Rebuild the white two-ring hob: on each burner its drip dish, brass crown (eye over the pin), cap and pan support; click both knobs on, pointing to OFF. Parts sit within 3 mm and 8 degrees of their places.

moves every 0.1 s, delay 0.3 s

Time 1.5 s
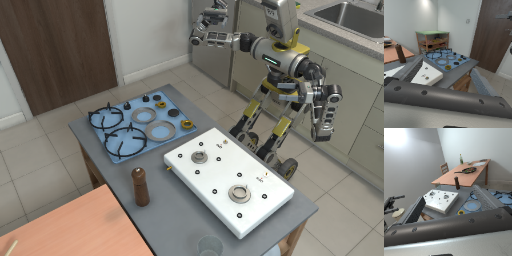C542 R526657601472507404404502529110e513712684 L595691515402507518519518597110e661756522

hold
R500498500 L500498500
R500492500e500492500 L500492500e500492500
R500484500e500484501 L500484500e500484501
R500477500e500478500 L500478500e500478500
R500474500e499475497 L500474500e500475497
R500475500e499476497 L500475500e500475497
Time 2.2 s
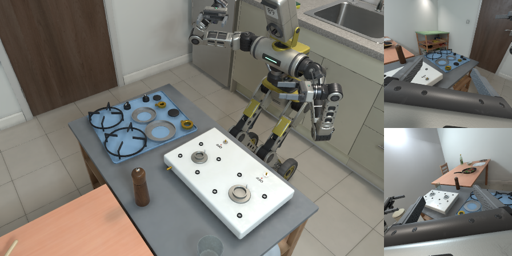C542 R526655600472507404404502529110e513711683 L595688515402507518519518597110e661754521

R501479500e500479500 L500479500e500479499
R500482500e500481501 L500481500e500481501
R500480500e500480500 L500480500e500480501
R500478500e500478500 L500479500e500479500
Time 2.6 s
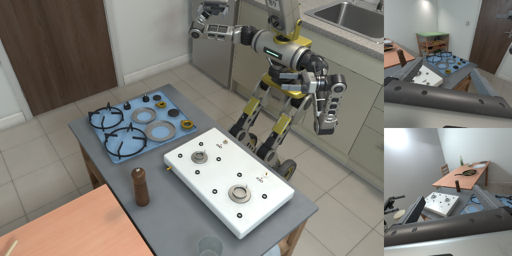C542 R526645601472507404404502529110e513701682 L595678515402507518519518597110e661744521

R500480500e500480500 L500480500e500480500
R500485500e501484503 L500484500e500484503
R500492500e501491504 L500492500e500491505
hold
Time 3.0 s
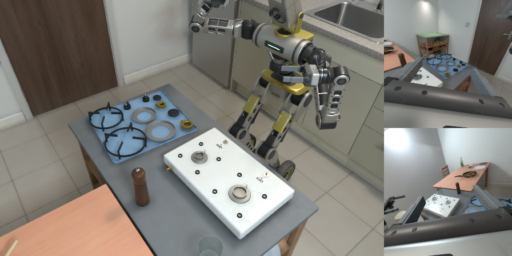C542 R526635601472507404404502529110e513691682 L595668515402507518519518596110e661735521

hold
hold
hold
hold
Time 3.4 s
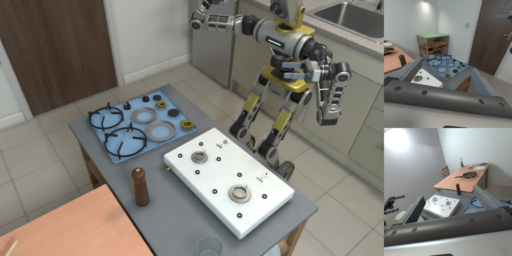C542 R526632601472507404404502529110e513687684 L595665515402507518519518596110e661731522

B501500504
B503500513
B506500524
R500500499 B509500535
L501500499 B512501545
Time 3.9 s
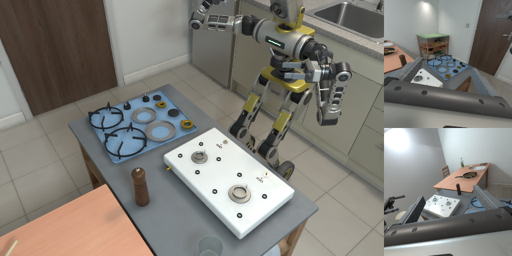C542 R526632600472507404404502528110e513687683 L596665514402507517518518597110e662731522

R500500499 B515501555
B517501563
R500500499 L500500500 B518501569
B519501573
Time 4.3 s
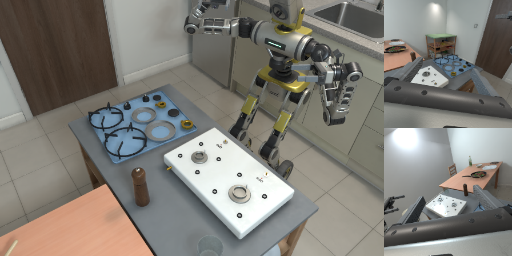C542 R527632585484507402401502516110e505687668 L607665508400507505506519598110e670731523

B519501576
B520501577
R501500500 B520502576
B519502574
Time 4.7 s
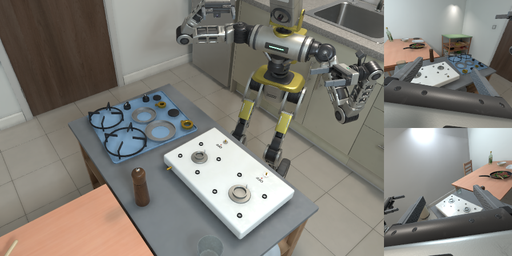C542 R534632557505507400400502495110e495687636 L628665500402507484485518597110e686731528

B518501571
B517501565
B515501557
B513501549
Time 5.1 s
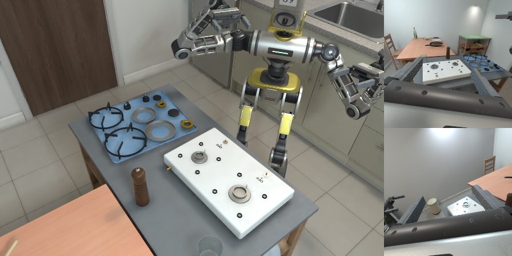C542 R548632530528507404404502472110e492687598 L653665496408507462463518591110e702731537

R499499501 B510500539
B507500529
L499500500 B504500517
R499500501 L499500500
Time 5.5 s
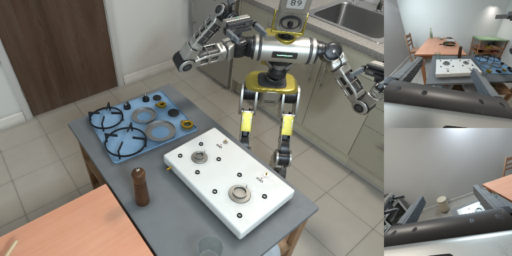C542 R562632513543507410410502457110e495687568 L671665497416507447449518584110e713731546

R499500501
hold
hold
hold
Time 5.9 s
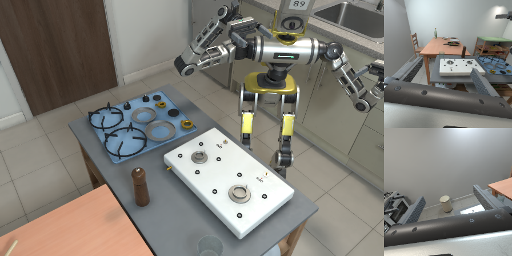C542 R565632510547507412412502453110e497687559 L675665498418507443445518582110e716731550

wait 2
R499503497501500500500
R496508491503501500500e497501506
R492517482506502500500e493502513
R486526475509504500500e491503518
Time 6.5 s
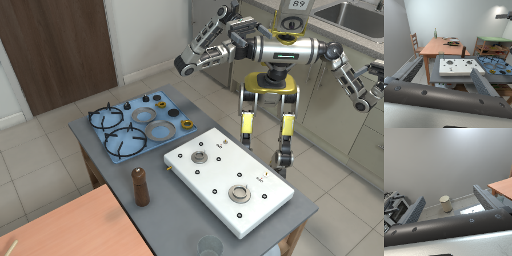C542 R565632510547507412412502453110e497687560 L675665498418507443445518582110e716731549

R480536468511505500500e489503524
R472547464513506499500e488502531
R462559463515508499500e488500536
R451569465517511499500e488496540
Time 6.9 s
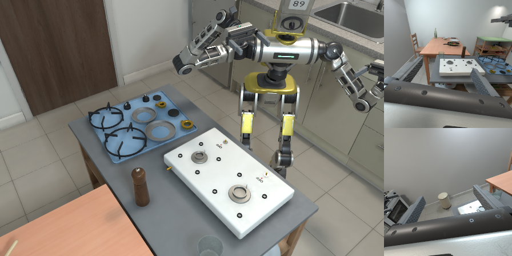C542 R561639503544515412410506456110e495688564 L675665498418507443445518582110e716731549

R440578471518514498500e490494542
R429585482517516498500e493490545
R419589497516517499500
R412588513516519501500
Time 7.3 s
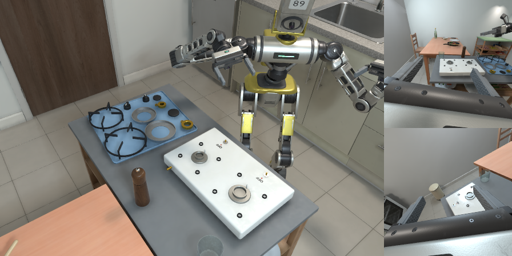C542 R548660489536531412407515467110e489688580 L675665498418507443445518582110e716731549

R409583529515520502500e502480540
R409574543514520504500e506477537
R412562555512519505500e508476533
R420551562511518506500e509476527
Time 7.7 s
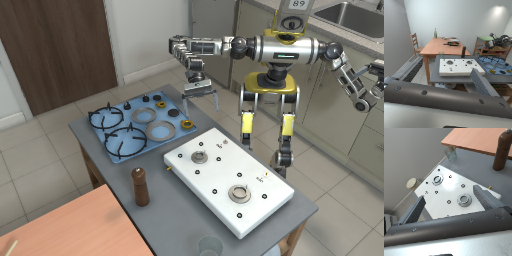C542 R511702484512555418402522500110e488681599 L675665498418507443445518582110e716731549

R430536562509516507500e510477523
R443526558508513507500e510479518
R457516548506510505500e508483511
R471509535505507504500e506488508
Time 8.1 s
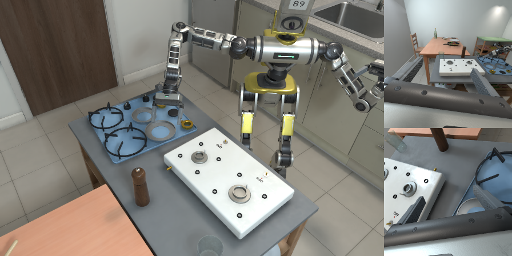C542 R473730507486569429406512531110e491671614 L675665498418507443445518582110e716730549

R484504520503504503500
R494501507
hold
hold
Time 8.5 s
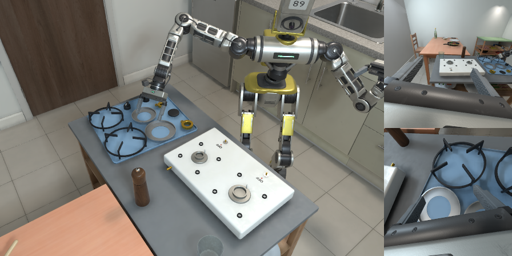C542 R453738528470573439411501546110e494664620 L675665498418507443445518582110e716731549

R500507500500500500460
R500515500500500500460
R500518501501500500460
R500518503501500499460
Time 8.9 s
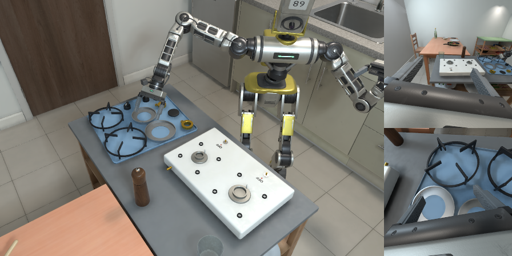C542 R451738530468573440412500547110e495663621 L675665498418507443445518582110e716731549

R500518504500500499460
R500518503500500500485
R500518502
R500518501
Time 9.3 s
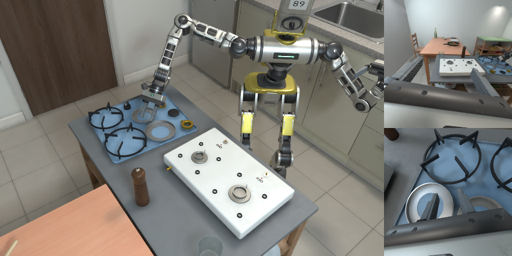C542 R451745531468574441412500547030e493665618 L675665498418507443445518582110e716731549

R500517501
R500515500
R500508500
hold
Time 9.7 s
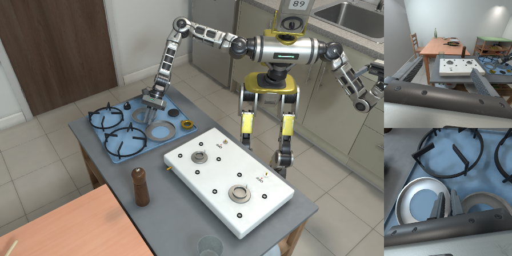C542 R451753532468574441412500547015e492669617 L675665498418507443445518582110e716731549

R500500500
R500500500500500500485
hold
hold
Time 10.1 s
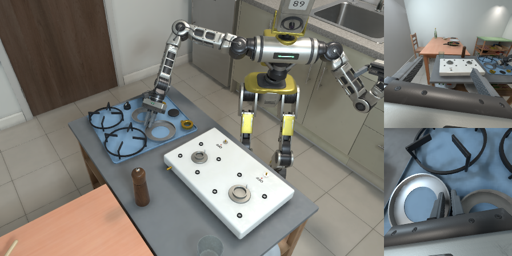C542 R451758532468574441412500547015e491672616 L675665498418507443445518582110e716731549

hold
hold
hold
R500489500
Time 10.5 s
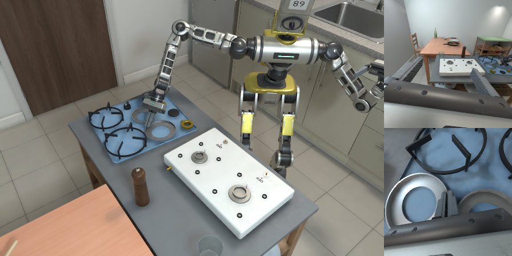C542 R451758532468574441412500547002e491672616 L675665498418507443445518582110e716731549

R502477497
R510468487500499500500
R519466475500498500500
R526472466500498500500
R531479460500497500500
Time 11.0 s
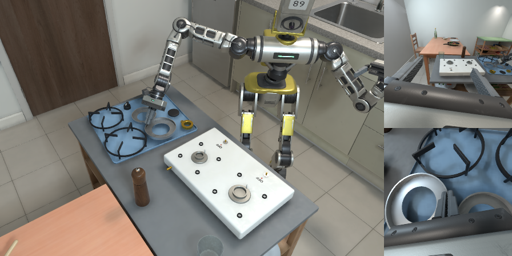C542 R452751531468574441412500547002e492669617 L675665498418507443445518582110e716731549

R533484457499497500500
R533487457499497499500
R533489456499497499500
R534490456500497500500
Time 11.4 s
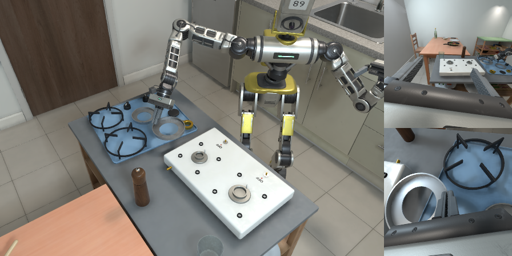C542 R464740515471574440410499543002e491670615 L675665498418507443445518582110e716731549

R534491456500497500500
R534491456499497500500
R533493457499497500500
R534493457499497500500
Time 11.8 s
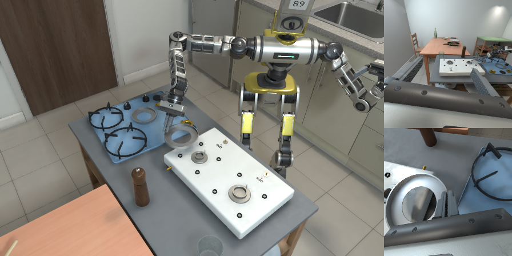C542 R479735496473574439408500540002e488680603 L675665498418507443445518582110e716731549

R534494456500497500500
R534495456500497500500
R534496456499497500500
R534496457499497500500e521508455
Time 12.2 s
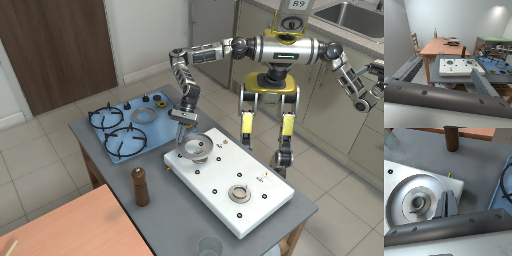C542 R491732479476574437407500536002e489693584 L675665498418507443445518582110e716731549

R535497457499496500500e524505456
R534497456499496500500
R534499456500497500500
R534499456500497500500
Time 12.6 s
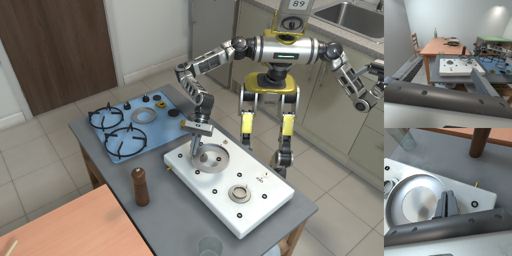C542 R508730458479574436405500531002e497700563 L675665498418507443445518582110e716730549

R535502457499497500500
R532505459499497500500
R525508468
R517509478499499499500
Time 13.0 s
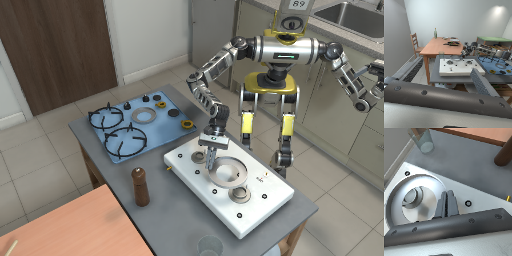C542 R523730438482574435404500526002e511701544 L675665498418507443445518582110e716731549

R507507490499499499500
R501503497
hold
hold
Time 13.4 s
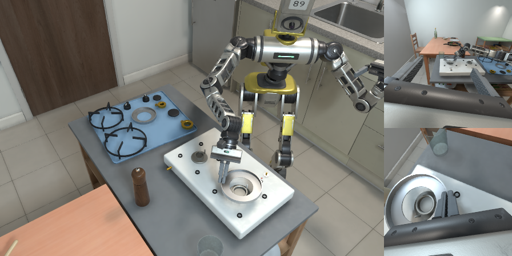C542 R533733426484574435403500524002e527700532 L675665498418507443445518582110e716731549

R499510501501500502500
R498520502501500504500
R499520501501500503500
R500514501
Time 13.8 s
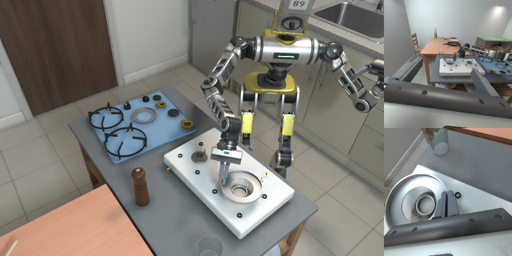C542 R533734426484574434403500523002e528700532 L675665498418507443445518582110e716731549

R500510501
R499509500
hold
hold
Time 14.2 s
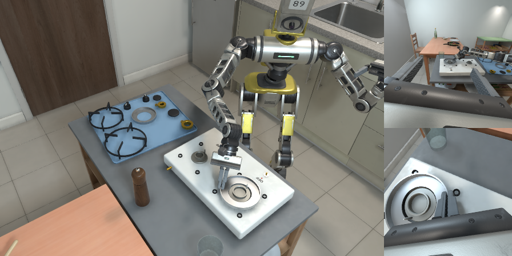C542 R533742426481574436403496524002e529703532 L675665498418507443445518582110e716731549

hold
R500501500500500500513
hold
hold
hold
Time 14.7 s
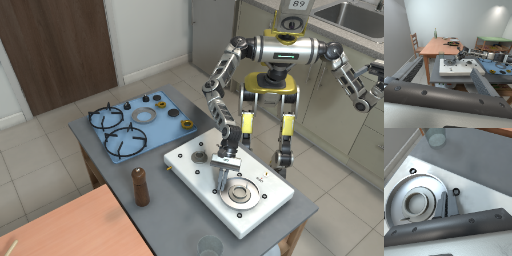C542 R532743426481574435403496524002e529704532 L675665498418507443445518582110e716731549

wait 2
R500489501
R497480505500501500500
R486480520500504500500
R474490536500507499500
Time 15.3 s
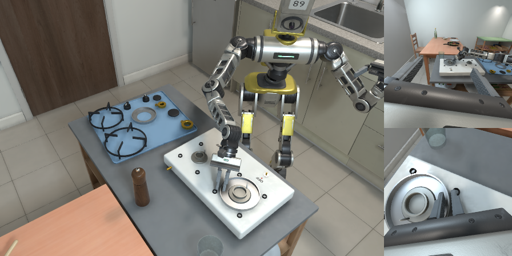C542 R533743426481574436403496524015e529704532 L675665498418507443445518582110e716731549

R467497544500509499500
R467500545501509499500
R467501545501509499500
R467502546501509499500
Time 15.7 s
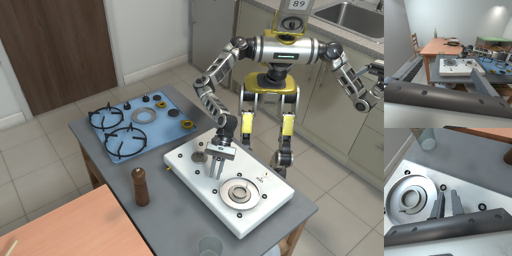C542 R525736437477574437405497531015e519703538 L675665498418507443445518582110e716731549

R466503547501509500500
R467504546500509500500
R467504546500510499500
R467505546501510499500
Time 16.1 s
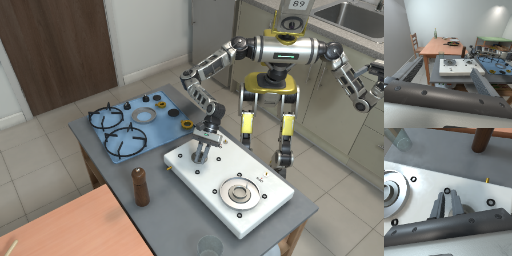C542 R511737457470575441410497543015e504704554 L675665498418507443445518582110e716731549

R467505546501509499500
R467505545500509499500
R467505545500509499500
R468506545501509499500
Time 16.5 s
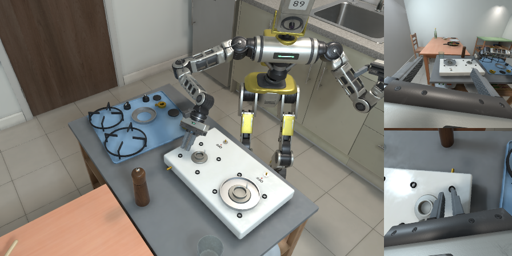C542 R496739477462575446417498555015e493700572 L675665498418507443445518582110e716731549

R468506545501509499500
R468506545500509499500
R467506546500509500500
R468506546501509500500
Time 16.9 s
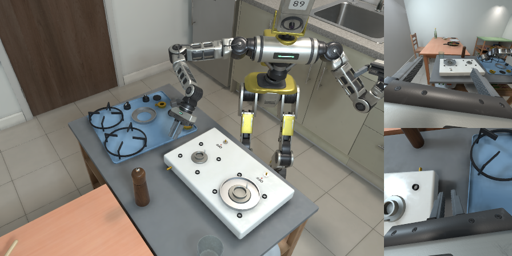C542 R482741497456576452425499566015e488691590 L675665498418507443445518582110e716731549

R468507545501509499500e506475528
R468507545500509499500
R468508545500509499500
R470509543500509499500
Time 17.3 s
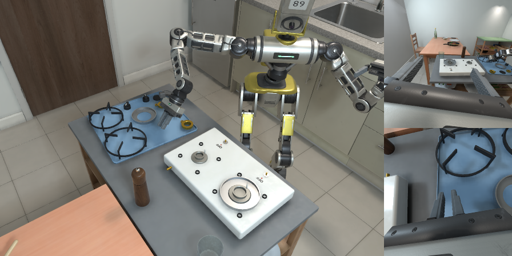C542 R468743517450576458435499576015e488677605 L675665498418507443445518582110e716731549

R475509534500507500500
R483509524500505500500
R492505512
R497501504
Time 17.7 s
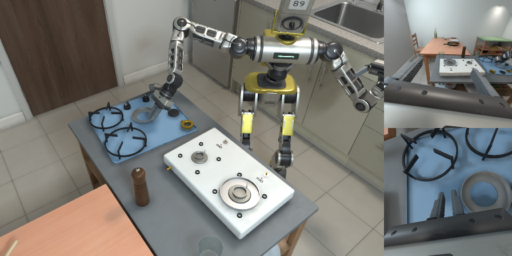C542 R455747536446577465446500584015e492667615 L675665498418507443445518582110e716731549

hold
hold
R501510499
R501520498
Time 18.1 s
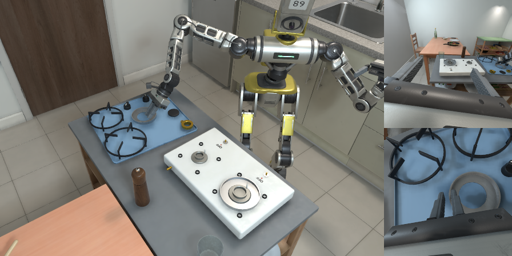C542 R451749540445577466448500585015e493666617 L675665498418507443445518582110e716731549

R501521498
R500516499
R500509500
hold
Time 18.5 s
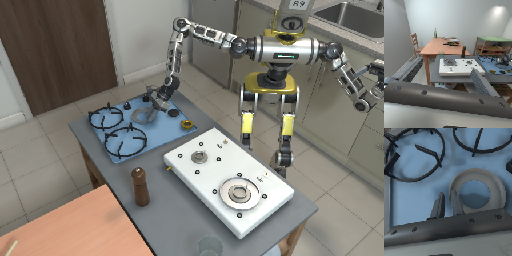C542 R452754540446577466448500585015e492668615 L675665498418507443445518582110e716731549

hold
R500499500500500500484
hold
R500500500
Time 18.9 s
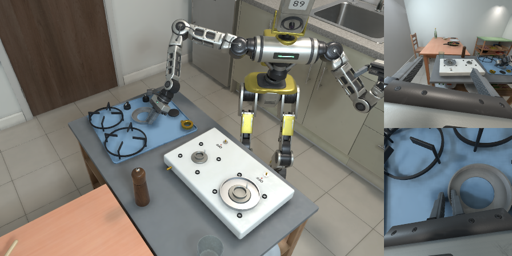C542 R452758540445577466448500585015e491670614 L675665498418507443445518582110e716731549

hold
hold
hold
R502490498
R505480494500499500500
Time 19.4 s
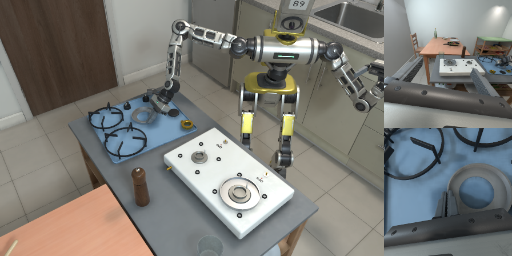C542 R452758540445577466448500585002e491670614 L675665498418507443445518582110e716731549

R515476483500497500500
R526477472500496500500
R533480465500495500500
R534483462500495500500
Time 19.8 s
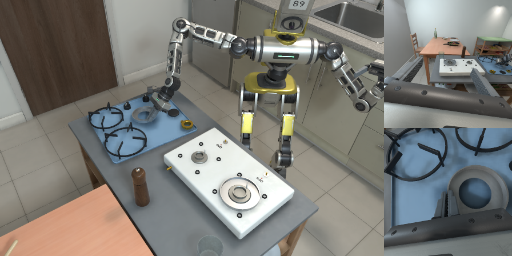C542 R453752538446577466447500585004e492668615 L675665498418507443445518582110e716731549

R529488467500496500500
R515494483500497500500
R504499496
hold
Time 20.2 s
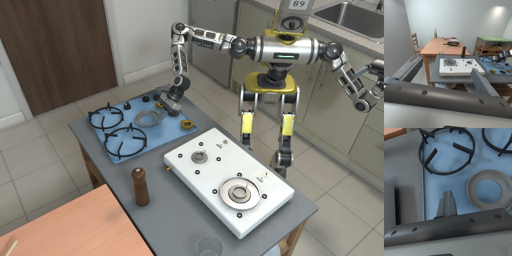C542 R467744523449577462441501581000e490672611 L675665498418507443445518582110e716731549

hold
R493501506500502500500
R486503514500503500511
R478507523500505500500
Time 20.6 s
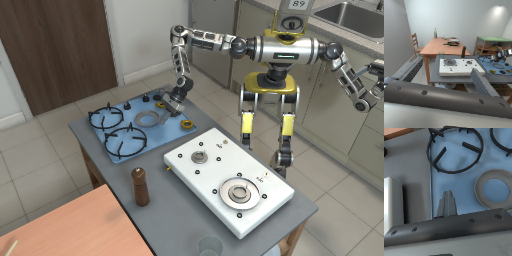C542 R469743520449577461440500580000e489674608 L675665498418507443445518582110e716731549

R473510527500506500504
R476511523500505500500
R484511515500503500500
R493507507
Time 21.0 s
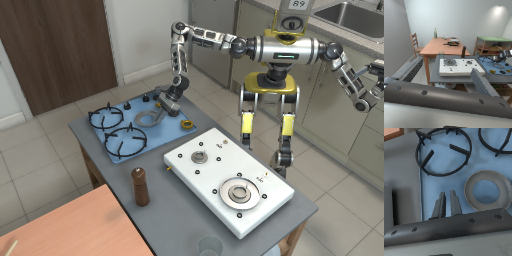C542 R464745526448577464443500582011e490672611 L675665498418507443445518582110e716731549

R498502503
hold
R500500500
R500502500
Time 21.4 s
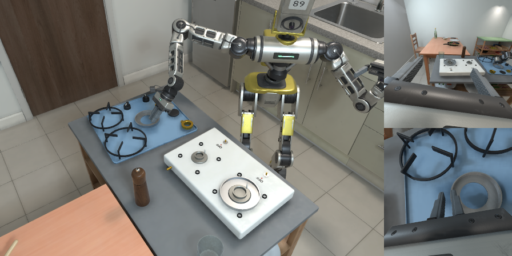C542 R456749533446577466448501585015e491669613 L675665498418507443445518582110e716731549

R501510500501500500500
R501519500
R500521500
R500517500
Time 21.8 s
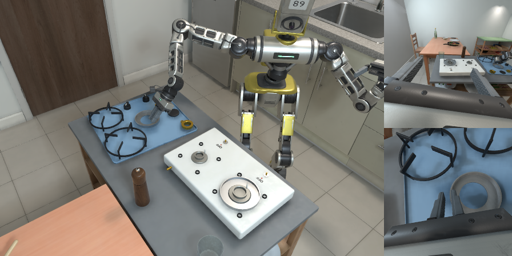C542 R456749533446577466448500585015e491669613 L675665498418507443445518582110e716731549

R501510500
R500503500
hold
R500499500500500500485
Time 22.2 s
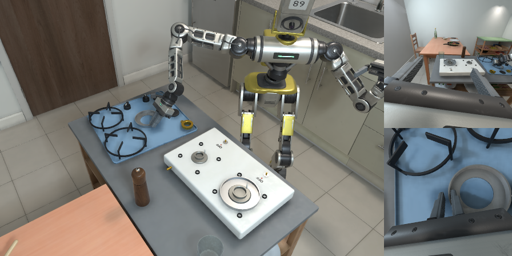C542 R457758533446577467448500585015e490673610 L675665498418507443445518582110e716731549

hold
hold
hold
hold
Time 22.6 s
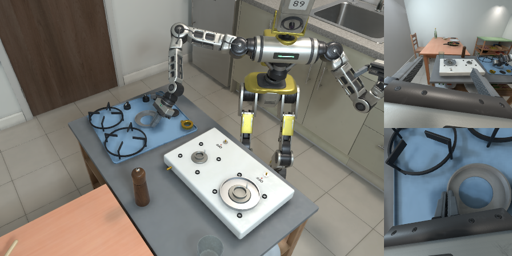C542 R457758533446577467448500585002e490673610 L675665498418507443445518582110e716731549

hold
R502490498
R506479494500499500500
R517474482500497500500
R528476470500495500500
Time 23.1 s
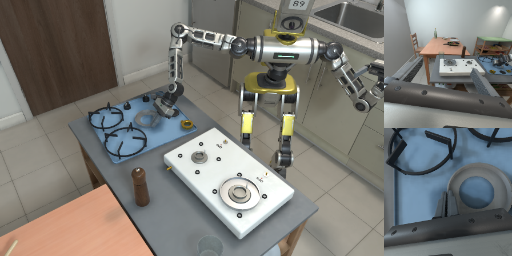C542 R457758533446577467448500585002e490673610 L675665498418507443445518582110e716731549

R534480463500494500500
R535483461500494500500
R536485460500494500500
R537487460500494500500
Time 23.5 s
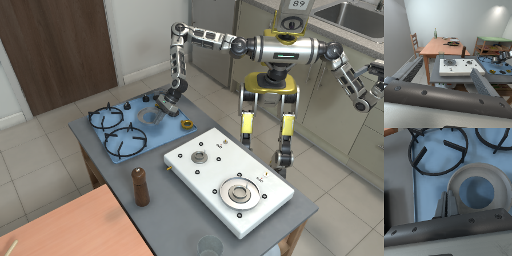C542 R462749528447577465445500584002e490673610 L675665498418507443445518582110e716731549

R537488460500494500500
R537489460500494500500
R537490460500494500500
R537491460499494501500
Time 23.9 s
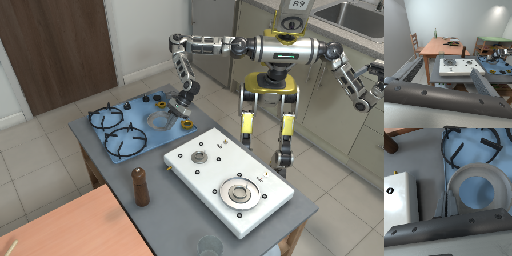C542 R479741509451577460437500578002e488684599 L675665498418507443445518582110e716731549

R537492460499494501500e513521457
R537492460500494500500e516515456
R537493460500494500500
R538494460500494500500
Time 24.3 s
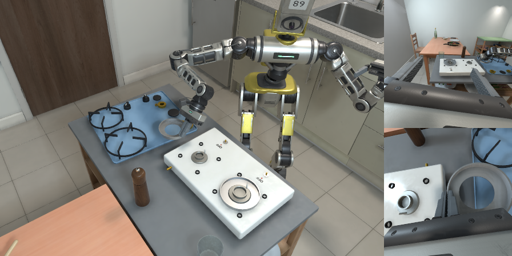C542 R496737491454577456430500572002e490696581 L675665498418507443445518582110e716731549

R538495460500494500500
R536496462499494500500
R529500469499495500500
R520502479500496500500
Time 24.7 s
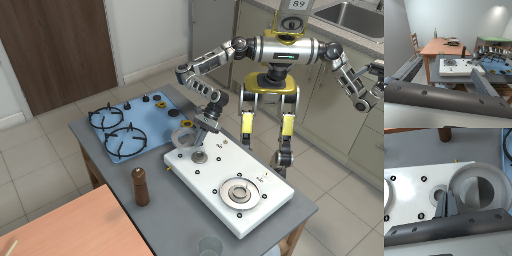C542 R510734476458577453425500566002e499702561 L675665498418507443445518582110e716731549

R510502489
hold
hold
hold
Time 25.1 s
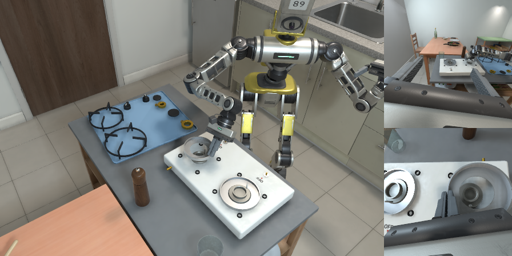C542 R525733460462577449419499559002e508704548 L675665498418507443445518582110e716731549

hold
R500507501499500499500
R499514501498500498500
R499517501498500497500
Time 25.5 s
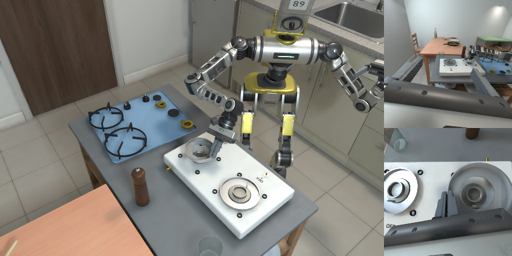C542 R526733459463577449419500559002e509704548 L675665498418507443445518582110e716731549

R499516501
R499512501499500499500
R499509501
R500506500
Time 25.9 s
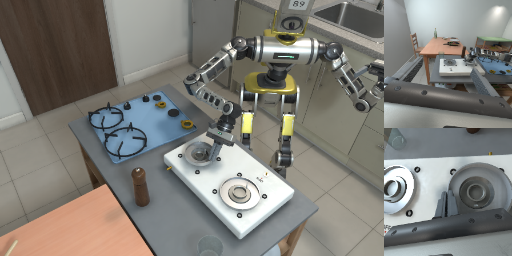C542 R525739459465577447419504559002e508707550 L675665498418507443445518582110e716731549

R500505500
R500503500
R500501500
hold
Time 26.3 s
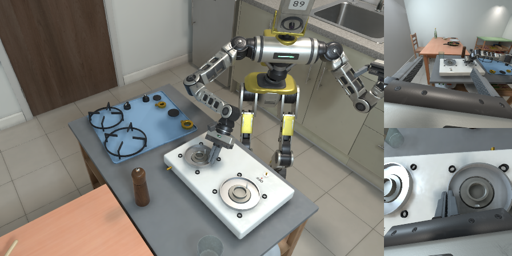C542 R525743460465577446419505559002e508708551 L675665498418507443445518582110e716731549

hold
R500501500500500500513
hold
R500501500
hold
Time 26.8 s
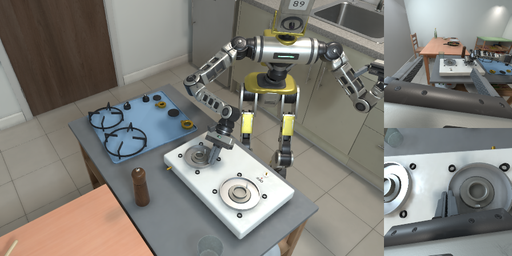C542 R525743460465577447419504559008e508709551 L675665498418507443445518582110e716731549

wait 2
R500489500
R500479502500498500500
R497476510500492500500
R494482519500485500500
R491489524500482501500
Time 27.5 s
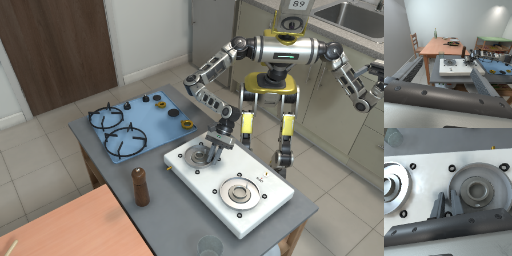C542 R525742460465577447419504559015e508708551 L675665498418507443445518582110e716731549

R492494524500481501500
R493497524500481500500
R493498524500481500504
R492500525501481500500
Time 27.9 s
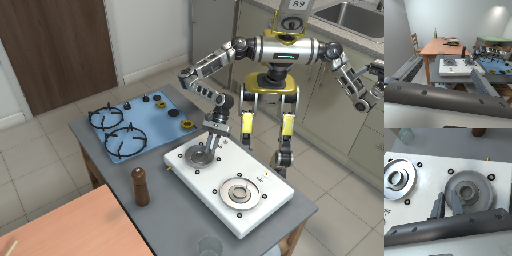C542 R523734467475577441410504542015e500704560 L675665498418507443445518582110e716731549

R492501525501482500507
R492501525500482500500
R493502525500481501508
R492502525500481501500
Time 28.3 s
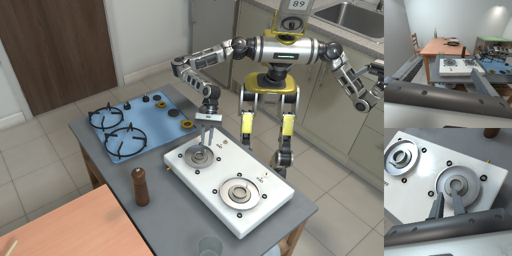C542 R520733477493577437401503515019e491698576 L675665498418507443445518582110e716731549

R492503525501481500507
R492503525501481500500
R492504525500481500508
R493504525500481500500
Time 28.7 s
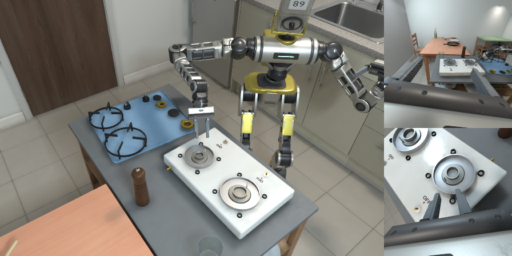C542 R516734488510577437401502487034e488689591 L675665498418507443445518582110e716731549

R493504525500481501507
R493504525499481501500
R493504526500481500508
R492505526500480500500
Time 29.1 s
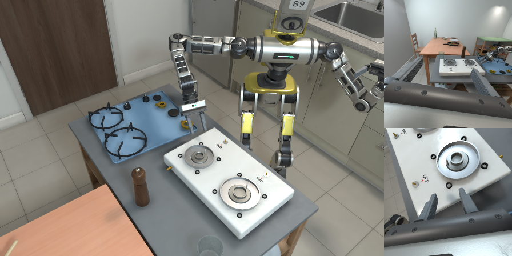C542 R513735500527577443408502460049e488681602 L675665498418507443445518582110e716731549

R492506526500480500507
R493506526500481500500
R493507526499481500500
R492508526499481501500
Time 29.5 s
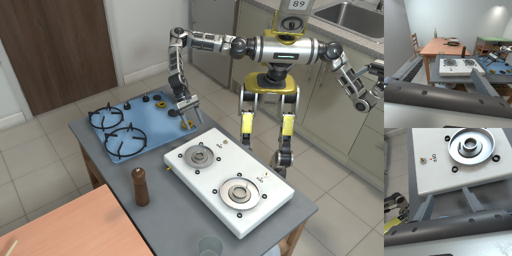C542 R509737511542577452423501436064e489676607 L675665498418507443445518582110e716731549

R492508526500481501500
R492510526500481500500
R492512525500482500500
R494513519500485500500
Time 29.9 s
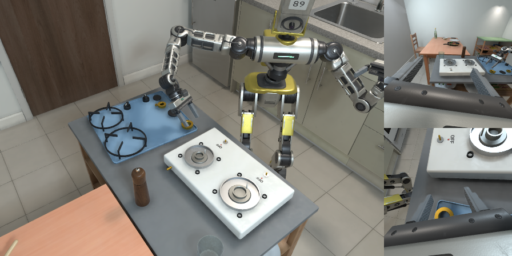C542 R506740522553577465445500417071e489675609 L675665498418507443445518582110e716731549

R496513513500490500500
R498509507500495500500
hold
hold
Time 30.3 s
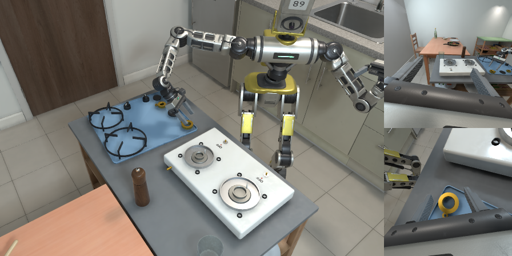C542 R503745532561577479468500405071e489676608 L675665498418507443445518582110e716731549

hold
R499511501500500501500
R499521502
R499522502
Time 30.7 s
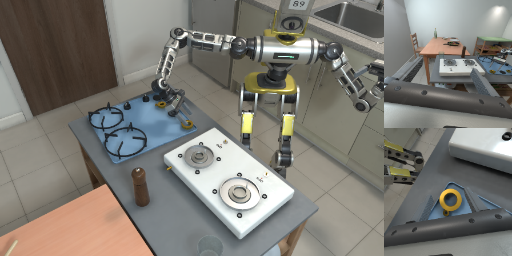C542 R502747534561577482472500404071e489677608 L675665498418507443445518582110e716731549

R499518501
R500510500
hold
hold
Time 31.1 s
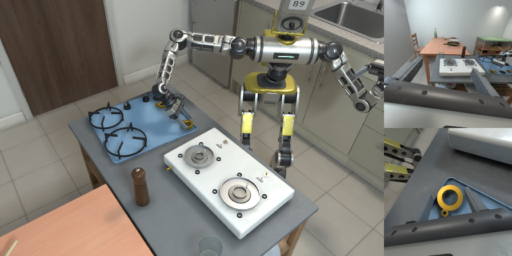C542 R502755535561577482472500404071e488679606 L675665498418507443445518582110e716731549

R500502500500500500476
hold
hold
hold
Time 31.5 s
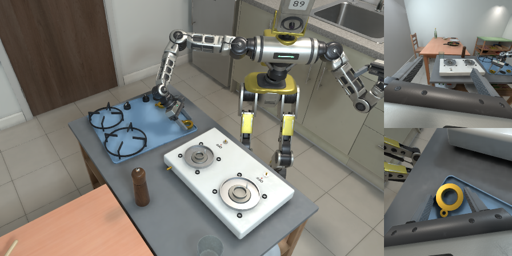C542 R502756535561577482472500404070e488679605 L675665498418507443445518582110e716731549

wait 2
R501490498
R503477494500502500500
R509467481500508500500
R515466468500514500500
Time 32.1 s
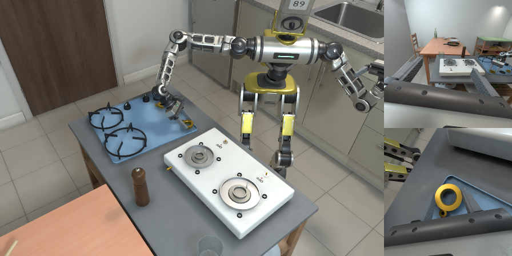C542 R502756535561577483472500404057e488679605 L675665498418507443445518582110e716731549

R518471458500517500500
R519478455500518500500
R520483454500519499500
R520485454499520499500
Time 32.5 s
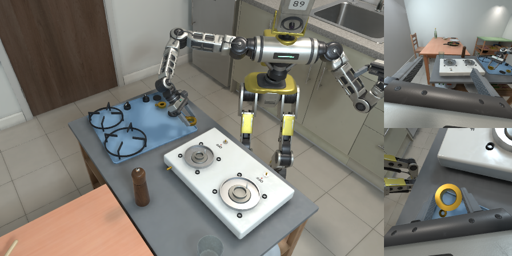C542 R506743525557578474458500409057e489677607 L675665498418507443445518582110e716731549

R520487454499520500500
R520489454500520500500
R520491454500520500500e501519468
R519492454499520500500e504516464
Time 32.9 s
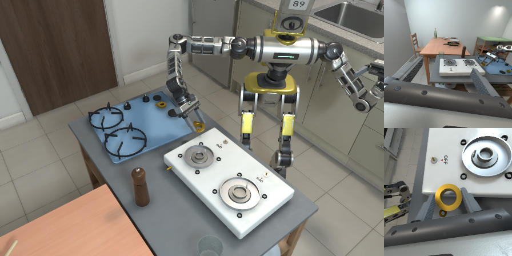C542 R515735505548577459435500424057e488682600 L675665498418507443445518582110e716731549

R519492454499520500500e507515461
R519494455500520500500e510514458
R519495455500520500500
R519495455500520500500
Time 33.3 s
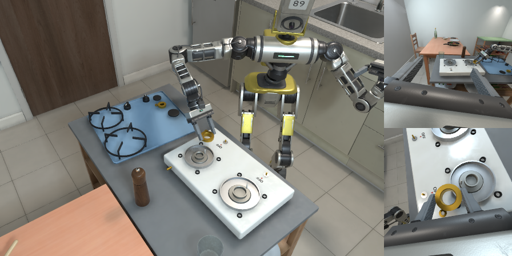C542 R524731484534577446416499447057e488690587 L675665498418507443445518582110e716730549

R519496455500520500500
R518497455500520500500
R518499455500519500500
R518500456500519500500
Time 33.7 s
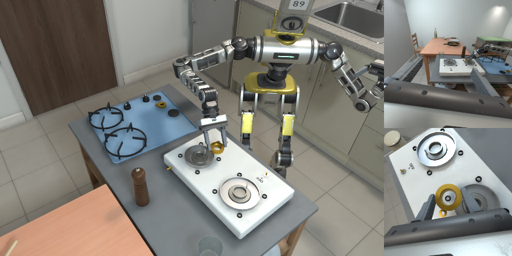C542 R533729464517577438404500473057e494696567 L675665498418507443445518582110e716731549

R519500456500520500500
R518502456500520501500
R517504457501519501500
R516506460501518500500
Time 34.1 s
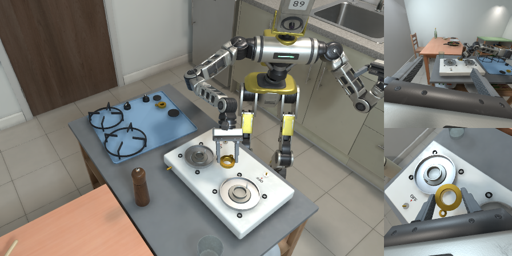C542 R541728445499577436400500502057e508698546 L675665498418507443445518582110e716731549

R514508468500515500500
R510511477500511501500
R504509488500506501500
hold
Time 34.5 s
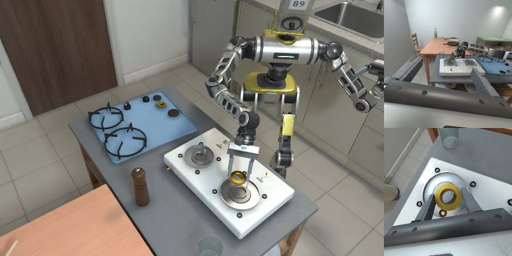C542 R549729426482577439404500529057e532695529 L675665498418507443445518582110e716731549

hold
hold
hold
hold
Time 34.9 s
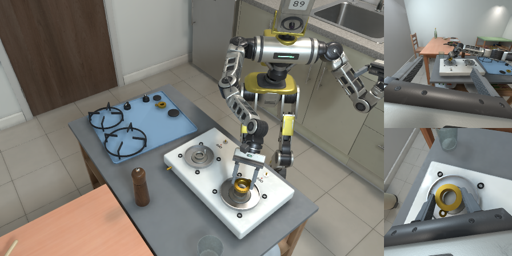C542 R551731422476577440407499536057e545693524 L675665498418507443445518582110e716731549

R499501500
R499501500
hold
hold
R499506501500500499500
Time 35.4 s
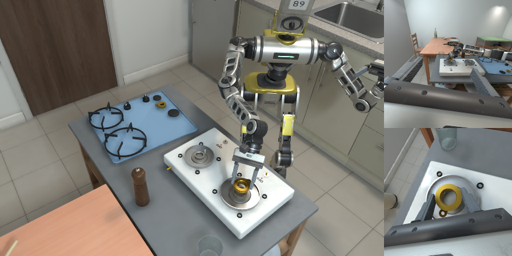C542 R551732422476577441407499536057e545693524 L675665498418507443445518582110e716731549

R498511501500500498500
R499511501
R500507500
R500506500
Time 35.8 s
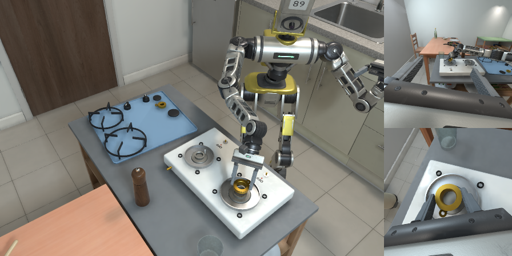C542 R550734422477577441407500536057e545694524 L675665498418507443445518582110e716731549

R500506500
R500506500
R500505500
R500503500
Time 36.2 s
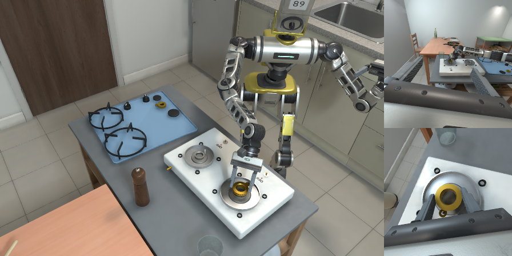C542 R550737422478577441407501536057e545696525 L675665498418507443445518582110e716731549

R500501500
hold
hold
R500501500500500500514
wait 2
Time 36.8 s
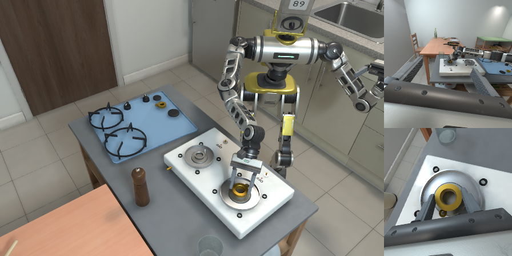C542 R550739422478577441407501536057e545697525 L675665498418507443445518582110e716731549

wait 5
R501499500
hold
hold
hold
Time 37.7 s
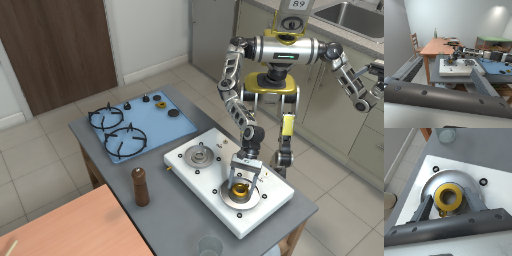C542 R550739422478577441407501536071e545697525 L675665498418507443445518582110e716731549

R499489501
R498480504500499500500
R490482517502496499500
R482491531503493499500
R476497540504492499500
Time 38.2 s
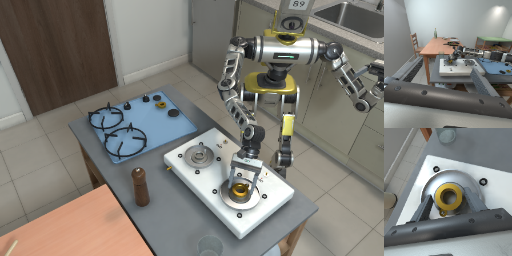C542 R550738422478577441407501536071e544696525 L675665498418507443445518582110e716731549

R475501545505491499500
R474502548506490499500
R473503548506490499500
R473504548505490499500
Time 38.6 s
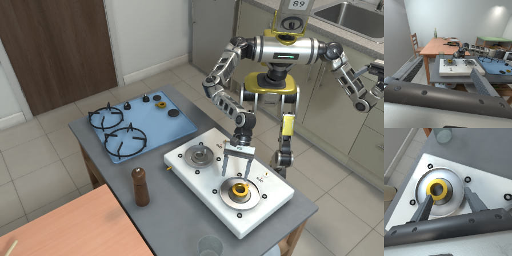C542 R544732434484579441404501528071e526697532 L675665498418507443445518582110e716731549

R473504548506490499497
R473504549506490499500
R473504549506490499500
R473505549506490500500
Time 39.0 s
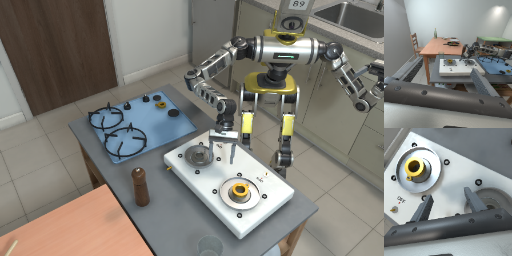C542 R534733452492583445401500515071e506699549 L675665498418507443445518582110e716731549

R473505548506490500497
R473505548505490500500
R473505548505491500500
R474505548506491501500
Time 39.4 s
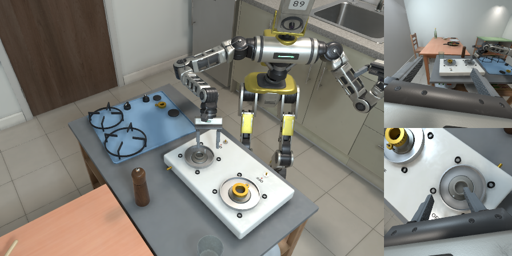C542 R521734475501588452400500499068e494696568 L675665498418507443445518582110e716731549

R474506548506490501497
R473506548505490501500
R473505548505490501500
R474505548505490501500
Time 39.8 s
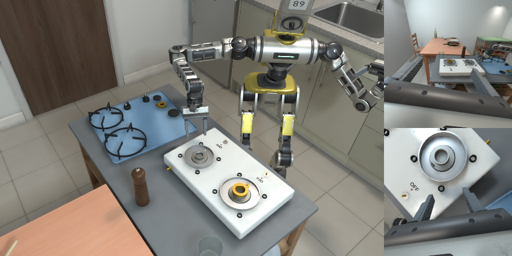C542 R510736494506591459401500486065e488689588 L675665498418507443445518582110e716731549

R474506549505490502496e507481536
R473506548505490502500
R473506548505490502500
R473507548505490502500
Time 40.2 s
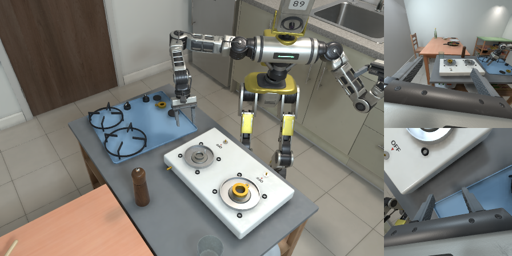C542 R498739517511594468405500470062e488678607 L675665498418507443445518582110e716731549

R474507548505490503500
R474507548505490503500e511491523
R473507549505490503500e511494522
R473508548505490503500
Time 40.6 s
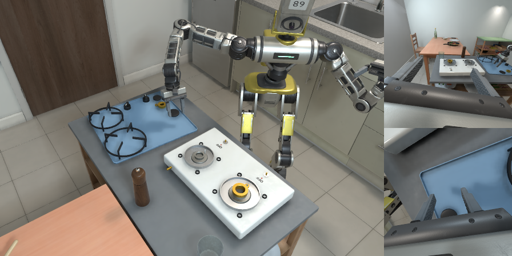C542 R486742539512596476410500456058e493671621 L675665498418507443445518582110e716731549

R474508547504490503500
R478509540503492502500
R484509530503494502500
R490506518502496502500
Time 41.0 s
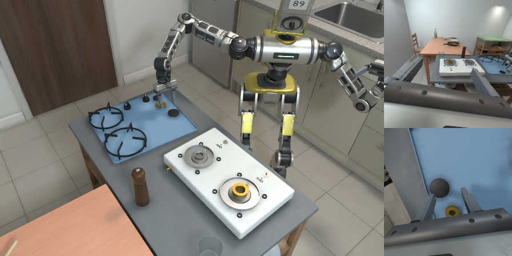C542 R474745560510598484418500443058e498667630 L675665498418507443445518582110e716731549

hold
hold
hold
hold
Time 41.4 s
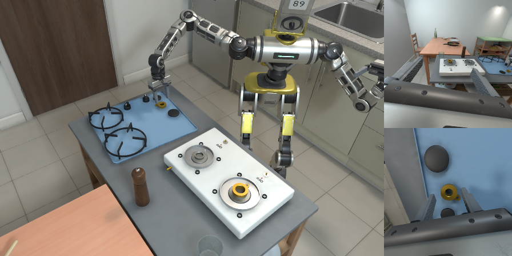C542 R467748574509599489424500435058e500666634 L675665498418507443445518582110e716731549

R501510500501500499500
R502520499
R501522499
R500517500500501500500
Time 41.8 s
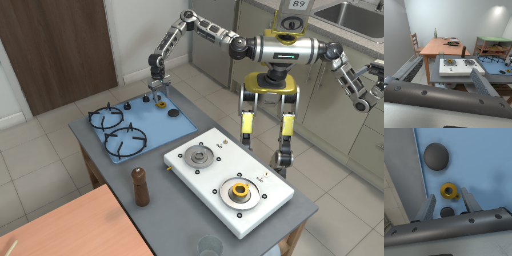C542 R467749574509599489424499435058e500666634 L675665498418507443445518582110e716731549

R500510500
hold
hold
R500499500500500500475
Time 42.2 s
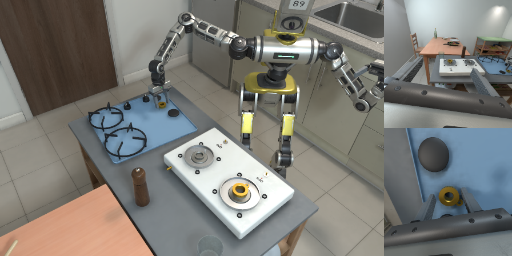C542 R467757574510599490423501436058e498668631 L675665498418507443445518582110e716731549

hold
hold
hold
hold
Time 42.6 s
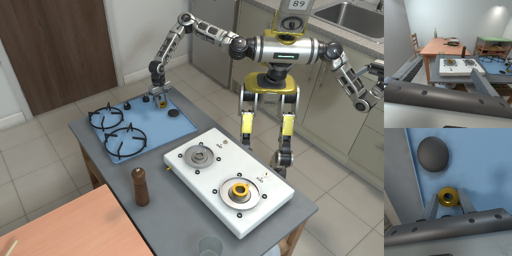C542 R467757573510599490423501436043e498668631 L675665498418507443445518582110e716731549

hold
R501491497500501500500
R503483493500504500500e503499505
R507482484500510500500
R510486475500515500500
R512489470500517500500
R513490470500518500500
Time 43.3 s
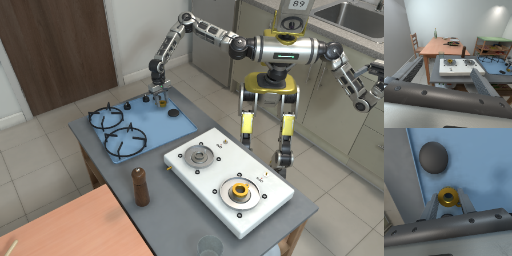C542 R468754572509599490422501438043e499668632 L675665498418507443445518582110e716731549

R513491470500519500500
R512492470500519500500
R513493470500518500500
R512493471500518500500
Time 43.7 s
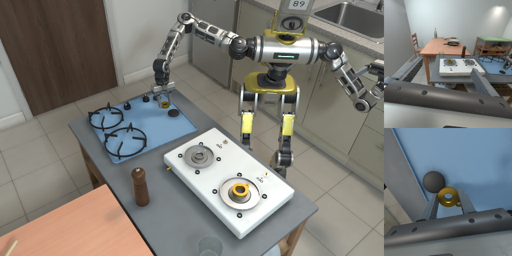C542 R473748560506599488409501459043e497667628 L675665498418507443445518582110e716731549

R512493471499519500500
R512493471499519500500
R512493471500518500500
R512493471500518500500
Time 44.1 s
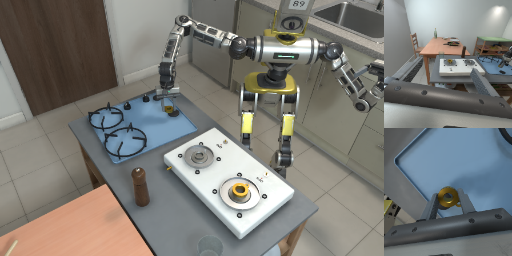C542 R478745547503599487401501485043e494668621 L675665498418507443445518582110e716731549

R512494472500519500500
R512494472500519500500
R512494471500519500500
R512494471500518500500
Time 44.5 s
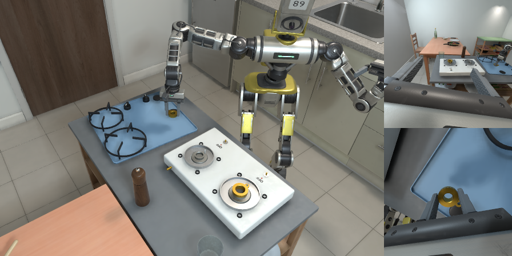C542 R483742534499599486401501513043e490673612 L675665498418507443445518582110e716731549

R512494472500518500500
R512494472500519500500
R512495472500519501500
R513495472500518501500
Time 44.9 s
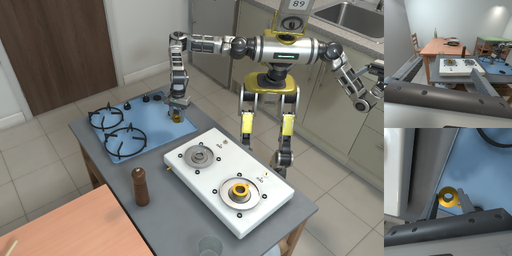C542 R488740524496599487407501537043e488681601 L675665498418507443445518582110e716731549

R513495472500518500500e506514465
R512495472500518500500
R512495472500518500500
R513495472500518500500
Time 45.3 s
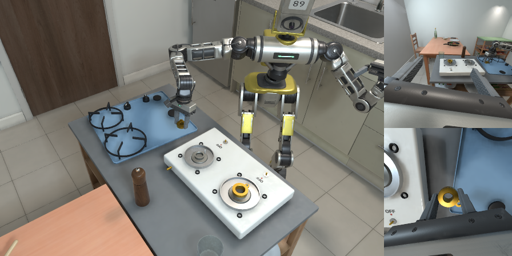C542 R494737510491599490423500564043e488691586 L675665498418507443445518582110e716731549

R513495472499518500500
R513496473499518501500
R513496473500518501500
R513496473500518500500
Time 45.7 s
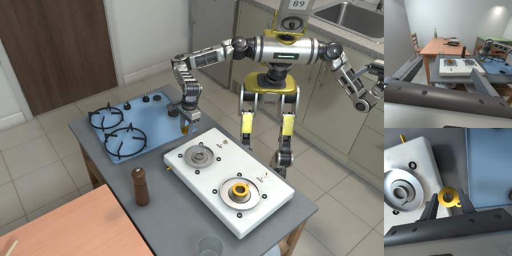C542 R499735497489599493444500583043e493695571 L675665498418507443445518582110e716731549

R513496473500518500500
R513497473500519500500
R513497473500518500500
R513498474500517500500
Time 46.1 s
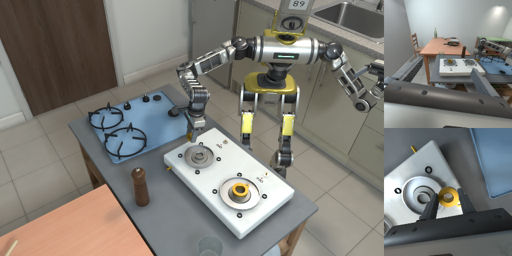C542 R505733485487599496469500595043e500697556 L675665498418507443445518582110e716731549

R511500479500514501500
R507502485499510501500
R503502492499505500500
hold
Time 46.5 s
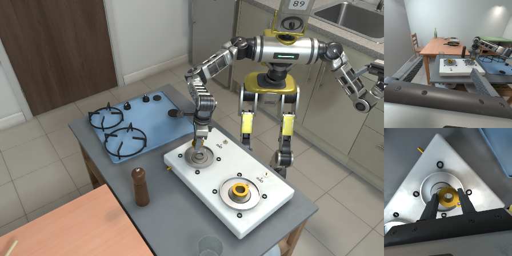C542 R511732474487599500496499600043e511695543 L675665498418507443445518582110e716731549

hold
hold
R500507501
R500513501
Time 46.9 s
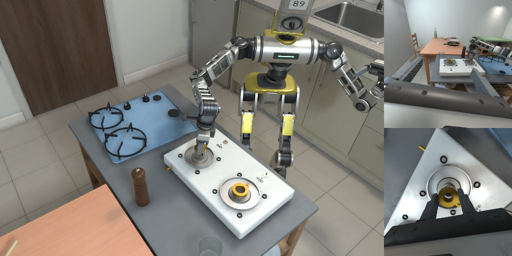C542 R513733470486599501506500600043e515695539 L675665498418507443445518582110e716731549

R499513501
R499509500
R500507500
R500506500
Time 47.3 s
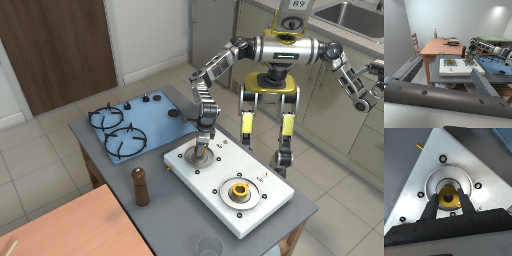C542 R513736470487599501505500600043e515696540 L675665498418507443445518582110e716731549

R501506500
R500506500
hold
hold
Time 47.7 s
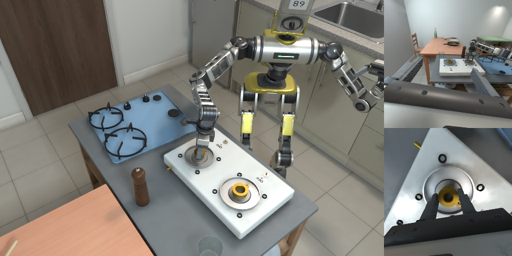C542 R513739470487599501505500600043e515698540 L675665498418507443445518582110e716731549

hold
R500501500501500500514
hold
hold
hold
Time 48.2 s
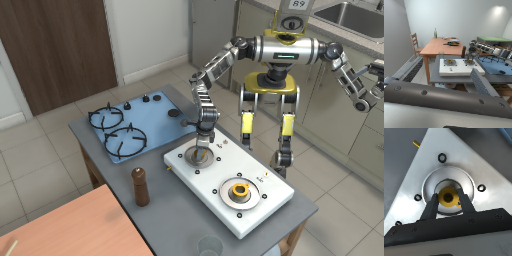C542 R513740470486599501505500600043e515698540 L675665498418507443445518582110e716731549

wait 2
R500489501
R498480503500498501500
R488481512500492503500
R479489522500487505500
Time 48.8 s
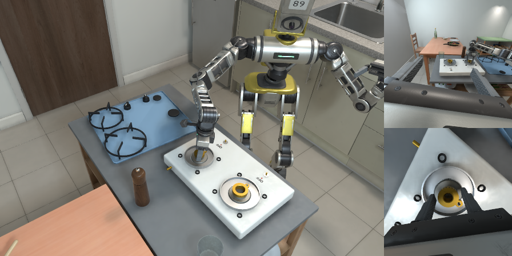C542 R513741470486599502505499600057e515698540 L675665498418507443445518582110e716731549

R475495529500484507500
R477499531499483507500
R479501533499484507500
R482502535498484507503
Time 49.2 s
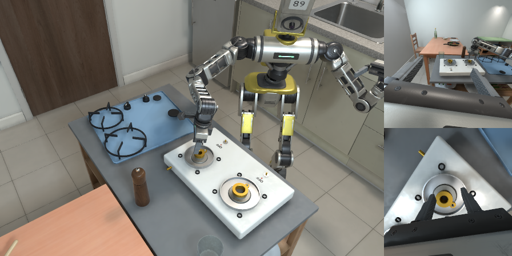C542 R508734475482598500494499600057e509696545 L675665498418507443445518582110e716731549

R484502537498483506500
R485503537498483506500
R485503537497484506500
R486504538496484506505
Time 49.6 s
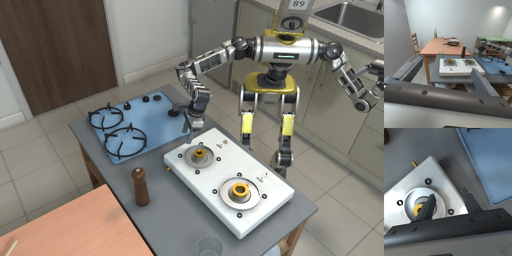C542 R499734489472596492470499595060e497696562 L675665498418507443445518582110e716731549

R486505539496483506500
R487505540496483506500
R487505540496484505500
R487506540496484504505
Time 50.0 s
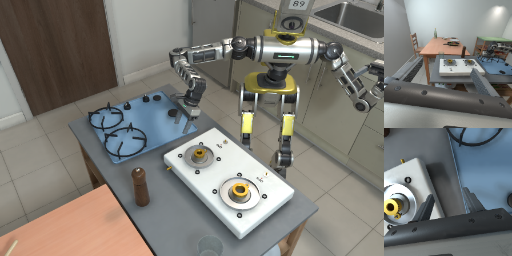C542 R492735506466592479447500585065e488690586 L675665498418507443445518582110e716731549

R488507541495483504500e518463555
R489507541494483504500
R490508542494484504500
R491510543494484503500
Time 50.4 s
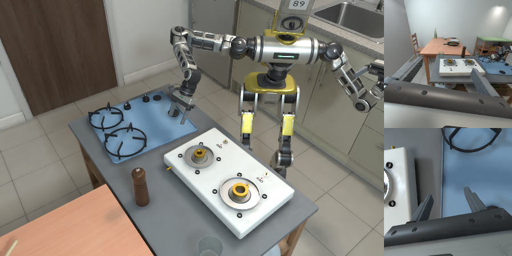C542 R486738523466587465427499569070e490674611 L675665498418507443445518582110e716731549

R493512543494483503500
R495513542494484503500
R499513534495489501500
R503512523497494500500
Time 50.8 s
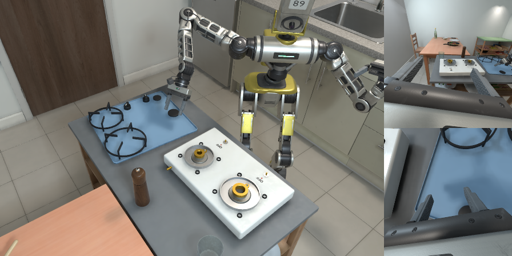C542 R482742542472582450412500548070e501660632 L675665498418507443445518582110e716731550

R503508511499497500500
hold
R500500499500500500500
hold
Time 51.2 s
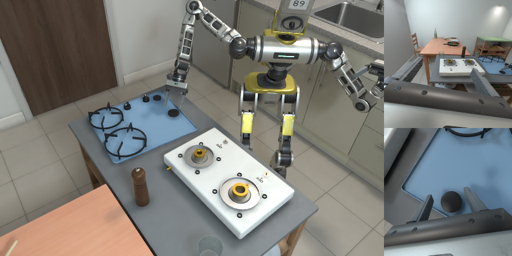C542 R481747557479577440405500532070e509654639 L675665498418507443445518582110e716731550

hold
R501510500
R501519499
R501521499
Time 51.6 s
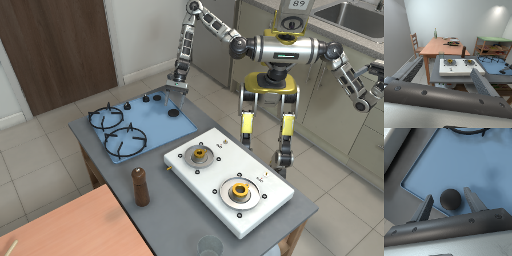C542 R482748558480577439405500532070e509654639 L675665498418507443445518582110e716730549

R501517500
R500509500
R500503500
hold
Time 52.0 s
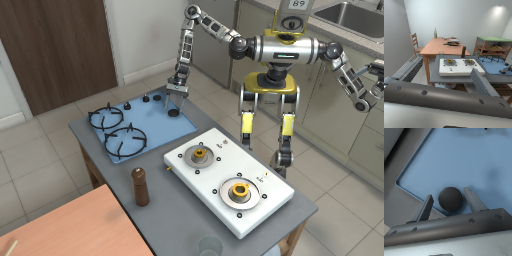C542 R482754558480577439405500532070e507663642 L675665498418507443445518582110e716730550

R500500500500500500477
hold
hold
hold
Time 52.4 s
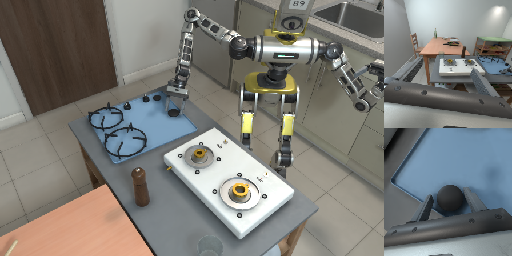C542 R482757558480577439405500532070e507667643 L675665498418507443445518582110e716730550

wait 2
R501489498
R502479494
R507475480500499500500
R513475465e491494485
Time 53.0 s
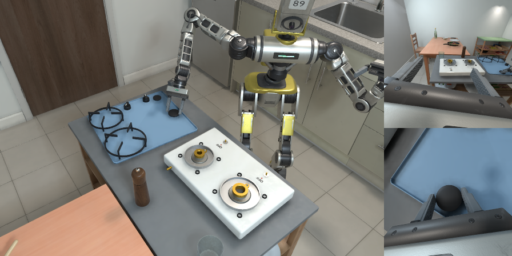C542 R482757558480577439405500532058e507666643 L675665498418507443445518582110e716730550

R517478456500499500500e485506483
R518482454500498500500
R519485453499498500500
R521487453
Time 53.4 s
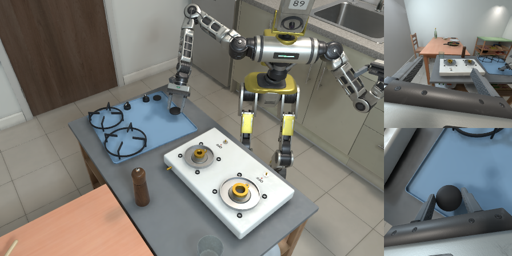C542 R485747549480577439405500531058e506660639 L675665498418507443445518582110e716731550

R522487453499499500500
R522488453500498500500
R522490453500498500500
R523491453
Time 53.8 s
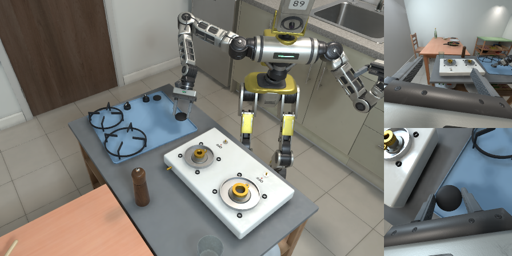C542 R494740529482577439404500529058e496668628 L675665498418507443445518582110e716731549

R523491453499499501500
R523492453499498500500
R524492453500498500500
R524493454500498500500
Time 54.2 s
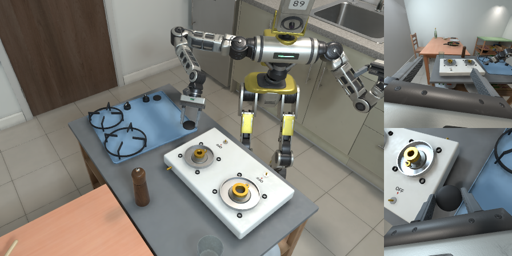C542 R503736508483577439404500527058e489679608 L675665498418507443445518582110e716730549

R524493453
R524493453499498500500
R525494454e517511452
R525495454e521506452
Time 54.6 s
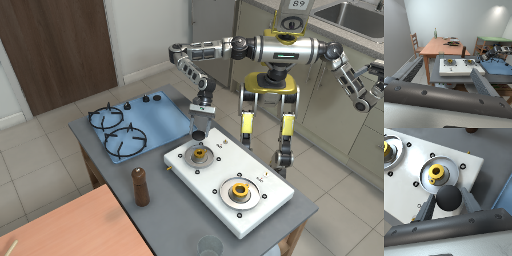C542 R514733487485577438403500524058e488690585 L675665498418507443445518582110e716730549

R525495454500498501500
R525495454
R525496454499498500500
R526497454
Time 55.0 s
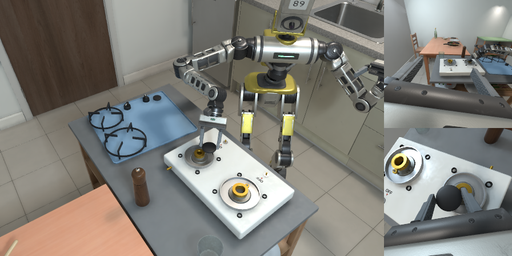C542 R524730467486577438403500523058e496695563 L675665498418507443445518582110e716731549

R526498454499498500500
R526499454
R526500455499498500500
R525502458
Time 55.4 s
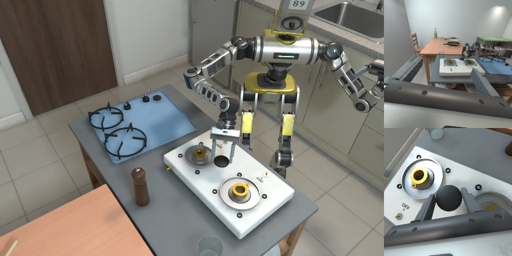C542 R536729446487577438402500520058e510696544 L675665498418507443445518582110e716731549

R521505468
R516508480499499501500
R507505491
R501502497
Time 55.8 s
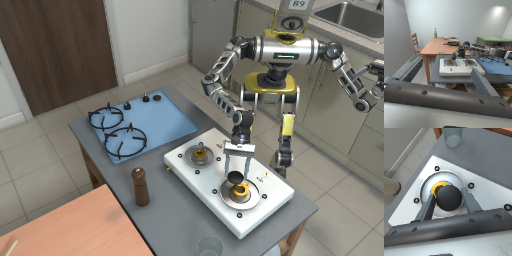C542 R547729427489577437402500517058e530694530 L675665498418507443445518582110e716730549

R499500500
hold
R499500500
R498504500500500499500
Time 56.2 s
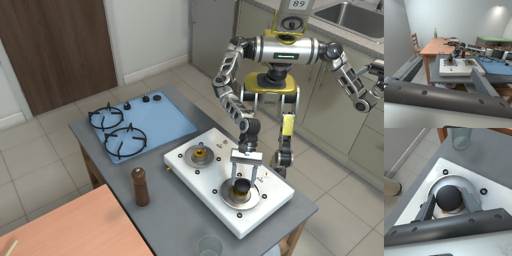C542 R551731422489577437401500517058e539694526 L675665498418507443445518582110e716731549

R497508500
R496508500
R498506500
R500505500
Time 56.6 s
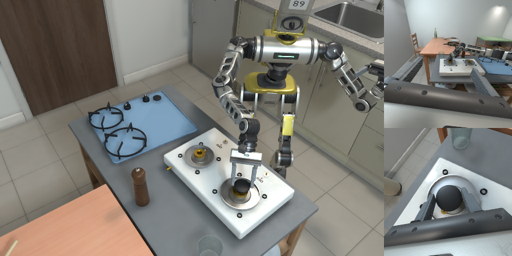C542 R551732422490577437401500516058e539694526 L675665498418507443445518582110e716731549

R501505500
hold
hold
R500500500500500500513
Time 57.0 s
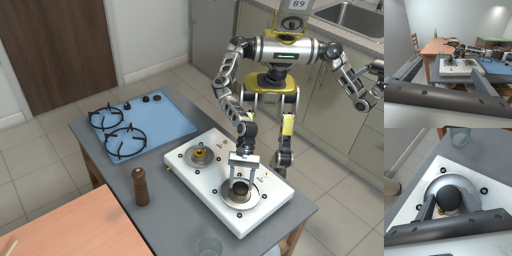C542 R550736422490577437401500516058e539696526 L675665498418507443445518582110e716731549

hold
hold
hold
hold
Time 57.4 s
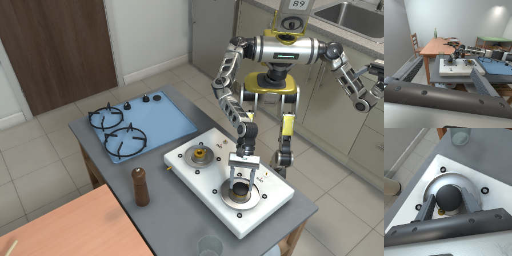C542 R550736422490577437401500516068e539696526 L675665498418507443445518582110e716731549

hold
R499490501
R496480504500501500500
R483482516500504500500
R468491530500506500500
R460499537501508500500
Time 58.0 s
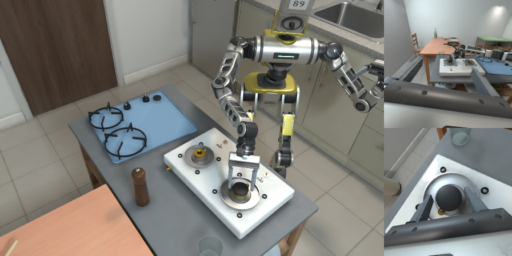C542 R550735422490577437401500516071e538695526 L675665498418507443445518582110e716731549

R461501539501509500500
R463503541501508500500
R464503543500508499500
R466504544501509499500
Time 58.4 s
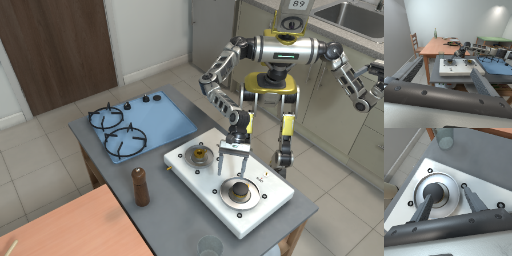C542 R539729433484577438403500525071e523695534 L674665498418507443445518582110e716731549

R469504545501509500500
R470504546501508500500
R470505547501508500497
R471505548501508500500
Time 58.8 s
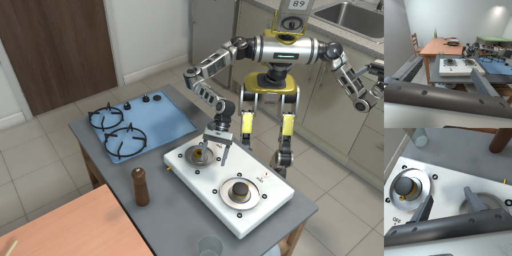C542 R523731451477577441407501537071e506697549 L675665498418507443445518582110e716731549

R471505547501509500500
R471505547501509500500
R472506548500508500497
R473506548500508499500
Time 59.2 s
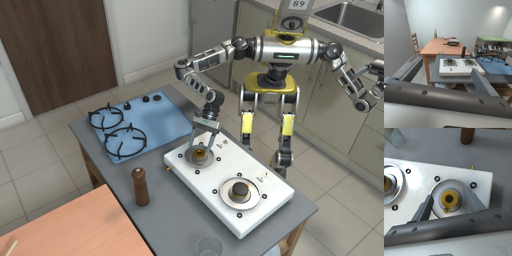C542 R511732471470577444412500547068e495696566 L675665498418507443445518582110e716731549

R473505547501508499500
R473505547501508500500
R474506548501508500497
R474506548501508500500e503478544
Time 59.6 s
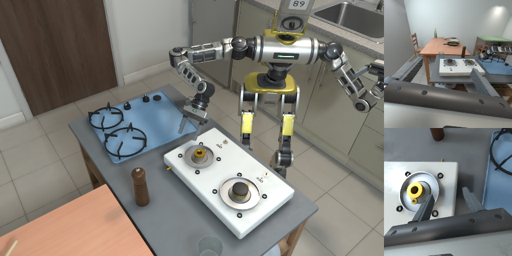C542 R498734492463577448419501558065e488690586 L675665498418507443445518582110e716731549

R474505548501508500500e507480544
R475505548500508499500
R475506549500508499497
R475506549501508500500
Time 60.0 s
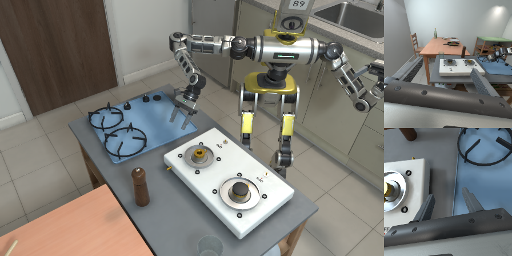C542 R487737513458578454426500568062e488680606 L675665498418507443445518582110e716731549

R476506548501508500500
R477507548500508500500
R477507549500508500500
R477506550501508500500
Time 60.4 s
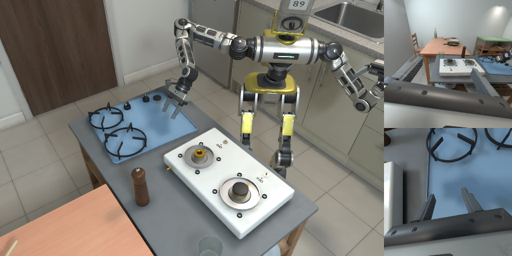C542 R476739534453578460435500576059e494671624 L675665498418507443445518582110e716731549

R478506550501508500497
R479507550501508500500
R480508550500508500500
R483508551500508500500
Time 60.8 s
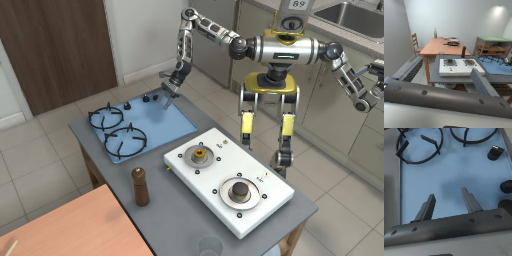C542 R466742556448578466445500583059e503663637 L675665498418507443445518582110e716731549

R487508549500507499500
R494508540500505499500
R500507528501503500500
R502504514
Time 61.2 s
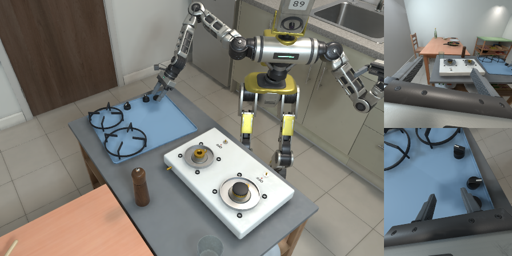C542 R457745578445579472455500589056e513660646 L675665498418507443445518582110e716731549

R501501504500501500500
hold
hold
R501509499
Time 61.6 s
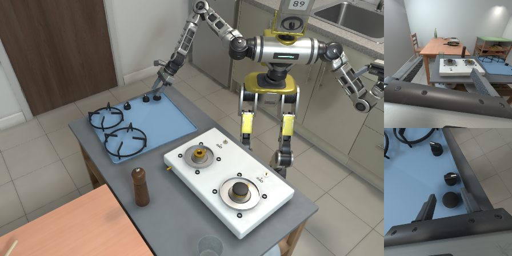C542 R456748591444579475460500592056e518659651 L675665498418507443445518582110e716731549

R502519498
R502520498
R501516500
R500509500
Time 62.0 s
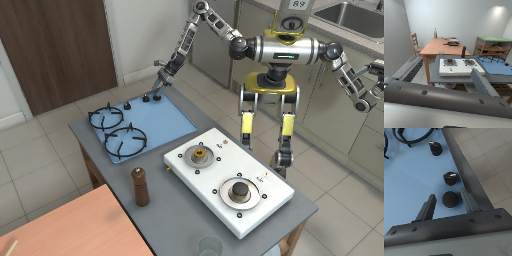C542 R456750591444579476460500592056e518661652 L675665498418507443445518582110e716731549

hold
hold
R501500500501500500477
hold
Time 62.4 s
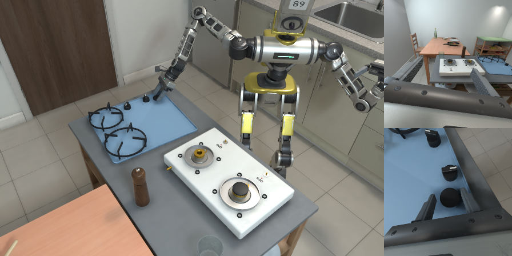C542 R457756590444579475460500592056e516668653 L675665498418507443445518582110e716731549

R500500500
hold
hold
hold
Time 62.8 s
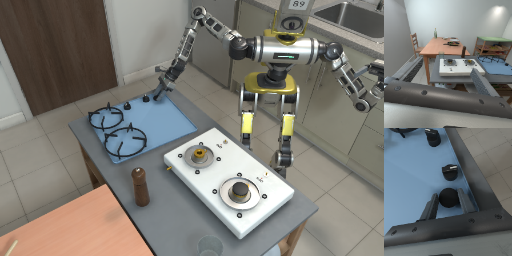C542 R457757590444579476460499592044e516668653 L675665498418507443445518582110e716731549

R501491497
R503482490500499500500
R507480474500497500500e492486488
R512483459500495500500
R515486452500495500500
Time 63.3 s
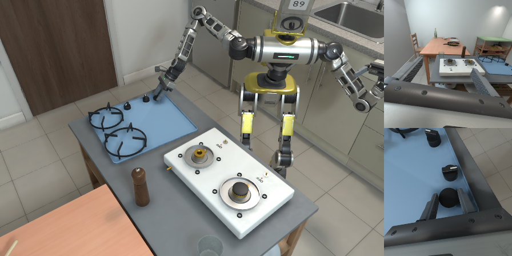C542 R457755590444579476460499592043e516667652 L674665498418507443445518582110e716731549

R517487450500495500500
R519488450500495500500
R520489451500494500500
R520490451499494500500
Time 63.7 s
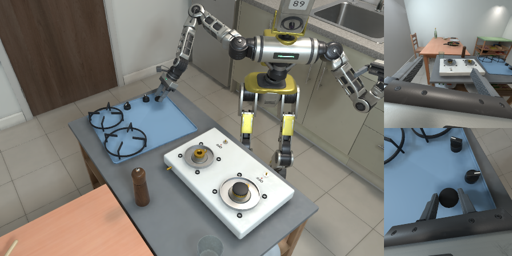C542 R462748575445579473455499589043e511664646 L675665498418507443445518582110e716731549

R521490451499494500500
R521490451499495500500
R522491452500495500500
R522492451500494500500
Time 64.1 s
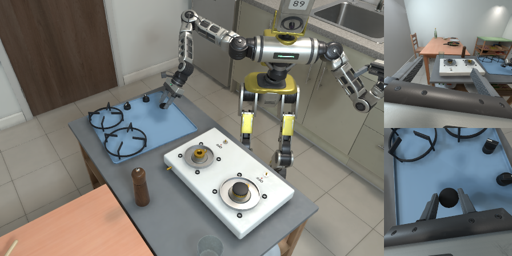C542 R470743553448579469448499585043e501668635 L675665498418507443445518582110e716731549

R522492451500494500500
R522492452499495500500
R523492452499495500500
R523492451499494501500
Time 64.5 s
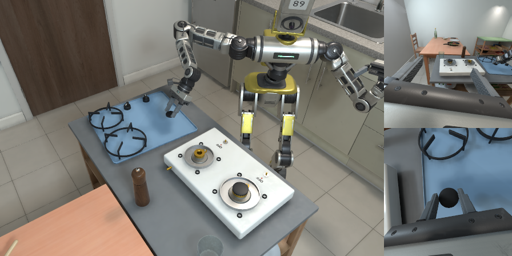C542 R480739532451579464441499581043e492675619 L675665498418507443445518582110e716731549

R523492451500494501500
R523492452500494500500
R524493453500494500500
R524494452499495500500e510511453
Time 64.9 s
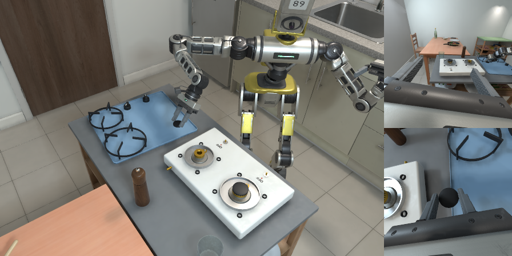C542 R490736510454579460434500575043e487684598 L675665498418507443445518582110e716731549

R525494452499495500500
R525494453499494500500
R525496457499494500500
R522499467500496500500
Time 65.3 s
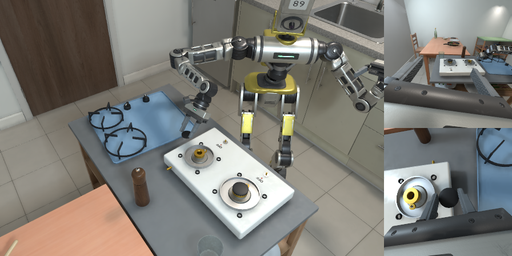C542 R499733492457579457429500570043e490691577 L675665498418507443445518582110e716731549

R518502478500497500500
R509502489
hold
hold
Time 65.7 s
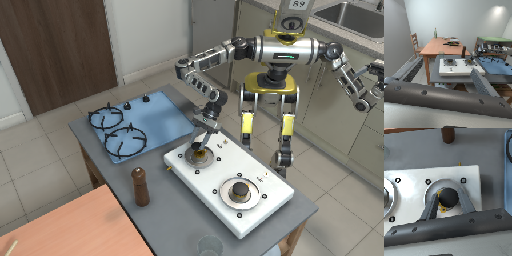C542 R511731471461579453423500564043e498694560 L675665498418507443445518582110e716731549

hold
R500505501
R499509502
R498510502500500501500
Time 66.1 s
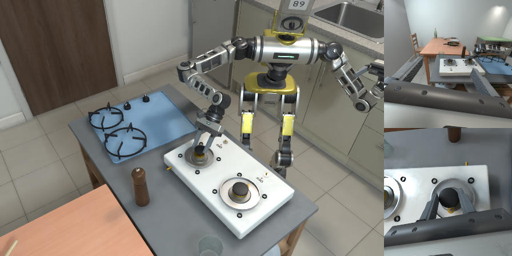C542 R513732468461579453422500563043e499695557 L675665498418507443445518582110e716731549

R499508501
hold
hold
hold
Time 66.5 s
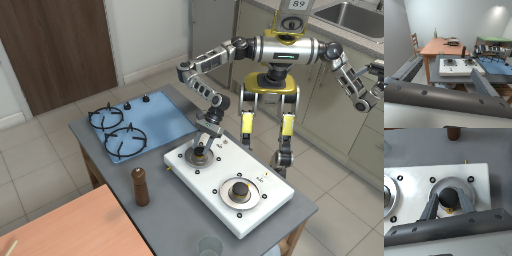C542 R513734468461579453422500563043e499695558 L675665498418507443445518582110e716731549

R500500500500500500513
hold
hold
hold
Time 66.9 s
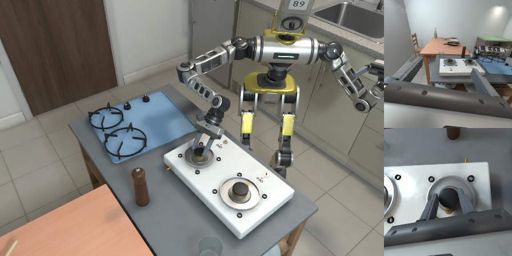C542 R512736469461579453422499563043e499696558 L675665498418507443445518582110e716731549

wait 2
R500490500
R497480502500499500500
R482481510500496500500
R465489519499494501500
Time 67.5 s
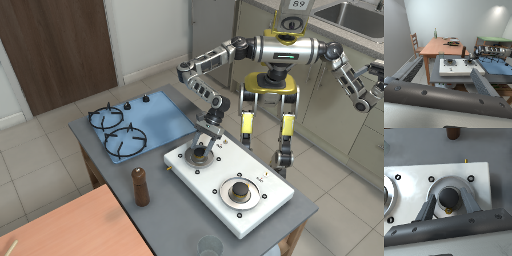C542 R512736469461579453422499563056e499696558 L675665498418507443445518582110e716731549

R456495524498492501500
R456500525499491501492
R456503525499492501500
R455503524498492501491
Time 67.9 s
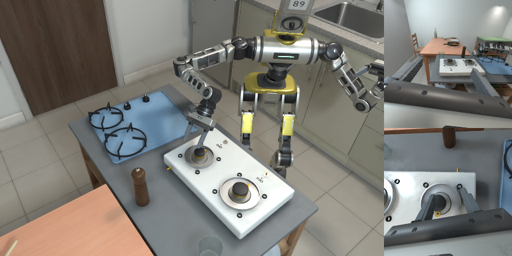C542 R502729474463578449418499558056e495693565 L675665498418507443445518582110e716731549

R455504524498491500500
R456505524499492500492
R456506525499492501500
R456506525498491501492
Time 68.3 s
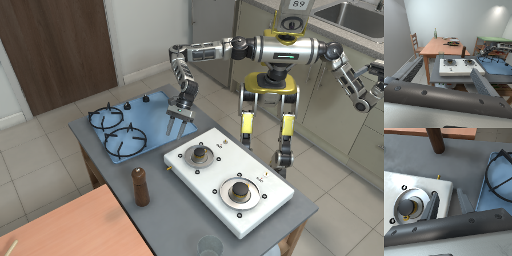C542 R483730485469576443412499547041e488689585 L675665498418507443445518582110e716731549

R456506524498491501500
R456507524499492501491
R456508524499492500500
R457508524498491500500
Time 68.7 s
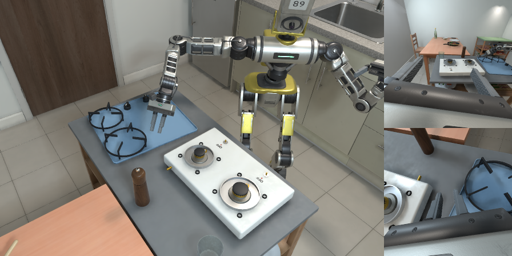C542 R463732496477575438406500535025e488684600 L675665498418507443445518582110e716731549

R458509524498491501500
R460510522499492501500
R469511517499493500500
R479510511499495500500
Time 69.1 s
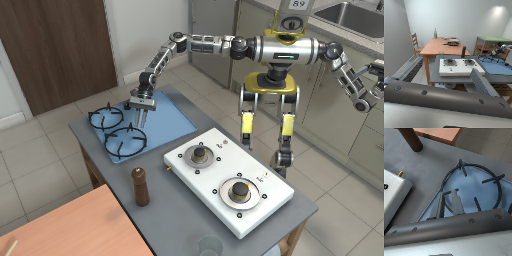C542 R444736506484573434403500523016e488681604 L675665498418507443445518582110e716731549

R490505506
R497501502
hold
hold
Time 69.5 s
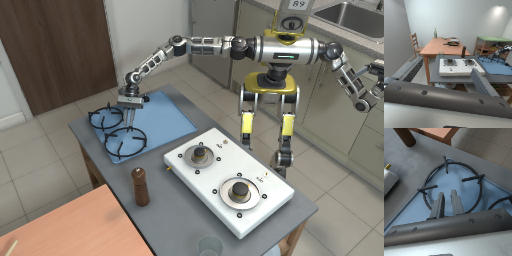C542 R432740513490572431401500515016e488684601 L675665498418507443445518582110e716731549

hold
hold
R500511500
R501521500
R501522500
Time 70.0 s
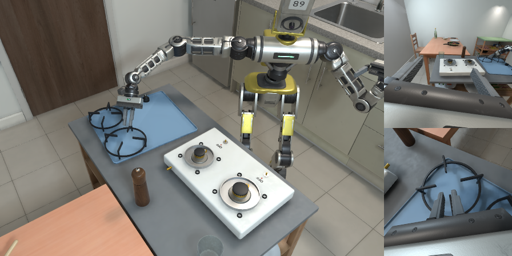C542 R432740513490572431401500515016e488684600 L675665498418507443445518582110e716731549

R500517500
R500510500
R500504500500501501500
hold
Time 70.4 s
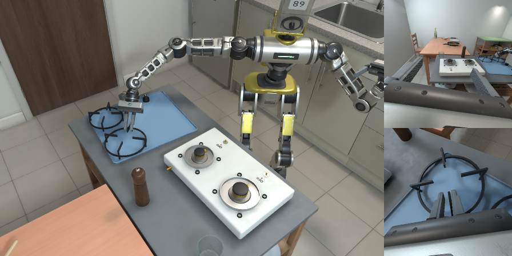C542 R432748513490572431401500515016e488686599 L675665498418507443445518582110e716731549

R500499500500500500484
hold
R500500500
hold
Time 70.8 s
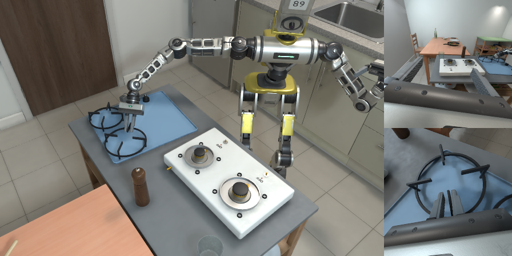C542 R432749513489572431401499515016e487686598 L675665498418507443445518582110e716731549

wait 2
R501489499
R505478497
R517469488
R531467480
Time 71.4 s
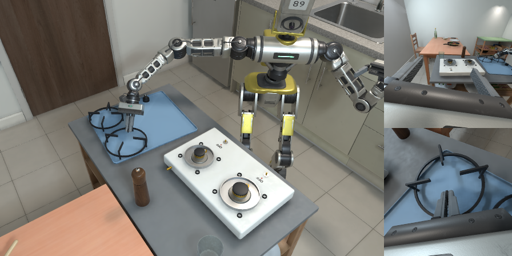C542 R432749513489572431401499515004e487686598 L675665498418507443445518582110e716731549

R539471474499499500500
R542477472
R544482471
R545485471
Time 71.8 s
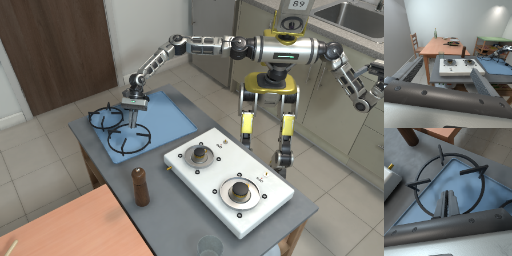C542 R439738509489573432401499515004e488683602 L675665498418507443445518582110e716731549

R545487470
R545489470499499499500
R545490470
R545491470499499500500
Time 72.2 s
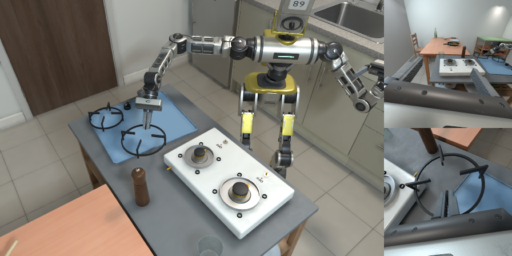C542 R458730496489572432401499515004e488682602 L675665498418507443445518582110e716731549

R546491470e502505474 Le500499500
R546492470499499500500
R546492470
R547495470499499500500
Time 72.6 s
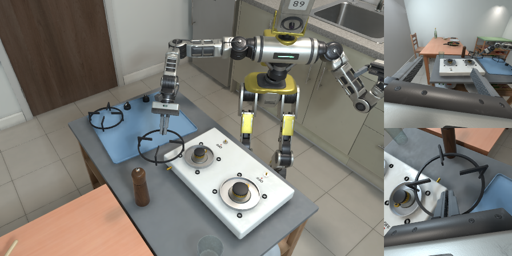C542 R478726483490572432401499514004e488686593 L675665498418507443445518582110e716731549

R546494470
R546495470499499499500
R545497470
R546497470499499500500
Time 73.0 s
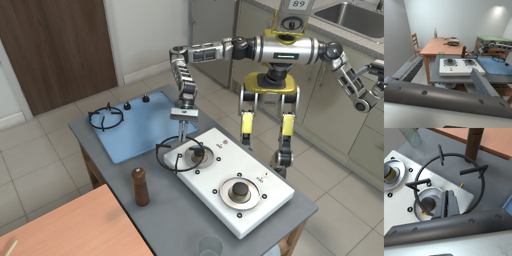C542 R495724472490572432401499513004e490689579 L675665498418507443445518582110e716731549

R546498471
R546499471e524500462
R546501470
R546502470499499500500
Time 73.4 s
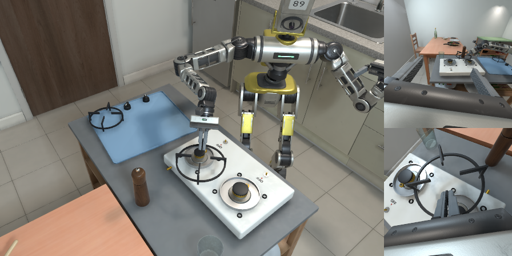C542 R518722457492572431401500512004e497691561 L675665498418507443445518582110e716731549

R545506471
R542508473499499500500
R532512480
R520513487
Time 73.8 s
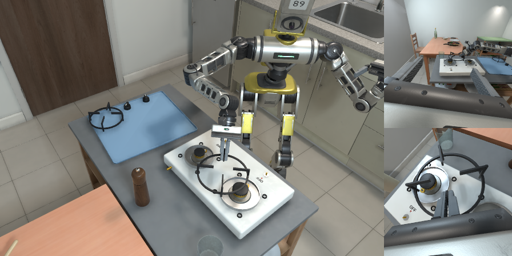C542 R538723443492572431401500511004e509692545 L675665498418507443445518582110e716730549

R509509494
hold
hold
hold
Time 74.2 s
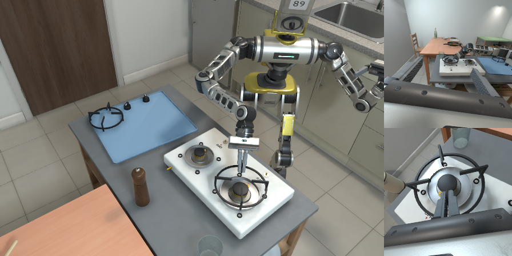C542 R552728434492572431401500511004e521694535 L675665498418507443445518582110e716731549

R498505500500500500500
R496511501
R497512501
R498508500
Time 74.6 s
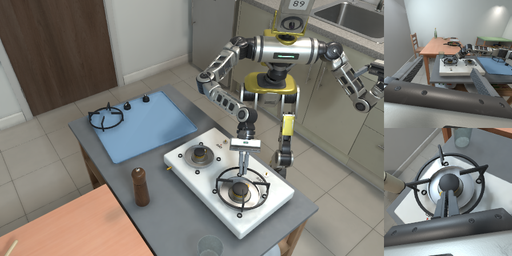C542 R553729434493572431401500511004e522695535 L675665498418507443445518582110e716731549

R499506500
R500505500
hold
hold
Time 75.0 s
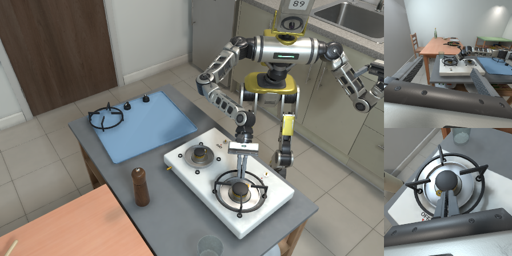C542 R552734434493572431401500511004e521697535 L675665498418507443445518582110e716731549

R500500500500500500512
hold
hold
hold
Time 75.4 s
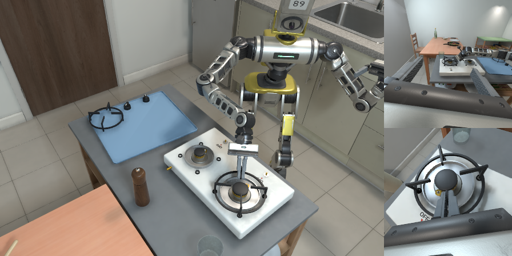C542 R552735434492572431401500511010e521697535 L675665498418507443445518582110e716731549

hold
R500489501
R496477503500501500500
R481474513500505500500
R466480526500510500500
R457487533500513500500
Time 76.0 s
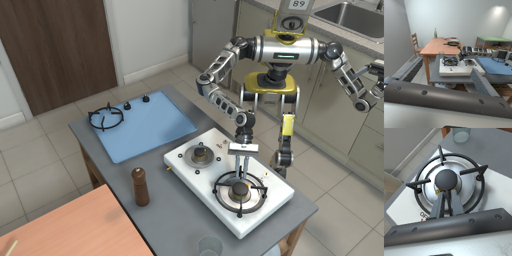C542 R552733434492572431401500511016e521697535 L675665498418507443445518582110e716731549

R454493534500513500500
R453498535500513500500e471494530
R453501536501514500500
R454501535501514500500
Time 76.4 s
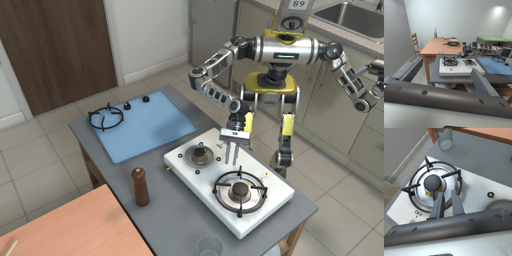C542 R539724444484572432403500523016e511693542 L675665498418507443445518582110e716731549

R454502535500513500500
R453503535500513500500
R453503535500514500500
R454504535500514500500
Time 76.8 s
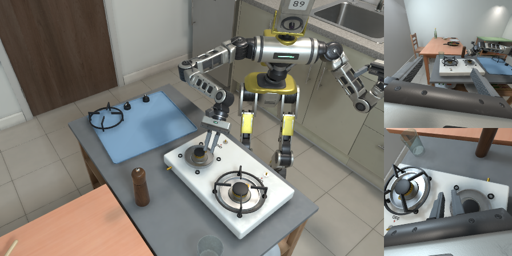C542 R519724459470572437409500543016e500692556 L675665498418507443445518582110e716731549

R454504535501513500500
R454504535501513500500
R454505535500514500500
R454505535500514500500
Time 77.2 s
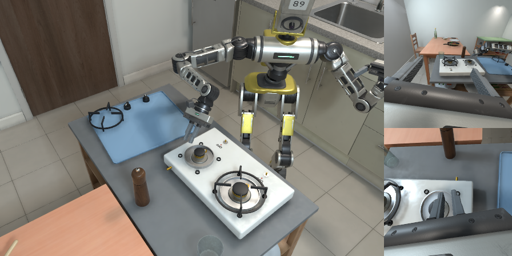C542 R498725474458572444420500560016e492691571 L675665498418507443445518582110e716731549

R454505536500513500500
R454506536500513500500
R454507535500513500500
R454507535500514500500
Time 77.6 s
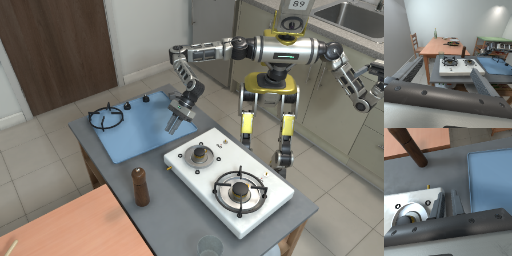C542 R478727490448572454434500575016e488688585 L675665498418507443445518582110e716731549

R455506535500514500500
R455507535501513500500
R455507536501513500500
R455507536500513500500
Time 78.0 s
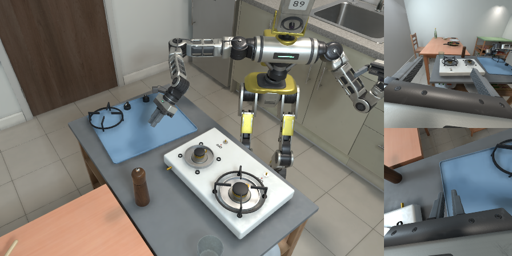C542 R458730506440572465450501587016e487685597 L675665498418507443445518582110e716731549

R455508535500513500500
R455509535500513500500
R455509535500513501500
R456509535500513501500
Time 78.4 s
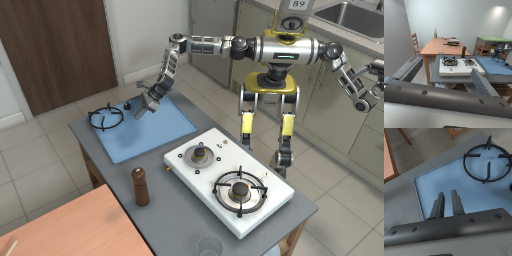C542 R438733521434572478469500595016e488682603 L675665498418507443445518582110e716731549

R458510533500513500500
R466509526500510500500
R477508519500507500500
R489505509
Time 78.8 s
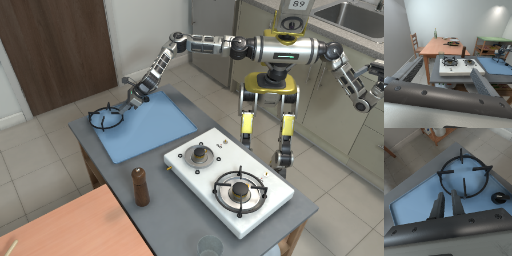C542 R418737537431572492488500599016e488682604 L675665498418507443445518582110e716731549

hold
R500500500
hold
R500502500
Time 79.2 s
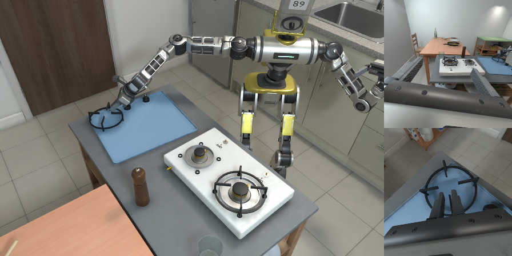C542 R407740545431572499499500600016e488683602 L675665498418507443445518582110e716731549

R500510499501501500500
R501519499
R501521499
R501517499
R500509500
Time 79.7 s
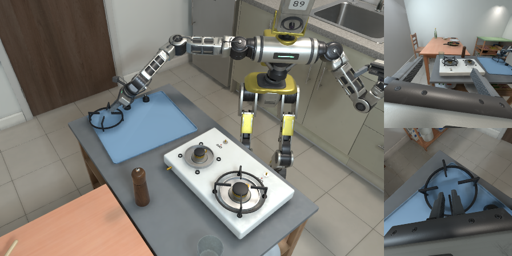C542 R407742545431572500500500600016e488684601 L675665498418507443445518582110e716731549

R500503500
hold
R501500500500500500483
R500500500
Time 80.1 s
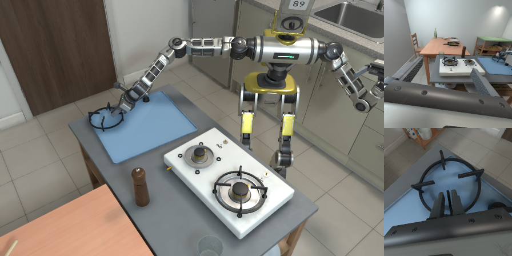C542 R407749545431572501500499600016e487686598 L675665498418507443445518582110e716731549

hold
hold
hold
hold
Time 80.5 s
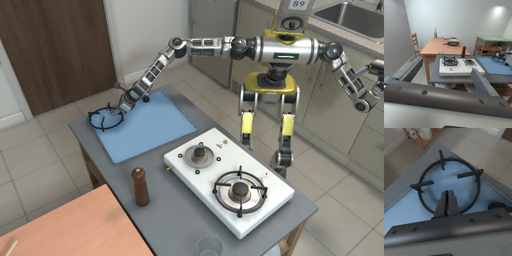C542 R408749545431572500500499600004e488685598 L675665498418507443445518582110e716731549

R503490498500499500500
R509481494500496500500
R522476486500491500500
R536476477500486500500
R543478473500483501500
R545481471500482501500
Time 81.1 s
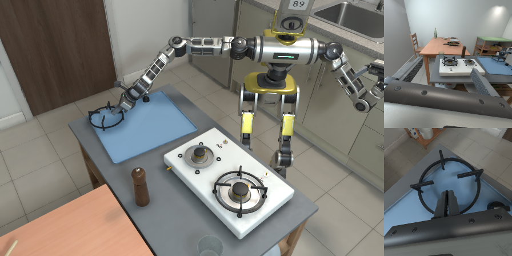C542 R409747544431572499499499600004e488684600 L674665498418507443445518582110e716731549

R546483471500482500500
R547484470499482500500
R548485470499481500500
R548486470500481500500
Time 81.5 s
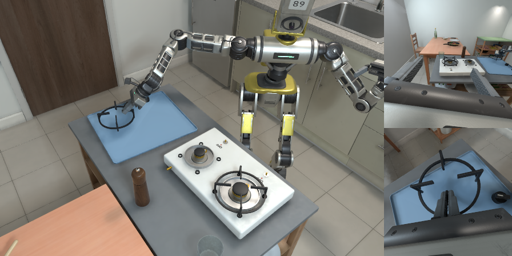C542 R427736533433572483474499597004e489679608 L675665498418507443445518582110e716731549

R547486470500481500500
R548487470500481500500
R548488470500482500500
R548489470499482500500
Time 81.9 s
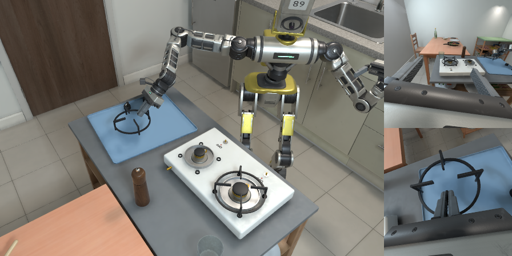C542 R447730520441572464448499585004e489677610 L675665498418507443445518582110e716731549

R549490469499481500500
R549491470500481500500
R548492470500481500500
R548493470499481500500
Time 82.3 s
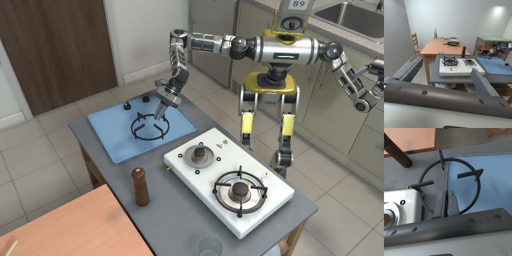C542 R468725507453572449426500568004e488679606 L675665498418507443445518582110e716731549

R549495471499481500500
R549499471500481500500
R547504471500482500500e502511469
R544510473499483500500
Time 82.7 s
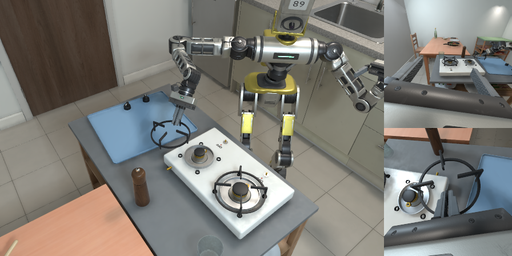C542 R490722493470572438410500544004e487684597 L675665498418507443445518582110e716731549

R532515481499488500500
R518519490500493500500
R507511496
R502503500
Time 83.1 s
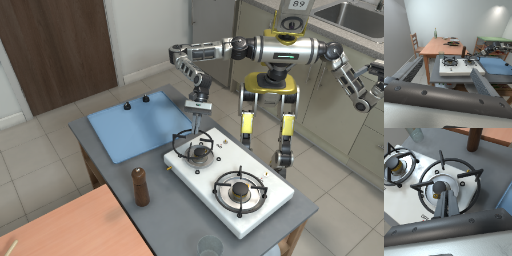C542 R510723481488572432401499517004e489689584 L675665498418507443445518582110e716730549

hold
R499500501499500500500
hold
R500499500
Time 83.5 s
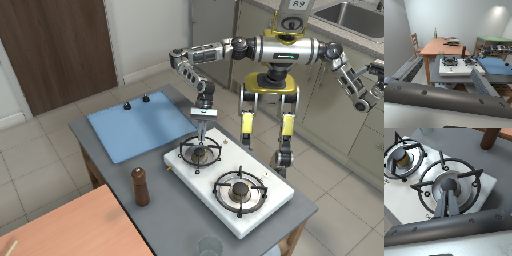C542 R515729478492573432401499511004e489691581 L675665498418507443445518582110e716731549

hold
hold
R499505500499500500500
R498511500
R498512501
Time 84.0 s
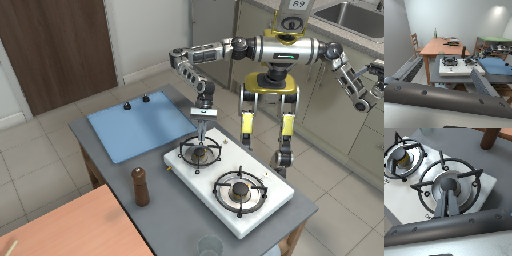C542 R515729478492572431401500511004e489691582 L675665498418507443445518582110e716731549

R499508501
R500506500
R500505500
hold
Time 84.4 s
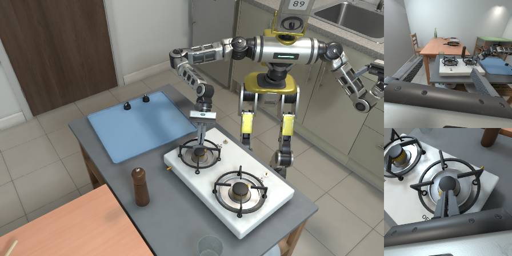C542 R515733478492572431401500511004e489692582 L675665498418507443445518582110e716731549

hold
hold
R500500500500500500512
hold
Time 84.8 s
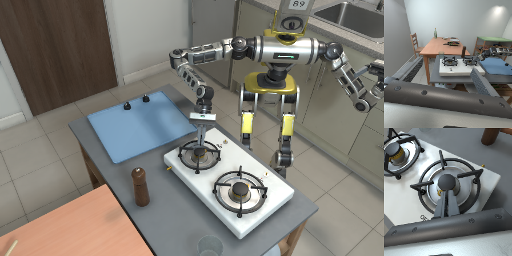C542 R515735478492572431401500511004e489692582 L675665498418507443445518582110e716731549

hold
hold
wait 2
R500489500
R498478502500501500500
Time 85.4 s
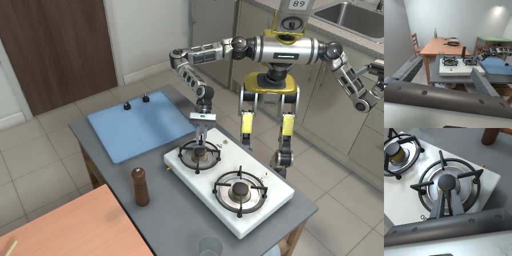C542 R515735478492572431401500511016e489692582 L675665498418507443445518582110e716731549

R487475514500507500500
R475480527501514500500
R469488533500518500500
R469496535500519500500
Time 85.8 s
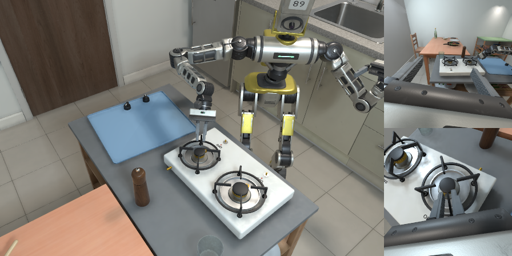C542 R514729479491572431401500513016e489691582 L675665498418507443445518582110e716731549

R470502537501519499500
R470504539501519499504
R471505539501518500500
R472506539501518500505
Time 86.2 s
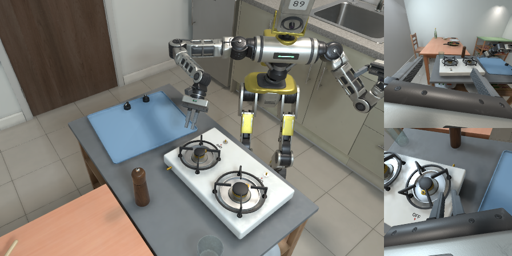C542 R501724494473572436408500539016e487686594 L675665498418507443445518582110e716731549

R472507540501519500500e505488526
R472507540501519500504e505491527
R472507540501519499500
R472508540500519499504
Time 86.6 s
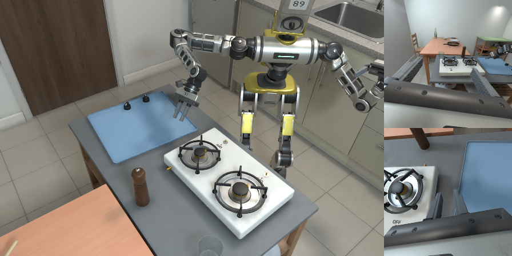C542 R488727511457573447422500563025e488679607 L675665498418507443445518582110e716731549

R473510541501519500500
R473509541501518500505
R473509541501518499500
R473510541500519499504
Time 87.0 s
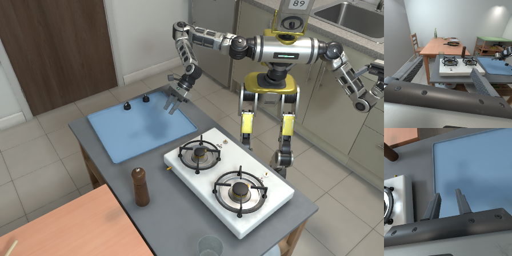C542 R476730529445574461443500582033e491674618 L675665498418507443445518582110e716730550

R474511541500519500500
R474511542501519500505
R474511542501519499500
R475511542500519499500
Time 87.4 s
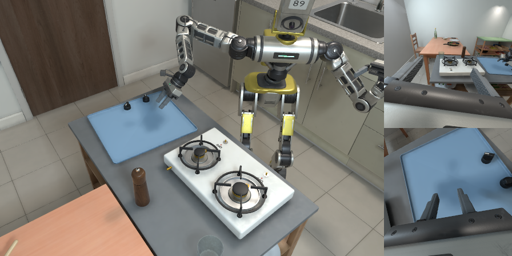C542 R464735547437575479469501595042e495670626 L675665498418507443445518582110e716731550

R475512542500519499500
R476513543500518499500e505500508
R477514543500518500500e504502507
R479513542500518500500
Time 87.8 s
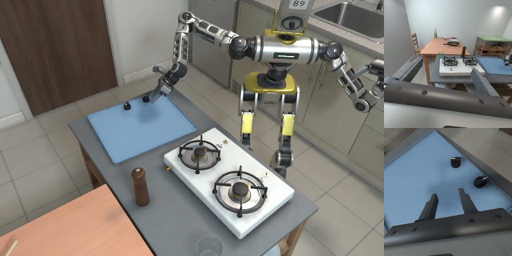C542 R453740566434575498497500600047e498667631 L675665498418507443445518582110e716730550

R485512535500514499500
R491511525500510499500
R496507513501505500500
hold
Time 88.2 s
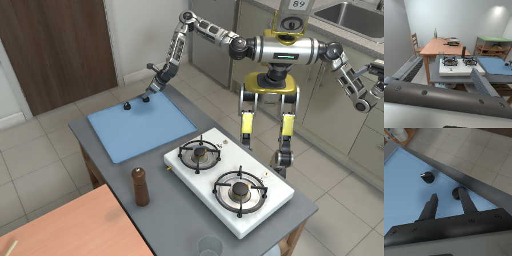C542 R443745584437576515524500597047e500667634 L675665498418507443445518582110e717731549

hold
hold
R501509499
R501518499
R500520499
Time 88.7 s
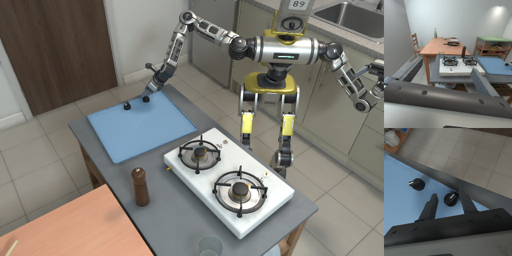C542 R441748589438576519530500595047e500667634 L675665498418507443445518582110e717731549

R500516499
R501509500
hold
hold
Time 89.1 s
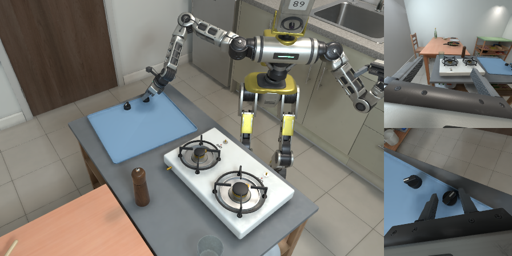C542 R442753589438576520530500596047e498669631 L675665498418507443445518582110e716731549

R500500500500500500477
hold
hold
hold
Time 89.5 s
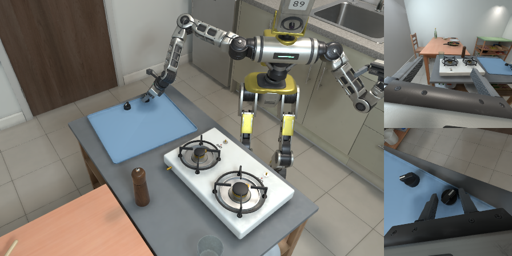C542 R442756589438576519530500596047e497670630 L675665498418507443445518582110e716731549

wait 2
R501489498500499500500
R504478492500498500500
R512473478500493500500
R519474463500489500500
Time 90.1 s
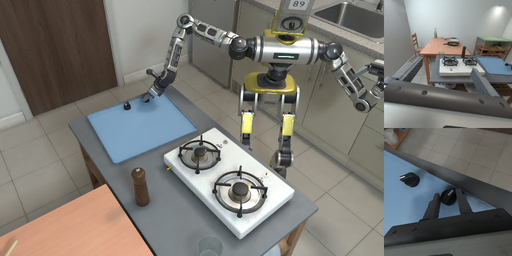C542 R442756589438576519529500596035e497670630 L675665498418507443445518582110e716731549

R523477455500487500500e496504494
R526481452500485500500e494507492
R528484452500485500500
R529486453500485500500
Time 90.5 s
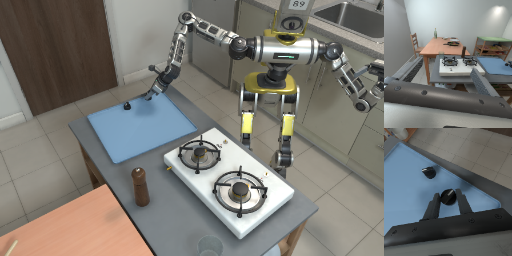C542 R448744577436576512518500598035e499667632 L675665498418507443445518582110e716731549

R532487454500485500500
R534488455500484500500
R536488456500484500500
R537489457500484500500
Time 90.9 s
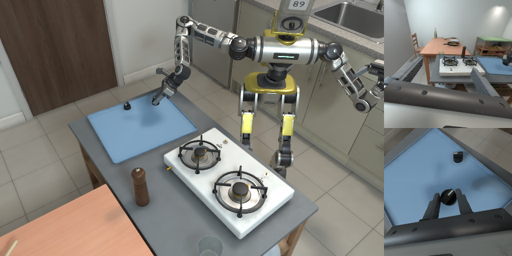C542 R460737556435576497495499600035e495670627 L675665498418507443445518582110e717731549

R537490457500484500500
R537491457500484500500
R538491457499484500500
R539491458499485500500
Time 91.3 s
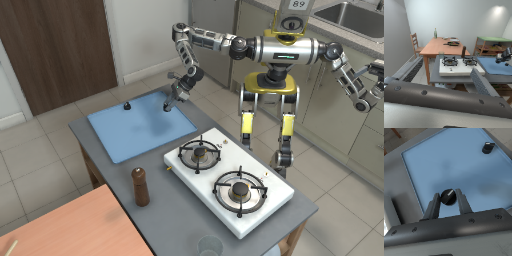C542 R477732537438576482471499596035e491675616 L675665498418507443445518582110e717731549

R539491458500485500500
R539492458500484500500
R540494458500484500500
R540494458500484500500e507512456
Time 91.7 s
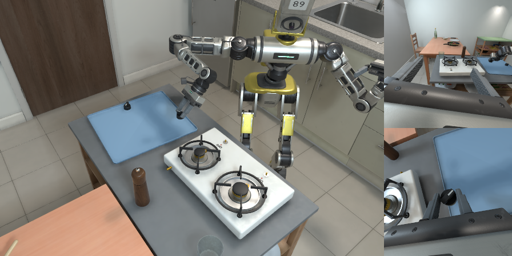C542 R494728518444576467449499586035e488683601 L675665498418507443445518582110e717731549

R541494459500484499500
R541494459499484499500
R541496460499484500500
R542496460499484500500
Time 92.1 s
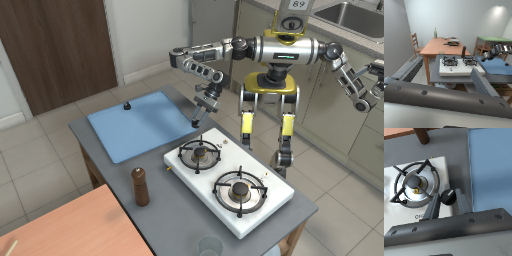C542 R511725500453576455430499572035e489690581 L675665498418507443445518582110e717731549

R543497460500483500500
R543498460500483500500
R543499461499484500500
R543500462499484500500
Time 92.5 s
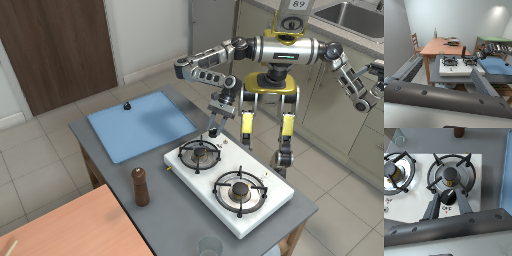C542 R529723482466576445415500553035e496694563 L675665498418507443445518582110e717731549

R543501463500484500500
R544503463500484499500
R545506464499484499500
R545509467499485500500
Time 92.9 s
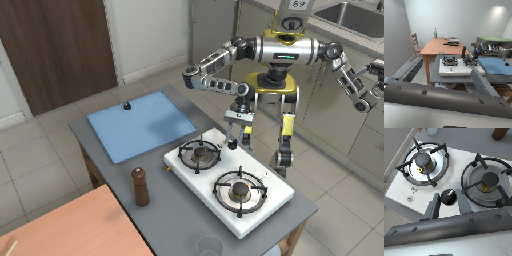C542 R548723465480576438405499530035e506697548 L675665498418507443445518582110e717731549

R545514471500486500500e530501479
R543519476500487500500
R533522486499491499500
R520522496499495499500
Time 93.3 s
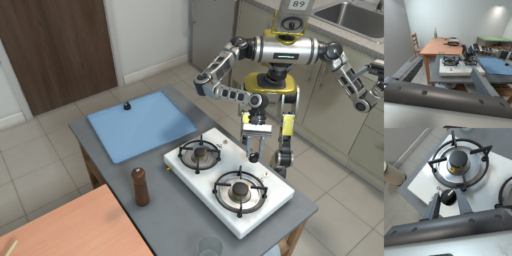C542 R568726450495576436400499507035e519698537 L675665498418507443445518582110e717731549

R508514500
hold
hold
hold
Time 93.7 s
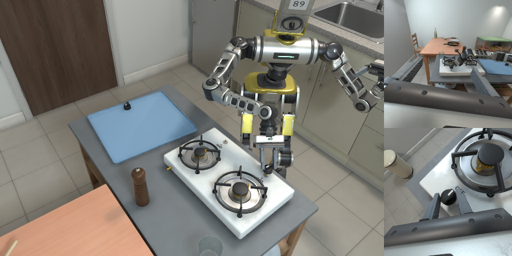C542 R581735445503576435400500495035e529701532 L675665498418507443445518582110e716731549

hold
R498505501501501501500
R497509502502502502500
R498510502
R500509501
R500508500
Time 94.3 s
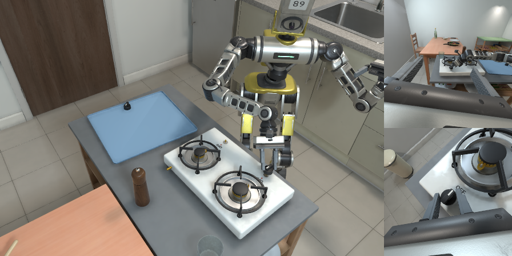C542 R581736445502576435400499496035e529702532 L675665498418507443445518582110e716731549

R500509500
R500509500
R500511500
R499516501
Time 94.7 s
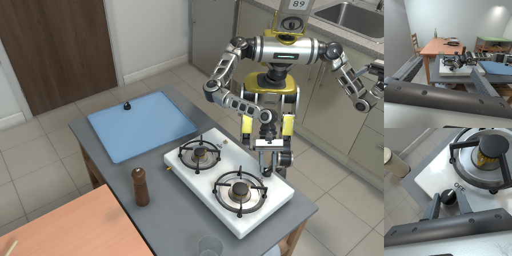C542 R580740445501577436400498497035e529703532 L675665498418507443445518582110e716731549

R499519501
R500522501
R500525500
hold
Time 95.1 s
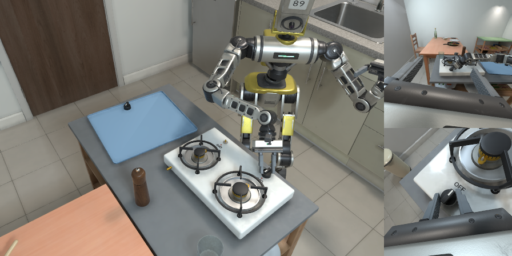C542 R580741445501576435400499497035e529704532 L675665498418507443445519582110e716731549

R499526500
hold
hold
R500514501
R500504501
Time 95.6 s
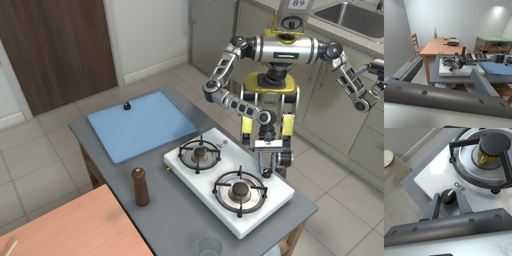C542 R580741445502575433400499497035e529705533 L675665499418507443445519582110e716731549

R501500501
R501498500
hold
hold
R501498501500499501513
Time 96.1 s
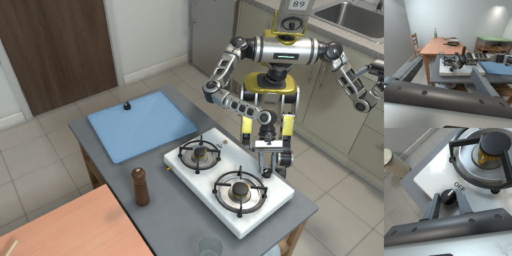C542 R580741445501576435400499497035e529704532 L675665498418507443445518582110e717731549

hold
hold
R499501500
hold
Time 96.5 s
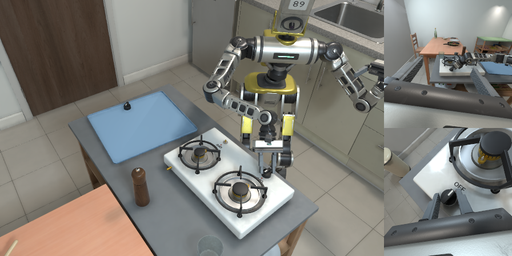C542 R581741445501577436400499497048e529704532 L675665498418507443445518582110e717730549

hold
R500489500
R497478502
R484475512
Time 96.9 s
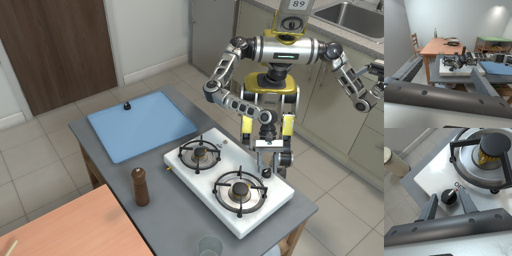C542 R580741446501577436400498497048e529704532 L675665498418507443445518582110e716730549

R469479523500501500500
R460484530500502500500
R458490533501502500500
R458495533501502500500
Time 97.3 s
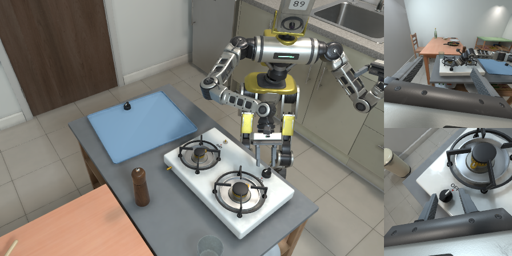C542 R576732449501577436400498497048e526701533 L675665498418507443445518582110e716731549

R457497533501502500500
R457498533
R457499534500502499500
R457500534e471488548
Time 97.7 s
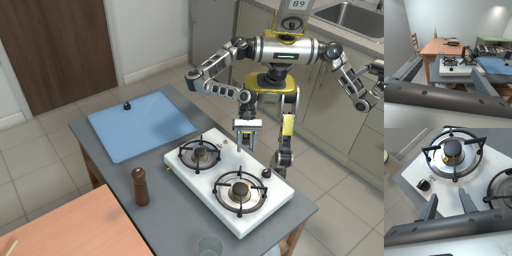C542 R558728463499577436400498500048e509699546 L675665498418507443445518582110e716731549

R457500533501502500497e475485549
R458500532
R458501533501502500497
R457501533
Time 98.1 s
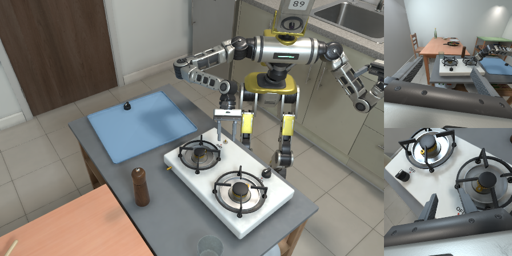C542 R539727478498577436400499502047e495695565 L675665498418507443445518582110e716731549

R457501533500502500500
R457502533
R457502533501502500495
R457502533501502500500
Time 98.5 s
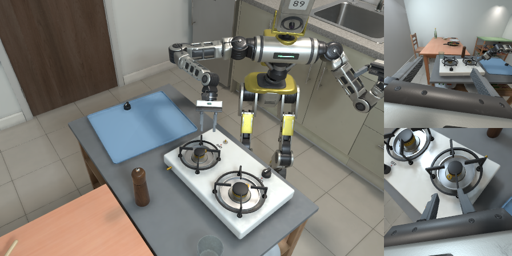C542 R520727492496577437400499505042e488688588 L675665498418507443445518582110e716731549

R457503533500502500497e509484543
R458503533500502500500e511487538
R458503533
R457505533501501500500
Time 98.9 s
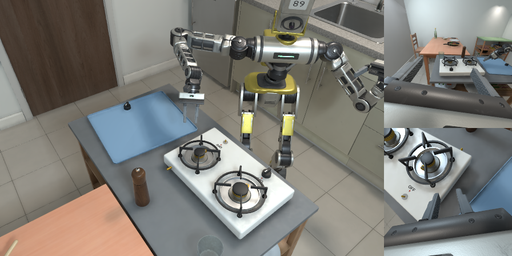C542 R501728507494578437400499508034e489678609 L675665498418507443445518582110e716731549

R457504533501502500495
R457505533500502500500
R457505533500502500500
R458505533e508508517
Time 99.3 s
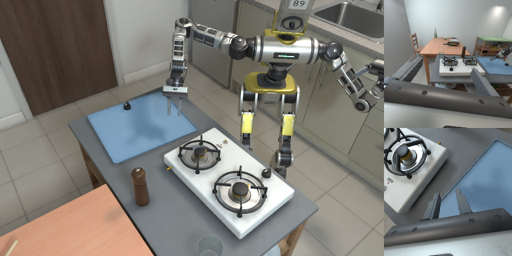C542 R483730522493578438401499510029e494672625 L675665498418507443445518582110e716731550

R458505532501501500495e506513514
R458506532501502500500
R458507533
R458507533500501501500
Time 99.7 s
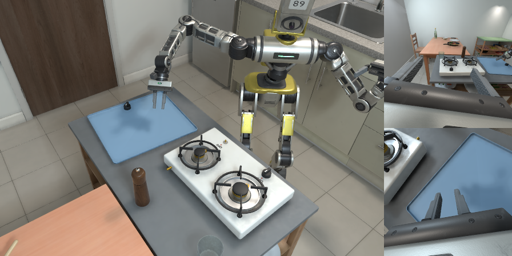C542 R464732536492578438401500513024e498673633 L675665498418507443445518582110e716731549

R458508533500502501500
R458509532
R458510532500502500500
R459513531
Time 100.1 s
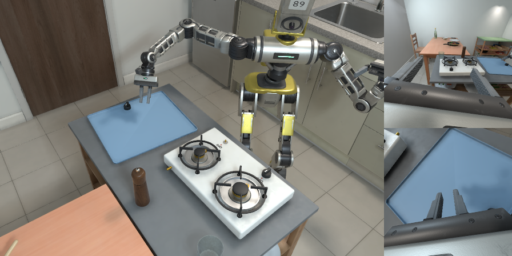C542 R445735550490578438401499515024e499678636 L675665498418507443445518582110e717731549

R461515530501502500500
R470515523
R481515515
R490510508
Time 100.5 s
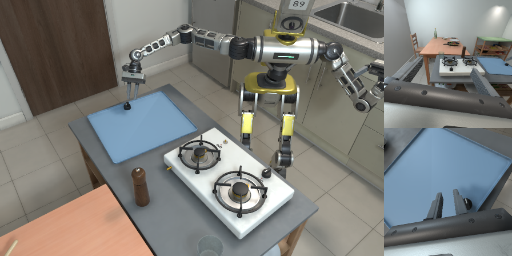C542 R427740564489578438402500517024e497684633 L675665498418507443445518582110e717731549

hold
hold
hold
R501510500
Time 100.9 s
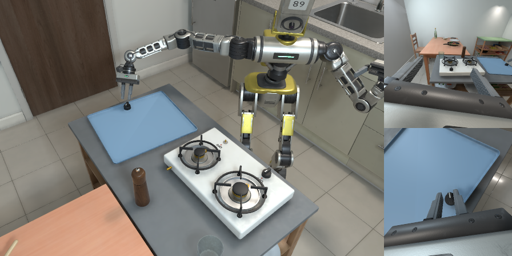C542 R420745570489578439402500518024e494688626 L675665498418507443445518582110e717731549

R501519499e500511498
R501521499
R501517500
R500510501
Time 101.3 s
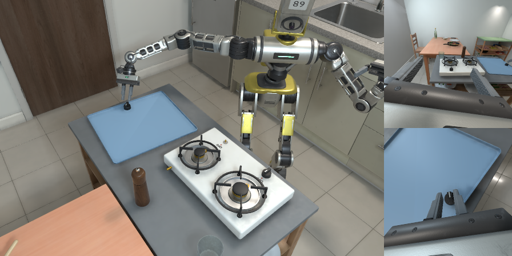C542 R420748570488578439402500519024e494688626 L675665498418507443445518582110e717731549

hold
hold
R500500500500500500476
hold
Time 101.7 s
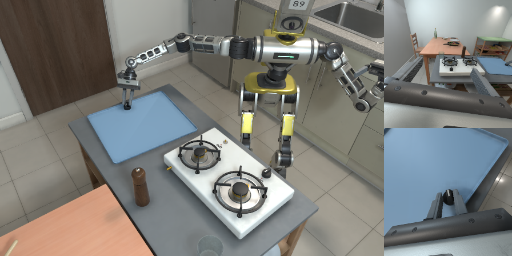C542 R421754570488578439402500519024e494692625 L675665498418507443445518582110e716731549

hold
hold
hold
hold
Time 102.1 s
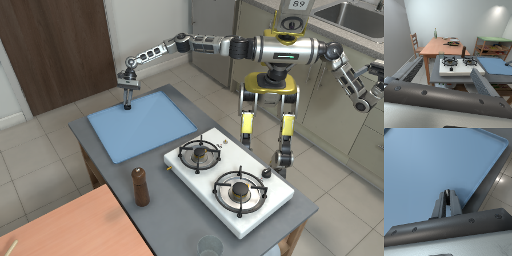C542 R421754570488578439402500519010e493692625 L675665498418507443445518582110e716731549

R503491497
R507482492500502500500
R518481480500504500500
R529484469500506500500
R536487463500507500500
R538489463500508500500
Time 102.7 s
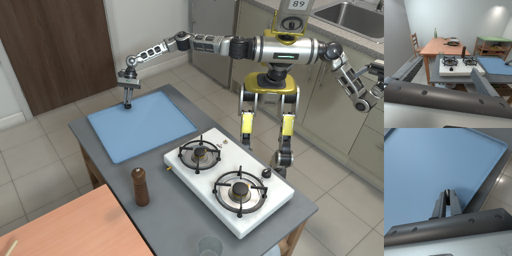C542 R422750568488578439402500520010e494690627 L675665498418507443445518582110e716731549

R540490465500508500500e504474503
R542491468499507499500
R543492469499507499500
R544493469500508499500e499469485
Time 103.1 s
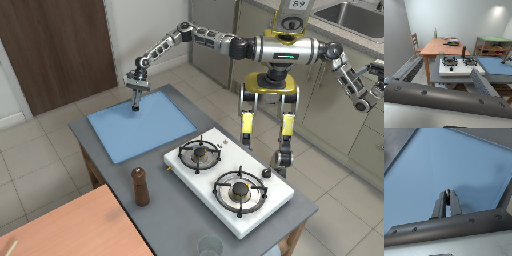C542 R436744554481579441405499530010e497679633 L675665498418507443445518582110e716731549

R545494470500507499500e498481486
R543495471499507499500e496496489
R542495472499508499500e493508489
R543494472500508500500
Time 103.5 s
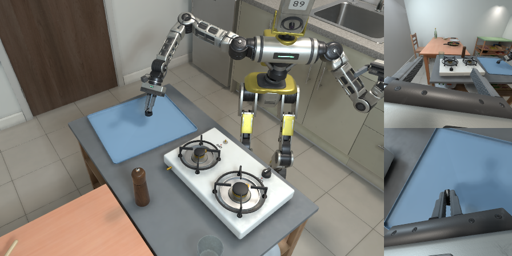C542 R455740540474579444408499540010e498666629 L675665498418507443445518582110e716730549

R544493471500508500500
R543493471499508500500
R543494472499508500500
R545495473500508500500
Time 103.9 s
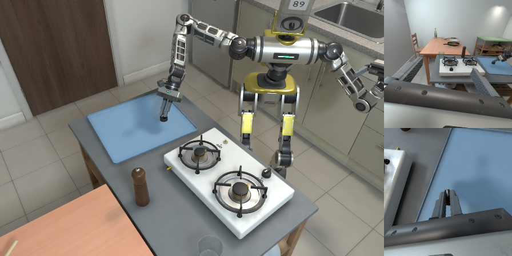C542 R474738527469579447413499550010e495668624 L675665498418507443445518582110e717731549

R545495473500508500500
R545496473500508500500
R545496474500507500500
R546496475500507500500e509529436
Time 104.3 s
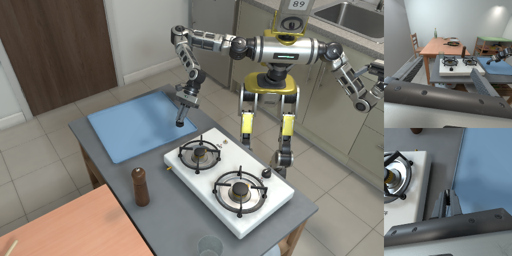C542 R493735515463578450420500559010e489678609 L675665498418507443445518582110e717731549

R547497475500508500500e516525434
R547497475500507500500e524520434
R548499478501507500500e528516439
R548499481500507500500e532507444
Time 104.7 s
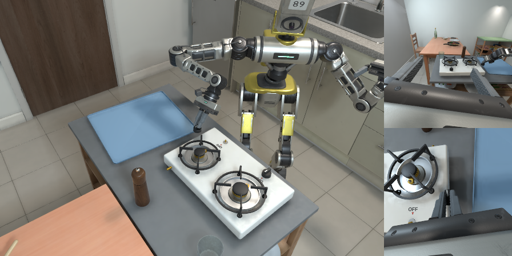C542 R513733504458578454427500568010e489692583 L675665498418507443445518582110e717730549

R540501487500505500500e527499458
R529502494500503500500e519495473
R515502499e510496487
R506501500
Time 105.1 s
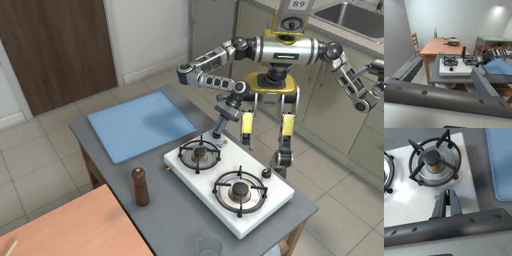C542 R534732494453578460435500576010e501698556 L675665498418507443445518582110e717730549

hold
hold
R499506500
R498511501499500500500e497499503
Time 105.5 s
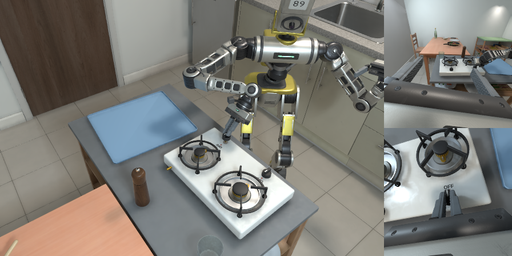C542 R542733492451578461437500578010e506697548 L675665498418507443445518582110e716731549

R498511501e498497502
R499508500e500497500
R500508500e501497499
R500508500e500495499
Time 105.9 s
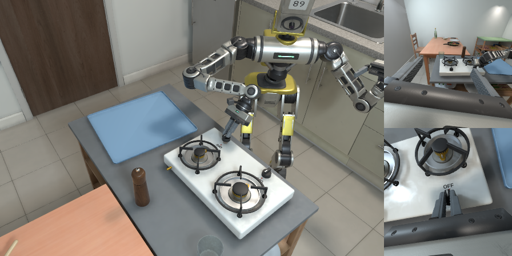C542 R542735492451578461437500578010e506697549 L675665498418507443445518582110e716731549

R500509500e501498499
R500511500
R500516500
R500519500e501504500
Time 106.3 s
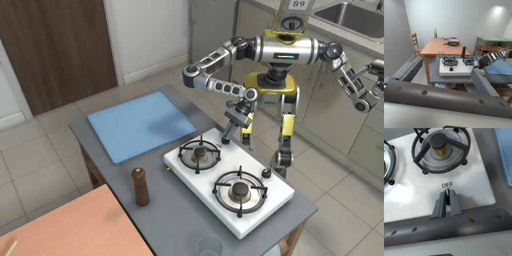C542 R542739492451578460437501578010e505695549 L675665498418507443445518582110e716731549

R500523500
R500525500
R500526500
R499502498501500499500
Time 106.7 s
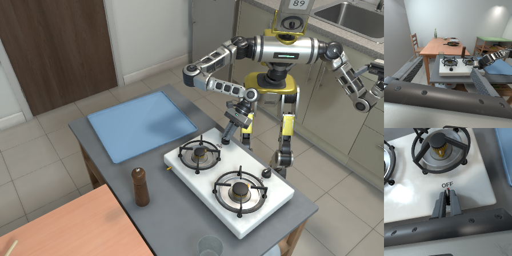C542 R542739492451577460437501578010e505695549 L675665499418507443445519582110e716731550

R499502498501500499500
hold
hold
hold
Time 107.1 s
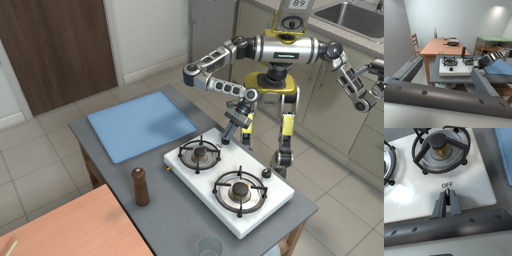C542 R542739492451577460437501578010e505694549 L675665498418507443445519582110e716731550

L500501499
R500501499
R500501500
R500500500
R500499500
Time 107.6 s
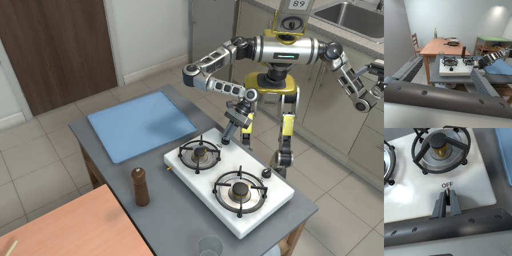C542 R542739492451577460437501578010e505694549 L675665498418507443445519582110e717731549

R500498500
hold
hold
R500498500500500500513
hold
R500500501
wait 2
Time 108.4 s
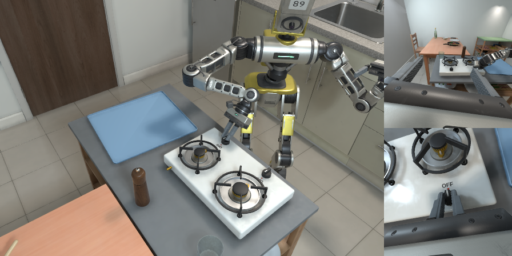C542 R542738492451577459437501578023e505694549 L675665498418507443445518582110e716731549

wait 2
R500499500
R500492500
R500482500500500500516
R500469501e498477499
R500460502500500500526e498462499 Le499500500
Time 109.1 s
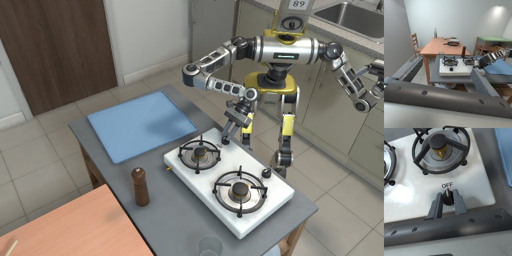C542 R542738492451578460437501578023e505694549 L675665498418507443445518582110e716731549

R499457506e499457502
R499460511500500500511e498460507
R499473515e496470510
R499487516e495483510
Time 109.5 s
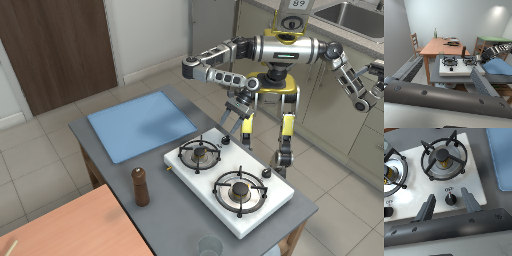C542 R542723493451577459437501578059e505685549 L675665498418507443445518582110e716731550

R499496510e497492506
hold
hold
hold
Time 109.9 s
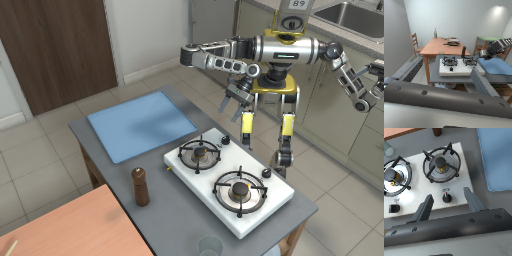C542 R541713499451577459437502578070e503672553 L675665498418507443445518582110e716731550

hold
R500500500
hold
hold
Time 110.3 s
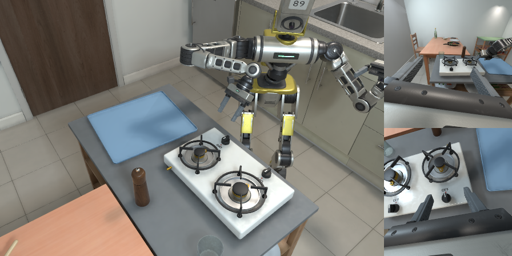C542 R541713499451577459437501578070e503671553 L675665498418507443445518582110e716731549

hold
hold
hold
hold
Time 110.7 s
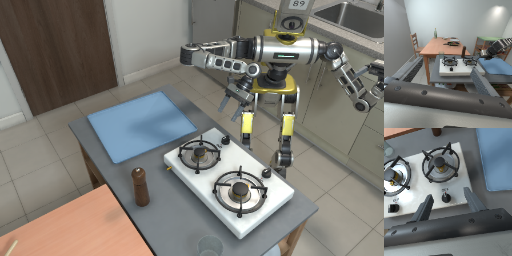C542 R541713499451577459437501578070e503671553 L675665498418507443445518582110e716731549

done
